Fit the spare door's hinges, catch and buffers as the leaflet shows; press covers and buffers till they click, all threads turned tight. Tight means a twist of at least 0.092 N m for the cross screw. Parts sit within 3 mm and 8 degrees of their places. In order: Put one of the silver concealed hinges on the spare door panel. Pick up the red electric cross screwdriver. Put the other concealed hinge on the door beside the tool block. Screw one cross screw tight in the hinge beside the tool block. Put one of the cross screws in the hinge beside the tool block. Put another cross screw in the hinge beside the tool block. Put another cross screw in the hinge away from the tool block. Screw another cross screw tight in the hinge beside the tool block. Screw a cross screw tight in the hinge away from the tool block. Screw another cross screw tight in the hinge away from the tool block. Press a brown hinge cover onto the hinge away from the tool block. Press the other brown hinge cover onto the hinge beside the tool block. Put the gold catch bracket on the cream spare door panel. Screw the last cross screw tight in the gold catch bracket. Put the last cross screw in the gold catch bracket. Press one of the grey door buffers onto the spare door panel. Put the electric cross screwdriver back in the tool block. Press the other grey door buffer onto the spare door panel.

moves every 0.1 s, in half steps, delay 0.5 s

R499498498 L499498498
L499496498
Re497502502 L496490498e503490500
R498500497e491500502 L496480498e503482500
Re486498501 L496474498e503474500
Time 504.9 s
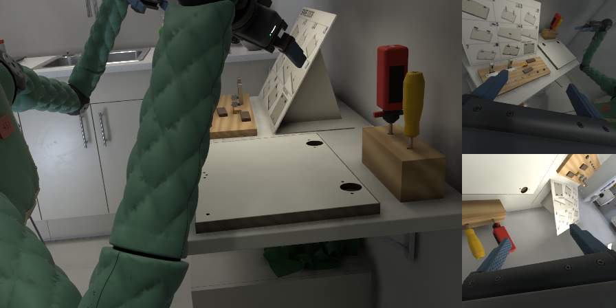C519 R518526458540550577427466560110e455603361 L452516622557544431433475430110e351589697

Re483496501 L498470497e502470499
Re481492502 L499462498e502464499
Re478492501 L499458498e503460500
Re477490503 L497456500e503458500
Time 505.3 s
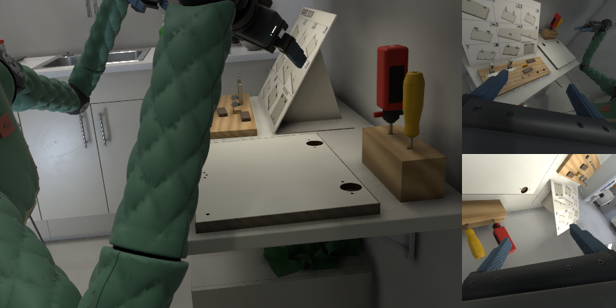C519 R518526458540550577427466560110e455603361 L452515622557544431433475430110e351588697

Re477490503 L496458498e502458499
Re477488503 L498456497e502456499
R497498500e477488503 L498458497e503458500
Re480490503 L499462498e503462500
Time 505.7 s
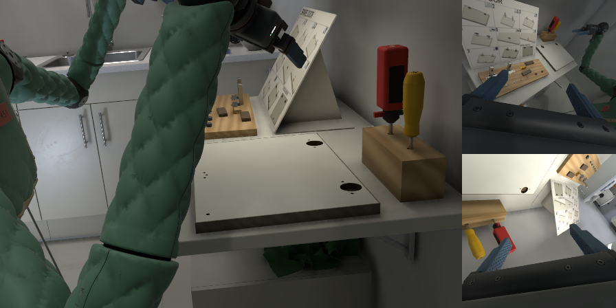C519 R518526458540550577427466560110e451602361 L452509622557544431433475430110e351583697

Re485492504 L499468498e503470500
R499496498e490492503 L499474498e503474500
Re492494503 L497480500e501482502
hold
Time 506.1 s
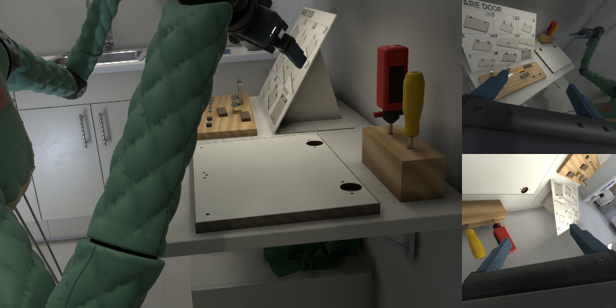C519 R518526458540550577427466560110e446599361 L452500622557544431433475430110e351574697

hold
hold
L498496497
hold
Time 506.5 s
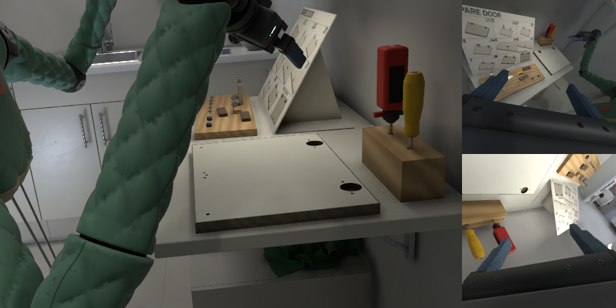C519 R518526458540550577427466560110e442597361 L452494622557544431434475430110e351568697

L498496497500500500494
R505502496498492497500 L507504492504496499500
R515508496493480490495 L520514487510492497480
R529518495485462484500 L540534477519482495500
R541526494476446476489e540482519 L557556469526474498483
R548530493467432467500e558468526 L567582466530466502500e487428520
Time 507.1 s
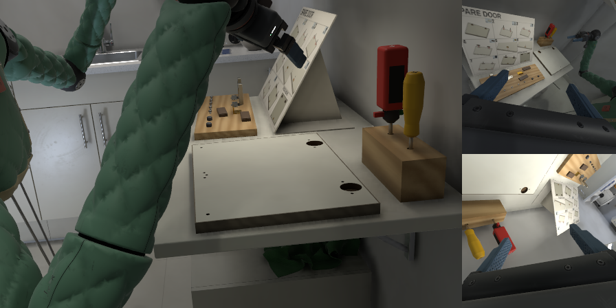C519 R518526458540550577427466560110e441597361 L452494622557544431433475430110e351567697

R546528495461426462494e569452527 L565600470527460509484e525460509
R542520498454424460500e578436529 L561612471524456514500e566500497
R534510502450424458492e580430532 L556616472519456518486e597530485
R526498508447424455500e581424536 L553622474516456523500e616550474
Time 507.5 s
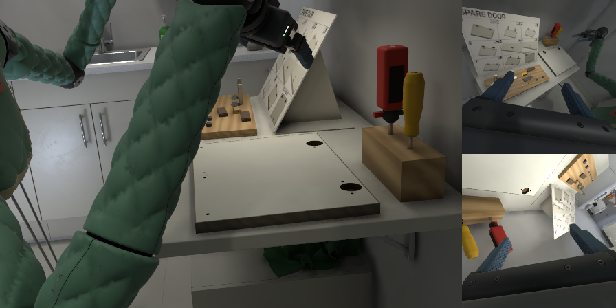C519 R521528458532552579418474551105e443596362 L457497620562548437438481424090e349563698

R520486513446424456493e579420540 L549624472512458526492
R518478517449428461500e568416533 L544612469508464524500
R519474515456432466500e554396511 L540600467506470524500
R521476514462436474494e538380491 L534586469505476519500
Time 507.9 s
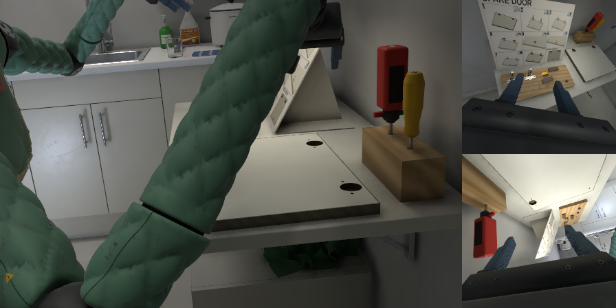C519 R531535457508568573400505506093e456586366 L471518613571561466461494408057e353554700

R529476511466434478500e531372488 L531576468503484513500
R534478512468432482500e532384506 L530564470500492507500
R550480512471428485500e533386517 L528552474501496504500
R568484513471426489500e538394536 L521538481
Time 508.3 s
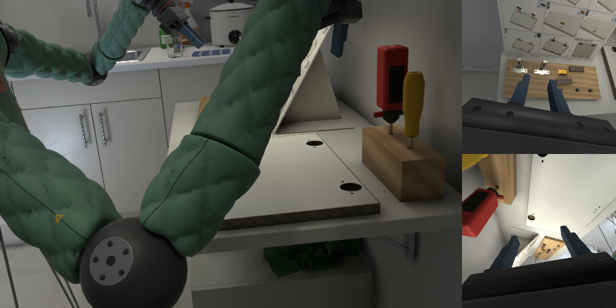C519 R537533460499590544418524448078e471570373 L482543607566575492489499401034e374564694

R584488514475428494500e540398545 L513526485500498500500
R592492515485450497497e534404547 L505510494e510512493
R590498509493474498497e527418545 Le508510494
R570494506499490498497e521432537
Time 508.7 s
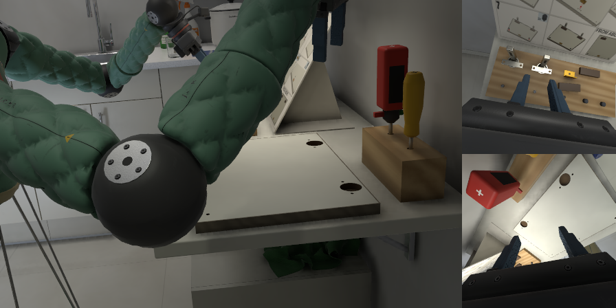C519 R543530463500598519455516412072e478545371 L489559601558581501501500400034e387574687

R541500504500496497497e514462527 Le504506495
R520500503e510482520
hold
hold
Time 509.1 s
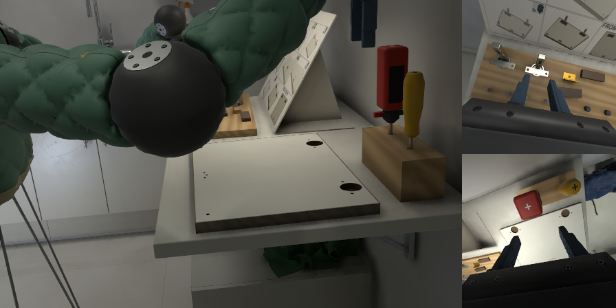C519 R560528465499600501501501400072e484523377 L493567598557582502503500400034e391578684

L499498498
hold
hold
hold
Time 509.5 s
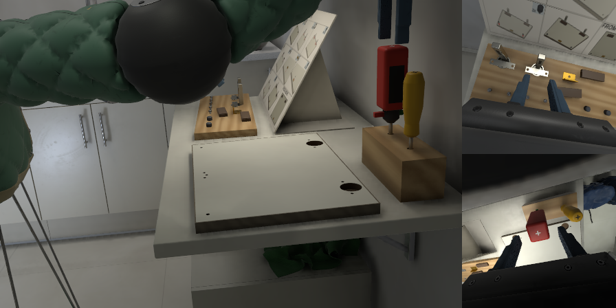C519 R570528466500600500506500400069e485513381 L492566598557582502503500400034e390578684

hold
R497496500
R496494501 L497494500
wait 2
R497496500
hold
Le503496500
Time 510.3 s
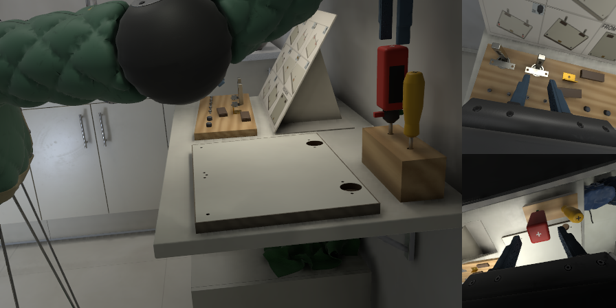C519 R571528466500600500506500400069e485513381 L493566598557582502503500400034e391578684

Le500472513
Le497456520
Le496446524
L497496500e496448521
Le496446521
Le498450517
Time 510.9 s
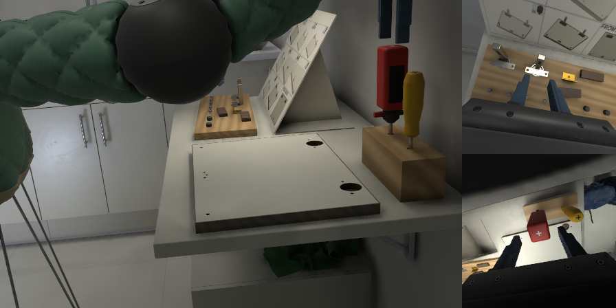C519 R570528466500600500506500400069e485513381 L493565598557582502503500400034e391577684

Le499450516
Le500452513
Le498454514
Le502456509
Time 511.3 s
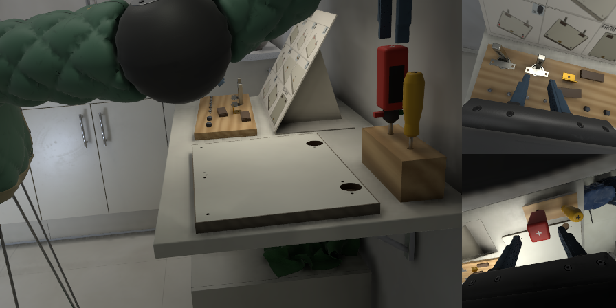C519 R570528466500600500506500400069e485512381 L493565598557582502503500400034e389566689

Le502458509
Le504464505
hold
hold
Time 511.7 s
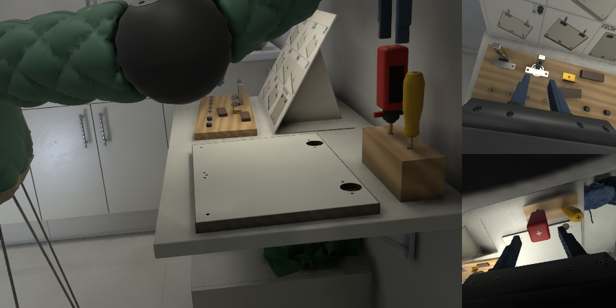C519 R570528466500600500506500400069e485513381 L492565598557582502503500400034e388555693

L497498500
hold
hold
R497510500e503496508 L510498500500502500500
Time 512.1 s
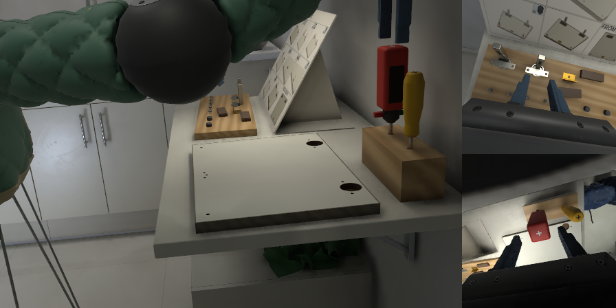C519 R570528466500600500506500400069e485513381 L492565598557582502503500400034e387545695

R497526500500500500493e500490503 L524500502e521504491
R499546498500498500500e499502498 L540506502
R499560498500498500486 L551508504500502500493
R496572498 L547524502
R497568500500500500497 L538532501500502500493
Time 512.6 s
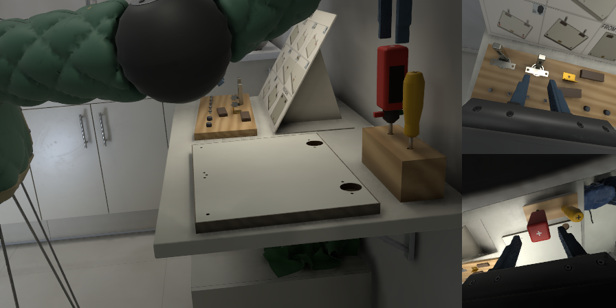C519 R570528466500600500506500400069e485512381 L492565598557582502503500400034e386544696

R496550498 L524532499
R497532500 L516522501500500500500
R497514500 L506510501
R497504500 L503502500
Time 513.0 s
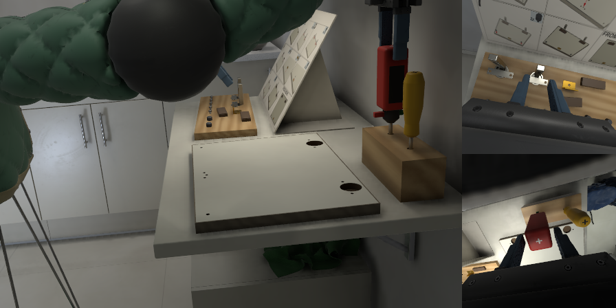C519 R570537466500600500506500400055e484512378 L500567599557582501501500400031e390545694

L500498500
hold
R498498501500500500460 L497498500500500500476
R498498501500500500460
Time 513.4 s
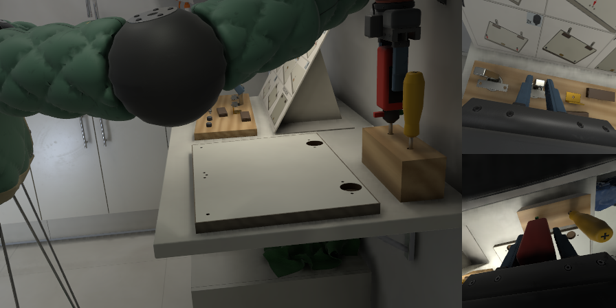C519 R570548466500600500506500400052e483517377 L506573599557582500501500400024e393549692

R497498500500500500460
R497496500500500500460
R497496500500500500490
R497496500500500500490
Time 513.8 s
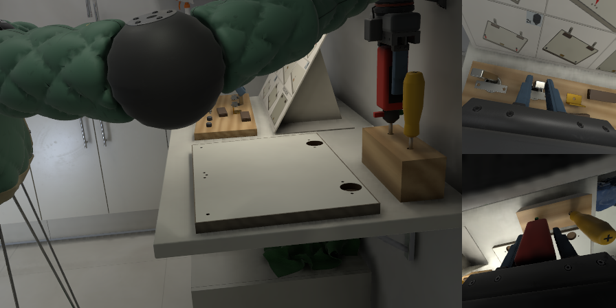C519 R570549466500600500506500400052e483518377 L507574599557582500501500400024e394549692

R497496500500500500490
hold
hold
hold
hold
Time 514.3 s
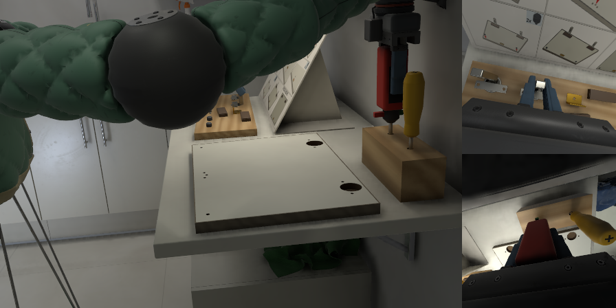C519 R570549466500600500506500400042e483518377 L507574599556583500501500400015e394549692

R497480500 L499488498
R497460500 L499478498
R497432500 L497466500500502500500
R497416500 L496458495
R497410500e511456524 L503456475500500500500e541490484
R494420495e502442516 L511458449500498500500e568492470
R470446475498502497500e485456487 L519458417500498500500e596496454
R443470453495500494500 L525458392500496500500
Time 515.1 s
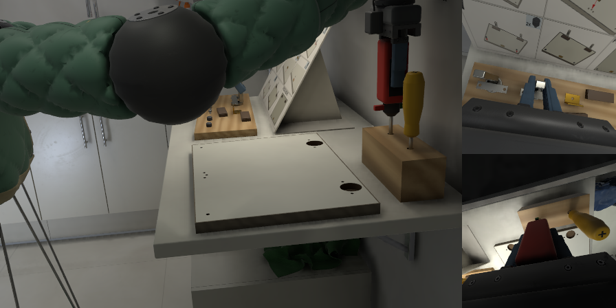C519 R570545466500600500506500400042e484517377 L507572599556583500501500400015e394549692

R421480430494500489500 L529464374
R410482416493500488500 L532474364502496499500
R406486408492500486500 L531488363
R408490407489500486500 L532492364500496500500e619506396
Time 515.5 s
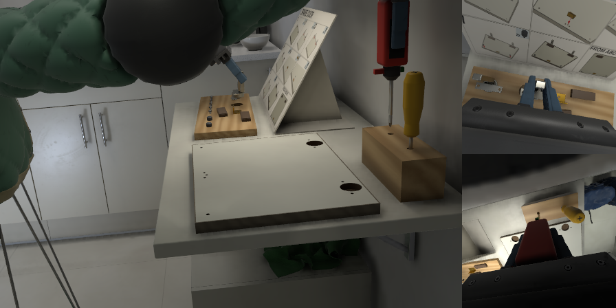C519 R569529466500600499506499400042e484507379 L509564592556583500501500400015e401546690

R414494408489500486500 L531496370e606502395
R414496408489500486500 L531496370499496498500e600502390
R415498406489500486500 L529496371
R415498404488500484500 L530498368
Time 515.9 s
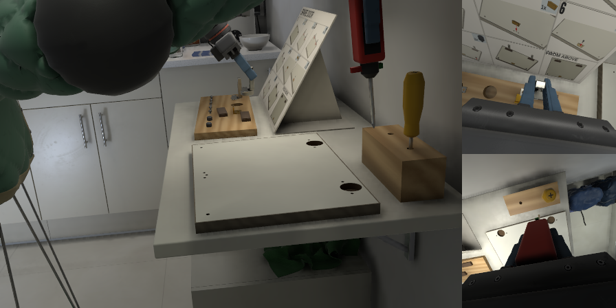C519 R554526451508600495506494400042e473505364 L515558566556583502503500400015e425546675

R414498402488500484500 L531506367500498500500
R414496402491500485500 L531516370
R417496405491500485500 L526526389499498498500
R419496408489500486500 L520532411
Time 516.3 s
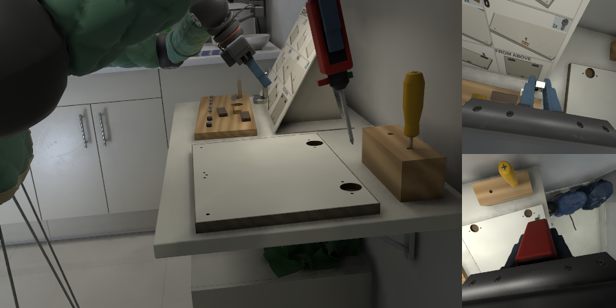C519 R536526432519597487505486401042e454508345 L522557538556583503506500400015e448546653

R418496410489500486500 L515528438
R419494408489500486500 L509520460
R417498402489500486500 L503510480
R424502405490500487500 L498502494
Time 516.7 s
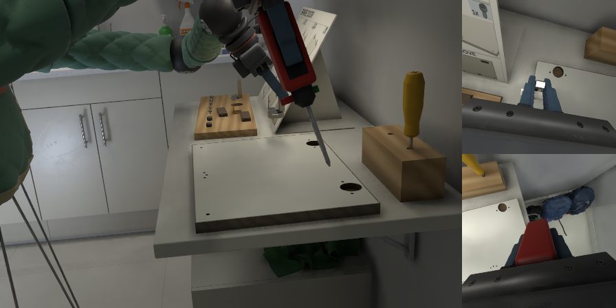C519 R519526411530593480503479402042e432513330 L529560511556583505507501400015e464546629

R437508412493500490500e375532482
R452512421e397530488
R472512444499500498500
R482510461499502498500
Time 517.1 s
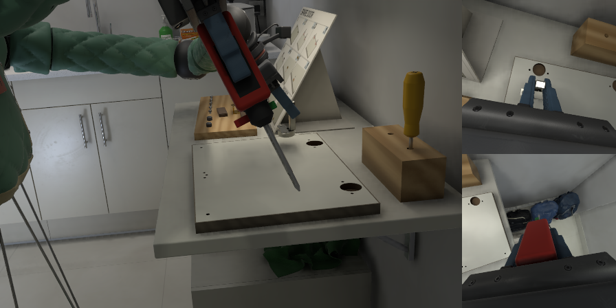C519 R503526391540588473501471404042e405520319 L532566499556582504508500400015e469549615

R491504482
hold
hold
hold
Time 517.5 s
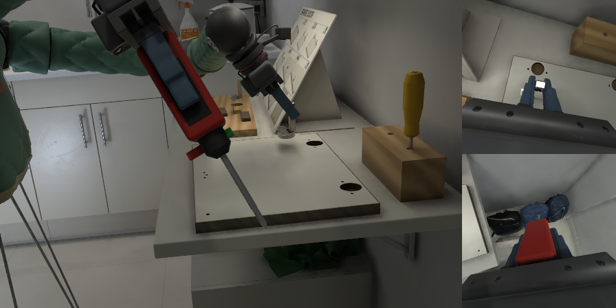C519 R491529373545584470499467406042e379526314 L532566498557582504508500400015e469550615

R496494501
hold
hold
R495492504 L497496502
hold
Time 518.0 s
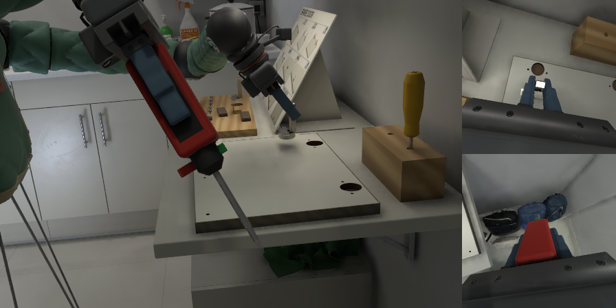C519 R490531370545584469498467406042e372528314 L532566498556582504508500400015e469550615

hold
hold
L512498503
L532500506
L552504508500498500500
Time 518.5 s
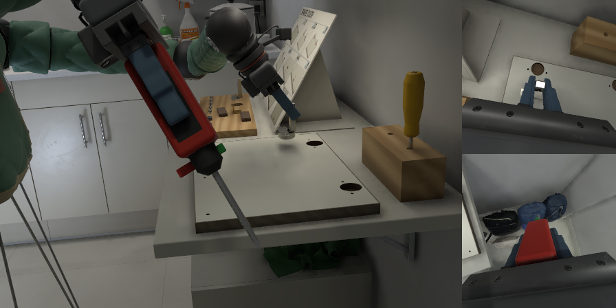C519 R490531369545584469498467406042e372528314 L532566498556582504508500400015e469550615

L563506510
L555510508
L535512506500500497500
L512512503
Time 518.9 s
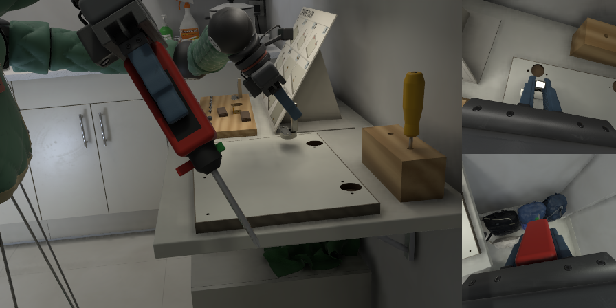C519 R490531370545584469498467406042e372528314 L534567499556582504508500400015e469550615

R497494502 L501512502
L496512501
L497514502
L497512502
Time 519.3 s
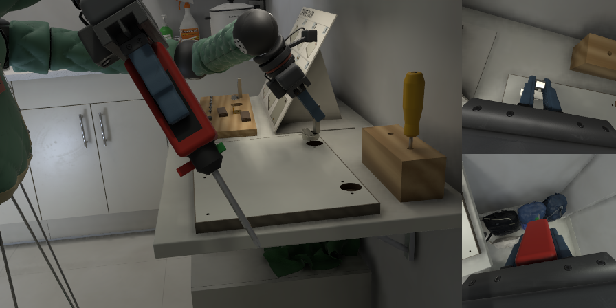C519 R490531370545584469498467406042e372528314 L546569500556583505508500400015e470549613

L498510501
hold
hold
L497498502500500500517
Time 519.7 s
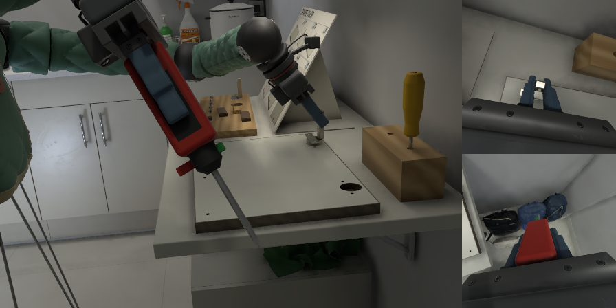C519 R490531370545584469498467406042e372528314 L546572500557582505508500400015e470551613

hold
hold
L498498501
L496494501
L487480500
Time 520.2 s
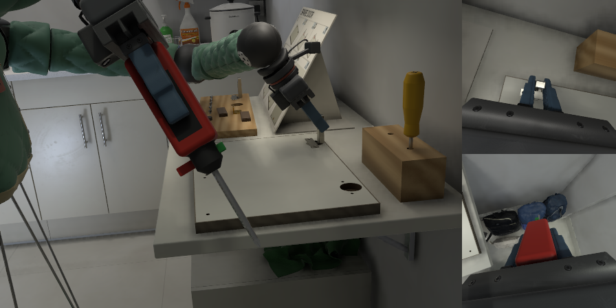C519 R490531370545584469498467406042e372528314 L547574500557582505509500400015e469552613

L476464498
L464448500
L458440505
L456450534
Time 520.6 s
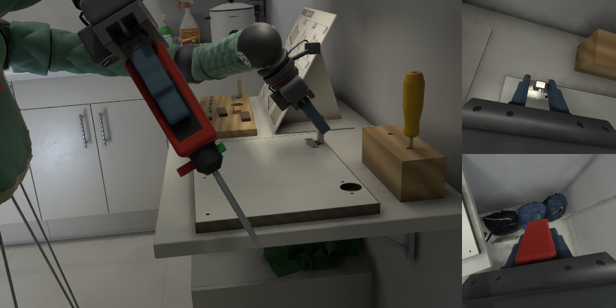C519 R490531370545584469498467406042e372528314 L547575500557582505509500400032e469552613

L460468569
L460480602500502500500
L455484615
L451488626500502500500
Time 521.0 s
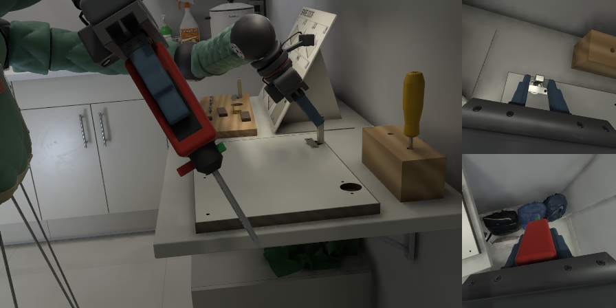C519 R490531370545584469498467406042e372528314 L543569500557582505509500400032e470550613

L448494623500502500500e433502607
L450500625e425502609
L450500625502502499500e418502606
L451500623e413502600
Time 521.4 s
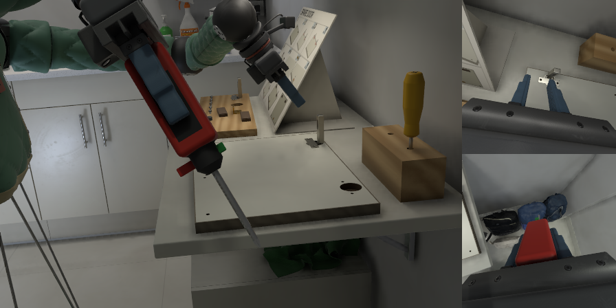C519 R490531370545584469498467406042e372528314 L534561511557582505508500400032e465547625

L452500621500502500500
L451500623500502500500
L448500626500502500500
L450498622500502500500
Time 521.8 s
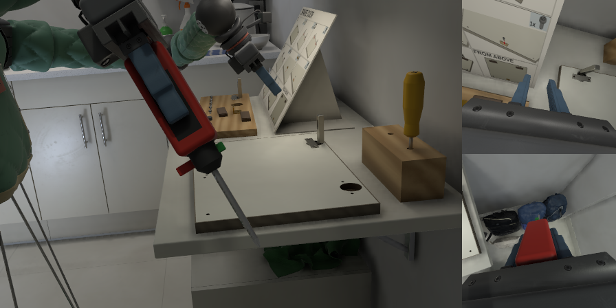C519 R490531370545584469498467406042e372528314 L525560537558582504506500400032e451548649

L451500623500502500500e380486580
L450500625500502500500e372480576
L450500625500502500500e365478571
L451504623500502500500
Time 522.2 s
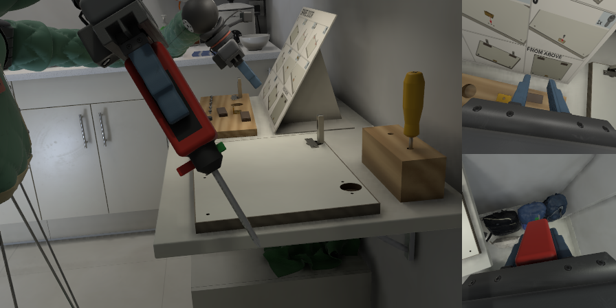C519 R490531370545584469498467406042e372528314 L515561562558581503505500400032e430548671

L453510619
L457514609
L463516589
L474512565
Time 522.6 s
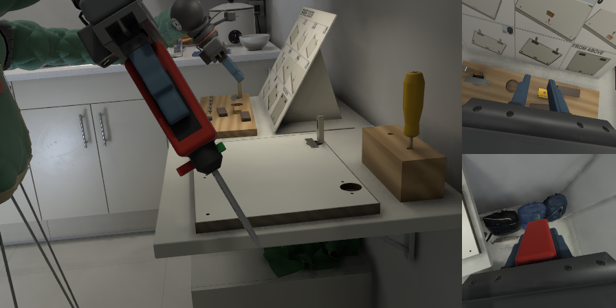C519 R490531370545584469498467406042e372528314 L505561587559581502503500400032e404545688

L483510543
L490504523
hold
hold
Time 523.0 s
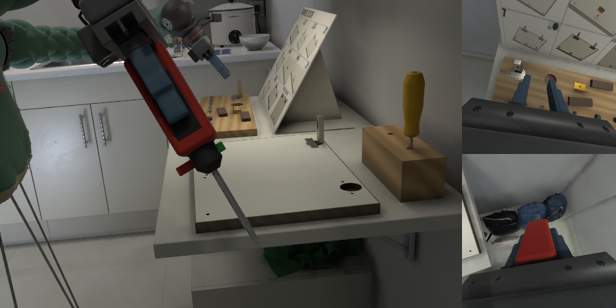C519 R490530370545584469498467406042e372528314 L496563611559581501502500400032e376541699

hold
hold
hold
L498500501
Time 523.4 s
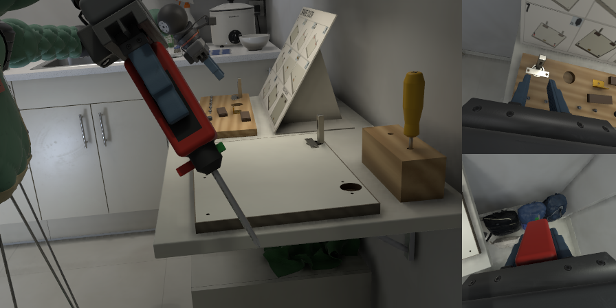C519 R490531370545584469498467406042e372528314 L492566621559581501502500400032e365539701

hold
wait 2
L508500501
L522500503e525504496
L540504502e538510493
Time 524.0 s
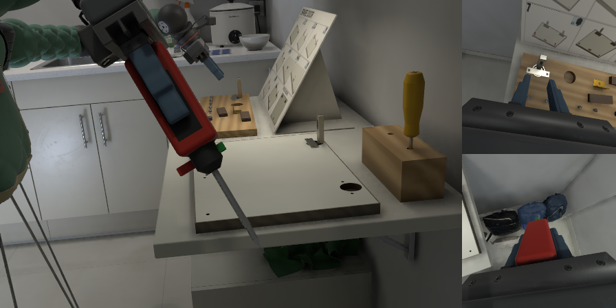C519 R490531370545584469498467406042e372528314 L492566621559581501502500400032e365539702

L550508502500502497495e544516489
L548522501e543518490
L538530503500500500493e535518490
L524528502500500500500
L514520502
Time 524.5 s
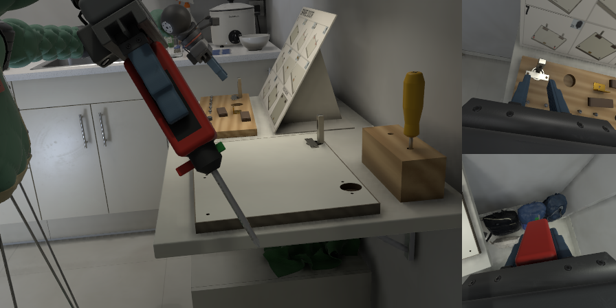C519 R490531370545584469498467406042e372528314 L495566621558581501502500400032e367539701

L507512502
L501504502500500500476
L500500500
hold
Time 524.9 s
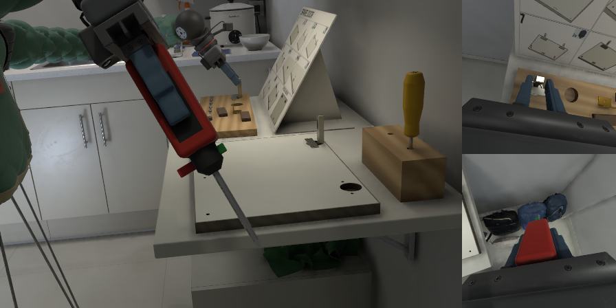C519 R490531370545584469498467406042e372528314 L505571621559581501502500400024e374542699

hold
L498498501
L498490501
L498480501
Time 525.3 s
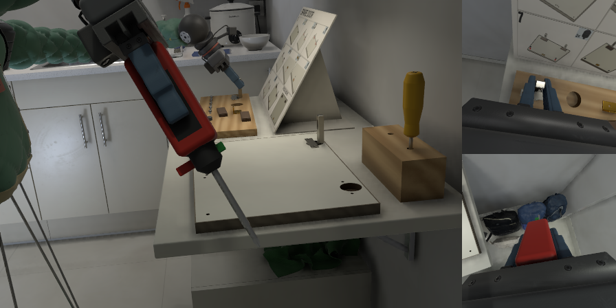C519 R490531370545584469498467406042e371528314 L507574621559581501501500400016e376543699

L498466501
L498458497
L502462476
L505470448
L514474416500498500500
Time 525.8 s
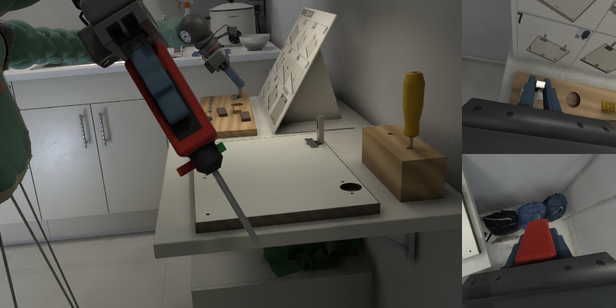C519 R490531370545584469498467406042e372528314 L507573621559581501501500400015e376543699

L518474393e608514460
L520480379e617512452
L518486373499498498500e620514443
L518492370e623518433
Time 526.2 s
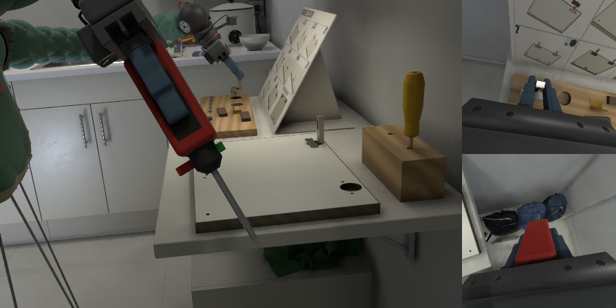C519 R489531370545584469498467406042e371528314 L507566618559581501501500400015e379542698

L519494371e623518423
L520498369e622516416
L520496369500498500500e620516407
L520496366e617510402
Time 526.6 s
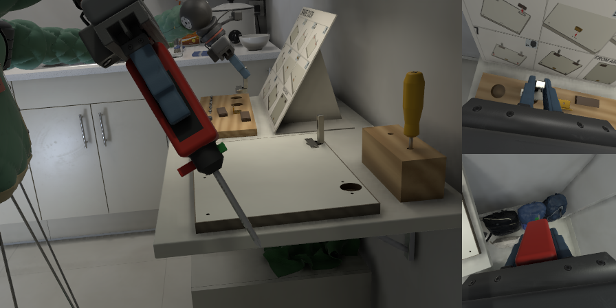C519 R490531370545584469498467406042e372528314 L511562595559581502502500400015e398544691

L521496367
L521494373499498498500
L518496370
L519496367
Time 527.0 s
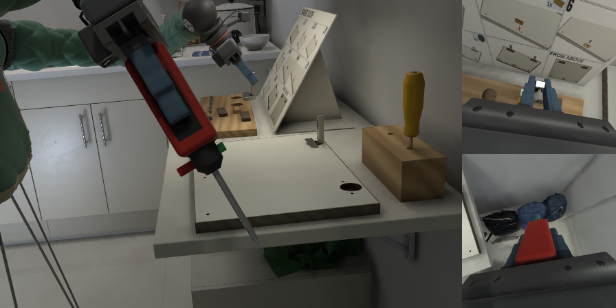C519 R490531370545584469498467406042e372528314 L516561568559581502503500400015e422547677

L520494369
L520494369500498500500e577492375
L521496370
L520494369
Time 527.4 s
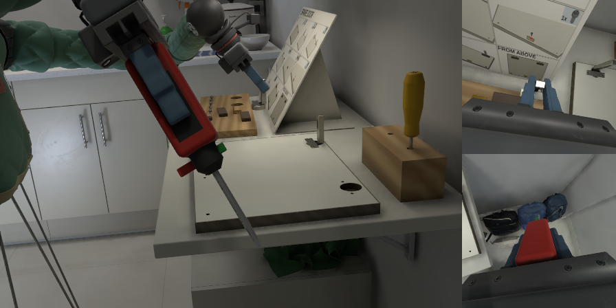C519 R490531370545584469498467406042e372528314 L521561541559581503505500400015e444549657

L518496370499500498500e555484374
L518494373499498498500e550452381
L519494371e544448377
L521494370
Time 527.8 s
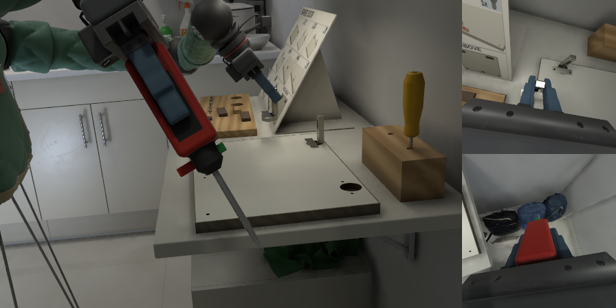C519 R490531370545584469498467406042e372528314 L525561513558581504506500400015e461549633

L519498371
L521500373499498498500
L519508374
L517514388
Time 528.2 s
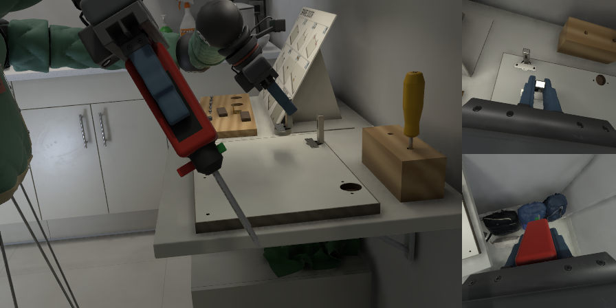C519 R490531370545584469498467406042e372528314 L530561486559581505507500400015e473543608

L514518406
L510516434
L505510461
L502504483
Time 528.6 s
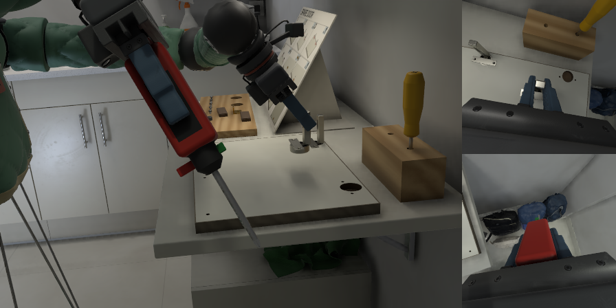C519 R490531370545584469498467406042e372528314 L535562459559581505509500400015e479538582

hold
hold
L497496502
hold
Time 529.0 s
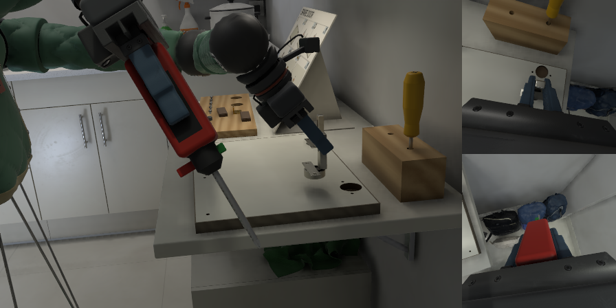C519 R490531369545584469498467406042e372528314 L538566441559581505509500400015e479538562

hold
L512498503
L531500504
L550502507
L560504506
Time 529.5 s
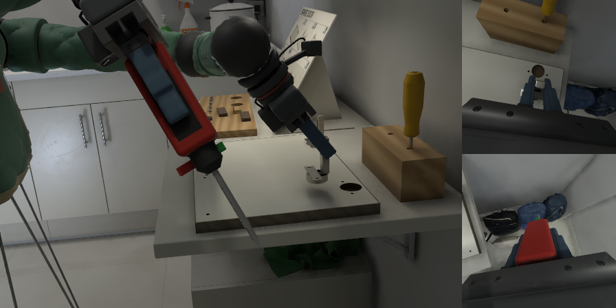C519 R490531370545584469498467406042e372528314 L538566439559581505508500400015e479538559

L550508507
L531512504
L511512501
L501512502
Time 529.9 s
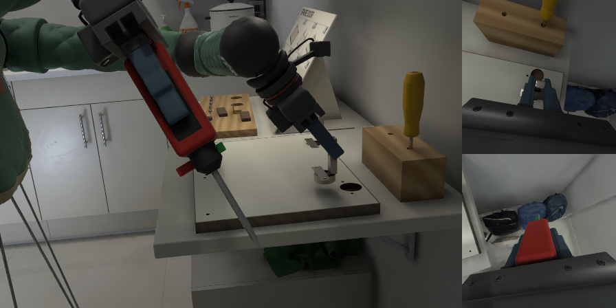C519 R490531370545584469498467406042e372528314 L542567439559581505508500400015e479538559

L496512501
L497512502
L498514501
L498510501
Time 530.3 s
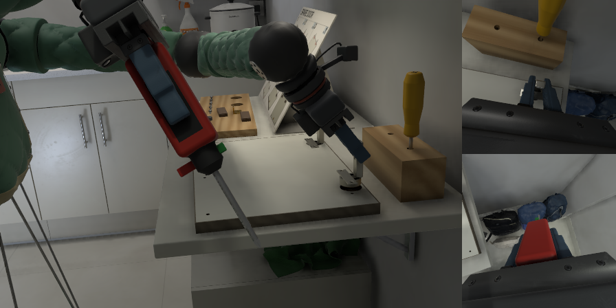C519 R490531370545584469498467406042e372528314 L552570440559581505508500400015e479538557

hold
hold
L497496502
hold
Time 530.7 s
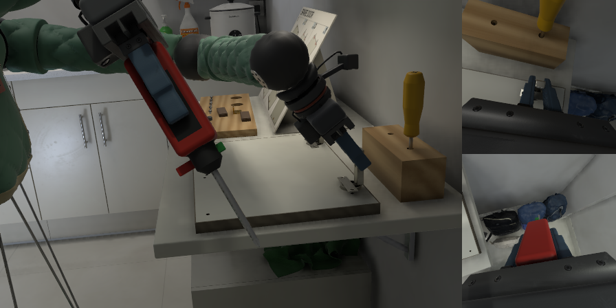C519 R490531370545584469498467406042e372528314 L552573440559581505508500400015e479540557

hold
hold
hold
hold
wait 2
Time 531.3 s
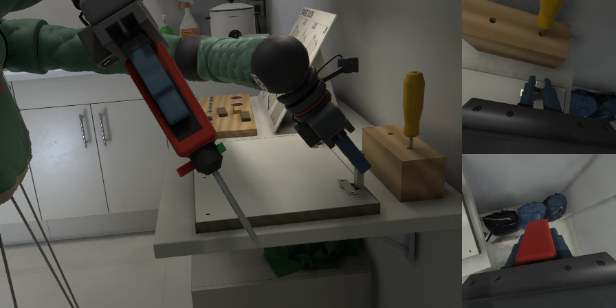C519 R490531370545584469498467406042e372528314 L552574440559581505508500400015e479540557

L497496502500500500517
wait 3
L496492501
L487482500
L473468498
L460450498
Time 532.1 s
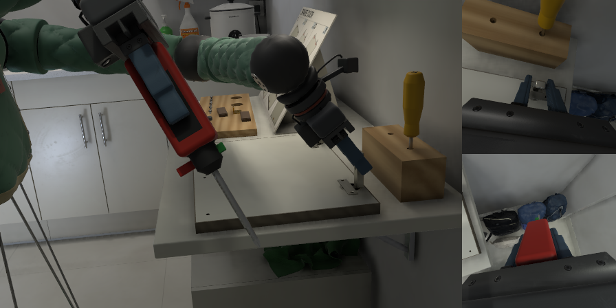C519 R490531370545584469498467406042e372528314 L552574440559581505508500400033e479540557

L455442507
L454452538500500503500
L454470578499500506497
L452484611499498508500
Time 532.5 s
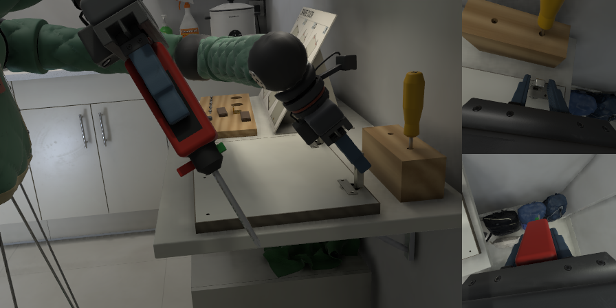C519 R490531370545584469498467406042e372528314 L550572440559581505508500400032e479540557

L445490626499498508500
L442500628500500510500
L441506629500500510500
L442510628500500510500
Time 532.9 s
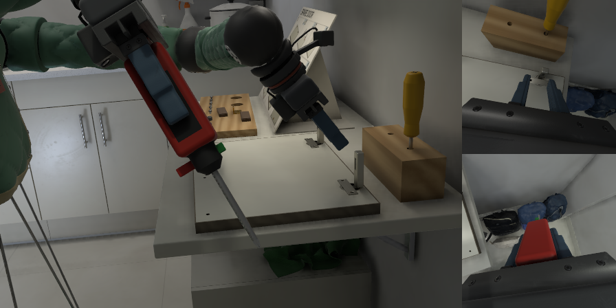C519 R490531369545584469498467406042e372528314 L542563444558581505508500400032e479536561

L441510629500500510497
L442510628502500509500e466492620
L441510629502498509500e460478625
L440508632500498510500e451490623
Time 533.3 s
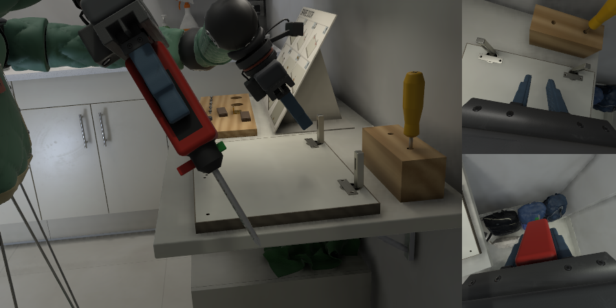C519 R490531370545584469498467406042e372528314 L531562469554584504508499400029e478539585

L439510628497500510497e442514618
L442510628499500508500e437516612
L442510631500500510500e428514616
L442510628500500510500e423512607
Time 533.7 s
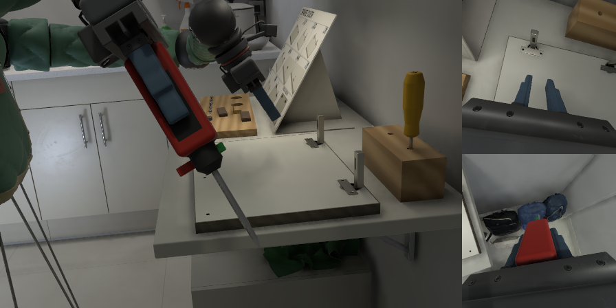C519 R490531370545584469498467406042e372528314 L520564495549587504508500400026e472541611

L442510628500498510500e417510605
L441510629499498508500e405508609
L441510629499500508497
L442514625500500507500
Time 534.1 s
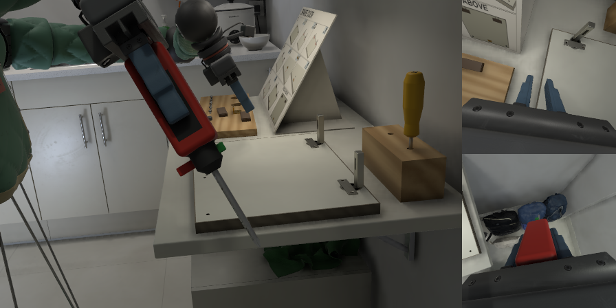C519 R490531370545584469498467406042e372528314 L508566521544590503508500400023e460541637

L444518624500500507500
L449524610
L458524593
L470520566e429498542
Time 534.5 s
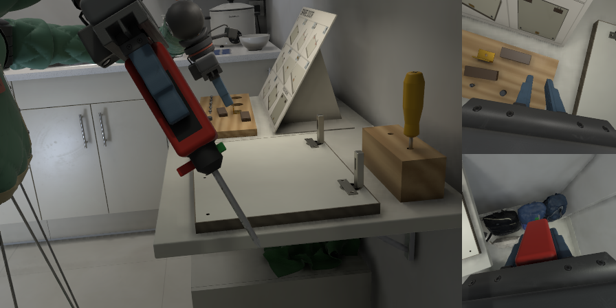C519 R490531370545584469498467406042e372528314 L496568547539592503509499400023e442542661

L481512540501500502500
L489506521
hold
hold
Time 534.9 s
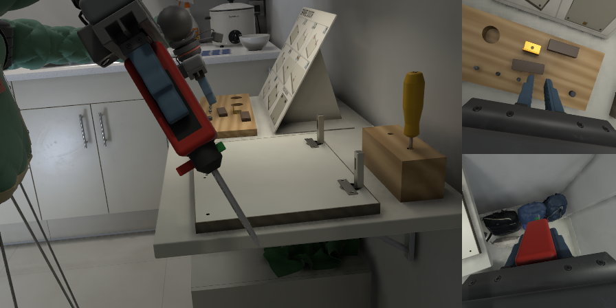C519 R490531370545584469498467406042e372528314 L486573571535594503508500400020e418543681

hold
L502508503
L507518502500500500495
L508522501
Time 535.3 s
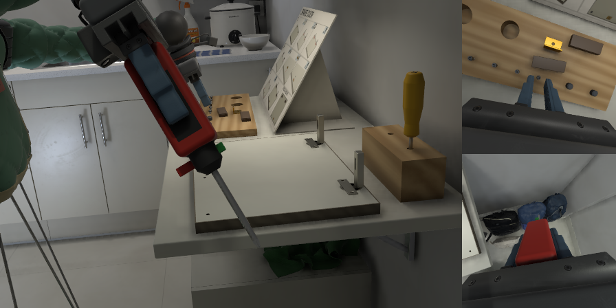C519 R490531370545584469498467406042e371528314 L482576578534594503509500400020e406543687

L507520502
L502514503
L500506503
hold
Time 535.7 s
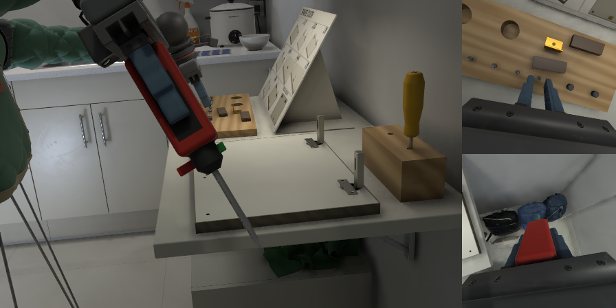C519 R490531370545584469498467406042e372528314 L483577579534594503509500400020e406543687

hold
L498496501499500498485
hold
hold
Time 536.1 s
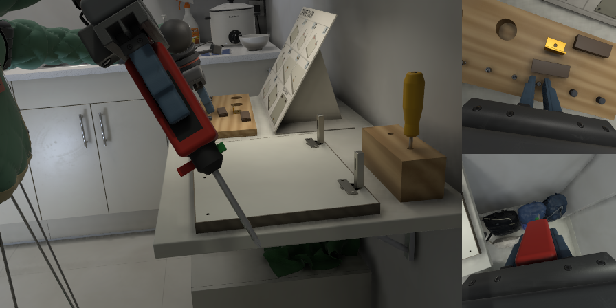C519 R490531370545584469498467406042e372528314 L484581579534594503509500400015e406545687

hold
hold
hold
L498492501
L498484501
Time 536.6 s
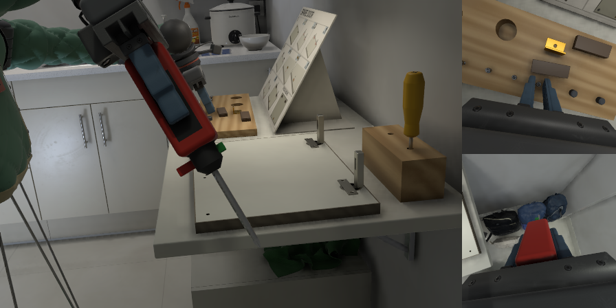C519 R490531370545584469498467406042e372528314 L485581579535594503509500400010e406546687

L498474501
L499468498
L505468481
L515468458500498500500
L528466428500496500500e592490446
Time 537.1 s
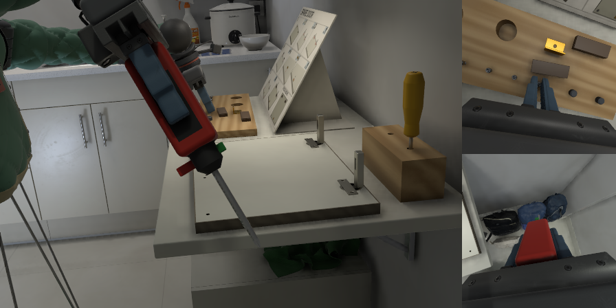C519 R490531370545584469498467406042e372528314 L485580579535594503509500400008e406546687

L536466406500496500500
L543472389500496500500
L544480377500494500500
L546488373499494498500
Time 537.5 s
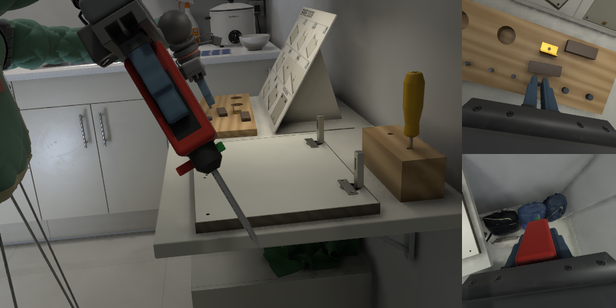C519 R489530370545584469498467406042e371528314 L486574576535594503509500400008e409544686

L548494375499494498500
L548496375499496498500e599478383
L544496377499496498500e588448389
L546496373499494498500e584456380
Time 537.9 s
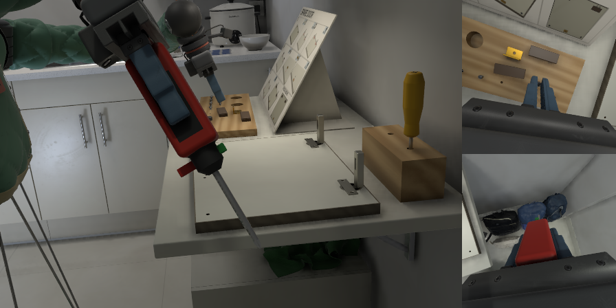C519 R490531369545584469498467406042e372528314 L494569556534594504512500401008e430542672

L549496374500494500500
L549498377500496500500
L548496375499496498500
L548496375499494498500
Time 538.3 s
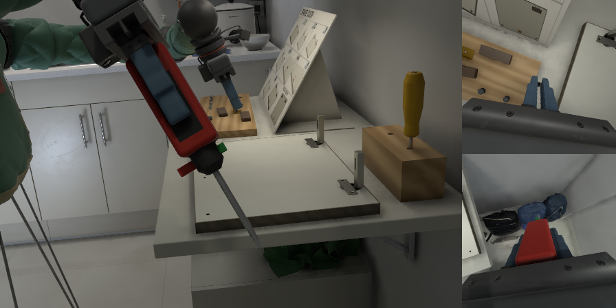C519 R490531370545584469498467406042e372528314 L504568530534594506516500401008e452541649

L548494375499494498500
L547496378499494498500
L546496376499496498500
L548498375499496498500
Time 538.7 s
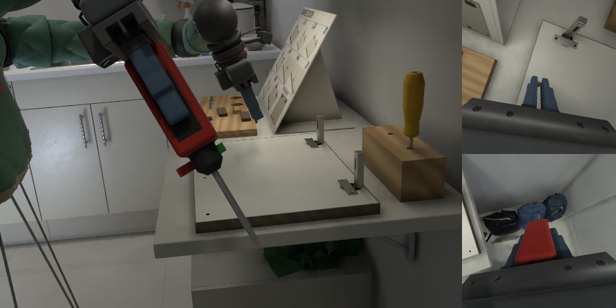C519 R490531370545584469498467406042e372528314 L514568503533594507520501402008e467535624

L547498378499496498500
L549504377499496498500
L548512382499496498500
L542522394
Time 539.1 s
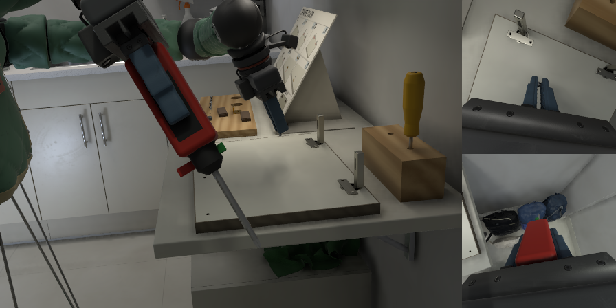C519 R490531370545584469498467406042e372528314 L525568477533594509524501403008e477533598

L534526413
L524524439498500497500
L516516462
L508508484499500498500
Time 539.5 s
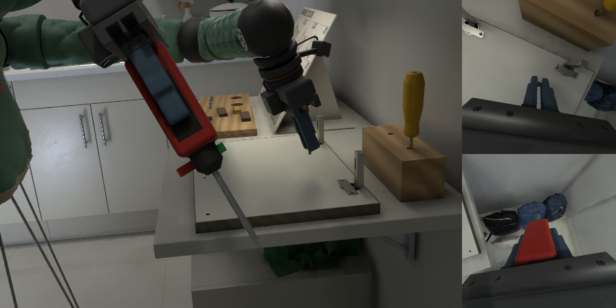C519 R490531370545584469498467406042e372528314 L535569451532594510527501404008e480531569

hold
hold
hold
hold
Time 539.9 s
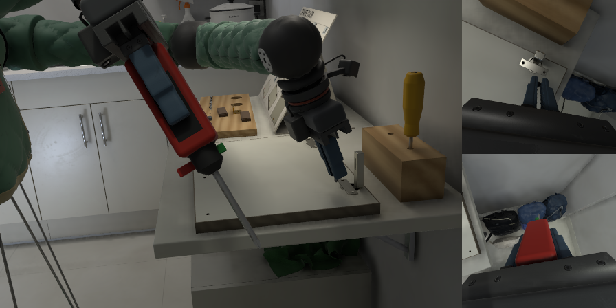C519 R490531369545584469498467406042e372528314 L541575433533594510528500404008e478531548

L509498505
L519502508
L523504510
L516506508
L509508505
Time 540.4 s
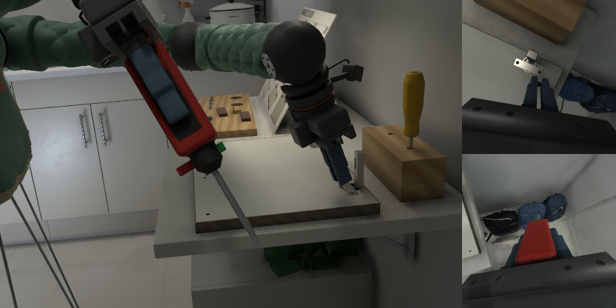C519 R490531370545584469498467406042e372528314 L542576432533594510528500404008e478532545

L502508503
L497508502
L496506501
L497504502
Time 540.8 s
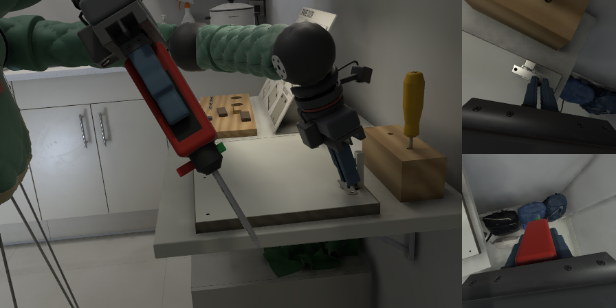C519 R490531370545584469498467406042e372528314 L546577433533594510528500404008e478532545

hold
hold
L497498502500500500510
L497498502500500500508
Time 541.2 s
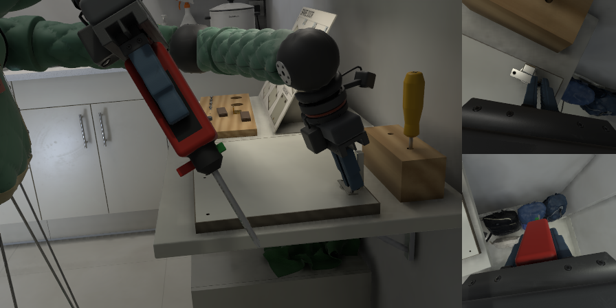C519 R490531370545584469498467406042e372528314 L547579434533594510528500404008e478533545

hold
L498496501
L494486499
L488468497
L480460513
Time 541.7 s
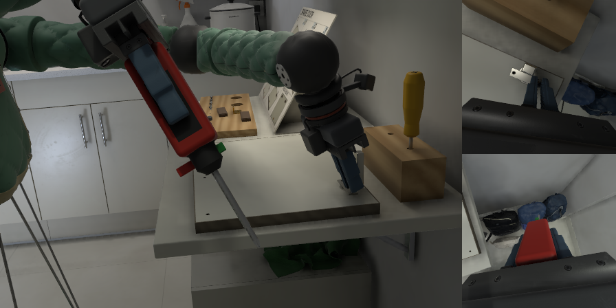C519 R490531370545584469498467406042e372528314 L547580434533594510528500404009e478533545

L475464540
L468472573500502500500
L461474596
L454478614e504514610
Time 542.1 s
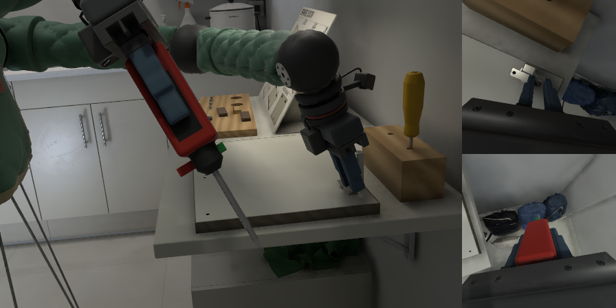C519 R490531370545584469498467406042e372528314 L547579434533594510528500404018e478533545

L450484622500502500500
L449492620501504502500
L448494623
L447498624500502503500
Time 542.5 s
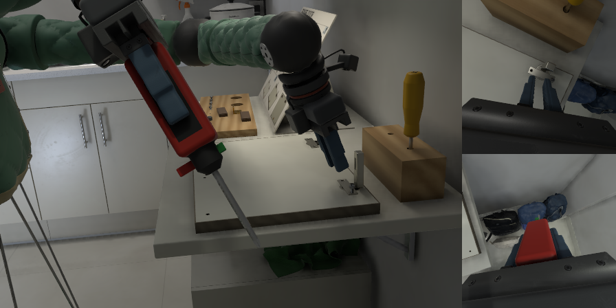C519 R490531370545584469498467406042e372528314 L541572443534594509527500404016e479531554

L448500626500502503500
L448500629501502502503
L448498623501504502500
L448498626
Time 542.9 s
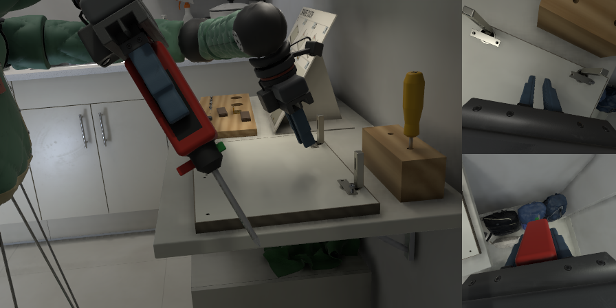C519 R490531370545584469498467406042e372528314 L531570467534594509525500403016e479532581

L448498626500502500500
L448498626500502500500
L448498626
L448500626501502502500
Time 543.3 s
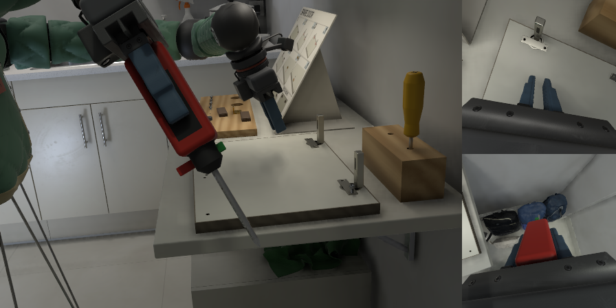C519 R490531370545584469498467406042e372528314 L521570493534594508524500403017e474534607

L448500626501504502500
L448498626
L447498622501502502500e413496600
L448498626501502502500
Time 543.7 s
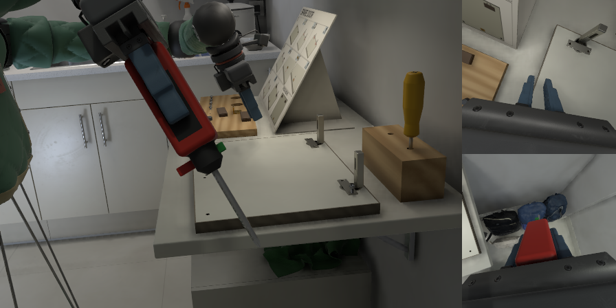C519 R490531370545584469498467406042e372528314 L511570518534594507521499402019e463536632

L450498622500504500500
L450502625
L449508620
L451514613e383500575
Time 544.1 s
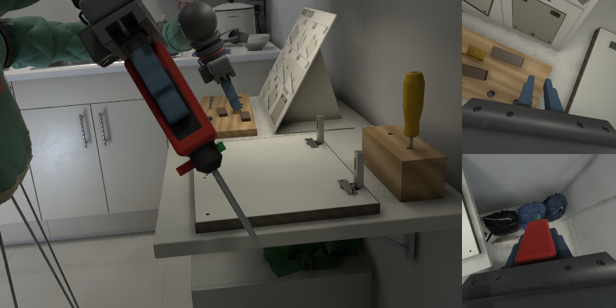C519 R490531370545584469498467406042e372528314 L501570543534594507519500402019e447537656

L457518599501502502500e395496561
L469516577e417498544
L479514554e442502530
L486508531
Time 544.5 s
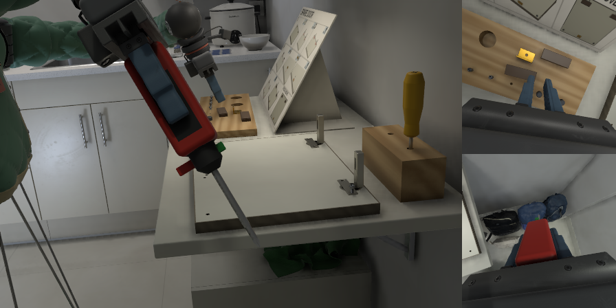C519 R490531370545584469498467406042e371528314 L491571569534594506517500402019e424537677

hold
hold
hold
hold
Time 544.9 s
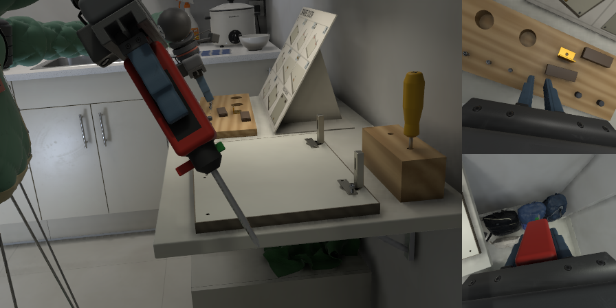C519 R489530370545584469498467406042e371528314 L483574587534594506516500401019e402536691

L501510502
L504520502500500500496
L507524502
L507520502
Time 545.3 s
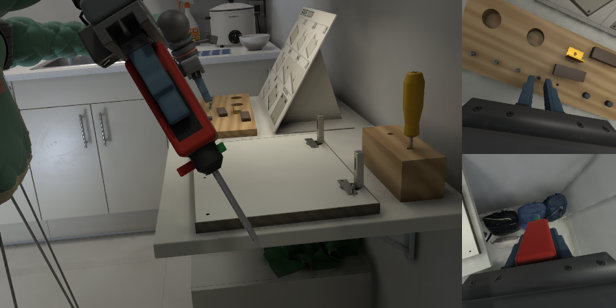C519 R490531370545584469498467406042e372528314 L482575590534594506517500401019e397536693

L504512502499500498500
hold
L498500501
hold
L498498501500500500485
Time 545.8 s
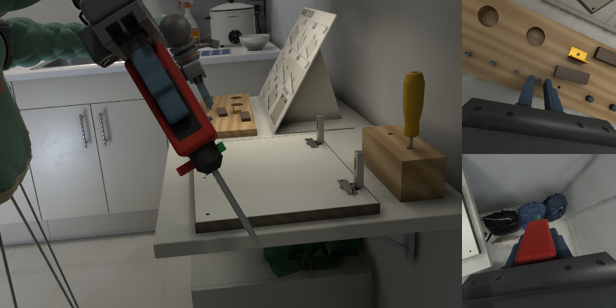C519 R490531370545584469498467406042e372528314 L483579590533594506517501401015e397538692

hold
hold
hold
hold
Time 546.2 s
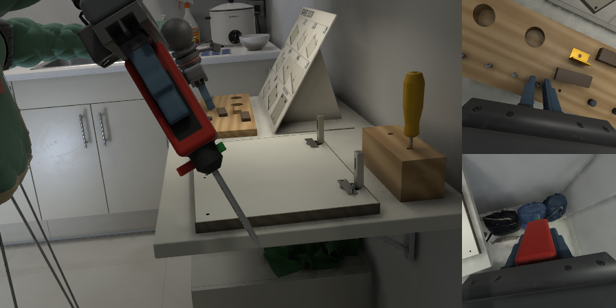C519 R490531370545584469498467406042e372528314 L484581590534594506517500401015e397539692

hold
hold
hold
L497492502
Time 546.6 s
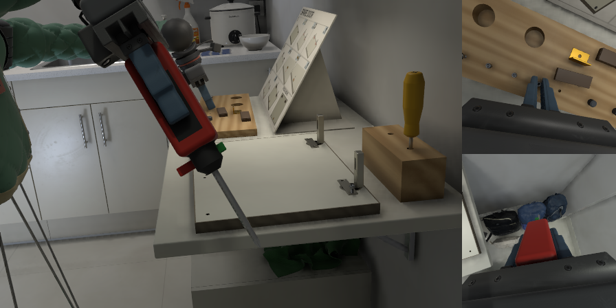C519 R490531370545584469498467406042e372528314 L484581590534594506517500401008e398539692

L498486501
L498476501
L499468498
L505468481500502500500
L515470458500504500500
L526468429500506500500e587492456
L536466409500506500500e604492445
L541472390500508500500e621494427
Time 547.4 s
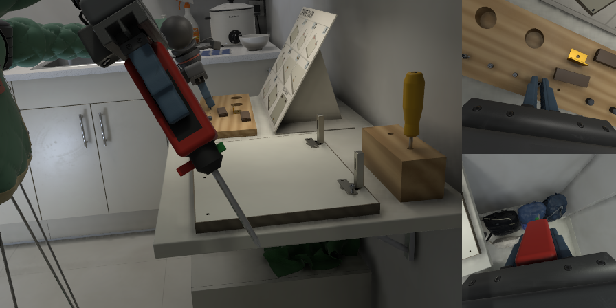C519 R490531370545584469498467406042e372528314 L484579590534594506517500401008e398538692

L545482382499510498500e620500417
L544488380499510498500e614504412
L546492379499510498500e609506406
L546496379499510498500e604502399
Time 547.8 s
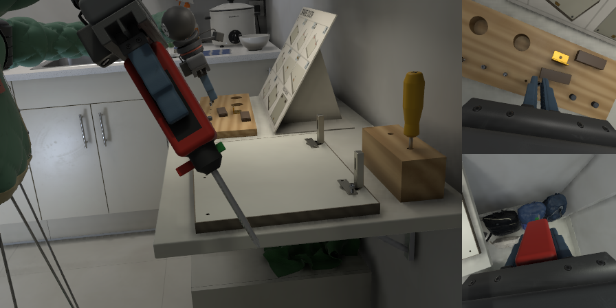C519 R490531370545584469498467406042e372528314 L488572582534594505514500401008e408536688

L547496378499510498500
L548496375500510500500
L547496378500510500500
L546498376499512498500
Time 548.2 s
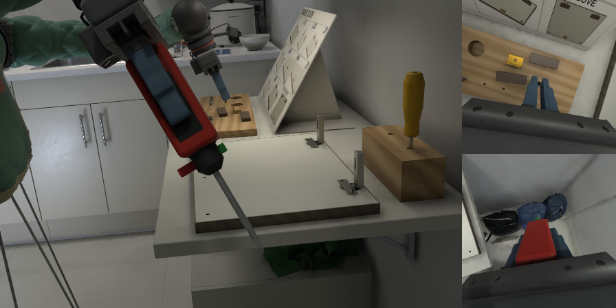C519 R490531370545584469498467406042e372528314 L497568558534594503508500400008e432535672

L546496379499510498500
L546496379499510498500
L548496375499510498500
L549496377499510498500e551492380
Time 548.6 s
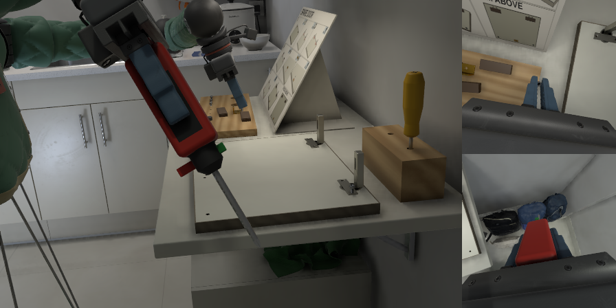C519 R490531370545584469498467406042e372528314 L507568532534594501501500400008e451535651

L547496378499510498500
L547496381499510498500
L546500379499510498500
L545504382499510498500
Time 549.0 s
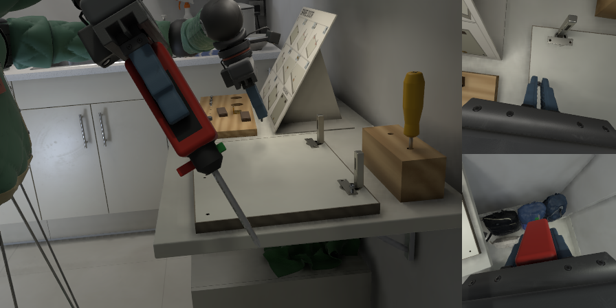C519 R490531370545584469498467406042e372528314 L517568506533594498494500400008e466535628

L545512385499508498500
L540522398
L535526415499502498500
L524522443
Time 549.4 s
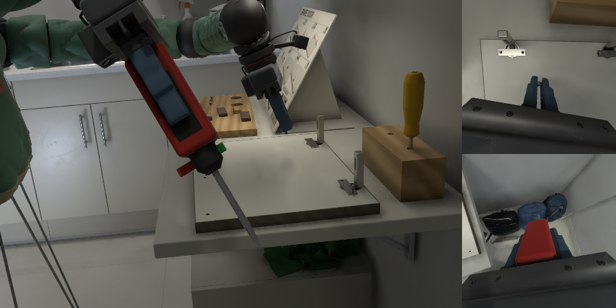C519 R490531370545584469498467406042e372528314 L527568480533594496486500401008e475533603

L514516466
L506508485
L500500497
hold
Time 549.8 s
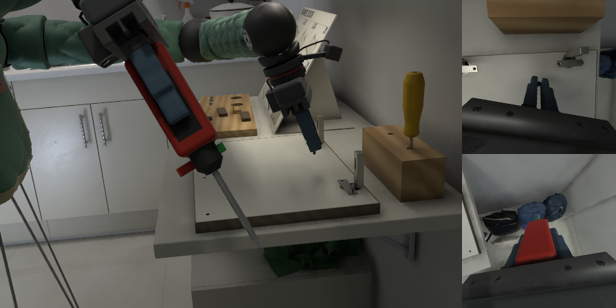C519 R490531370545584469498467406042e372528314 L537572456533594494481500402008e479533579

hold
hold
hold
hold
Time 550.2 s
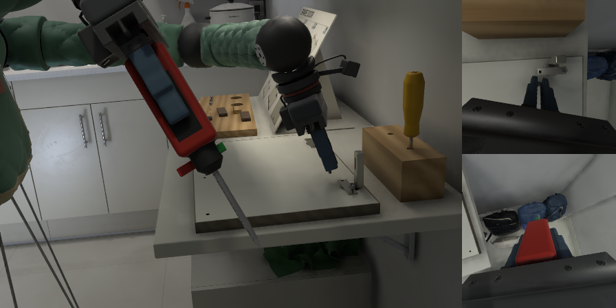C519 R490531370545584469498467406042e372528314 L541576447533594494481500402008e480534569

L498494504
hold
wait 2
L509500498
L518502497
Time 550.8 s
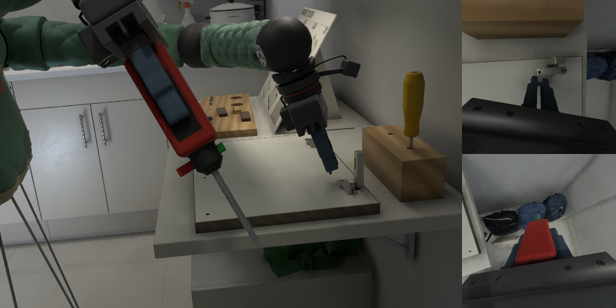C519 R490531370545584469498467406042e372528314 L541576446533594493481500402008e480534569

L520504497
L517506499
L510508500
L503508500
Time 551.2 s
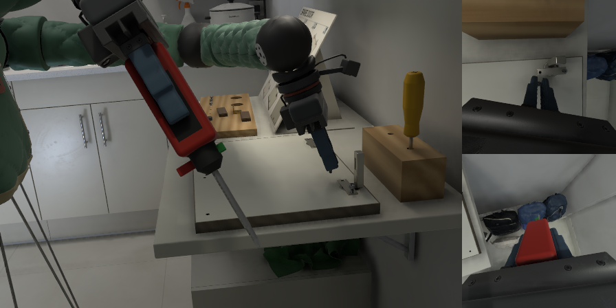C519 R490531370545584469498467406042e372528314 L541576447533594493481500402008e480534570

L497508500
L496506501
L496504501
L497504502500500500500
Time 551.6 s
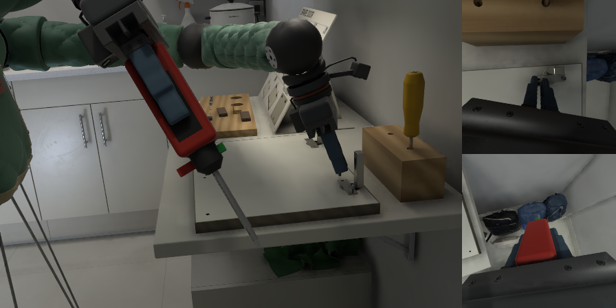C519 R490531370545584469498467406042e372528314 L545577446533594493481500402008e480535567

hold
hold
L497498500
L497492500
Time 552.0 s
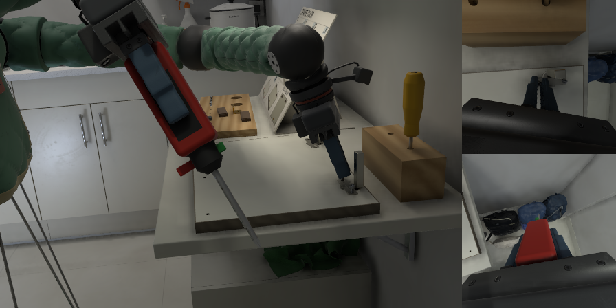C519 R490531370545584469498467406042e372528314 L546579446534594493481500402008e480535567

L497494500
L496498501
L494504502
L497504502
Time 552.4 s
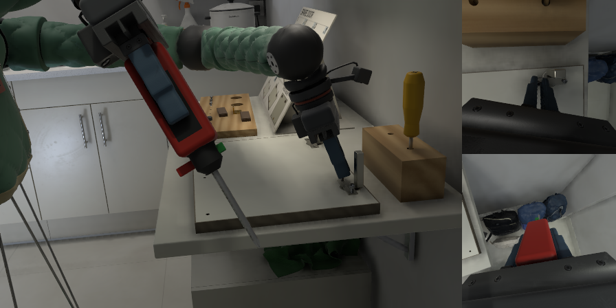C519 R490531370545584469498467406042e372528314 L546579446534594493481500402008e480535567

hold
hold
hold
L500496503
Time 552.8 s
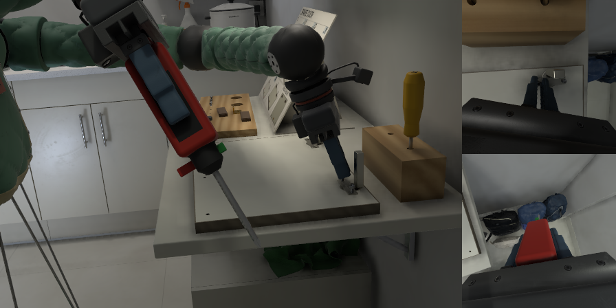C519 R490531370545584469498467406042e372528314 L545579445533594493481500402008e480535567

L500492503
L498494501
L496498501
L497502502
hold
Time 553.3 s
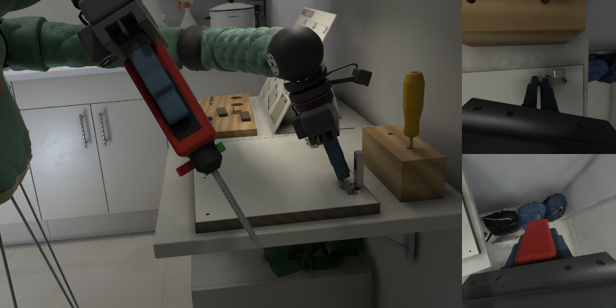C519 R490531370545584469498467406042e372528314 L545579445534594493481500402008e480536567

hold
L498498501
hold
hold
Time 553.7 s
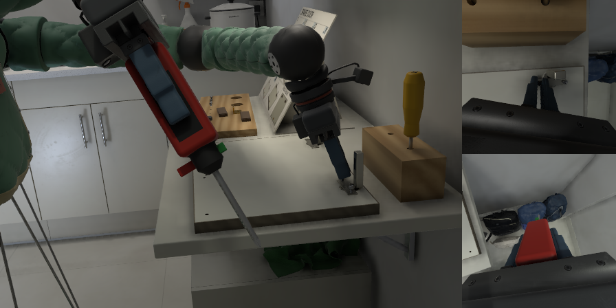C519 R490531370545584469498467406042e372528314 L546579445533594493481500402008e480535567

L498498501500500500510
L498498501500500500508
hold
hold
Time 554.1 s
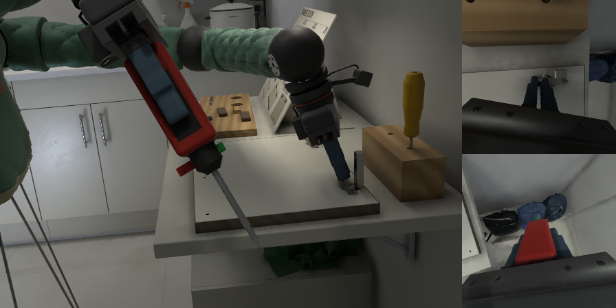C519 R490531370545584469498467406042e372528314 L545580446533594493481500402008e479536567

L494486502
L488468504
L480458520
L473462546500496500500
L465472580500492500500
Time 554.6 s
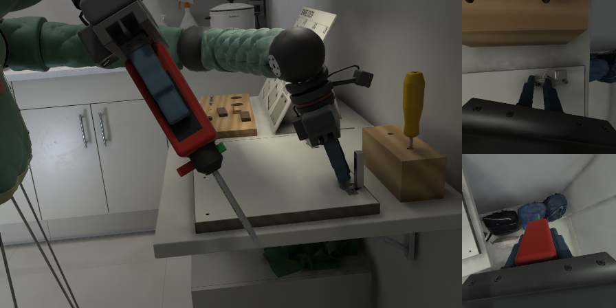C519 R490531370545584469498467406042e372528314 L546580446533594494481500402016e479536567

L458476603500490500500
L452480621500490500500
L446486630500490500500
L445494631500488503500
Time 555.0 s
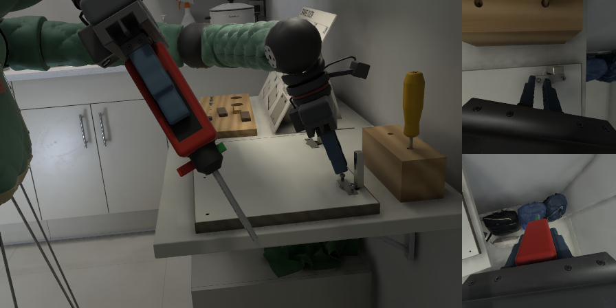C519 R490531370545584469498467406042e372528314 L544575447533594493481500402016e480534569

L446496633500488503500
L445498631501488502500
L444498634501488502500
L446500633501488502503
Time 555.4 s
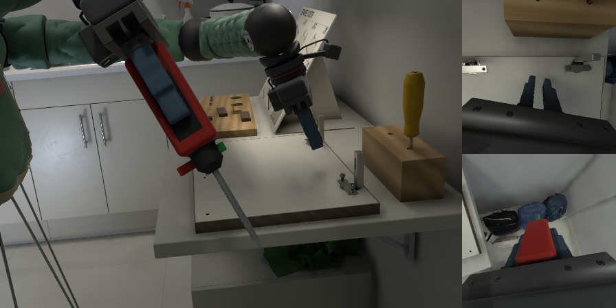C519 R490531370545584469498467406042e372528314 L536571466534594495487500401016e478532589

L445500636501488502500
L444500634501488502500
L446498633500488503500
L446498633500488503500
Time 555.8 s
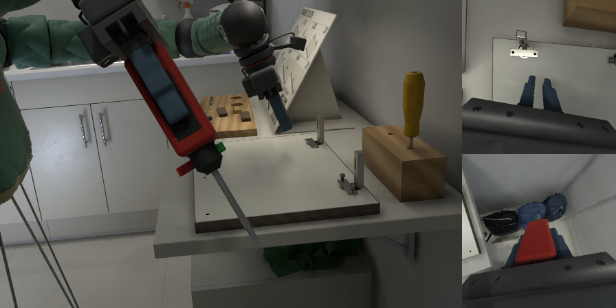C519 R490531370545584469498467406042e372528314 L525570493534594498495500400016e471534615

L444498634501488502500
L445500631501488502500
L446500633501488502500
L446498633500488500500e397496592
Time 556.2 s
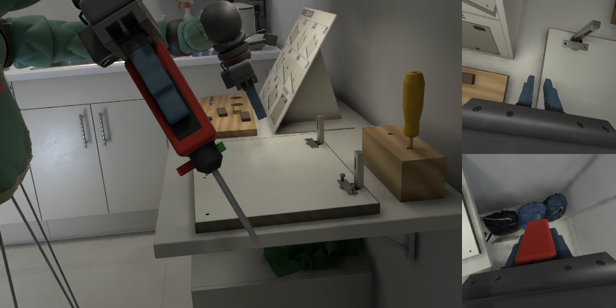C519 R490531370545584469498467406042e372528314 L514570520534594501503500400019e459536639

L446498630500488500500e390490590
L446500633501488502500
L446506630501490502500
L450512622500492500500
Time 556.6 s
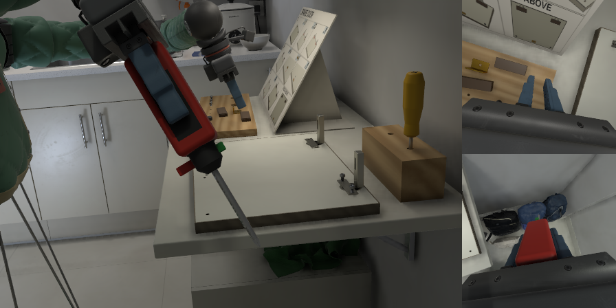C519 R490531370545584469498467406042e372528314 L504570547533594504512500401019e442537662

L454518611500494500500
L464518588e406494542
L474516561
L484508532
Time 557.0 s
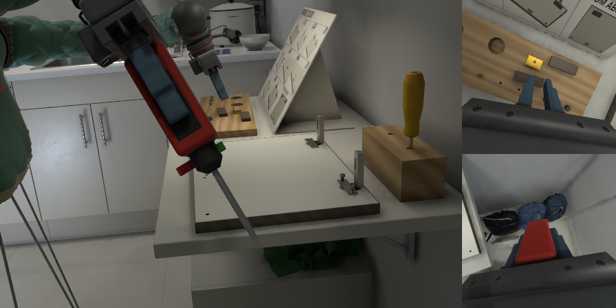C519 R490531370545584469498467406042e371528314 L493570574533594506520500402019e418535682

L493504513
hold
hold
hold
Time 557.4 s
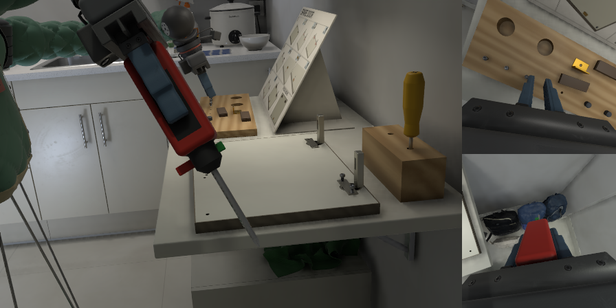C519 R489530370545584469498467406042e371528314 L484574597532594508524500403019e393535694

L501506502
L505518504500500500497
L508524504
L505520504
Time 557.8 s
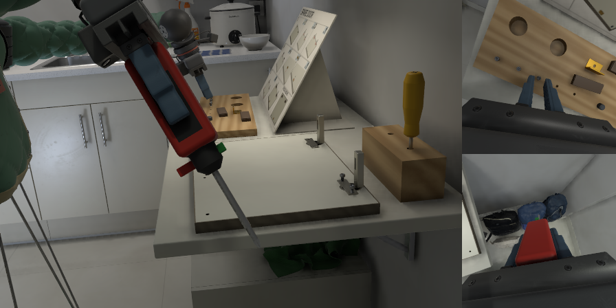C519 R490531370545584469498467406042e372528314 L482576601532594508524500403019e388535696

L501512502
L500506503
hold
L498498501
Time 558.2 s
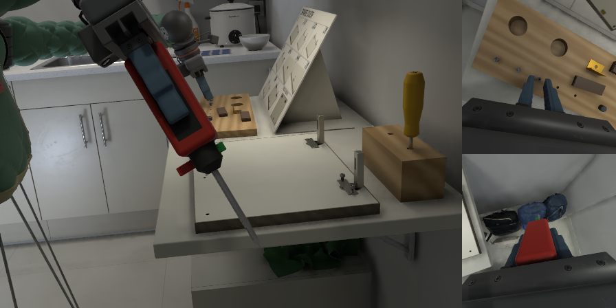C519 R490531370545584469498467406042e372528314 L483577601532594508524500403018e388536696

L498498501500500500484
hold
hold
hold
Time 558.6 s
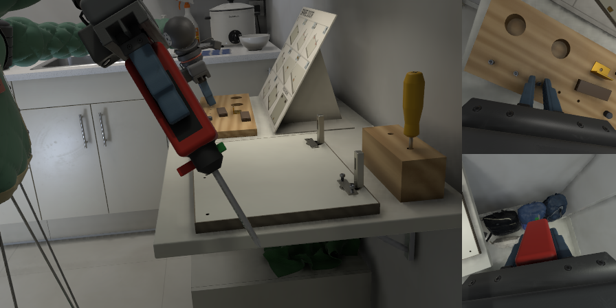C519 R490531370545584469498467406042e372528314 L484581601532594508524500403016e389537696

hold
hold
L498490501
L498484501
L497474502
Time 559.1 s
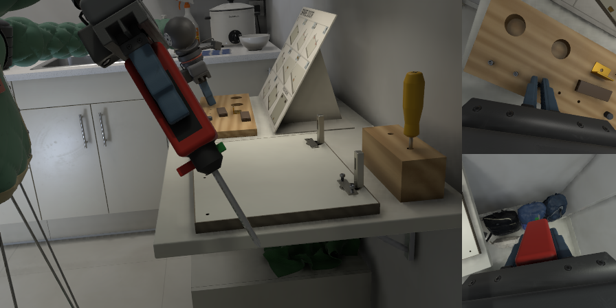C519 R490531370545584469498467406042e372528314 L484581601532594508524500403008e389537696

L499470498
L507470482
L518472461
L531472436500498500500e587494466
L542470414
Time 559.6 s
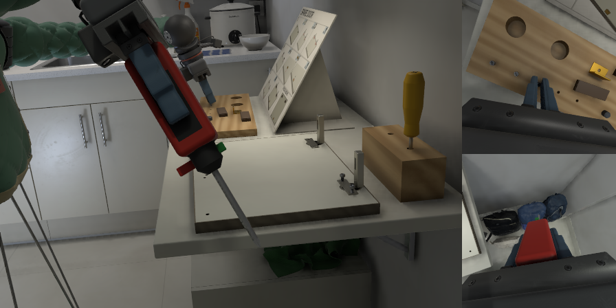C519 R490531370545584469498467406042e372528314 L484579601532594508524500403008e389537696

L549474399500496500500
L552480387
L552490387499496498500
L552494387e619506408
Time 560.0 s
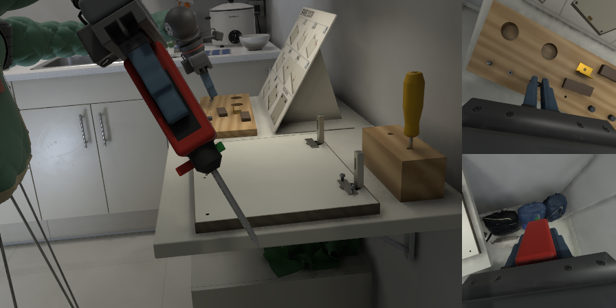C519 R490531370545584469498467406042e372528314 L487573596532594508524500403008e394536694

L552496384499498498500e614498405
L552496387500496500500
L553498386
L553496386499498498500
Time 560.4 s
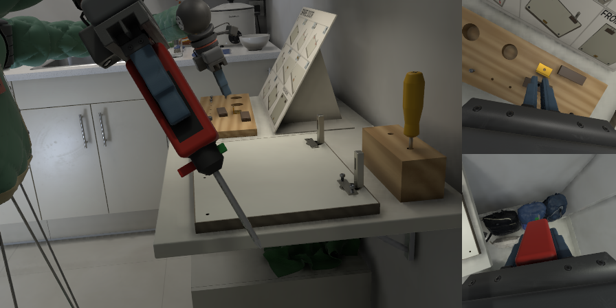C519 R490531370545584469498467406042e372528314 L497569575531595509527500404008e418535682

L553498388500498497500
L553498386499496498500
L553496386499496498500
L553498386
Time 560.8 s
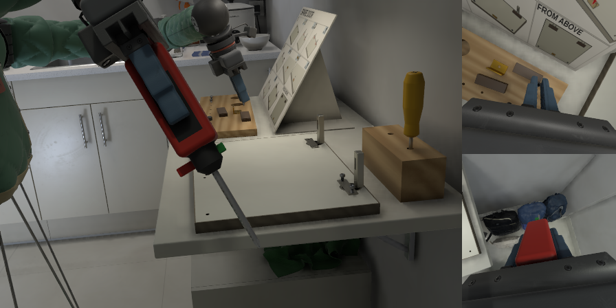C519 R490531370545584469498467406042e372528314 L509569550531595510529501404008e441535663

L553504388499498498500
L551512392499498498500
L545518405
L538522418
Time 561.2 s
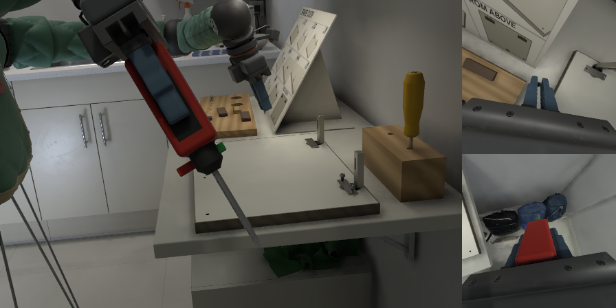C519 R490531370545584469498467406042e372528314 L520569526530595510531500405008e458536641

L527518446
L516512468
L506504488
L499500496
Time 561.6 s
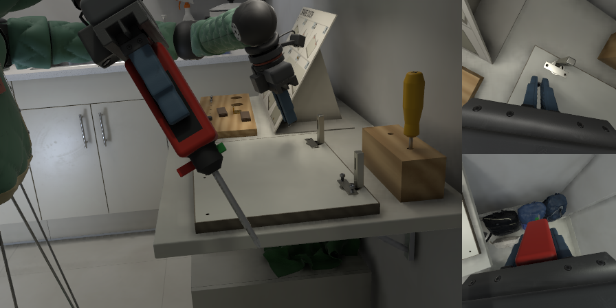C519 R490531370545584469498467406042e372528314 L532571503530595511533500406008e470536618

hold
hold
L509500505
L519502508
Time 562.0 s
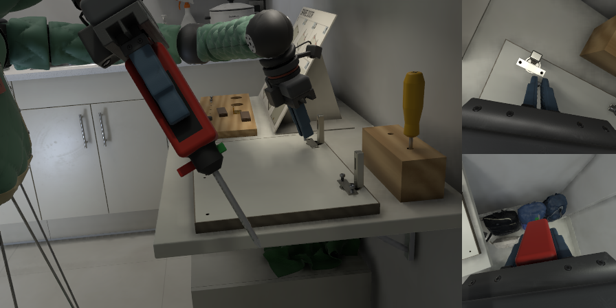C519 R490531370545584469498467406042e372528314 L537575492531595511533500406008e474537605

L522504509
L516506508
L506508505
L501508504
L498508501
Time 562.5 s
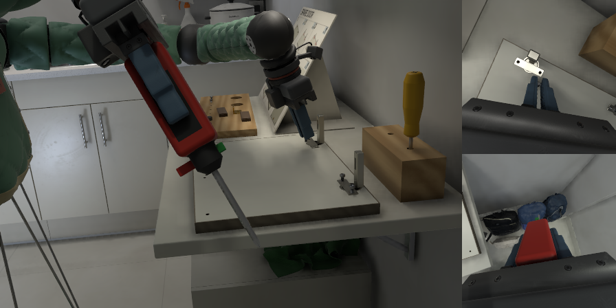C519 R490531370545584469498467406042e372528314 L538576492531594511533500406008e475537604

L498508501
hold
L497500502
hold
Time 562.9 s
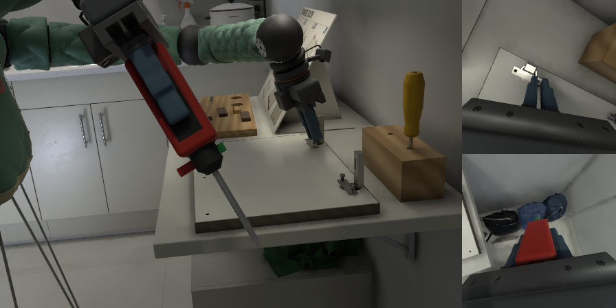C519 R490531370545584469498467406042e372528314 L541578493531595511533500406008e475538604

hold
L497498502500500500510
L497498502500500500508
hold
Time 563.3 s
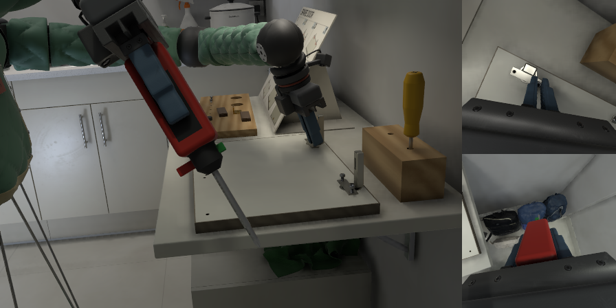C519 R490531370545584469498467406042e372528314 L542580493531594511533500406008e475539604

L497496500
L494486499
L489468499
L480460513
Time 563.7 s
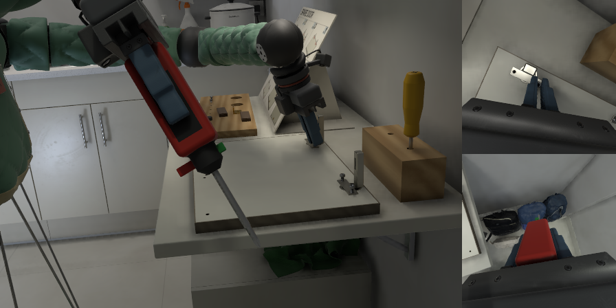C519 R490531370545584469498467406042e372528314 L542580493531594511533500406008e474539604

L471466538
L462476572
L453480599
L444484614e460494602
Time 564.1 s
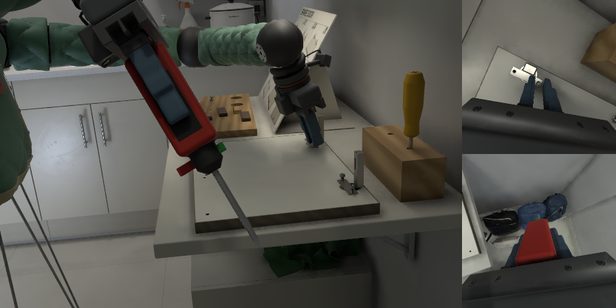C519 R490531370545584469498467406042e372528314 L541579493531594511533500406016e474539604

L438488623e450498609
L437492624501500502503e443502610
L437498624
L438498623
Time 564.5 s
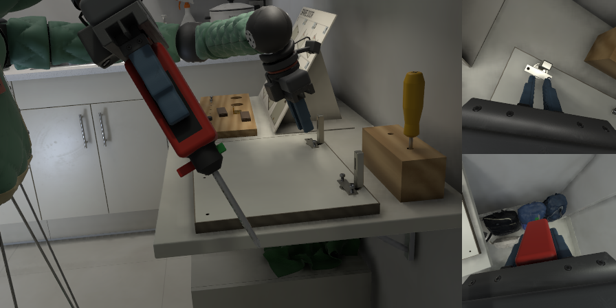C519 R490531370545584469498467406042e372528314 L536573500531594511533500406016e472536612

L440498625
L440498622500502500500
L438500626
L437500624e402498596
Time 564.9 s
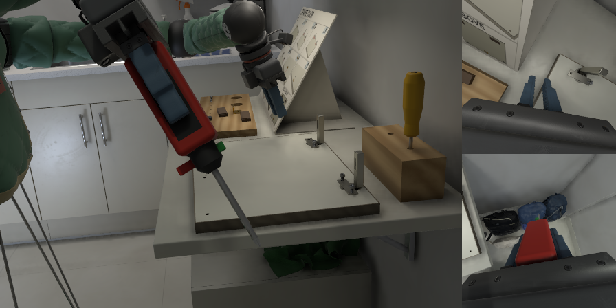C519 R490530370545584469498467406042e372528314 L525571524532594511533500406019e462536635

L438498623e399490588
L438496623
L437498624
L438502623
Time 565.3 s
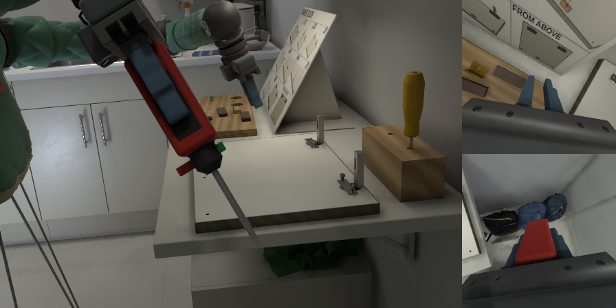C519 R490531370545584469498467406042e372528314 L513571549531594510532500405019e445537658

L439506620
L444508614e379492556
L448512603e387490544
L461514578e415494530
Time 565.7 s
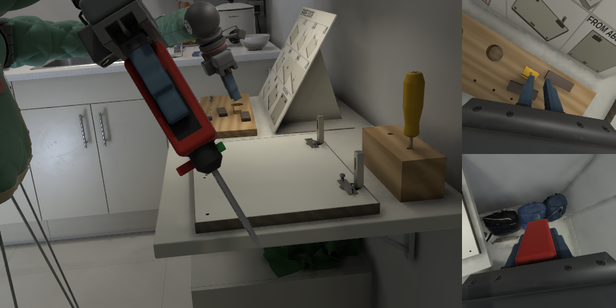C519 R490531370545584469498467406042e371528314 L500571575532594510532500405019e422536679

L472512555
L483508533
hold
hold
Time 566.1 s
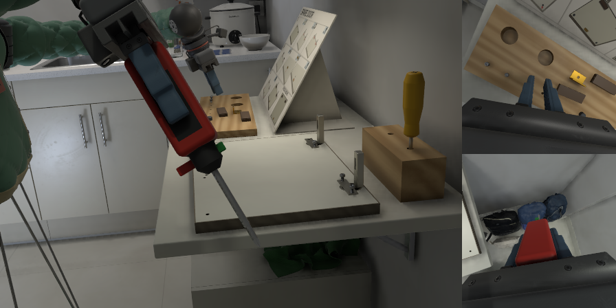C519 R490531370545584469498467406042e372528314 L488573600532594510532500405019e395535694

L498498501500502500500
hold
hold
hold
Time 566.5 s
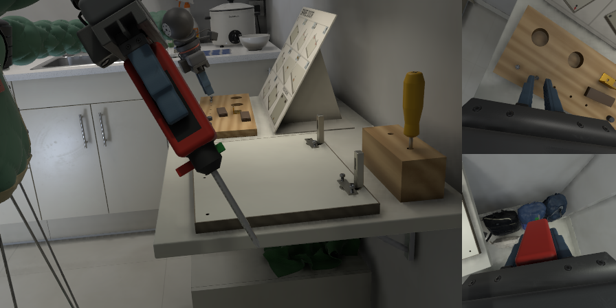C519 R490531370545584469498467406042e371528314 L482575612531594510532500405019e380534699

hold
hold
L500498500
hold
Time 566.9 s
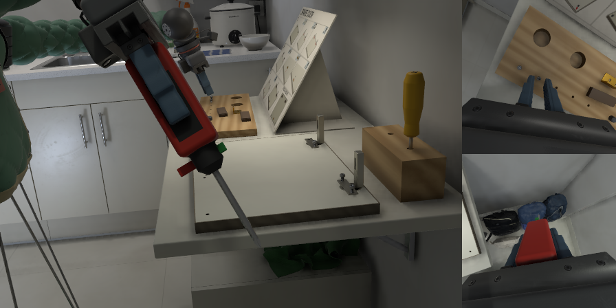C519 R490531370545584469498467406042e372528314 L482575612531594510531500405019e379534699

hold
L496498501
hold
L498500501
L502510503
L504520502500500500496
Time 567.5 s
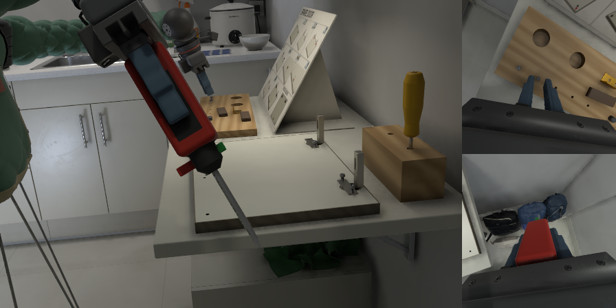C519 R490531370545584469498467406042e371528314 L482575612531594510531500405019e380534699

L505522504
L504520505
L501514504
hold
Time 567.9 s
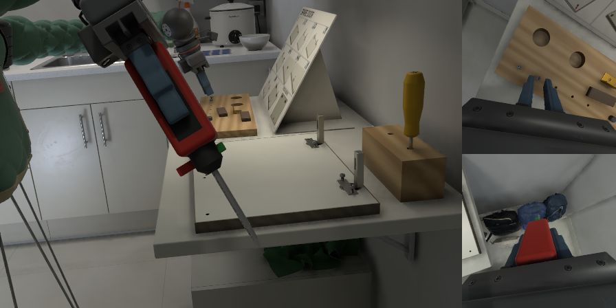C519 R490531370545584469498467406042e371528314 L482576612531594510531500405019e380534699

L498500501
L498498501500500500485
hold
hold
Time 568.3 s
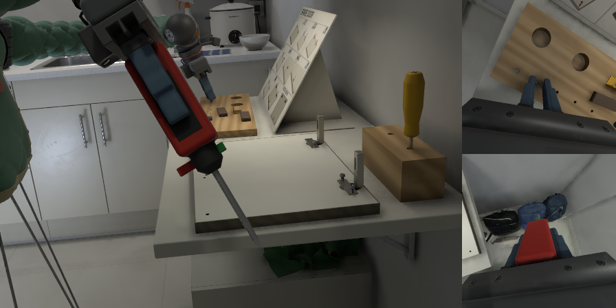C519 R490531370545584469498467406042e372528314 L484580612531594510531500405015e380535699

hold
hold
hold
L498492501
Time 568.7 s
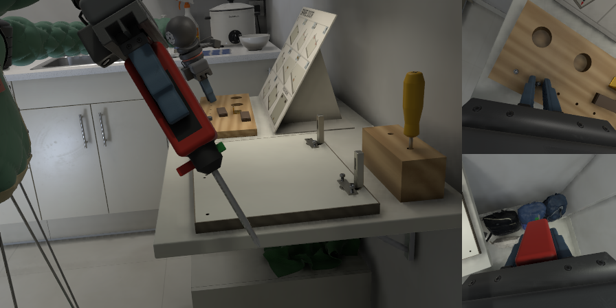C519 R490531370545584469498467406042e371528314 L484581613531594510531500405008e380536698

L498486501
L498476501
L498468497
L500468477500504500500
L503470452500510500500e551496484
L512472420500516500500e576494477
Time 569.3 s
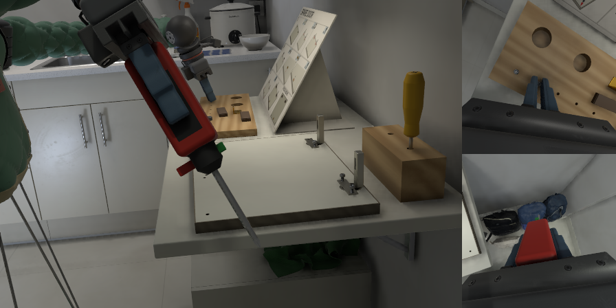C519 R490531370545584469498467406042e372528314 L484580613531594510531500405008e380536698

L522468394500520500500
L535476382500522500500
L549486377498524501500
L555494372497526500500e629512428
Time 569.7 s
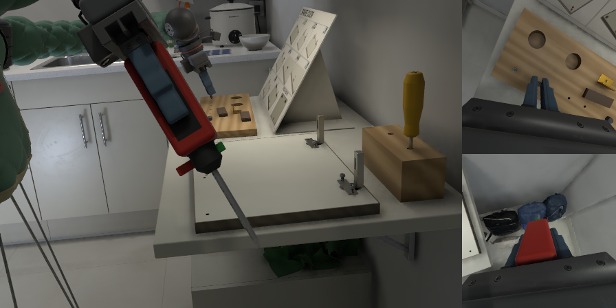C519 R490531370545584469498467406042e371528314 L484575609531594510529500404008e382534698

L557496378499524498500e621506424
L558496375499524498500e621504414
L559498374500524500500e616508411
L559496376499524498500e606508405
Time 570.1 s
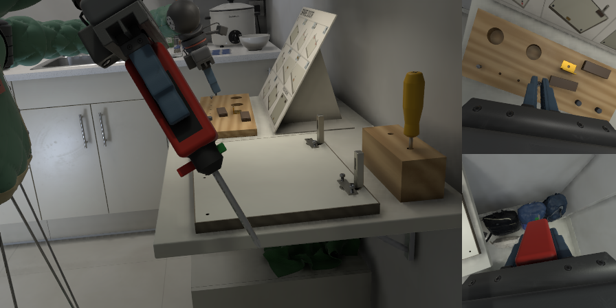C519 R490531370545584469498467406042e372528314 L490570587532595505515501401008e401534691

L559496376499524498500e599504403
L560496378499524498500
L562498377499524498500
L565506382499520498500
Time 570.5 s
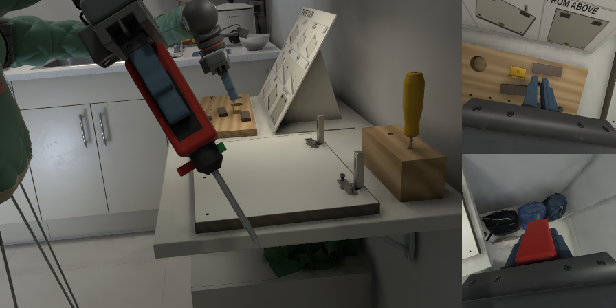C519 R490531370545584469498467406042e372528314 L503570561532595499498500400008e427535676

L570514388499516498500
L568520407499510498500
L561522425499506498500
L545518450
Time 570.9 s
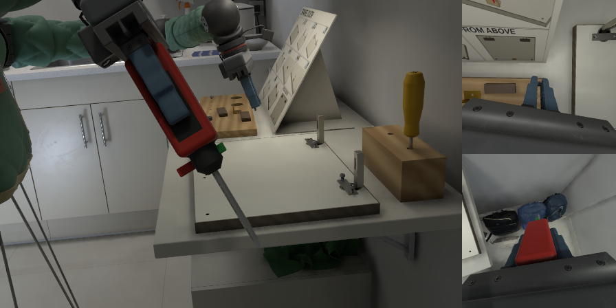C519 R490531370545584469498467406042e372528314 L515570535531595494481500402008e447535656

L530512470
L514504489
L503500498
hold
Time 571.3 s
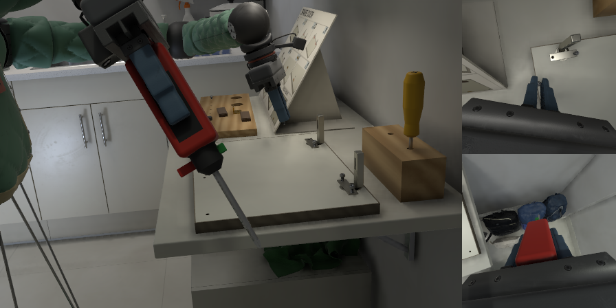C519 R490531370545584469498467406042e372528314 L530573513530595491471500404008e462537635

hold
hold
hold
L497496502
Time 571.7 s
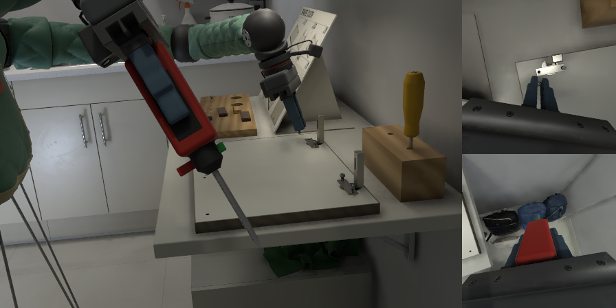C519 R490531370545584469498467406042e372528314 L536576506531595490470500405008e466539626

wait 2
L497496502
hold
L500496503
L509500498
L518502497
L521504494
L516506495
L509508498
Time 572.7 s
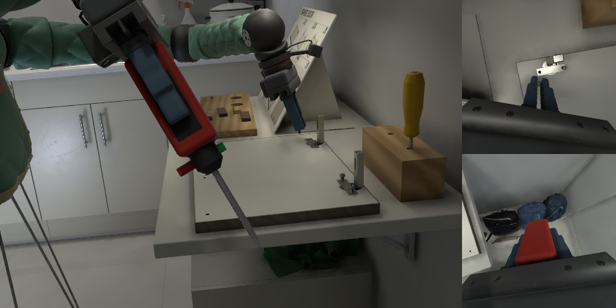C519 R490531370545584469498467406042e372528314 L536576507531595490470500405008e466539626

L500508500
L498508501
L496508501
hold
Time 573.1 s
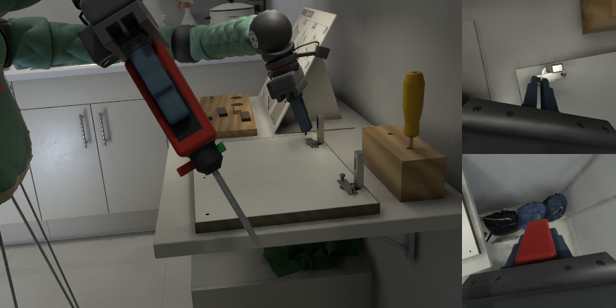C519 R490531370545584469498467406042e372528314 L539577506531595490470500405008e467539625

hold
L497498500500500500510
L497498500500500500508
hold
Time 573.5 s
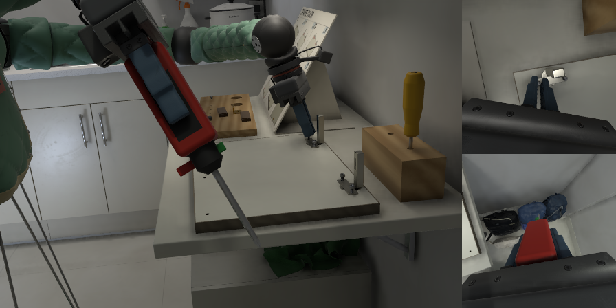C519 R490531370545584469498467406042e372528314 L540579505531595490470500405008e467540624

hold
R498494504 L497494502
R508494517502500503500 L491478505
R522494531505500506500 L485462509499500498507
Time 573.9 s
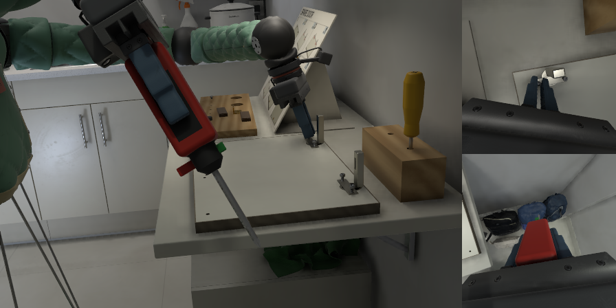C519 R490531370545584469498467406042e372528314 L540580505531595490470500405008e467540624

R542494554509498511500 L471458522499496496500
R559496573511498517500 L458466537500492493520e486482534
R575500591514500522500 L442466555498488491500
R583504600517500525500 L431466571497484487516
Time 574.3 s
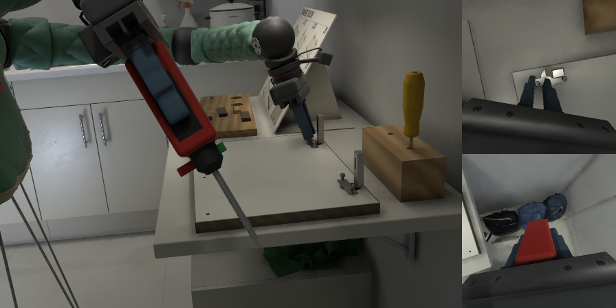C519 R490531370545584469498467406042e372528314 L540580505531595490470500405016e467541624

R583506605517500525500 L426470585498480484500
R583508605518500527500 L422472593497478482516
R583510605517500525500e642474560 L425482599497478482500
R584510602517498525500 L431492604499478483511
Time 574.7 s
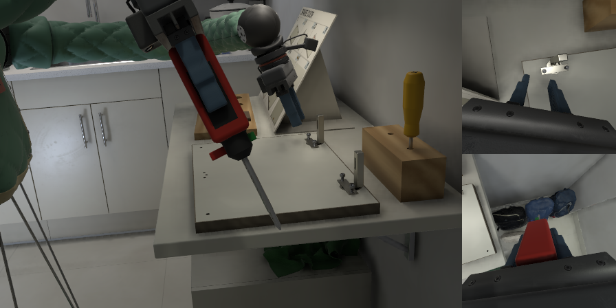C519 R500531382536590476502473404042e388524315 L534572511535593491474501404036e465537629

R584510602516498521500 L438506606499478486500
R584514599513500517500 L448516603497482487503e421518578
R576516588510500513500 L462526592498488491500e425514570
R566516576506500508500 L473528579501494494500
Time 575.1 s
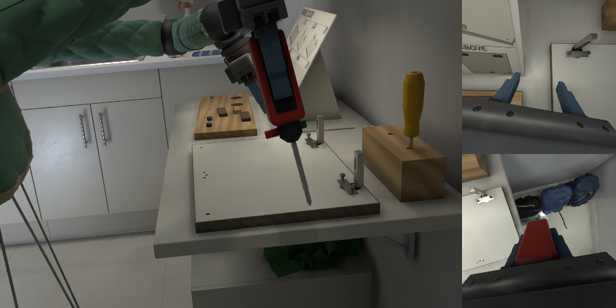C519 R518534403518598488505487401042e419518324 L519567528546588494487500401068e454535647

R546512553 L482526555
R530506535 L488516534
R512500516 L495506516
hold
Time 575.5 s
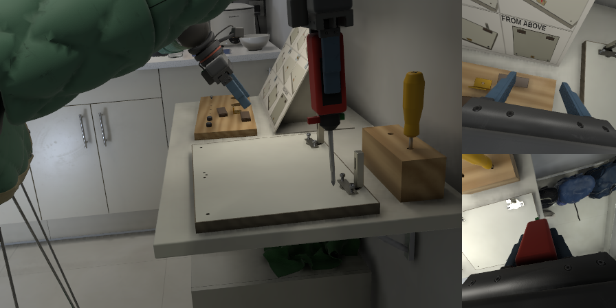C519 R536537423502600498507498400042e444514337 L508569549556583500501500400082e438538665

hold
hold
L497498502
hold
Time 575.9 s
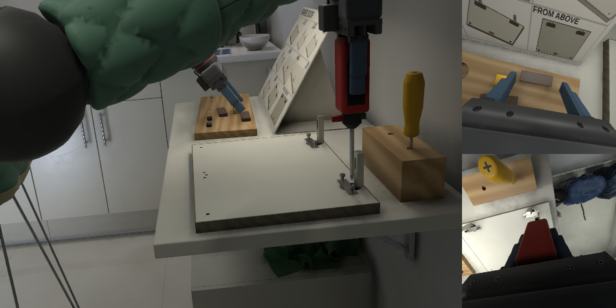C519 R546541434500600500507500400042e457514347 L505574559557582502503500400082e427540675

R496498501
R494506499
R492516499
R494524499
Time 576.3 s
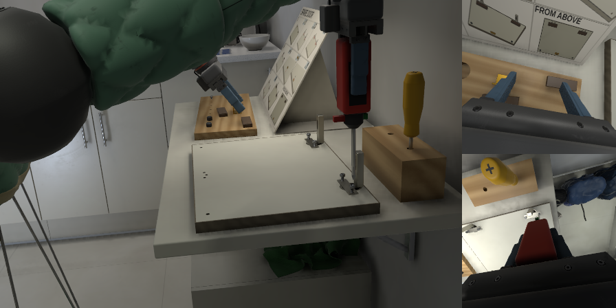C519 R546541434500600500507500400042e458514347 L505574560557582502503500400082e426540675

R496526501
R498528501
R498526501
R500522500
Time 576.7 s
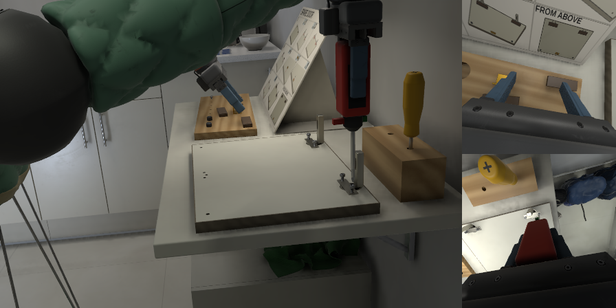C519 R546542433500600500507500400042e457514347 L505574560557582502503500400082e426540675

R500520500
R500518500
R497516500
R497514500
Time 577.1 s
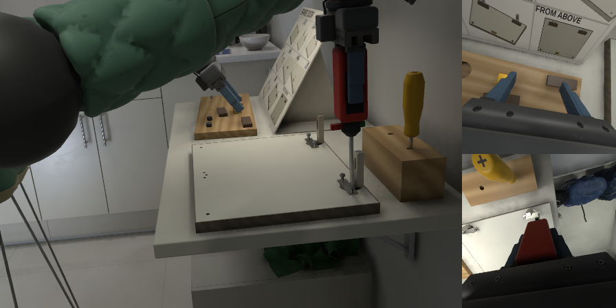C519 R545544433502600500507500400042e457515346 L504574560557582502503500400082e426540675

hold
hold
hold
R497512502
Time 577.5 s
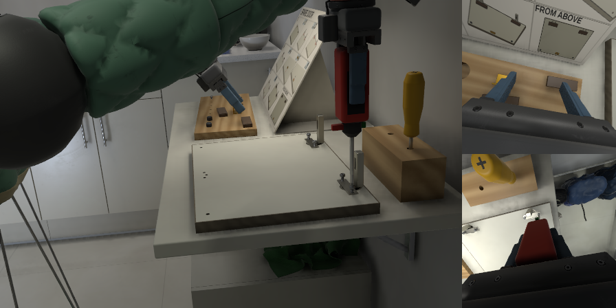C519 R545544433500600500507500400042e457516347 L505575560557582502503500400082e427540675

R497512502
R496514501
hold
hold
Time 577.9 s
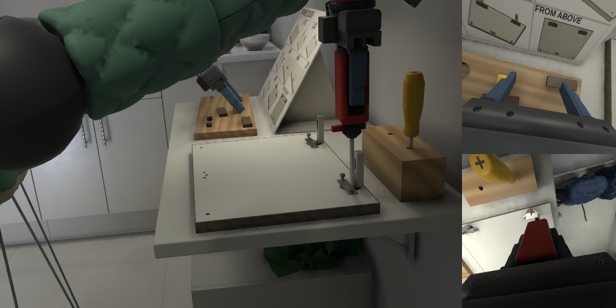C519 R545544433500600500508500400042e457516347 L505574560557582502503500400082e427540675

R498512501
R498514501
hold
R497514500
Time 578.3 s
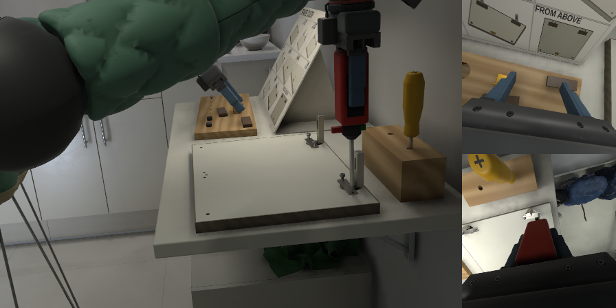C519 R545545433501600500507500400042e457516346 L505574560557582502503500400082e427540675

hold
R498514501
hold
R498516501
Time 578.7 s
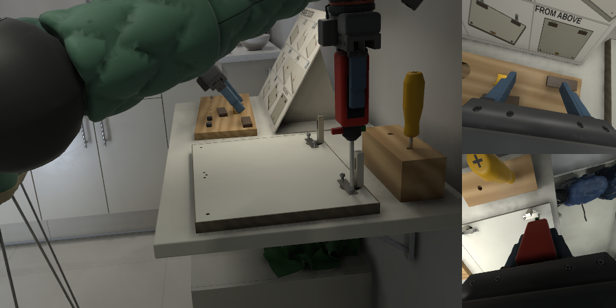C519 R545545433500600500507500400042e457516346 L505574560557582502503500400082e427540675

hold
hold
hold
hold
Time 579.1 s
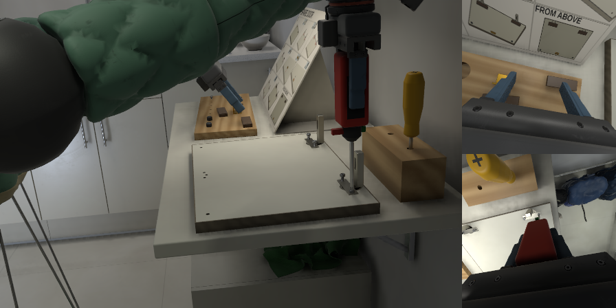C519 R545546433501600500508500400042e457516346 L505574560557582502503500400082e427540675

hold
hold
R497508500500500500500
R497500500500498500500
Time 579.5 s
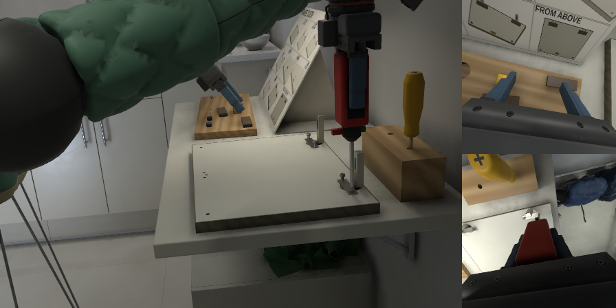C519 R545546433501600500509500400042e457516347 L505574560557582502503500400082e427540675

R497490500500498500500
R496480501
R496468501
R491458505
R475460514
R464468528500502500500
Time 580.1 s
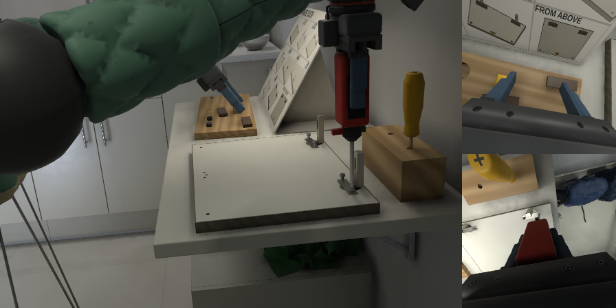C519 R545546433500600500510500401042e457516346 L505575560557582502503500400082e427540675

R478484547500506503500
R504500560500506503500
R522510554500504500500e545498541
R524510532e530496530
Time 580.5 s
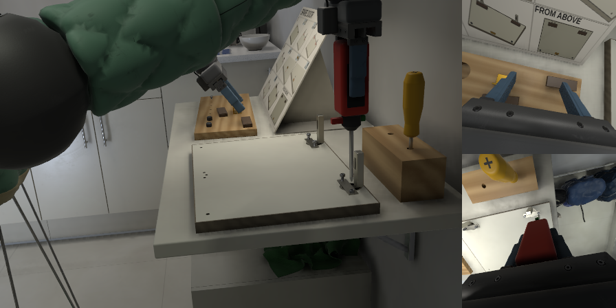C519 R545540433500600500510500401042e457515347 L505574560557582502503500400082e426540675

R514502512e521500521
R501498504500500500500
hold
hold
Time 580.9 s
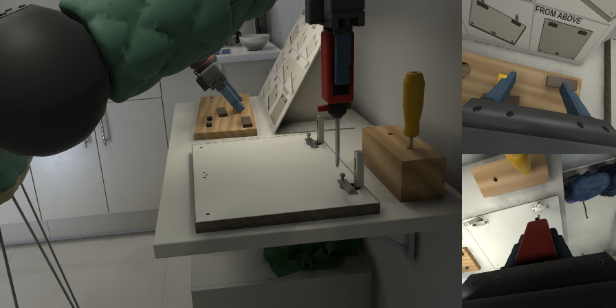C519 R542539443499600500507500400042e461514350 L505574560557582502503500400082e426540675

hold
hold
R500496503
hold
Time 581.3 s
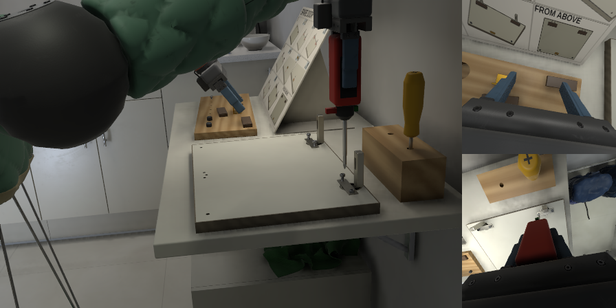C519 R545540446499600500507500400042e464514353 L505574560557582502503500400082e426540675

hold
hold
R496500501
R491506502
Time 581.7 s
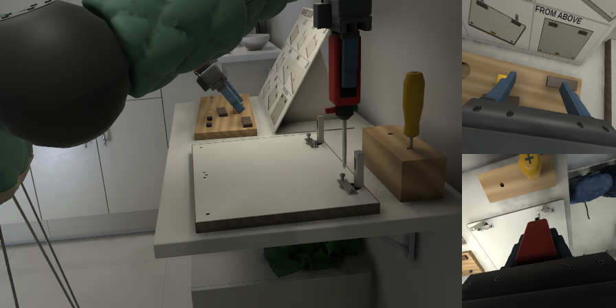C519 R545540446499600500507500400042e464513353 L505574560557582502503500400082e426540675

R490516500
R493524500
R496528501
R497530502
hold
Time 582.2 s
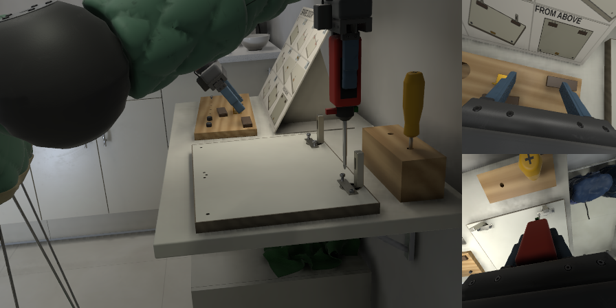C519 R545541446499600500507500400042e464514353 L505574560557582502503500400082e426540675

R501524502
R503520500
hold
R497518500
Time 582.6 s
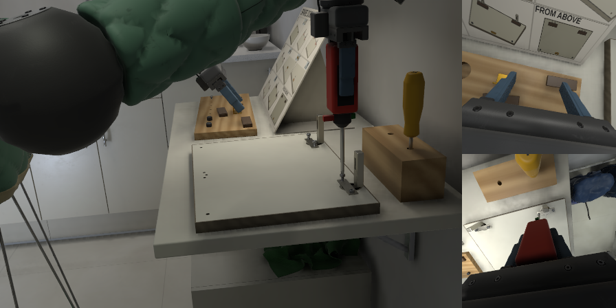C519 R544544446500600500507500400042e463515352 L504574560557582502503500400082e426540675

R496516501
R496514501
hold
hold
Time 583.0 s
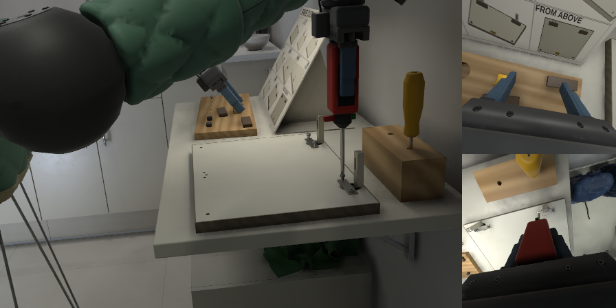C519 R545544446499600500507500400042e464515353 L505575560557582502503500400082e427540675

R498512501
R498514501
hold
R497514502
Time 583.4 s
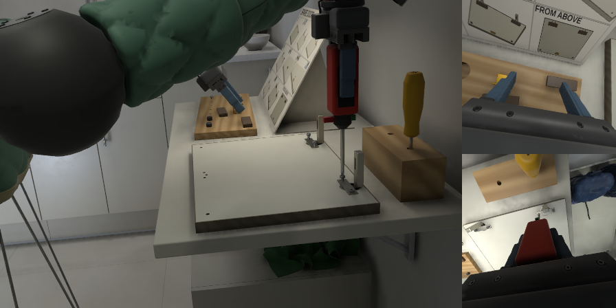C519 R545544446499600500507500400042e464515353 L505574560557582502503500400082e427540675

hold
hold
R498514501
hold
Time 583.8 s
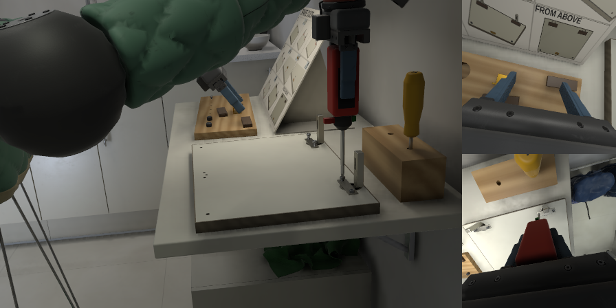C519 R545545446499600500507500400042e464516353 L505574560557582502503500400082e427540675

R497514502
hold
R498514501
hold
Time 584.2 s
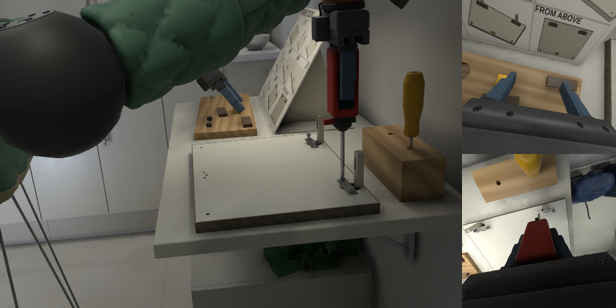C519 R545545446499600500507500400042e464516353 L505574560557582502503500400082e427540675

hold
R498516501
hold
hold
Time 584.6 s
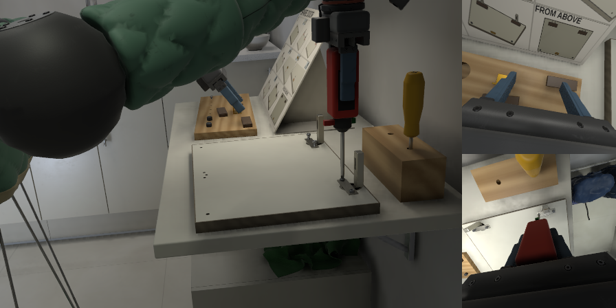C519 R545546446499600500508500400042e464516353 L505574560557582502503500400082e427540675

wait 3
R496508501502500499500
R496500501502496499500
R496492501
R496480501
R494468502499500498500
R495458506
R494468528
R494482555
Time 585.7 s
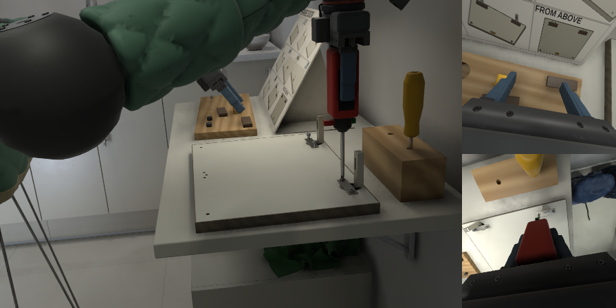C519 R545546446499600500509500400042e463516352 L505574560557582502503500400082e427540675

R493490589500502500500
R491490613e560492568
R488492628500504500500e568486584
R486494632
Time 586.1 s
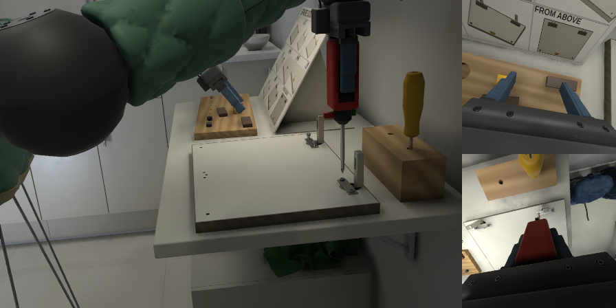C519 R544541446500600500510500400042e464515353 L505574560557582502503500400082e426540675

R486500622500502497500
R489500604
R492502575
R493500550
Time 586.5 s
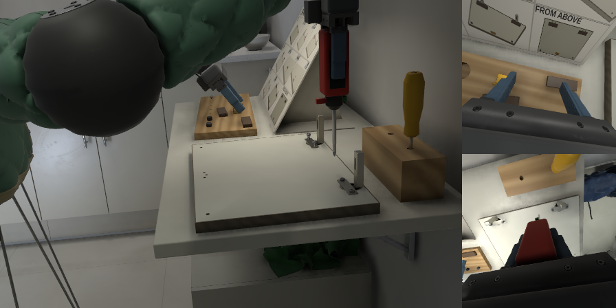C519 R544539462499600500509500400042e472513362 L505574560557582502503500400082e426540675

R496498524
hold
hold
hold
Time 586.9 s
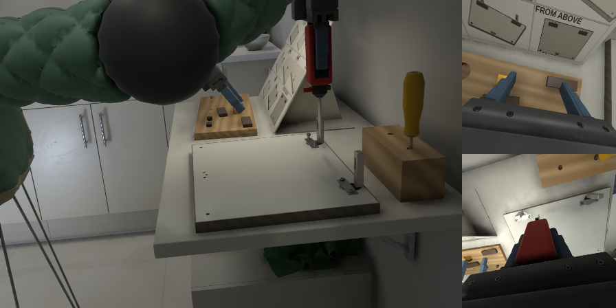C519 R542540486500600500507500400042e483511377 L505574560557582502503500400082e427540675

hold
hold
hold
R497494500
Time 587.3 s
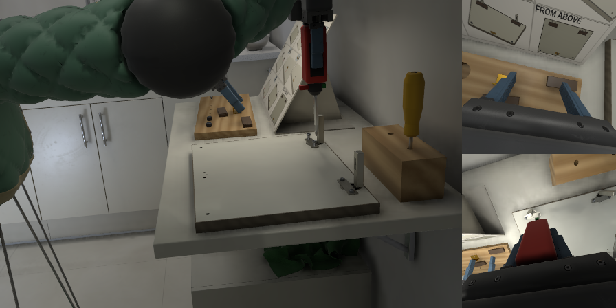C519 R541540493501600500507500400042e486511382 L505574560557582502503500400082e427540675

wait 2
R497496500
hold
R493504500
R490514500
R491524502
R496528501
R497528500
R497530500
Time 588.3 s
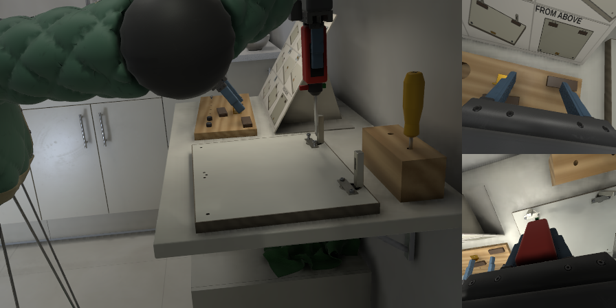C519 R541541493501600500507500400042e486511382 L505574560557582502503500400082e427540675

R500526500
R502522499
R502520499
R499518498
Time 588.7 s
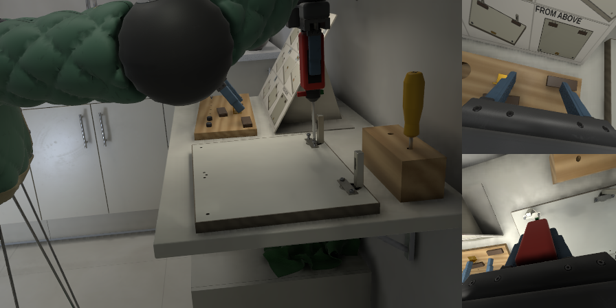C519 R540544493501600500507500400042e486513381 L504574560557582502503500400082e427540675

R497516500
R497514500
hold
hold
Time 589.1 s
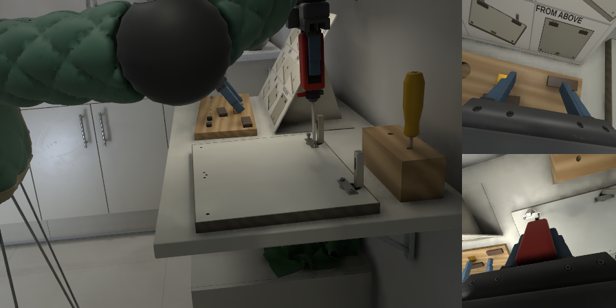C519 R540544493500600500507500400042e486513382 L505575560557582502503500400082e427540675

R497512500
R497514500
hold
hold
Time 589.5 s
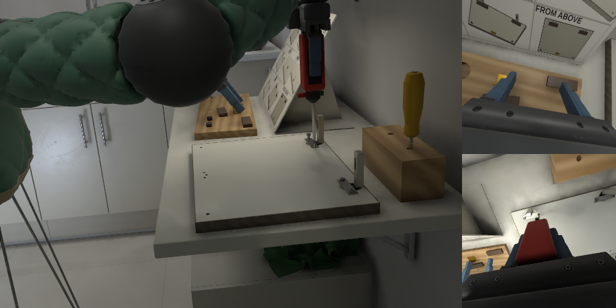C519 R540544493500600500507500400042e486514382 L505574560557582502503500400082e427540675

R497514500
hold
R497514500
hold
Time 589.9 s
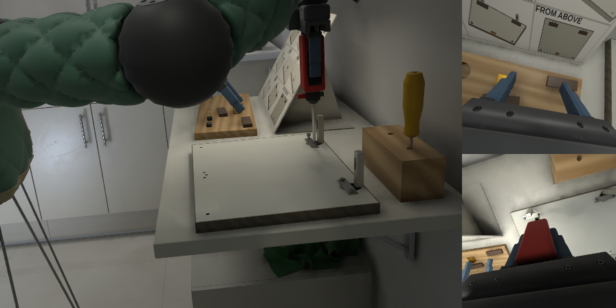C519 R540545493500600500507500400042e486514381 L505574560557582502503500400082e427540675

R499514498
R497514500
R497514500
hold
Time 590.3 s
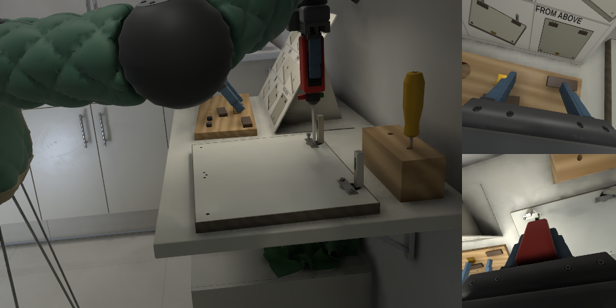C519 R540545493501600500507500400042e486514381 L505574560557582502503500400082e427540675

R497516500
hold
hold
hold
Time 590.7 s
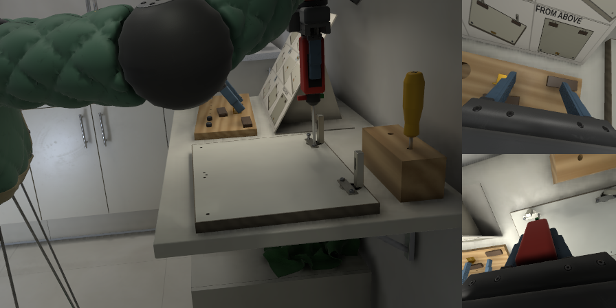C519 R540546493501600500508500400042e486514381 L505574560557582502503500400082e427540675

hold
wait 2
R499508498501500502500 L499488488
R499502498501498502500 L498480474500498500500
R499492498500498500500 L501482452
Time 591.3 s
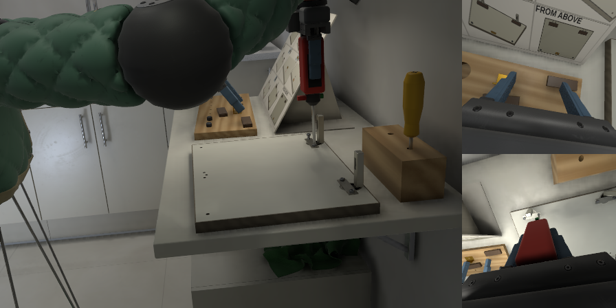C519 R540546493501600500509500400042e486514381 L505574560557582502503500400082e427540675

R497482500 L500494437500498500500
R496468501 L499506443500498500500
R491458502 L496512462e531508468
R474460512500500500500 L496508485e511506489
R462468527500502500500
R478484550498506501500 L498500501
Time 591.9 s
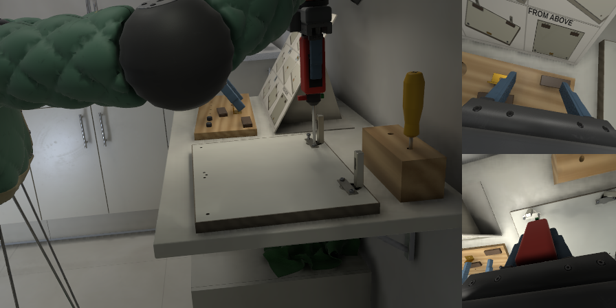C519 R540546493500600500510500401042e486514381 L505572555557582502504500400082e431539671

R503500563500506503500
R522512554
R526512533
R514504512
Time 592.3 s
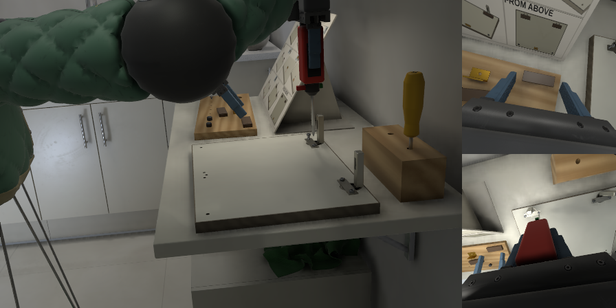C519 R539540494500600500510500401042e486512382 L505574547557582503505500400082e438540665

R502498503
hold
hold
hold
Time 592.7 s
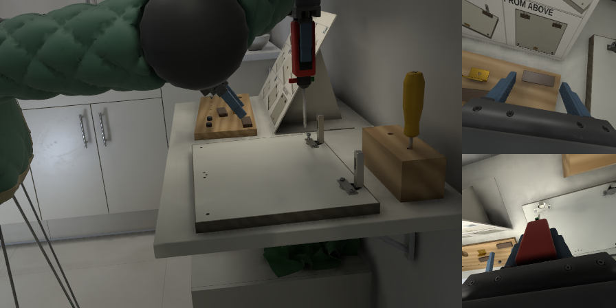C519 R538539504499600500507500400042e491511390 L505575547557582503505500400082e438541665

hold
hold
L497498500
hold
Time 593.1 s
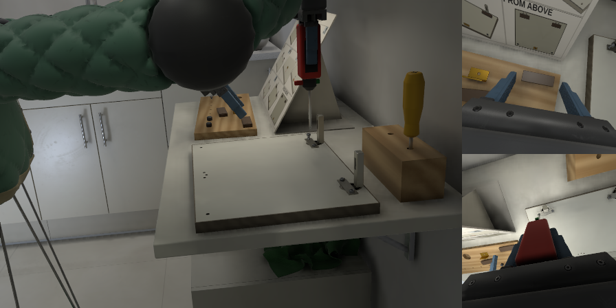C519 R540540506499600500507500400042e491511392 L505574546557582503505500400082e438541665

hold
R496500501
R491508502
R491516502
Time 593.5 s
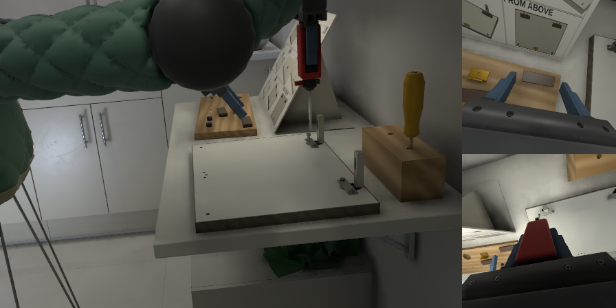C519 R540541506499600500507500400042e492512392 L505575546557582503505500400082e438541665

R493524500
R496526501
R498530501
R500528503 L500500500
R501524502
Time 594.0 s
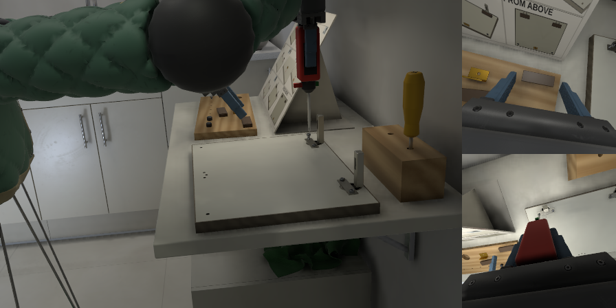C519 R540542506499600500507500400042e491512392 L505575546557582503505500400082e438541665

R501520502
R498518501
hold
R497514500
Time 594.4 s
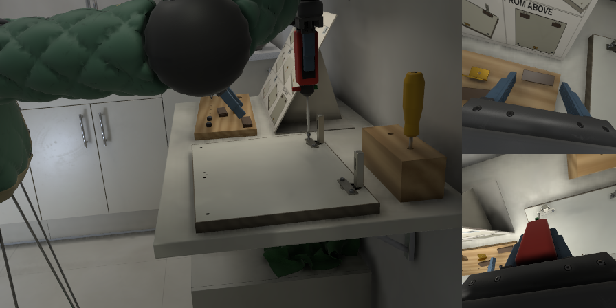C519 R539544506500600500507500400042e491513391 L505574546557582503505500400082e438541665

hold
hold
hold
R496512501
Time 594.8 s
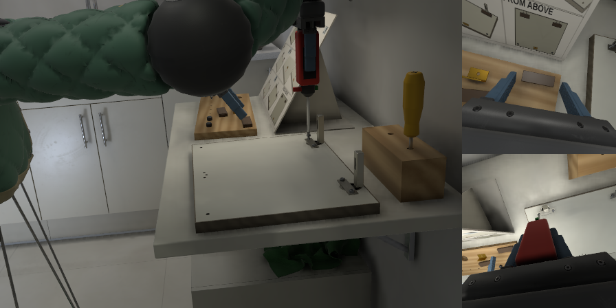C519 R539544506499600500507500400042e492514392 L505575546557582503505500400082e438541665

R496514501
hold
R498514501
hold
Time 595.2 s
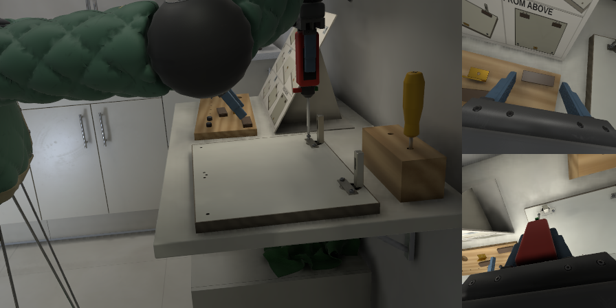C519 R539544506499600500507500400042e492514392 L505575546557582503505500400082e438541665

R498514501
hold
R498514501
R497514502
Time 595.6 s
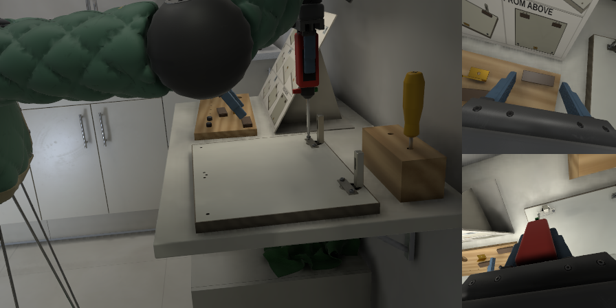C519 R539545506499600500507500400042e491514392 L505574546557582503505500400082e438541665

R497514502
R497514500
R497516500
hold
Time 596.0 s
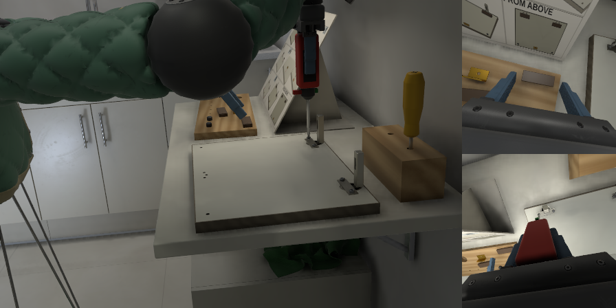C519 R539545506499600500507500400042e491514392 L505575546557582503505500400082e438541665

hold
R498516501500504500500
hold
hold
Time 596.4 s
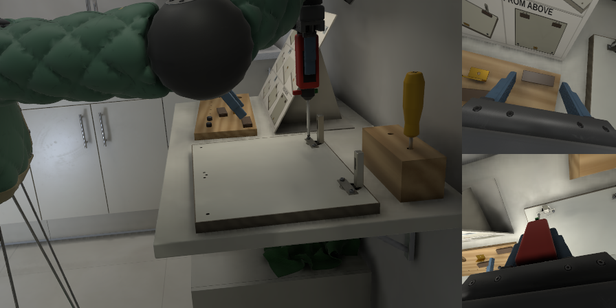C519 R539546506499600500508500400042e492514392 L505575546557582503505500400082e438541665

hold
hold
L506508501
L514520502
L518526501
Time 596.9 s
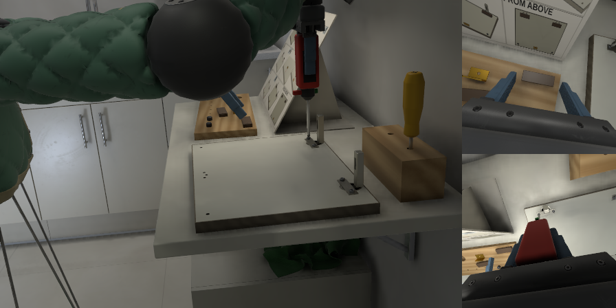C519 R539546506499600500509500400042e491514392 L505575546557582503505500400082e438541665

L516522501
L510512500
L503504500
hold
L497498500500500500460
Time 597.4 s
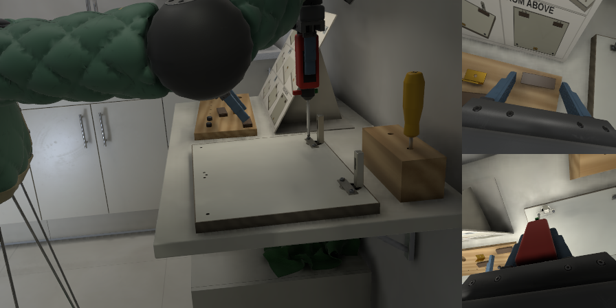C519 R539546506499600500508500400042e491514392 L507577547557582503505500400082e438542664

L497498500500500500460
L497498500500500500460
L498498501500500500490
L500498500500500500490
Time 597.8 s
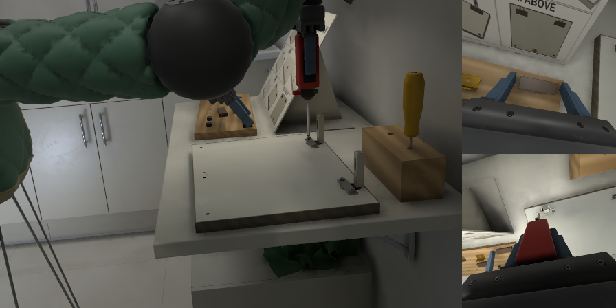C519 R539546506499600500508500400042e492514392 L509580547557582503505500400082e439544664

L500498500500500500490
hold
hold
hold
hold
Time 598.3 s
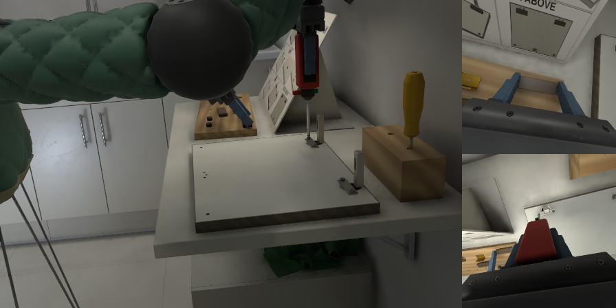C519 R539546506499600500508500400042e492514392 L509580547557582503505500400068e438544664

R497510500500498500500
R496502501500496500500
R496494501500496500500 L497498500
R496484501 L497496500
R496470501 L497482500
R495458496 L498470497
R489462479499500496500 L507466480
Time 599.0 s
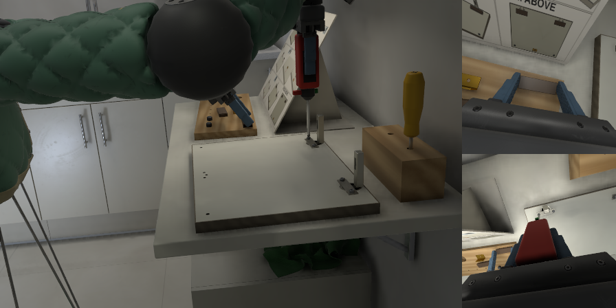C519 R539546506499600500509500400042e491514392 L509580547557582503505500400068e439544664

R480470455497500492500 L519474460e539490459
R471476424495500491500 L534478433500498500500e560492434
R463474400494502489500e452474421 L545476415500496500500e570494418
R458474383493502488500e438462406 L551480400e577498403
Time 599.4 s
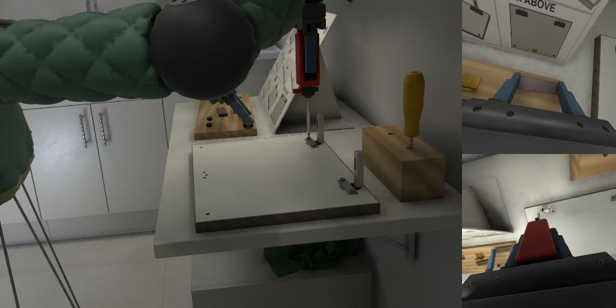C519 R540544506499600500510500401042e491514392 L509579547557582503505500400068e439544664

R453476380490502487500e432474406 L552486397500496497500e573500398
R453484380490500487500e430498410 L553496398
R453486380489500486500e426510411 L554506400
R452486375489502486500e418512410 L550512408
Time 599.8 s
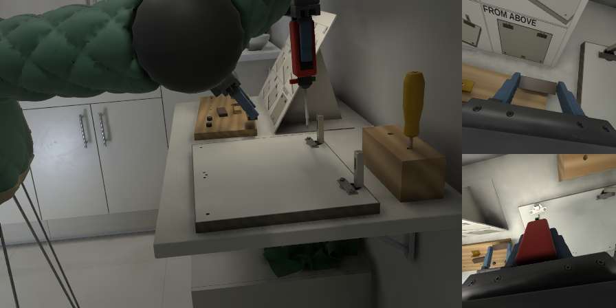C519 R536538497504600498510498401042e487511384 L513574539556582503505500400068e446540657

R452486375489502486500 L540514424
R452486375489502486500 L528512448
R450486377491502485500 L517508467
R450486377489502486500 L508504484
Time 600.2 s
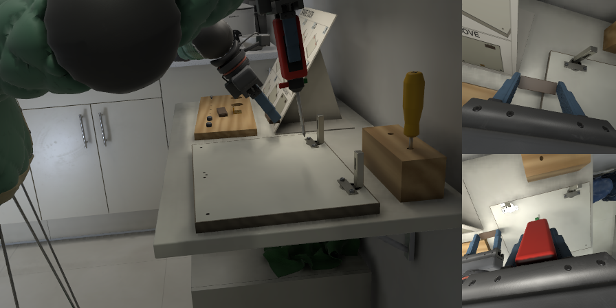C519 R527534472513599492509491401042e472505363 L525571518557582505508500400068e461539636

R451486374489500486500
R453486377490500487500 L498498501500498500500
R453486377492502486500
R453486377491502485500
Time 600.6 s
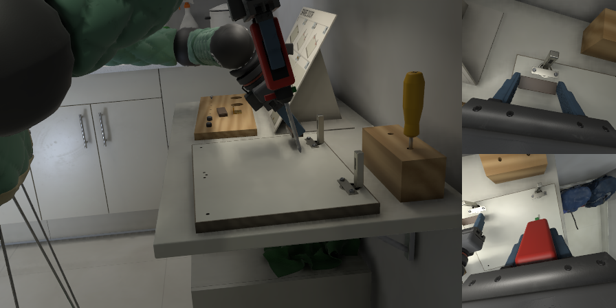C519 R518533446523596485507483402042e452508344 L534575501557582505508500400068e469540620

R453486377489502486500
R449488375490502487500
R450492379491502489500
R454500384494500492500
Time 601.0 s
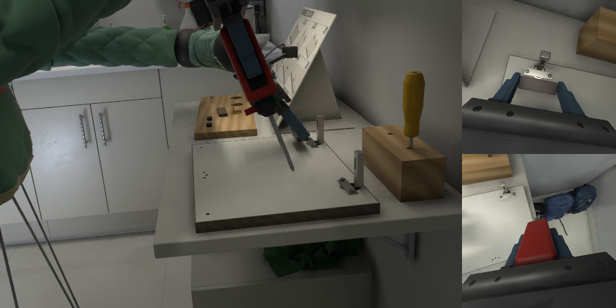C519 R508531419533592479504476403042e428514328 L535575499557582505508500400068e470541617

R460506402496500495500e390530489
R469508428e418528492 L500498503
R479506453
R487502477
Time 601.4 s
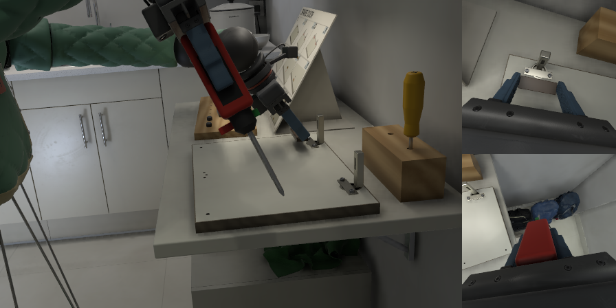C519 R499529394541587473500470405042e400521318 L535575499557582505509500400068e470541617

hold
R497494502499500498500
hold
hold
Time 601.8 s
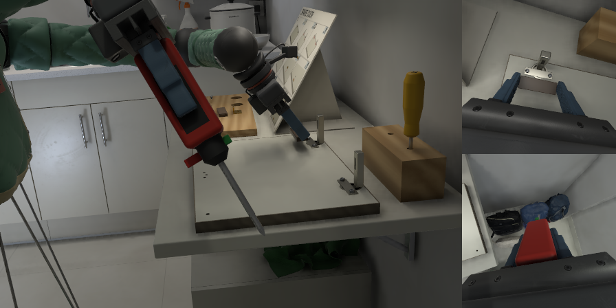C519 R491531373545584470499467405042e375528314 L535575499557582505509500400068e470541617

hold
hold
L497496502
R497494502 L497494502
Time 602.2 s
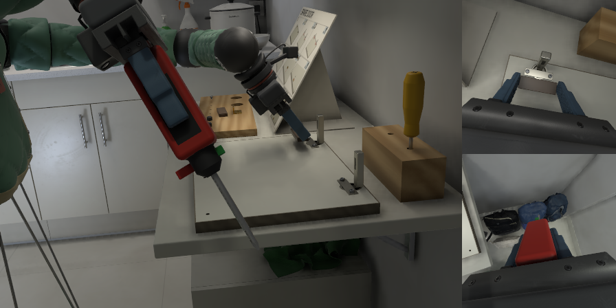C519 R489531370545584470499467406042e371529314 L535576499557582505509500400068e470541617

hold
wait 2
L512500503
L526502505
R497494502 L532506506
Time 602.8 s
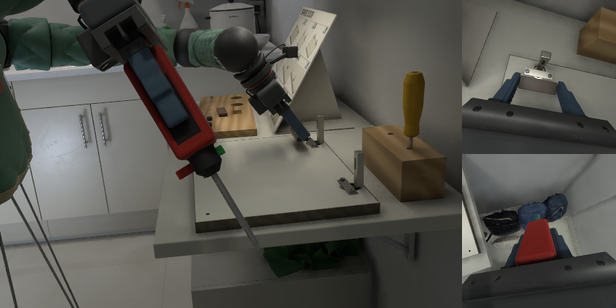C519 R489531370545584470498467406042e371529314 L535575499557582505509500400068e470541617

L526508505
L514510502
L503510500
L498510501
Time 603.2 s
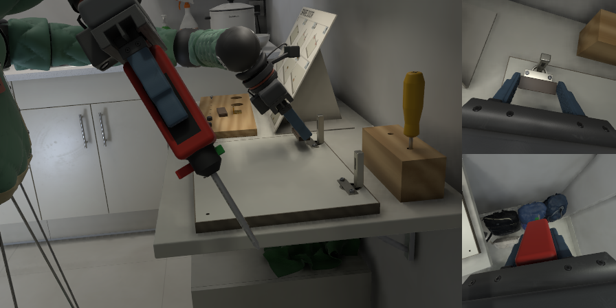C519 R489531370545584470498467406042e371529314 L537576499557582505509500400068e470541617

L497512502
L497512502
L498510501
L498516501500498500500
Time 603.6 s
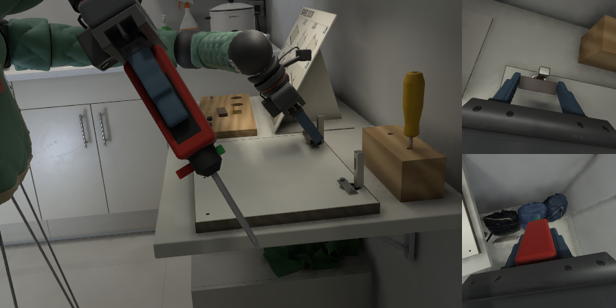C519 R489531370545584470499467406042e371529314 L542578500557582505509500400068e470542616

L498520501
hold
hold
L498510501500500503514
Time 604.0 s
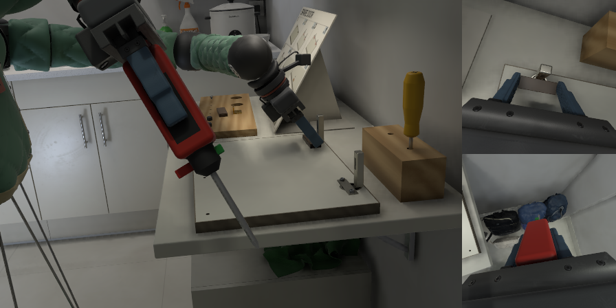C519 R489531370545584470498467406042e371529314 L542580500557582505509500400068e470543616

L497500502500500500500
L497498502
L497494502
hold
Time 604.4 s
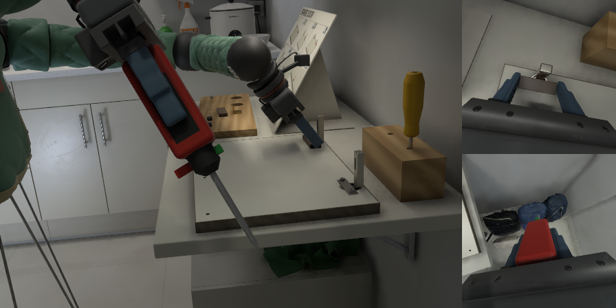C519 R489531370545584470498467406042e371528314 L542580500558581505509500400068e470544616

L496490501
L487482500
L478472501
L463470518
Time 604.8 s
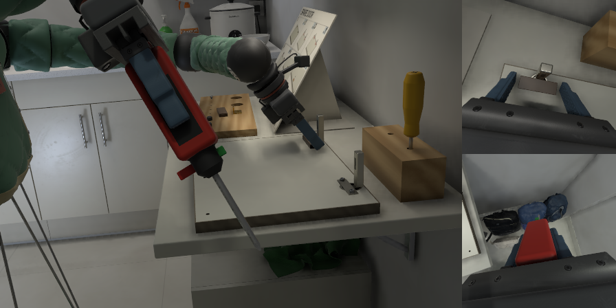C519 R490532370545584470499467406042e371529314 L542581500558581505509500400082e470544617

L451472538
L433472564e475488560
L418472584
L410476600500498500500
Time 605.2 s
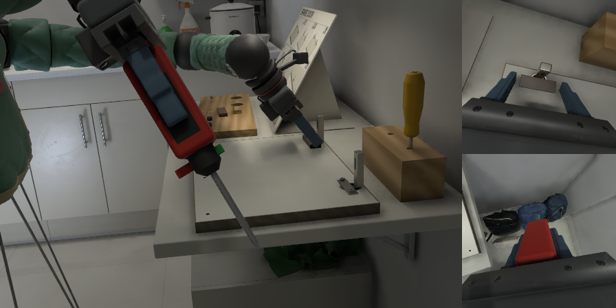C519 R489531370545584470498467406042e371529314 L540578500558581505509500400082e470543617

L411482607
L416488613
L419492618500498503500e422496605
L422494618e413494607
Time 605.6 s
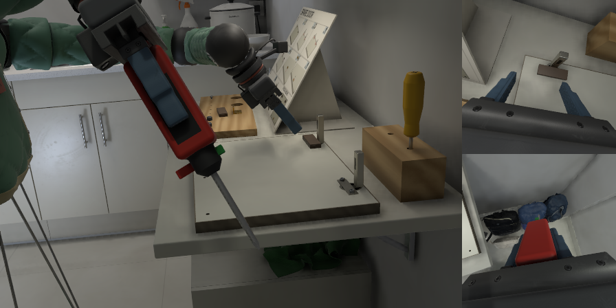C519 R489531370545584470499467406042e371529314 L530573509558581505509500400082e466541625

L420496619e404496605
L422502621501498502500e394500605
L430504619e388500597
L444514614e388502584
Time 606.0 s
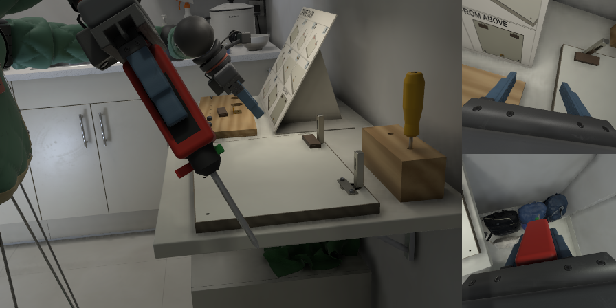C519 R489531370545584470498467406042e371529314 L512570531558581505510500400082e454540647

L461520601e397502569
L476520574
L488514550
L493508523
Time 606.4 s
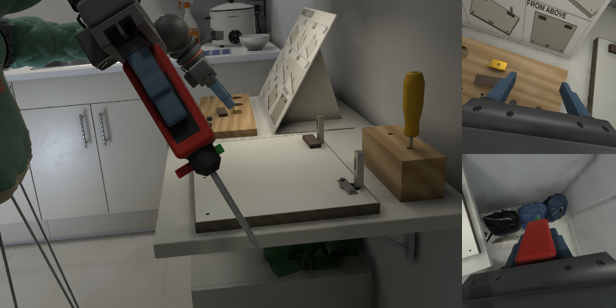C519 R489531370545584470498467406042e371529314 L496570555558581506511500401082e434539669

hold
hold
hold
L505508504
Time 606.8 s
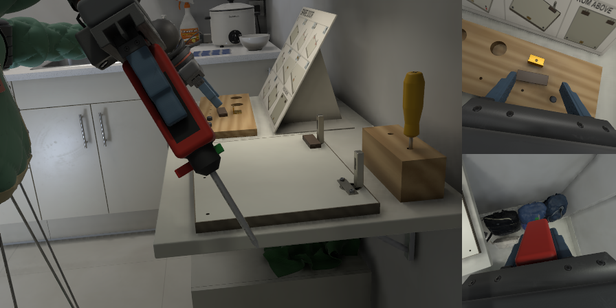C519 R489531370545584470498467406042e371529314 L489574573557582506511500401082e412539685

L514518505499498498500
L518524504
L515522503
L509514505
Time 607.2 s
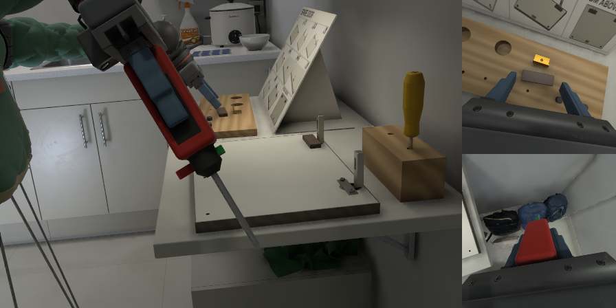C519 R489531370545584470499467406042e371529314 L489574575557582507511500401082e408539687

L502506503500500500460
L498498501500500500460
L497498500500500500460
L498498501500500500490
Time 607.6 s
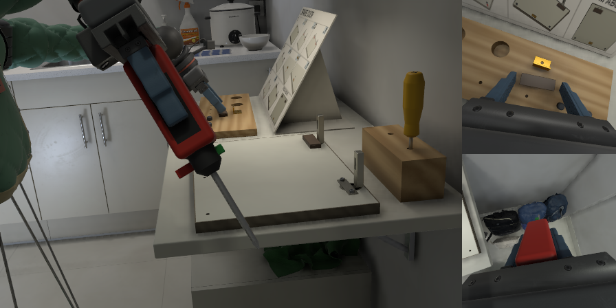C519 R489531370545584470499467406042e371529314 L492578575558582507512500401082e409541686

L498496501500500500490
L498482501500500500490
L498468497
L496466475e532486486
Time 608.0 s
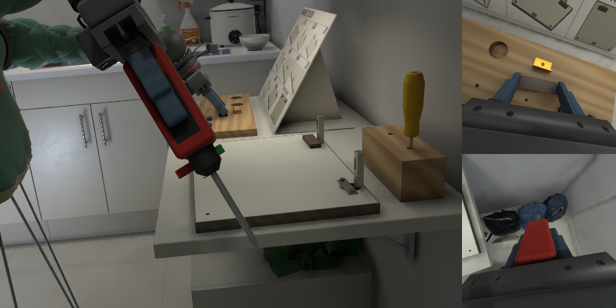C519 R489531370545584470498467406042e371529314 L493580576557582507512500401068e409542686

L495474448e558492468
L501478413e593500441
L508480393e613502420
L520484376500502500500e624506402
L530490376e617508397
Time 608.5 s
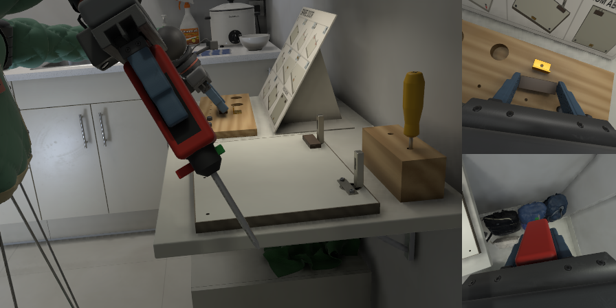C519 R489531370545584470498467406042e371529314 L493577575557582507512500401068e410541686

L538492369499502498500e616508382
L539494371e607506377
L540494375e594506377
L541496373500502500500e587504374
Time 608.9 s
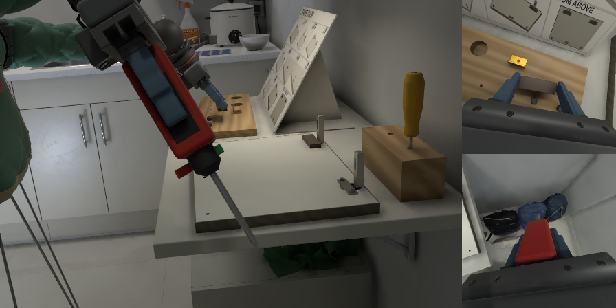C519 R489531370545584470498467406042e371529314 L494572559557582507512500401068e426540675

L542496371e579502373
L542496374499502498500
L542496371
L542496377499502498500
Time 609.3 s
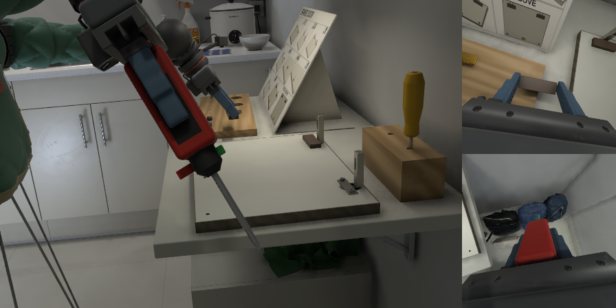C519 R490531370545584470499467406042e371529314 L502571533557582506511500401068e449541653

L542496374
L542496374
L542494371
L545496375499502498500
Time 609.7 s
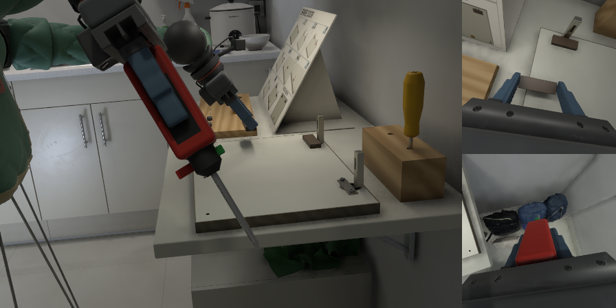C519 R489531370545584470498467406042e371529314 L511571506557582506510500401068e466541627

L550500378
L555506384
L556510399
L553512418
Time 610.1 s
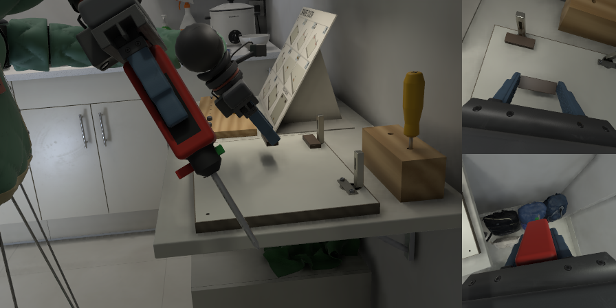C519 R489531370545584470498467406042e371529314 L520571479557582506510500400068e475541601

L543508444
L527506466
L513502487
hold
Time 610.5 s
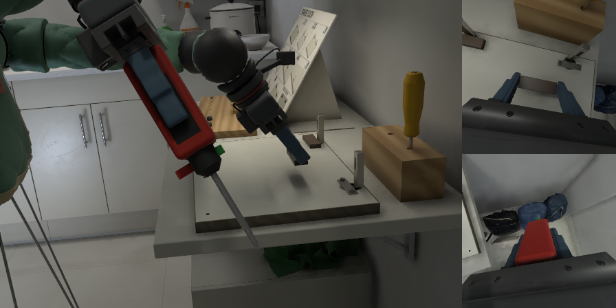C519 R489531370545584470498467406042e372529314 L530572453557582505509500400068e479539575

hold
hold
L515498503
L529502505500498500500
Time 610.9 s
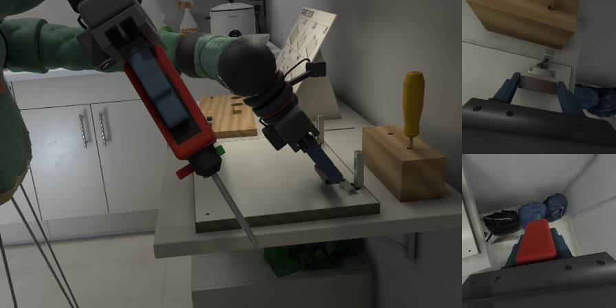C519 R489531370545584470499467406042e372529314 L539575440557582505509500400068e479539560

L535506506500496500500
L526508505
L515508503
L504510502
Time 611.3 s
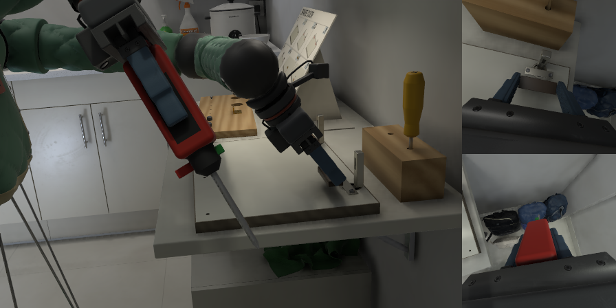C519 R489531370545584470498467406042e372529314 L540575439558582505509500400068e479539560

L498510501
L497508502
L497508502
L498510501
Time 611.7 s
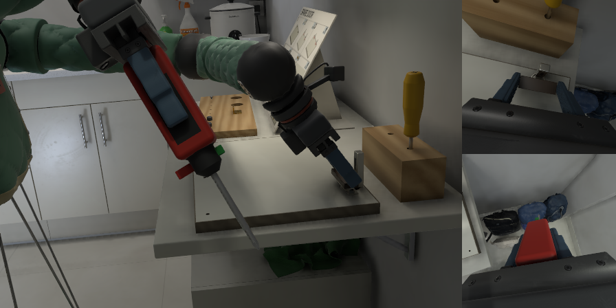C519 R489531370545584470498467406042e372529314 L546577440557582506510500401068e479539558

L498516501
L498520501
hold
hold
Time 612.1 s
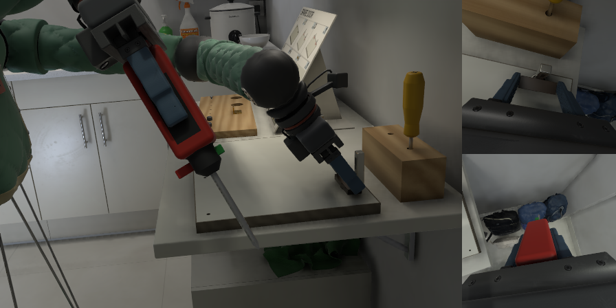C519 R489531370545584470498467406042e372529314 L547580440557582506510500401068e479541558

L498508501501500502514
L498500501500500500500
L498496501
hold
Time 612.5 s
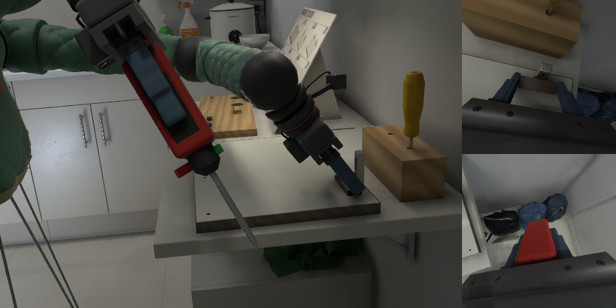C519 R489531370545584470498467406042e372528314 L547580440558581506510500401068e479541558

L495490504
L492488503
L488480501
L481472505
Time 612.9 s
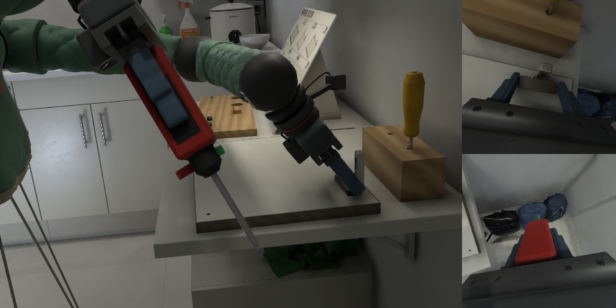C519 R489532370545584470499467406042e372529314 L547580440559581506510500401082e479541558

L476472524
L473476551500500500495
L471476583498502501500
L462476605500502503492
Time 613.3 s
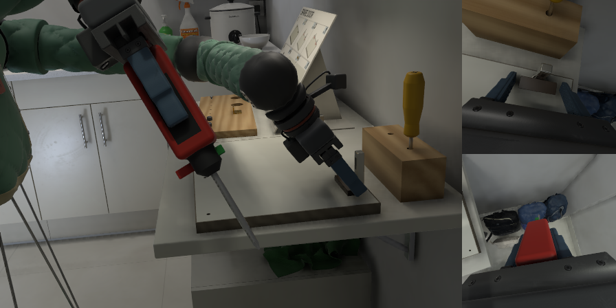C519 R489531370545584470498467406042e372529314 L547580440559581506510500401082e479541559

L456482623501502502500
L454488624501502502497
L452492631500502503500
L452494628500502503497
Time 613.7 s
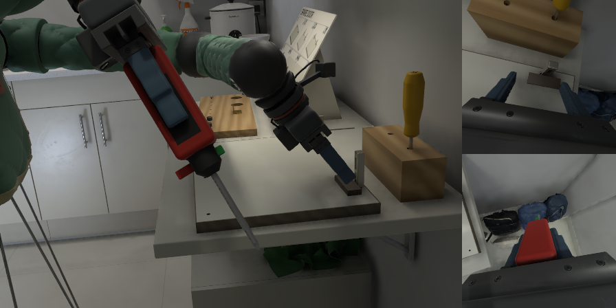C519 R489531370545584470499467406042e372529314 L543575445559581506510500401082e479539564

L453496629501504502500e466506622
L452496631501504502497e460500619
L451496633e453502619
L452496631500502503496e446506617
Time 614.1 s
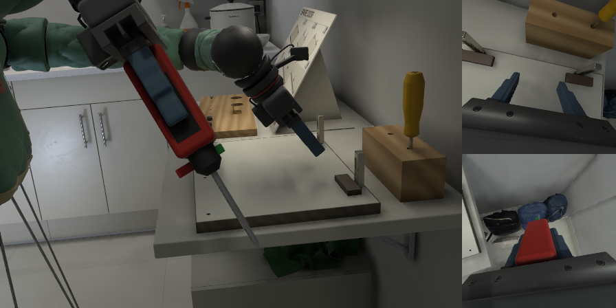C519 R489531370545584470499467406042e372529314 L535571468558581505509500400071e478539589

L453496629e440504615
L453496632500502503497e431500617
L453496632501502502500
L452494628501502502497
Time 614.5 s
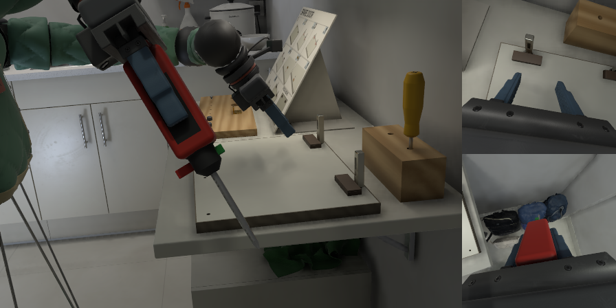C519 R489531370545584470499467406042e371528314 L526571494558582503506500400065e471539616

L452496628500502503500
L453498629500502503500e401494604
L453500629501502502500
L455502625501502502497
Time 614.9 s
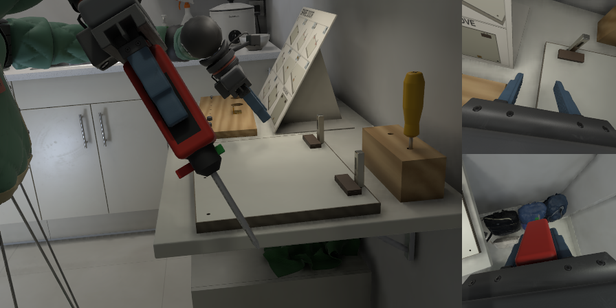C519 R489531370545584470499467406042e371529314 L516570521557582502505499400058e457540642

L458510613
L465514595e406502562
L474514571e430498544
L483510546e454500528
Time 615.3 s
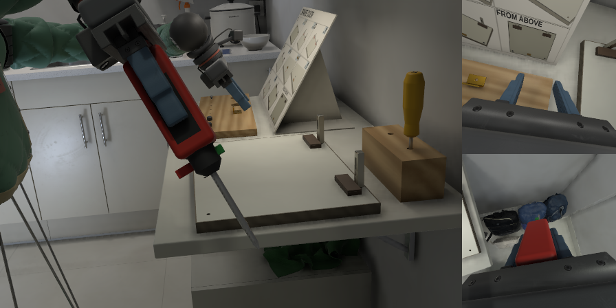C519 R489531370545584470499467406042e371529314 L507570547556583501503499400055e438539666

L491504522e480502513
L496500508
hold
hold
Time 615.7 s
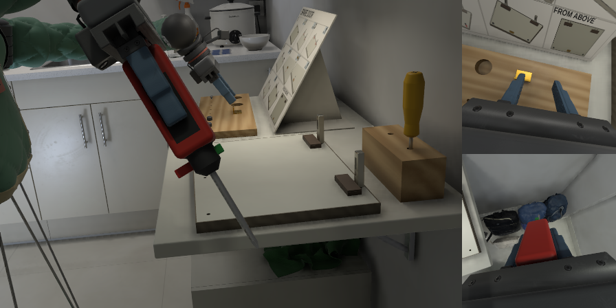C519 R489531370545584470498467406042e371529314 L499572570555583501502500400052e415539683

L507510502
L514522502500502500495
L517528502
L517524502
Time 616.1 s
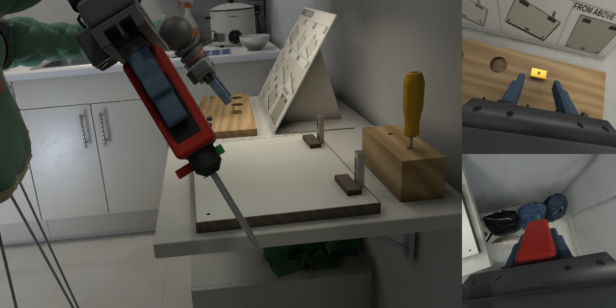C519 R489531370545584470498467406042e371529314 L497573576555583501502500400052e408538687

L511516501500500500497
L503506500500500500495
L498498501499500498495
L498496501499500498495
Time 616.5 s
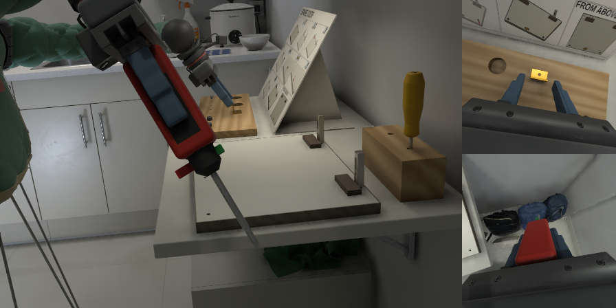C519 R489531370545584470499467406042e371529314 L499576576555584501501500400052e409540687

L497498502500500500495
L498498501500500500495
hold
L498496501
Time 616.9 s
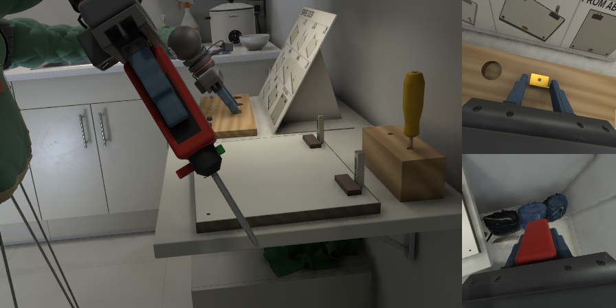C519 R489531370545584470499467406042e371529314 L501580577555584501501500400042e410542686

L497482502500500500495
L496468498
L492468476
L488478449500498500500e554492468
L482482418e577496453
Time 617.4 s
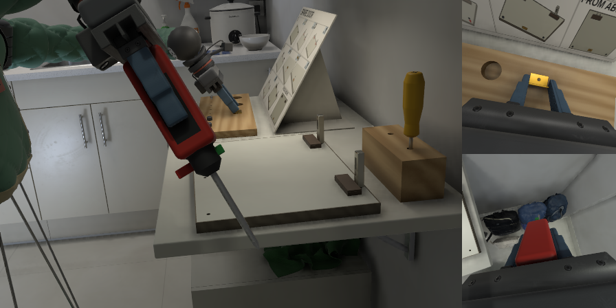C519 R489531370545584470498467406042e371529314 L501580577555583500501500400036e409542686

L478482396500498500500e596504434
L473484380500498500500e607510420
L473490374500498500500e612510406
L471492371500498500500e612510396
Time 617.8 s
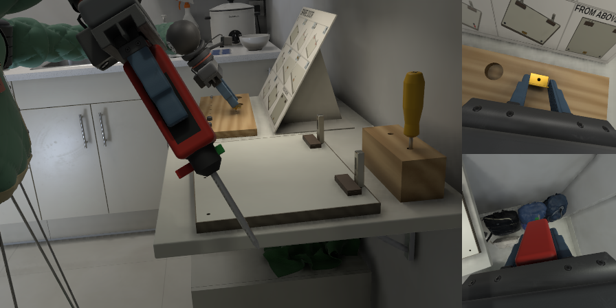C519 R489531370545584470498467406042e371529314 L501575575555583500501500400035e411540685

L471494374500496500500e607508387
L472494372e601512379
L472496372499498498500e593508375
L471496368e591470369
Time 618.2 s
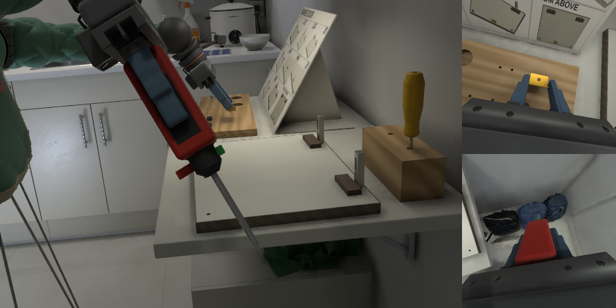C519 R489531370545584470498467406042e371529314 L497573555555584502503500400035e429540673

L470494369500498500500e587424367
L471494371500498500500e577422360
L469496372498498501500e564430360
L471500374498498501500e556442356
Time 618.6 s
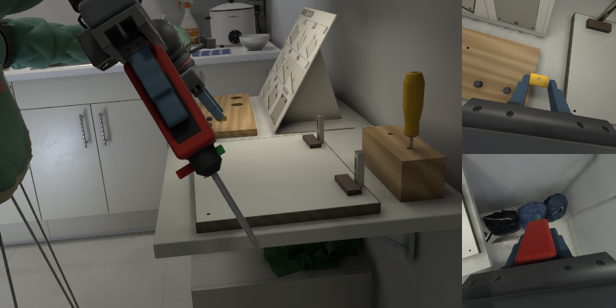C519 R489531370545584470499467406042e371529314 L492572528555584503505500400035e451542651

L472502375e544460357
L476506387499498498500e532450364
L478510406e522458387
L483508432
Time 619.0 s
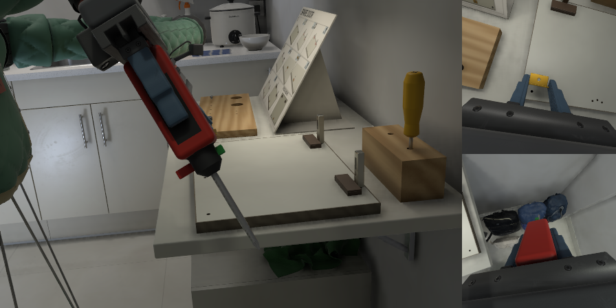C519 R489531370545584470498467406042e371528314 L486571501555583504507501400035e468531623

L488504459
L493502480
hold
hold
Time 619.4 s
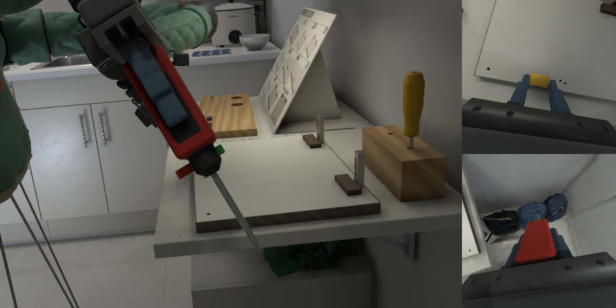C519 R489531370545584470498467406042e371528314 L481573475555583505508501400035e477519595

hold
L514500502
L530504502
L532510503
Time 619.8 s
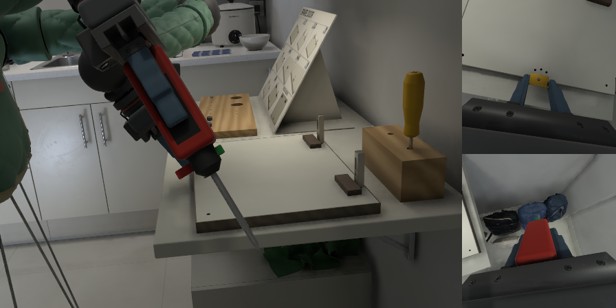C519 R489531370545584470499467406042e371528314 L479575464555583505509500400035e479517584

L524514502
L512514503
L504512502
L498510501
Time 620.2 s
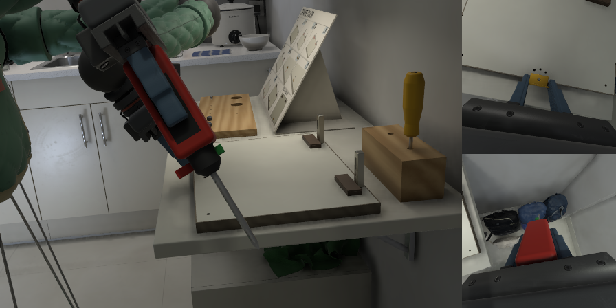C519 R489531370545584470498467406042e371528314 L480575464555583505508500400035e479517584

L496510501
hold
hold
L498496501
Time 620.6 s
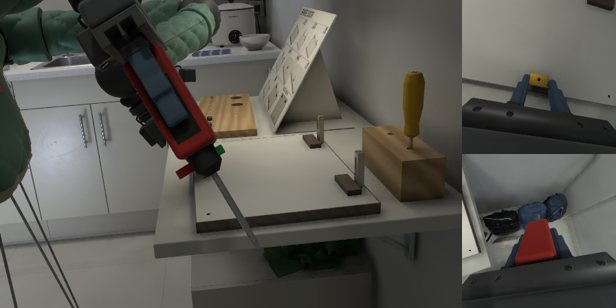C519 R489531370545584470498467406042e371528314 L485578464555583505508500400035e479519585

hold
hold
hold
L497498502500500500515
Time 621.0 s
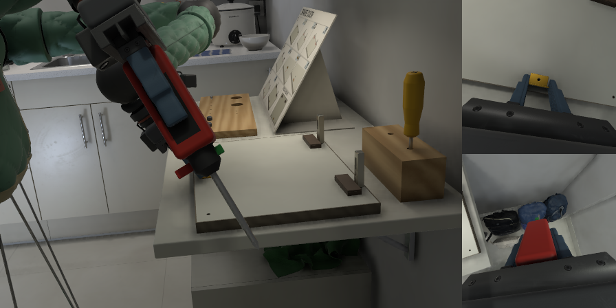C519 R489531370545584470498467406042e371528314 L485580464555583505508500400035e479520585

hold
hold
hold
hold
L493488500
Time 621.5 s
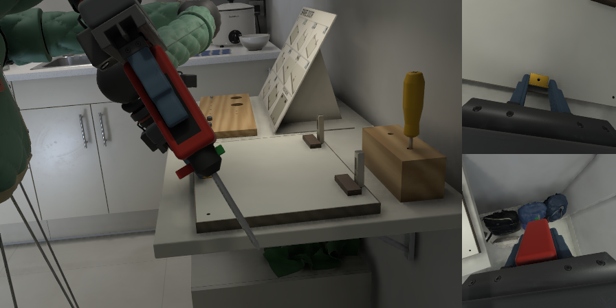C519 R489531370545584470498467406042e371528314 L485580464555583505508500400035e479520585

L484478499
L474466500
L471458502
L478460524500498503500
L491470557499496506496
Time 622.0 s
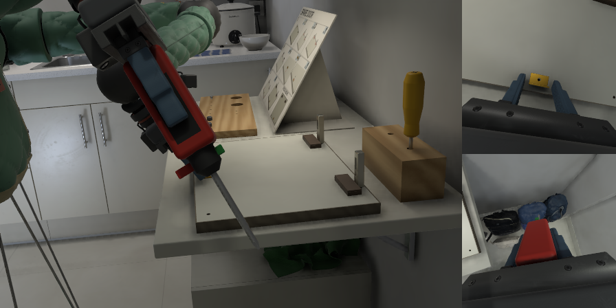C519 R489531370545584470498467406042e371528314 L485580464555583505508500400050e479520585

L499476594499494511500
L500480618498492514495
L500486631497492515497e465508628
L499492632497492515495e457510637
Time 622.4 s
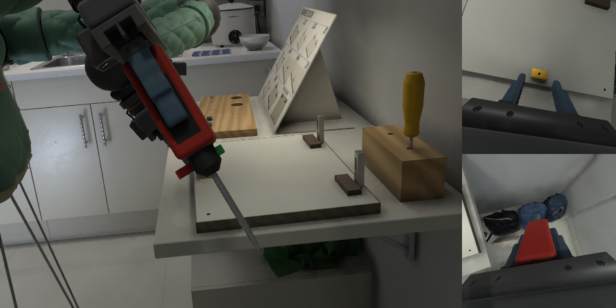C519 R489531370545584470498467406042e371528314 L481573464555583505508500400050e479517584

Re503502500 L498498635497492515500e445514636
L499502632497492515497e439518633
L502500637497492515500e429520633
Re506494501 L501498636497492515497e418514626
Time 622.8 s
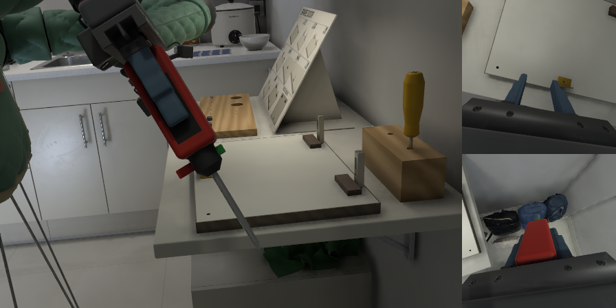C519 R489531370545584470499467406042e372528314 L481569484548588506513500401043e476517602

L498500638497492515500e413512623
L498504638497492515497e407516615
L501496633497492515500e407512605
L500500634497492515497e400510600
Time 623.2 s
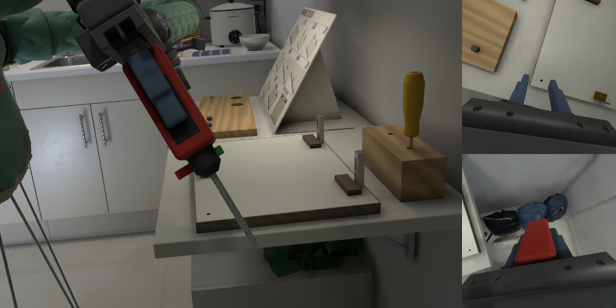C519 R489531370545584470498467406042e371528314 L481569512538592506518498402037e465519631

L499500637497490515500e397506592
L499500637497492515497e395504583
L501500636497492515500
L501498636497492515500
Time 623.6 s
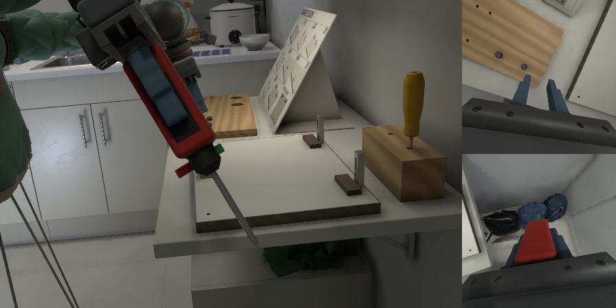C519 R489531370545584470498467406042e371528314 L482569540528596505524498403031e446522658

L499498632497492515500
L499500637497492515495e407500549
L500504634497492512500
L500508634499494511500
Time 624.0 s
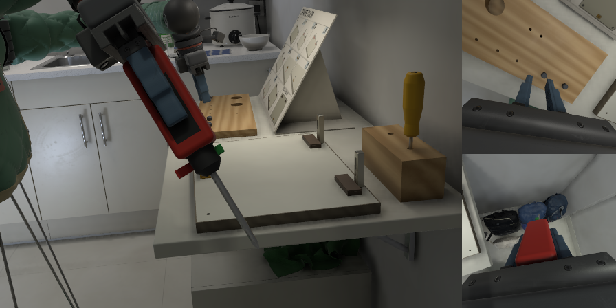C519 R489531370545584470499467406042e371528314 L482570568516599503530498405025e424523678

L500514621499496508500
L501520606
L501518577501498502500e463500514
Re508490501 L500512553
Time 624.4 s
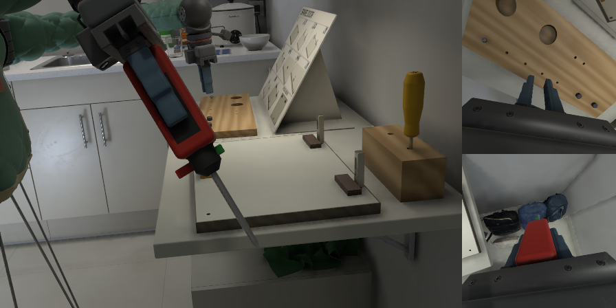C519 R489531370545584470499467406042e371528314 L483570595505600501535499406020e402524691

Re506486501 L501504527e494502502
L499500511
hold
hold
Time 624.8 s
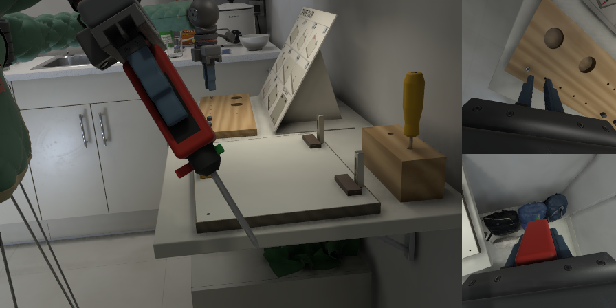C519 R489531370545584470498467406042e371529314 L483574619500600500538500407020e386525697

hold
hold
hold
L497500500
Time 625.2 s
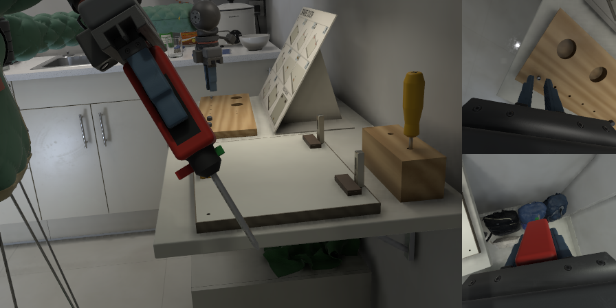C519 R489531370545584470498467406042e370528314 L483575624500600500538500408020e382525699

hold
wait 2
L498508501
L498518501500500500495
L498526501
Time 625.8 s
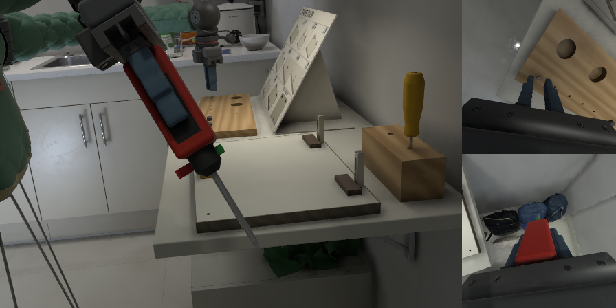C519 R489531370545584470499467406042e370528314 L483576624500600500538500408020e382525699

L497522502
L497514502
L498504501
hold
L498498501499500498485
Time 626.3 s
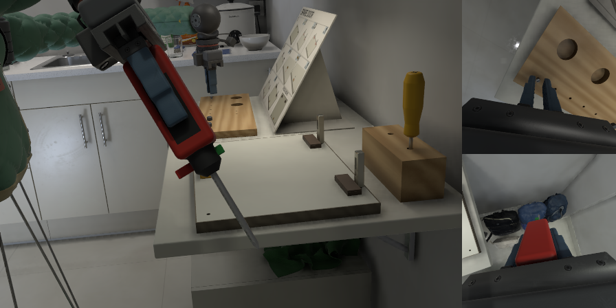C519 R489531370545584470498467406042e370528314 L484578624500600500538500408015e382526699

hold
hold
hold
hold
hold
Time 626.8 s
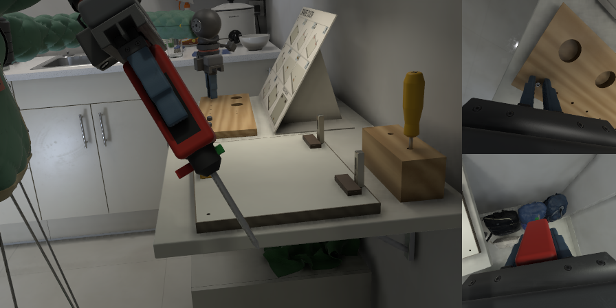C519 R489531370545584470498467406042e370528314 L484581624500600501538501408015e382527698

L497492500
L498484501
L498474501
L498470497
L497472477500502500500
L499476453500504500500
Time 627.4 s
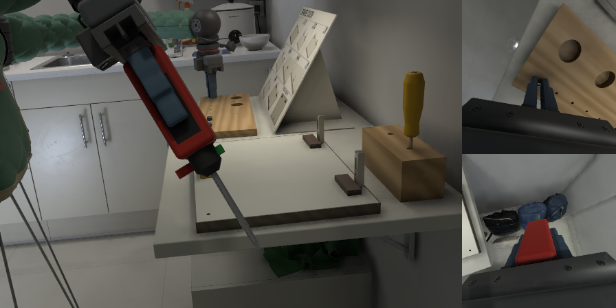C519 R489531370545584470498467406042e370528314 L484581624500600500538500408008e382527699

L500478422500504500500e563492480
L502478395500506500500e582488472
L502482378500508500500
L500488369500508500500
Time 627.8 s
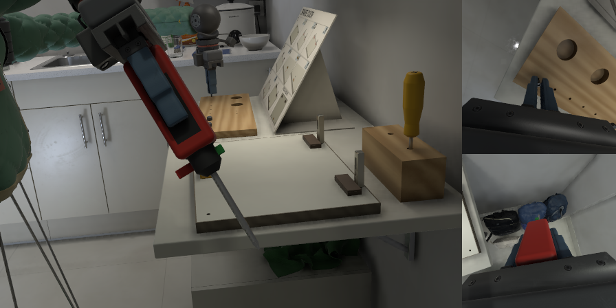C519 R489531370545584470498467406042e370528314 L484577623501600500538500408008e382526699

L501492368498508501500
L500496366498508501500
L500498366499508498500e611498432
L501498368499508498500
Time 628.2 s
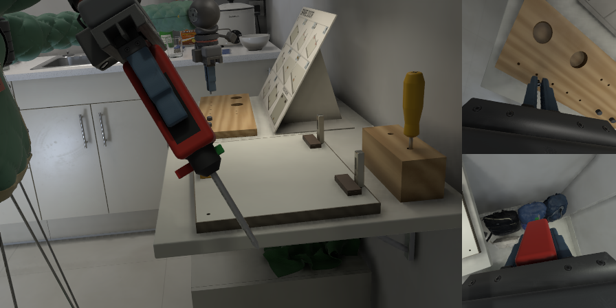C519 R489531370545584470498467406042e370528314 L484573608501600500535500406008e393524695

L502496365499510498500
L501496368498510501500
L501496368498508501500
L499498364500508500500e602496396
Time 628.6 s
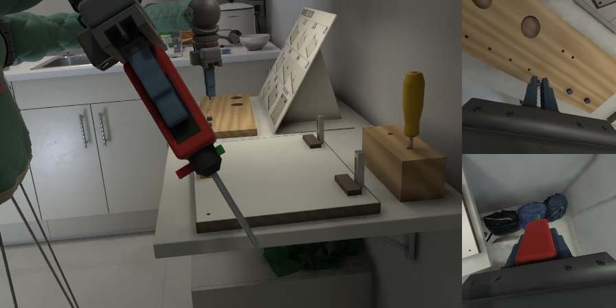C519 R489531370545584470498467406042e371529314 L485571580500600500530500405008e414525685

L499498364499508498500
L501496363499508498500
L501496368499508498500
L500496366500508500500
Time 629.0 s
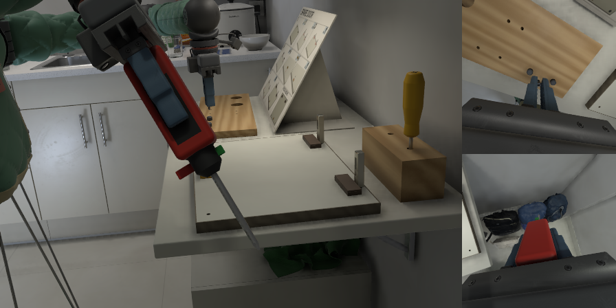C519 R489531370545584470498467406042e371528314 L485571553500600500524500403008e436524668

L500496366498510501500
L502496365497510500500
L501500368499508498500
L501506373499506498500
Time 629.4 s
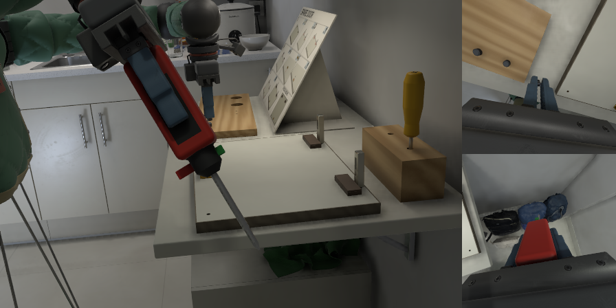C519 R489531370545584470498467406042e371528314 L486571524500600500518500402008e455523646

L501512383
L500516402
L499514430
L499510456
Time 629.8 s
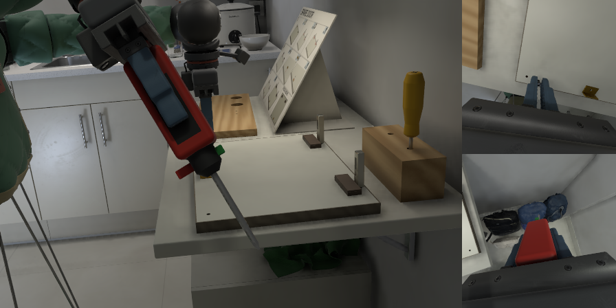C519 R489531370545584470498467406042e371528314 L487571496499600500511500401008e470523621

L498504481
hold
hold
hold
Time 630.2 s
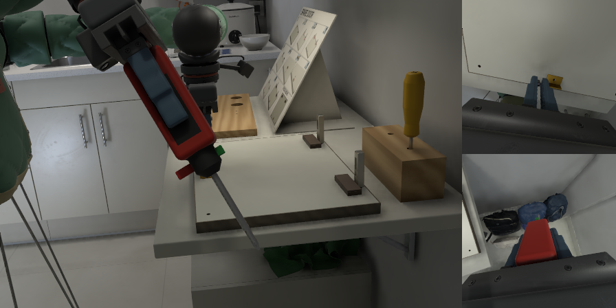C519 R489531370545584470498467406042e371528314 L487574472500600500509500400008e477524597

L498506497
L498514494
L498516497
L497510500
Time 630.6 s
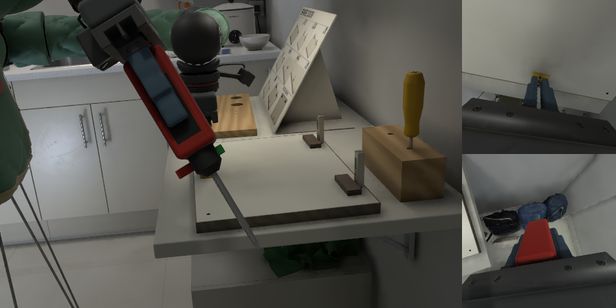C519 R489531370545584470499467406042e371528314 L487576465500600500509500400008e478525592

L497508502
L497508502
hold
hold
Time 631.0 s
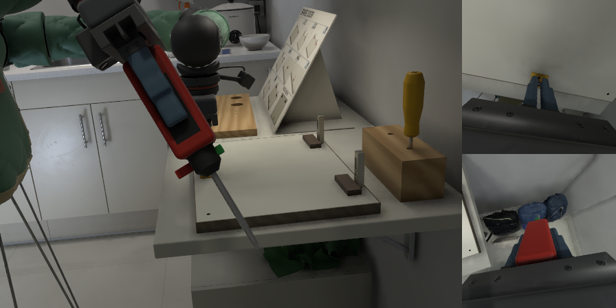C519 R489531370545584470498467406042e371528314 L487577465500600500509500400008e478526591

hold
L498498501500500500510
L498498501500500500508
hold
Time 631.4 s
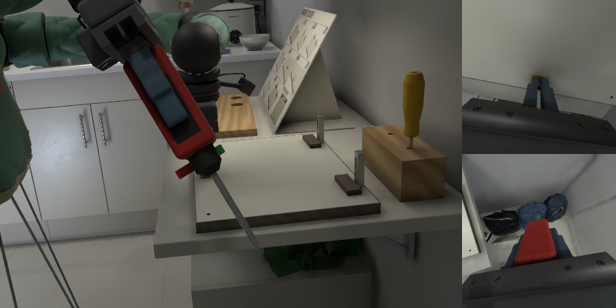C519 R489531370545584470498467406042e371528314 L487580465500600500509500400008e478528591

hold
R496494511501500502500 L497486502
R495492526502500503500 L497468502
R495490552506500508500 L497458515499506496500
R495490579509500511500 L496464541500514490500
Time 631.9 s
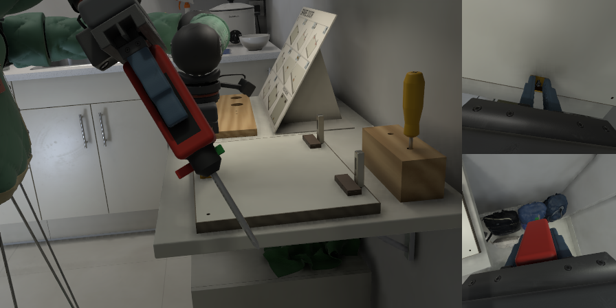C519 R489531370545584470498467406042e371528314 L487580465500600500509500400018e478528591

R497494604511500517500 L496470574499522483503
R496498622513500520500 L495472602499530478500
R493502632514500522500 L494476616493534475505
R491504633516498523500 L493484622492536473500e451492636
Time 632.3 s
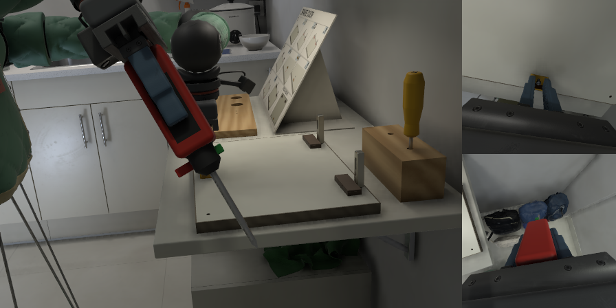C519 R489531372544585471499468405042e373528314 L487578465500600500509500400016e478527591

R491508636516498523500 L491488626491540472500e437500647
R491508636516500523500 L491492626491540472500e422508651
R491510636516500523500e622478547 L490496624489540473505e410520655
R493510629514500522500e616482552 L490500619490538475500e401528647
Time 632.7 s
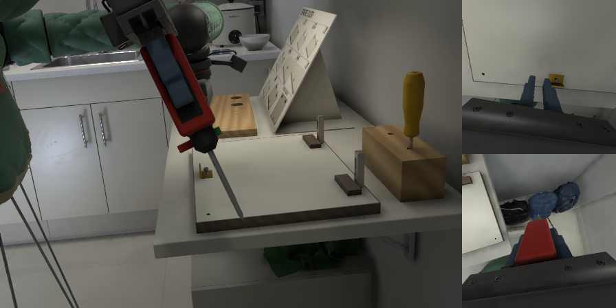C519 R489531391534591477502475403042e391523316 L487571478511599498494499400019e475521605

R495504628513500520500e611472556 L492496617490534475500e385526642
R493512629513500517500 L487506621491530479500e371532637
R494514623511500514500 L488512615492524483500e370532620
R496514609507500510500 L488516603496514488500e387524592
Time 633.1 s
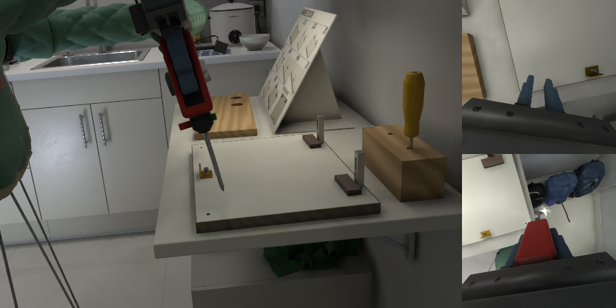C519 R488533419519597488506486401042e416516323 L486569503528595487466497406021e462520637

R498516585 L492520582498508494500e414518562
R500510556 L494514555
R500506533 L494510532
hold
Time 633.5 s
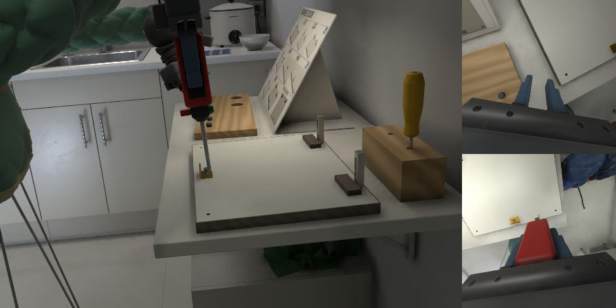C519 R487536445505600497507496400042e439511334 L484570528539588472444498417026e438525667

hold
R496494501 L497498500
hold
R496498501
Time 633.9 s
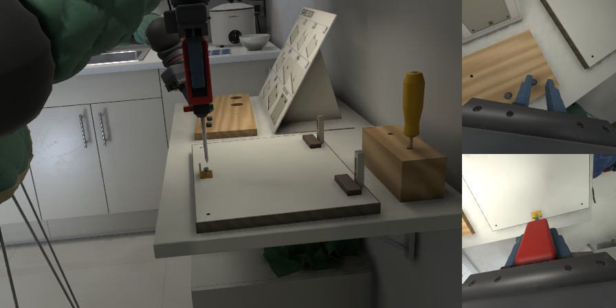C519 R487540463500600500507500400042e453509344 L483574545541585467437500422026e418528682

R492508499
R489518499 L498498501
R492524499
R496526501
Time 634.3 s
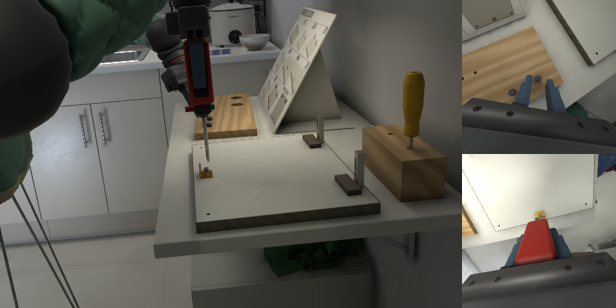C519 R487540465500600500507500400042e455509346 L483574547541585467438500422026e416529683

R497530502
R498528501
R500520500
R500516500
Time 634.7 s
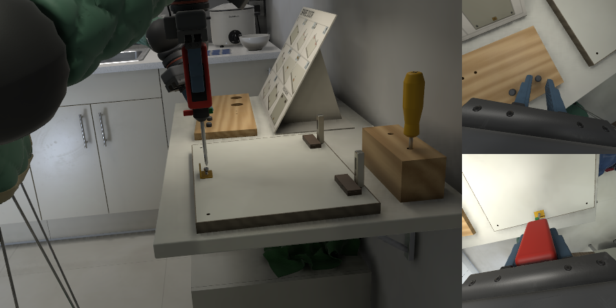C519 R486543465500600500507500400042e454510345 L483574547541585467438500422026e416529683

R498514501
hold
R496512501
R496510501
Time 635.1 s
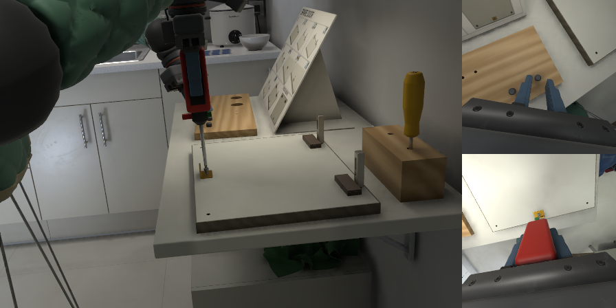C519 R485543465502600500507500400042e454511345 L482574547541585467438500422026e416529683

hold
R497510500
hold
R496510501
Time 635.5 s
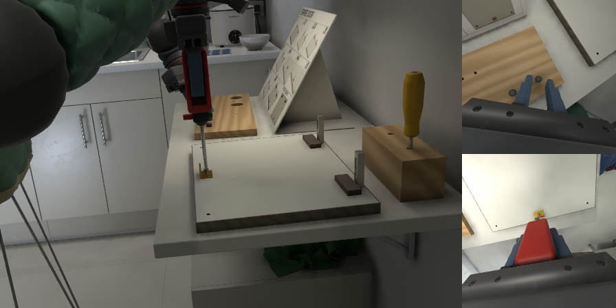C519 R486544465500600500507500400042e455511345 L483575547541585467438500422026e416529683

R497510502
R497510502
R498510501
R498512501
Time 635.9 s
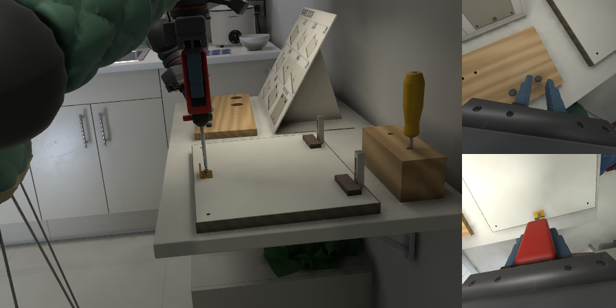C519 R486544464500600500507500400042e454511345 L483574547541585467438500422026e416529683

hold
hold
R496510501
R496512501
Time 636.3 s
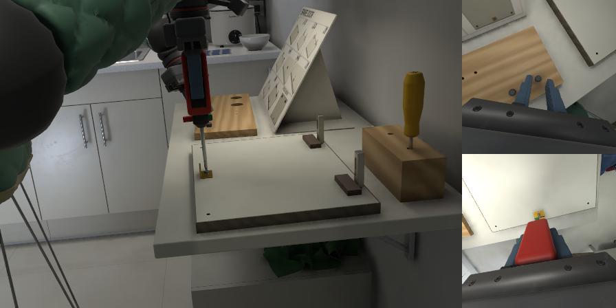C519 R486545464501600500507500400042e454512345 L483574547541585467438500422026e416529683

hold
hold
R498510501
R498512501
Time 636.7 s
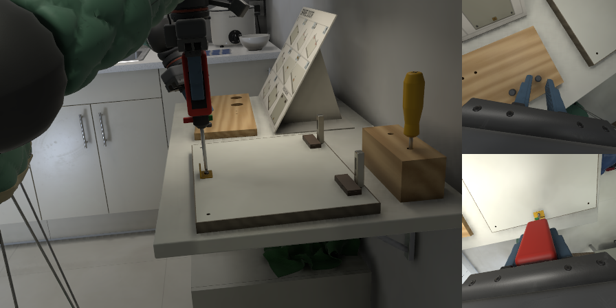C519 R486545464500600500507500400042e454512345 L483574547541585467438500422026e416529683

hold
hold
hold
hold
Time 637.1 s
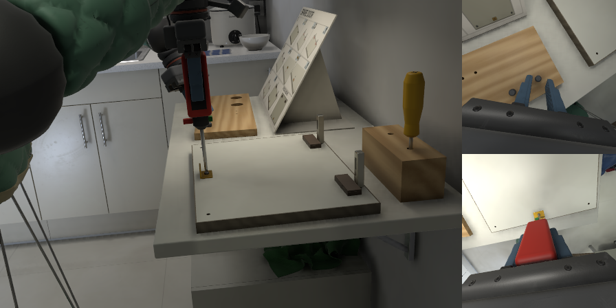C519 R486546464501600500508500400042e454512345 L483574547541585467438500422026e416529683

hold
R497506500501500502500 L504508495
R497500500501498502500 L508520491500500500496
R496490501500498500500 L513526490
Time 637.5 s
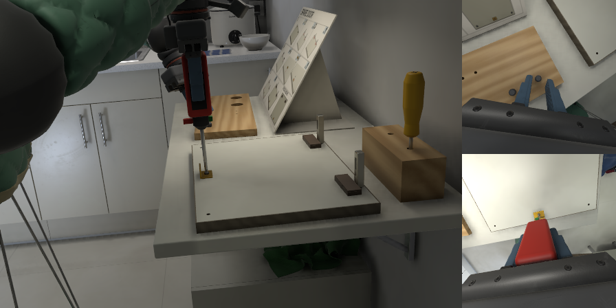C519 R486546465501600500509500400042e454512345 L483574547541585467438500422026e416529683

R496480501500498500500 L510520493
R496466501 L504512495
R500460503 L498504497502500499478
R518464504 L497500500
R544468504e521488517
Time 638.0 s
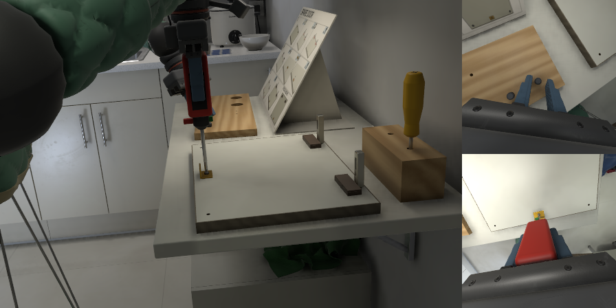C519 R486546464500600500510500400042e454512345 L484577546541585467438500422026e418530682

R575466503500502500500e529486528
R598462503e537488535
R616464504500502500500e545494541
R626470503e548496546
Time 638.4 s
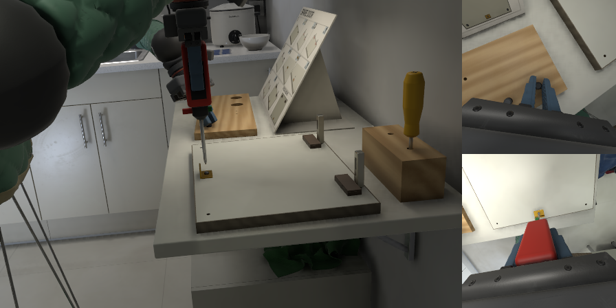C519 R486540464500600500510500401042e455511345 L485580545541585467438500422013e419532681

R629476504499502498500e552492554
R630480505499502498500e552496554
R630480505e552496558
R630482505499502498500e554496564
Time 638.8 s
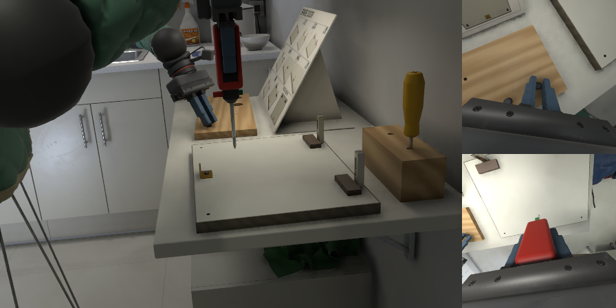C519 R503534465499600500510501400042e459508349 L486580545541585467438500422012e420532681

R632486504e554492570
R629492504500502497500e552494571
R616500504
R596506504
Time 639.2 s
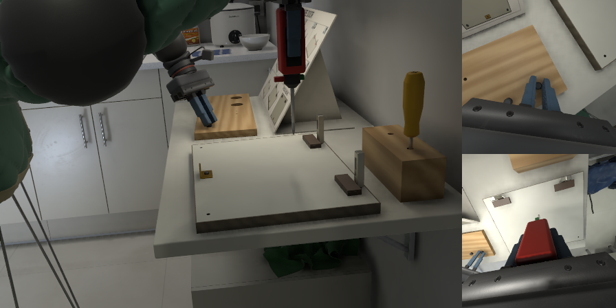C519 R530530465499600500508501400042e468506358 L486580545541585467438500422012e420532681

R571510503499500498500
R544506501
R521500501
hold
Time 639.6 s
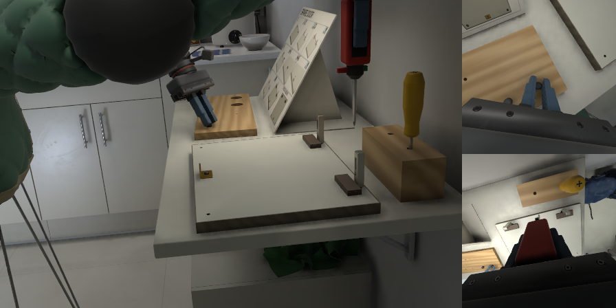C519 R557528465499600501507501400042e477504370 L486580545541585467438500422012e420532681

hold
hold
R494506502 L498492501
R491518502 L498484501
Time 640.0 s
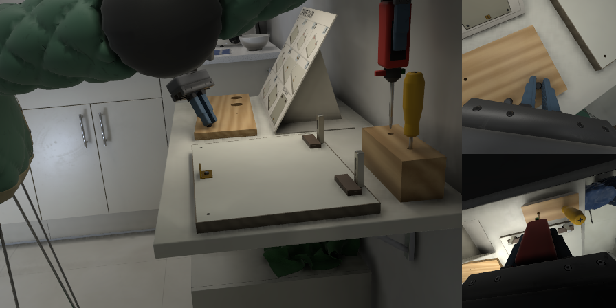C519 R571531466499600500507500400042e483505378 L486580545541585467438500422012e420532681

R491524502 L498474501
R494524502 L498468497
R497530502 L494470482500502500500e519488488
R497540500 L489476460500504500500e537486476
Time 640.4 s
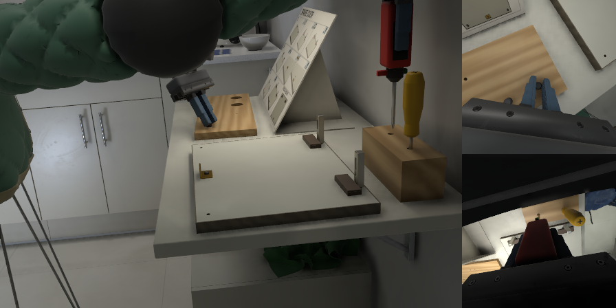C519 R571531466500600500507500400042e483505379 L486580545541585467438500422012e420532681

R497546500e509526508 L484478437500508500500
R497550500e508528507 L481482416500510500500
R498536501e507514510 L479484400499510498500
R496524501500500500500 L477500394499510498500
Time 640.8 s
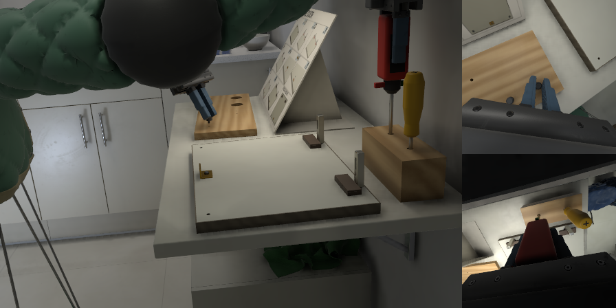C519 R570537466500600500507500400042e483507378 L486575544541585467438500422012e420530681

R496508501 L477510404
L481512426
L485514448498502501500
L492510466
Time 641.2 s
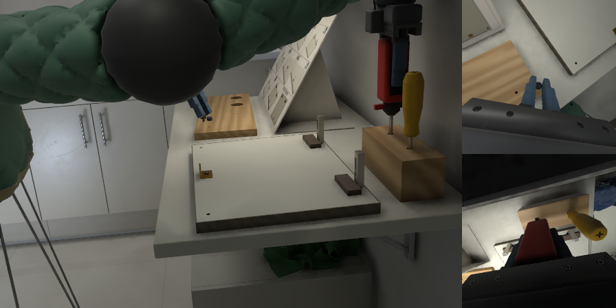C519 R570547466500600500507501400042e483511376 L483571530539585465433500425012e430526673

L495504484
R497498502
R497498502
hold
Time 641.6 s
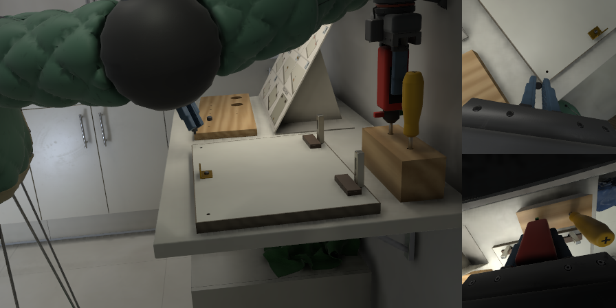C519 R570549466500600501507501400042e483512376 L479574512539585464431501428012e446529658

L500498500
L507500490e509500488
L517502479e517498479
L520506477e517506479
L515508481
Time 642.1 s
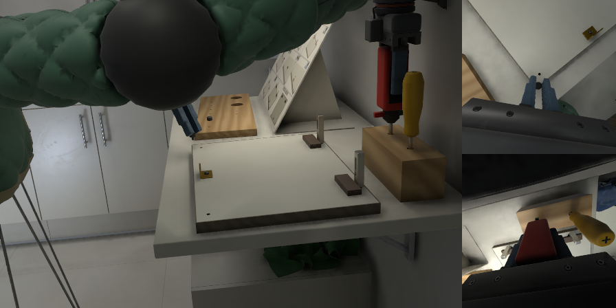C519 R570549466500600501507501400042e482512376 L478575509538585463430500428012e449531654

L508510491
L502510499
L497512502
L496512501
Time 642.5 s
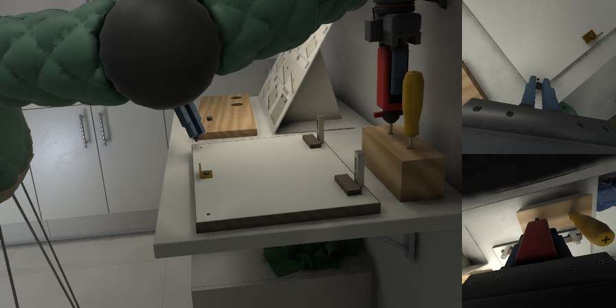C519 R570549466500600501507501400042e482512376 L481576506538585463430500428012e451530652

L497512500
L497512500
L498516501
L498520501
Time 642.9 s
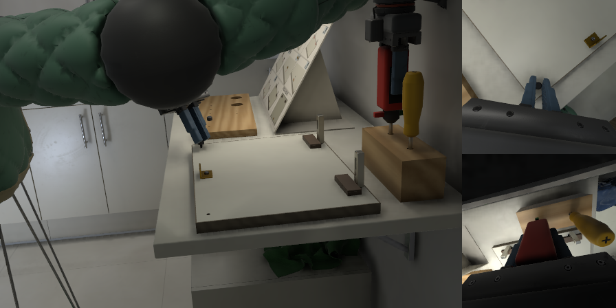C519 R570549466500600500507500400042e483512376 L483578504538585463430500428012e453532649

L498520501
hold
hold
hold
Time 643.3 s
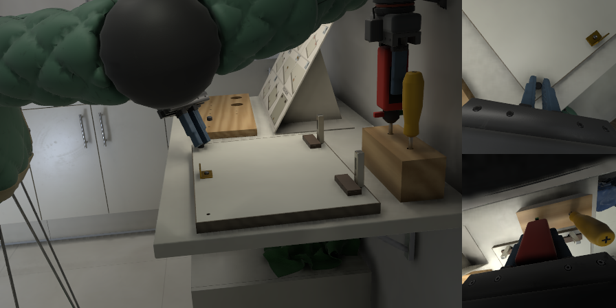C519 R570549466500600501507500400042e483512376 L483580504538584463430500428013e453534649

hold
hold
hold
hold
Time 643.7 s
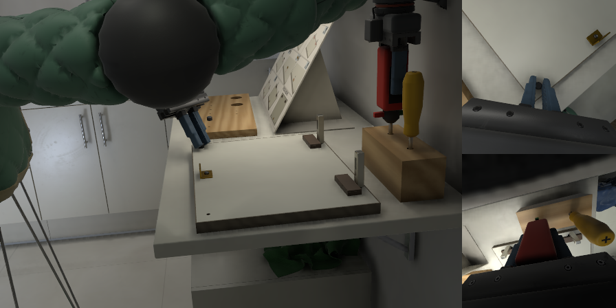C519 R570549466500600501507501400042e483512376 L483581504539584462430500429013e452535650

hold
hold
hold
hold
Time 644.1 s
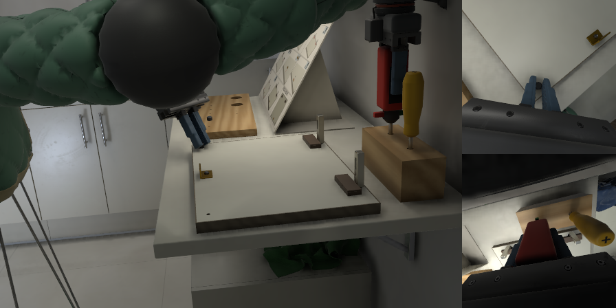C519 R570549466500600501507501400042e483512376 L483581504538584462430500428013e452535650

hold
hold
hold
hold
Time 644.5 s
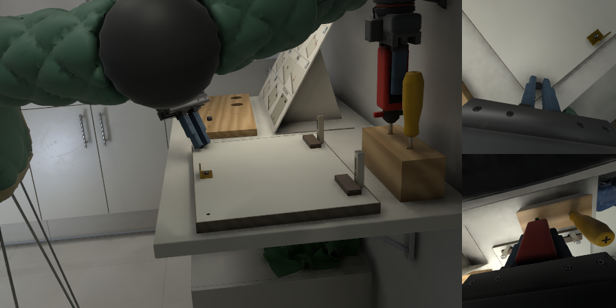C519 R570549466500600501507501400042e483512376 L483581504538584462430500429013e452535650

hold
hold
hold
hold
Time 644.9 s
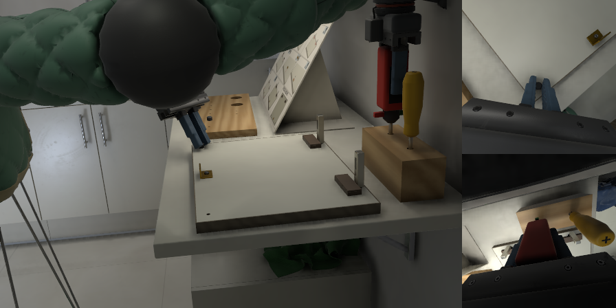C519 R570549466500600501507501400042e483512376 L483581504538584462430500428013e452535650

hold
hold
hold
hold
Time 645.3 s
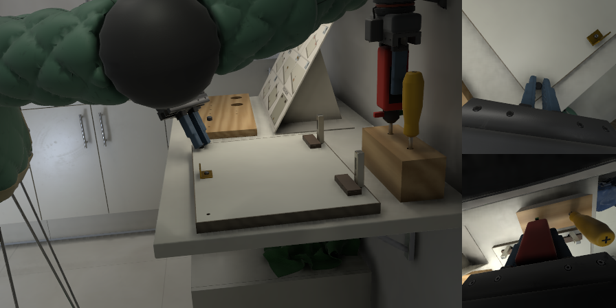C519 R570549466500600500507501400042e483512376 L483581504538584462430500428013e452535650

hold
hold
hold
hold
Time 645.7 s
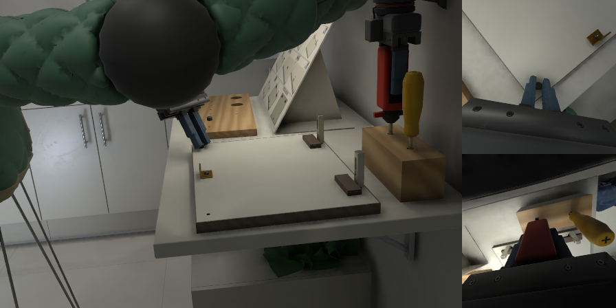C519 R570549466500600500507500400042e483512376 L483581504538584462430500428013e452535650

hold
hold
hold
hold
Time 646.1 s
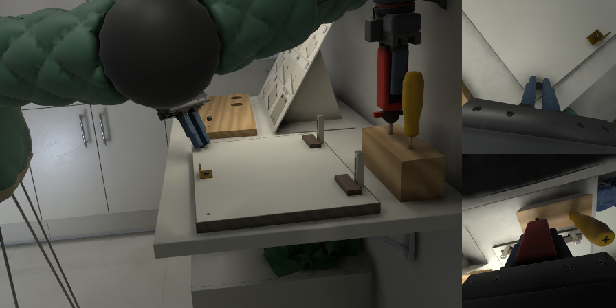C519 R570549466500600500507500400042e483512376 L483581504538584462430500428013e452535650

hold
hold
hold
hold
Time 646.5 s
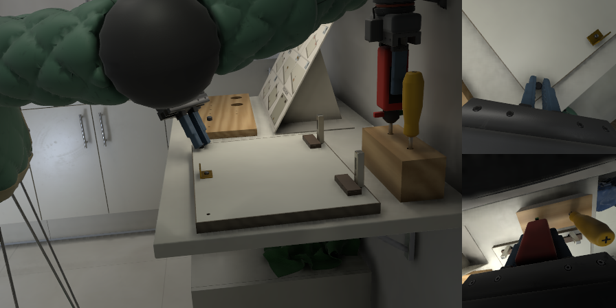C519 R570549466500600500507500400042e483512376 L483581504538584463430500428013e452535650

hold
hold
hold
hold
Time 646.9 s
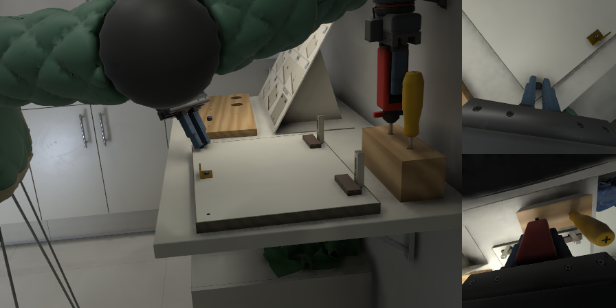C519 R570549466500600500507500400042e483512376 L483581504538584462430500428012e452535650

hold
hold
hold
hold
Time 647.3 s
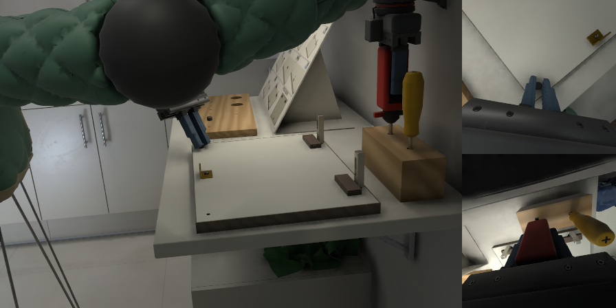C519 R570549466500600500507500400042e483512376 L483581504538584462430500428012e452535650

hold
hold
hold
hold
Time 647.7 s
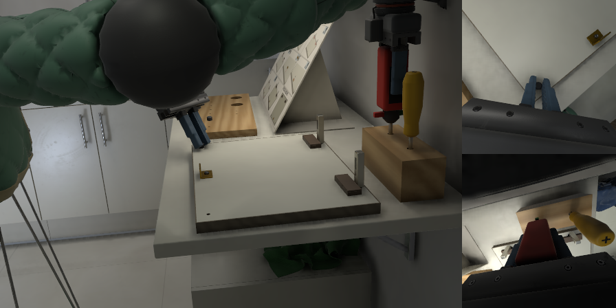C519 R570549466500600500507500400042e483512376 L483581504538584462430500428012e452535650

hold
hold
R498494501500500500500
hold
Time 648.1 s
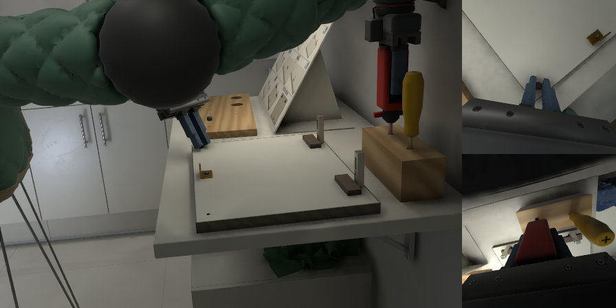C519 R570549466500600500507500400042e483512376 L483581504538584462430500428013e452535650

hold
hold
hold
R497498502500500500522 L498506501500500500513
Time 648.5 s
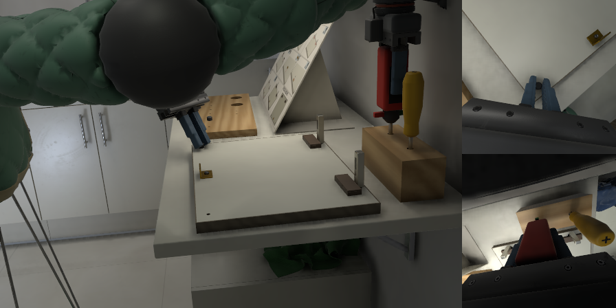C519 R570549466500600500507500400042e483512376 L483581504538584462430500428013e452535650

L498500501
L498498501
L498496501
R496496501
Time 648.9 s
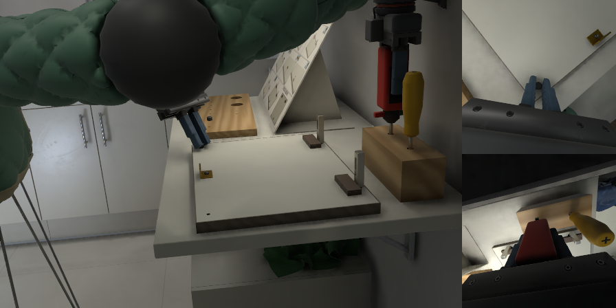C519 R570549466500600501507501400042e483512376 L483581504538584462430500428013e452535650

R493496500 L496492501
R483494501 L489482506
R472492499 L485472514
R455488497 L488472534501496502500
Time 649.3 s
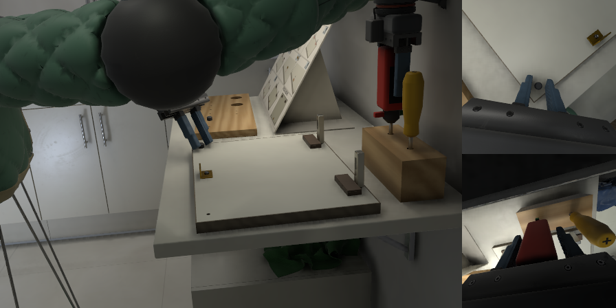C519 R571550466500600501507501400064e483512376 L483581504538584462430500428026e452535650

R442486497 L496474554502494503500
R435484497 L500476581505490506500e453474554
R437484493500500500503 L501474600506486508500e440468566
R453480468497500492500 L502478620507482510500e424470579
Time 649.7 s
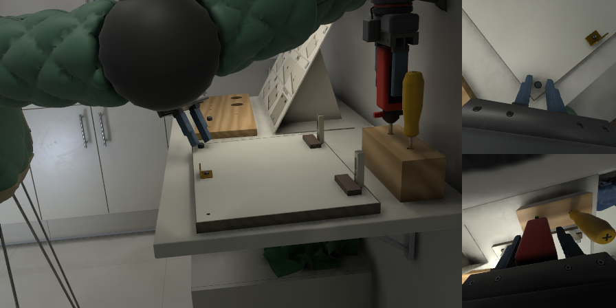C519 R569549466500600501507501400064e482512375 L482578505538584463430500428026e452534650

R470474438494500482506 L502484627509482511500
R478468409493500475500 L501494626507486510500
R474464388490500470504 L501502626506488508500
R471466381488500469500e418500420 L500510611505492504500e412502566
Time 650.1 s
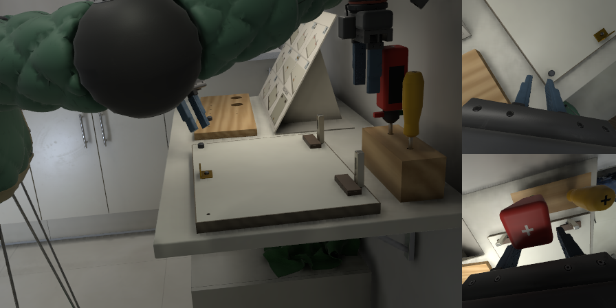C519 R557547465500600501507501400064e478512369 L482573517538586467434500425026e446529658

R470466376489500466503e406500418 L502514594504494502500
R472468378489500466500 L501512567
R471470381487500467500 L500508543
R470474379490500470500 L500504523
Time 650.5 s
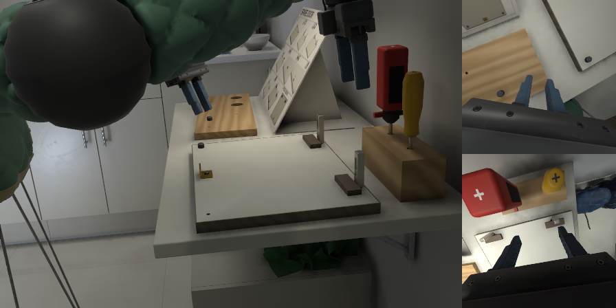C519 R551542451513599497507496400074e468511357 L482571543535590475443499418026e429524674

R471476384492500476503
R469482395493500485500
R473486412495500491500
R479492440
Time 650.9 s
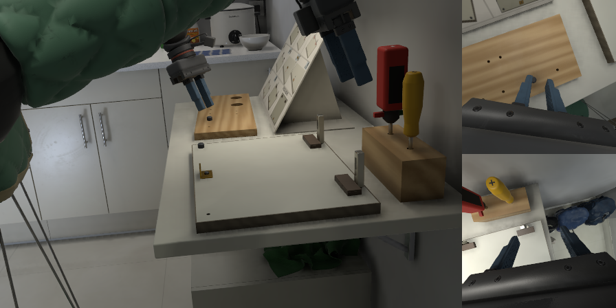C519 R545535425537592489504486401077e448512340 L483574560534591478446500416026e412525686

R486494463
R494494482500502500500
hold
hold
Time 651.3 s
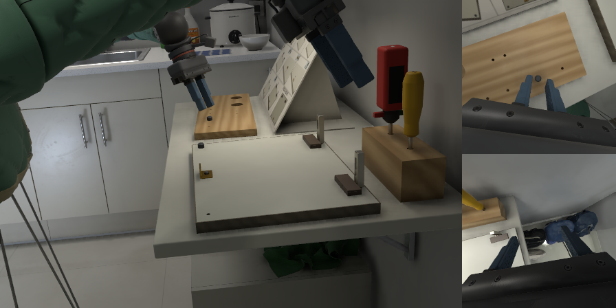C519 R539532402550585484502480402080e426516327 L483574561534591478446500416026e410525687

R496496501
L498500501
L502510499
L506520495500500500496
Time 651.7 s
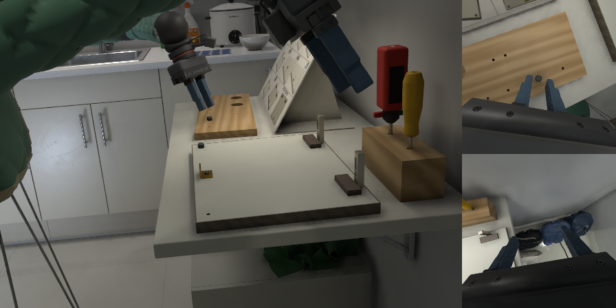C519 R537531394551584483501480402080e418518323 L483574562534591478446500416026e409525687

L510526493
L509524495
L503514498
L499506498500500500479
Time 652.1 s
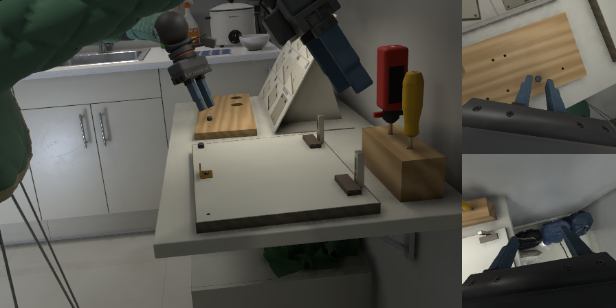C519 R537531394551584483501480402080e417518323 L483575561534591478446500416026e410525687

hold
R497496502
hold
L498498501
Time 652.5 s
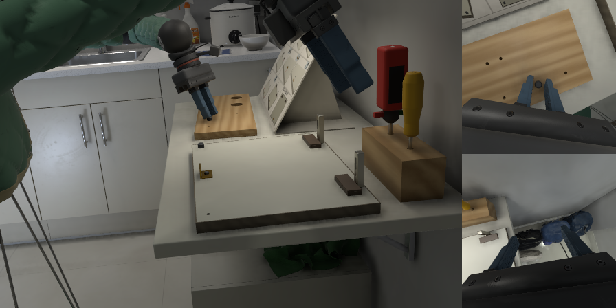C519 R537531394551584483501480402080e418518323 L485580560534592478446500416022e412528686

L498492501
L498486501
L498476501
L498468497e507484500
L497466477499502498500e526480485
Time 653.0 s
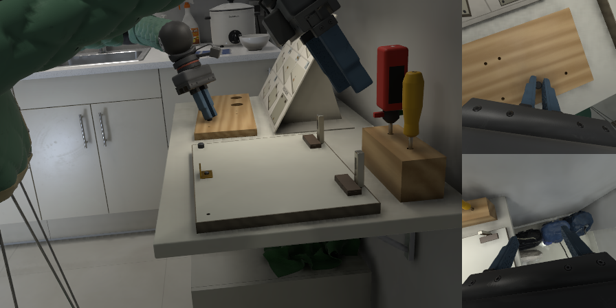C519 R537531394551584483501480402080e418518323 L485580560534592479446500416012e412529686

Re508496504 L498468451500504500500
L498470418500504500500
L500466392500506500500
L499476374500508500500
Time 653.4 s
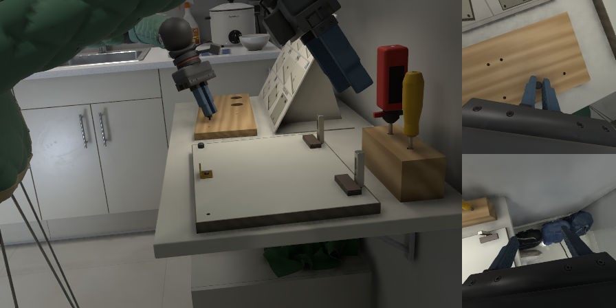C519 R537531394551584483501480402080e418518323 L485577560534591478446500416012e412528686

L499482364500508500500e617494400
L498490363499506498500e613498388
L496494364499508498500e603496385
L497496361497508500500e597500377
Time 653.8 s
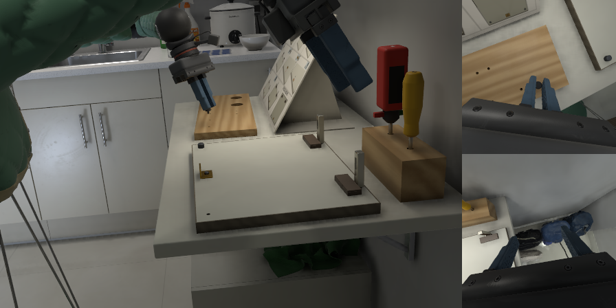C519 R537531394551584483501480402080e417517323 L485571547534591477444500417012e421523680

L498496363497508500500
L498494360499508498500
L498496363500508500500
L496496364500506500500e565502364
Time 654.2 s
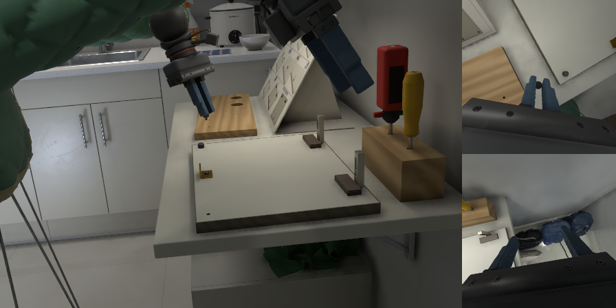C519 R537531394551584483501480402080e418517323 L486568519532592476440500420012e445521660

Re507500502 L497496361499506498500e557498360
L498496363499508498500e546496363
L498500363499508498500
L499500362499506498500
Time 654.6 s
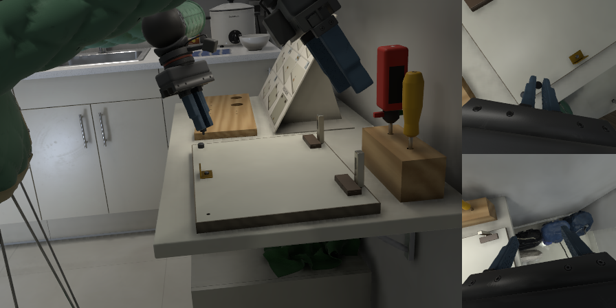C519 R537531394551584483501480402080e418517323 L486568490531591474435500424012e463521634

L497510366499506498500
L498520383
L499524400
L499522430
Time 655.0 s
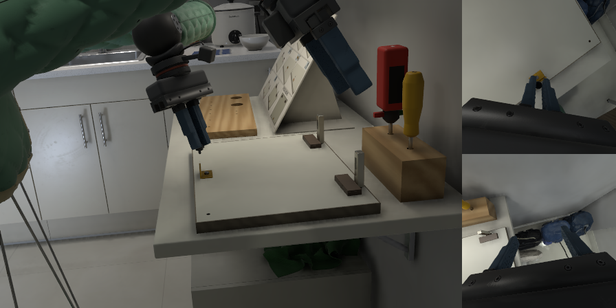C519 R537531394551584483501480402080e418517323 L485568461529592473431500427012e475520606

L499516456
L498506481
hold
hold
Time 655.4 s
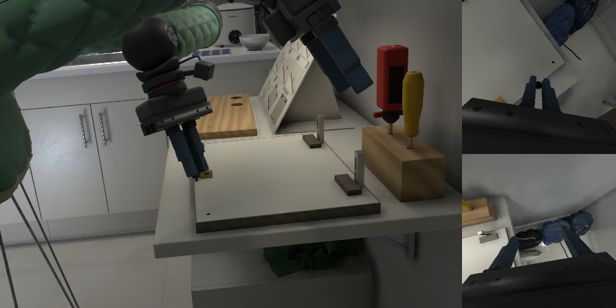C519 R537531394551584483501480402080e418517323 L485571435529592472429501430012e480521578

hold
L498498501
hold
L505500496
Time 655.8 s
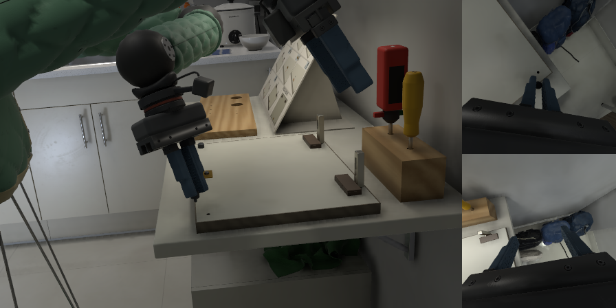C519 R537531394551584483501480402080e418517323 L485575426529591471429500429012e480523568

L514502489
L519506483
L518510481
L513512487500502500500
L505512496
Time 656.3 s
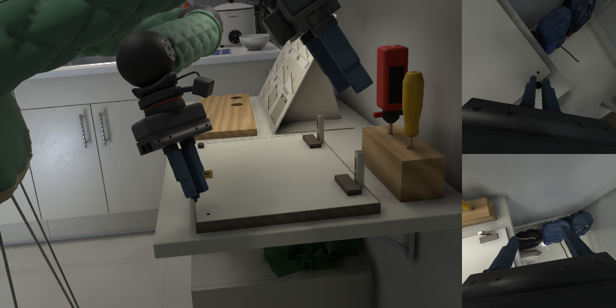C519 R537531394551584483501480402080e418517323 L485575426529591471429500429012e480523567

L500510503
L497510502
L497512502
L498512501
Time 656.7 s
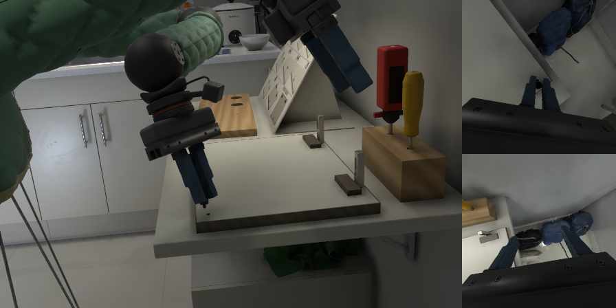C519 R537531394551584483501480402080e418517323 L489577423529591471429500429012e480525564

L498512501
L498518501
L498520501
hold
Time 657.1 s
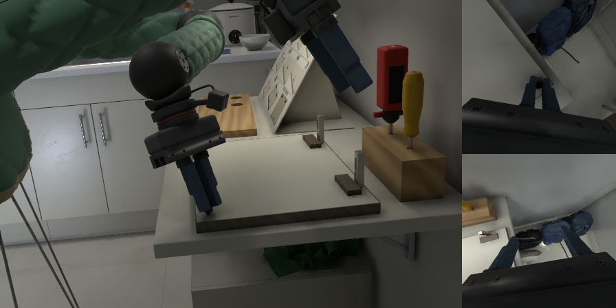C519 R537531395551584483501480402080e418517323 L490579422529591471429500430012e480526564

hold
hold
hold
L498508501500500500513
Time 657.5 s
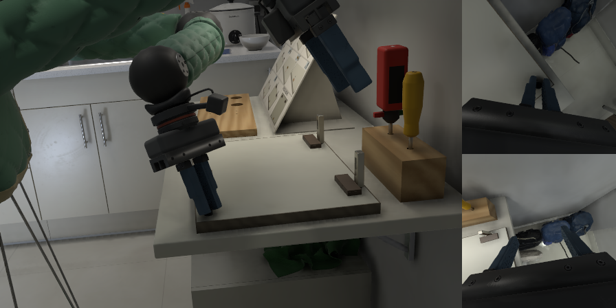C519 R537531395551584483501480402080e418517323 L490580422529591471429500430012e480527564

L498500501
L498498501
hold
L497496500
L496492501
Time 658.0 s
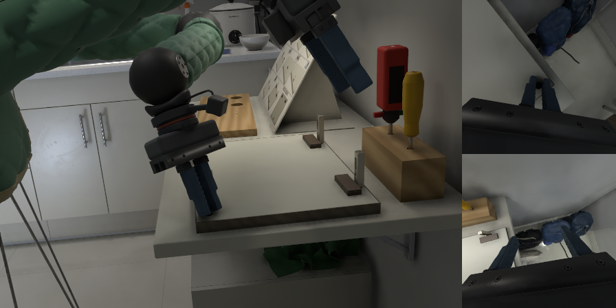C519 R537531394551584483501480402080e418517323 L490581422529591471428500430013e480527564

L492480506
L490468513499498498509
L493458523498494497500
L495452536496488495525e501476524
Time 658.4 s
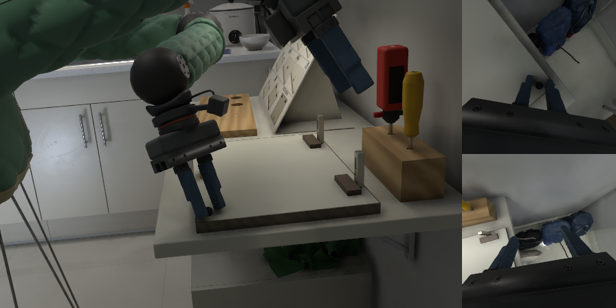C519 R537531394551584483501480402080e418517323 L490581422529591471428500430025e480527564

L499440551494482492500e500472543
L501428567491476489520e498462552
L500418578490472487500
L501420583491474489504
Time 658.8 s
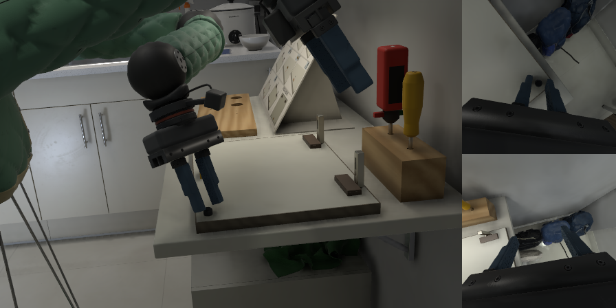C519 R537531394551584483501480402080e418517323 L489578423529591471429500430026e480526565

L500424576494482492500
L499442564496490495500
L498460547
L497470532
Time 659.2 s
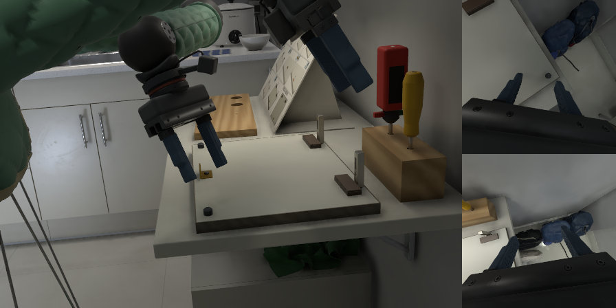C519 R537531394551584483501480402080e418517323 L490566433538588471438500422067e480518575

L497484515
hold
L498498501
hold
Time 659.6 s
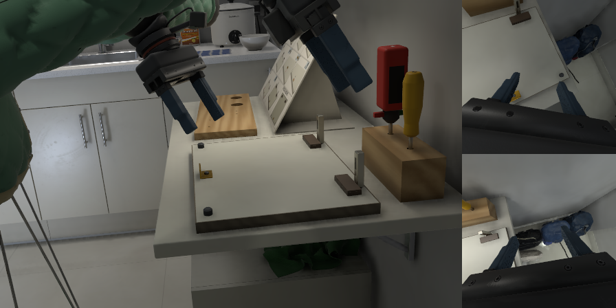C519 R537531395551584483501480402080e418518323 L490552448547584472449500414071e478511588

hold
hold
L497496502
hold
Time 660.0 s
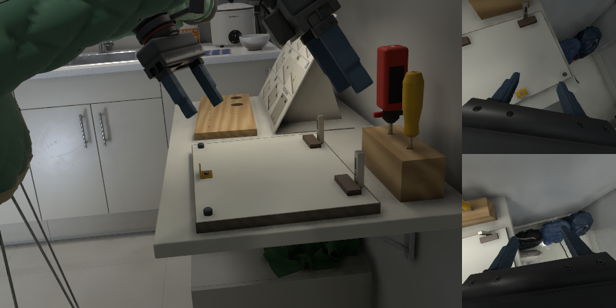C519 R537531394551584483501480402080e418518323 L490548452547584472449500414071e477509592

L497496502
hold
hold
hold
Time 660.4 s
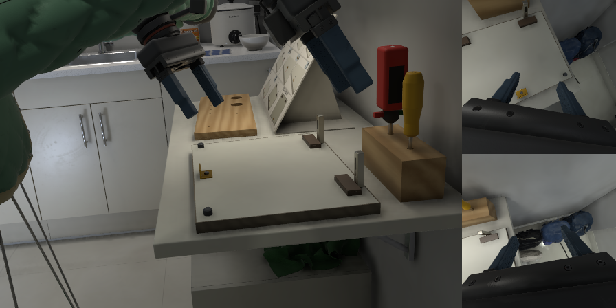C519 R537531394551584483501480402080e418518323 L490548452547584472450500414071e477509593

hold
hold
hold
hold
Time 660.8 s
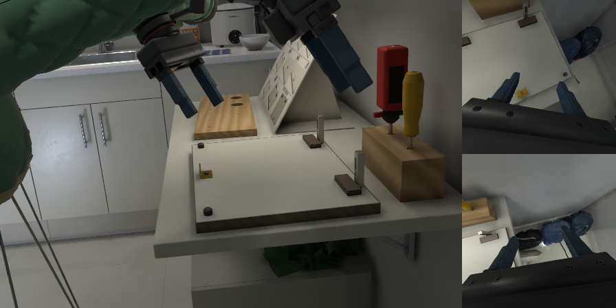C519 R537531394551584483501480402080e418518323 L490548452547584472449500414071e477509593

done
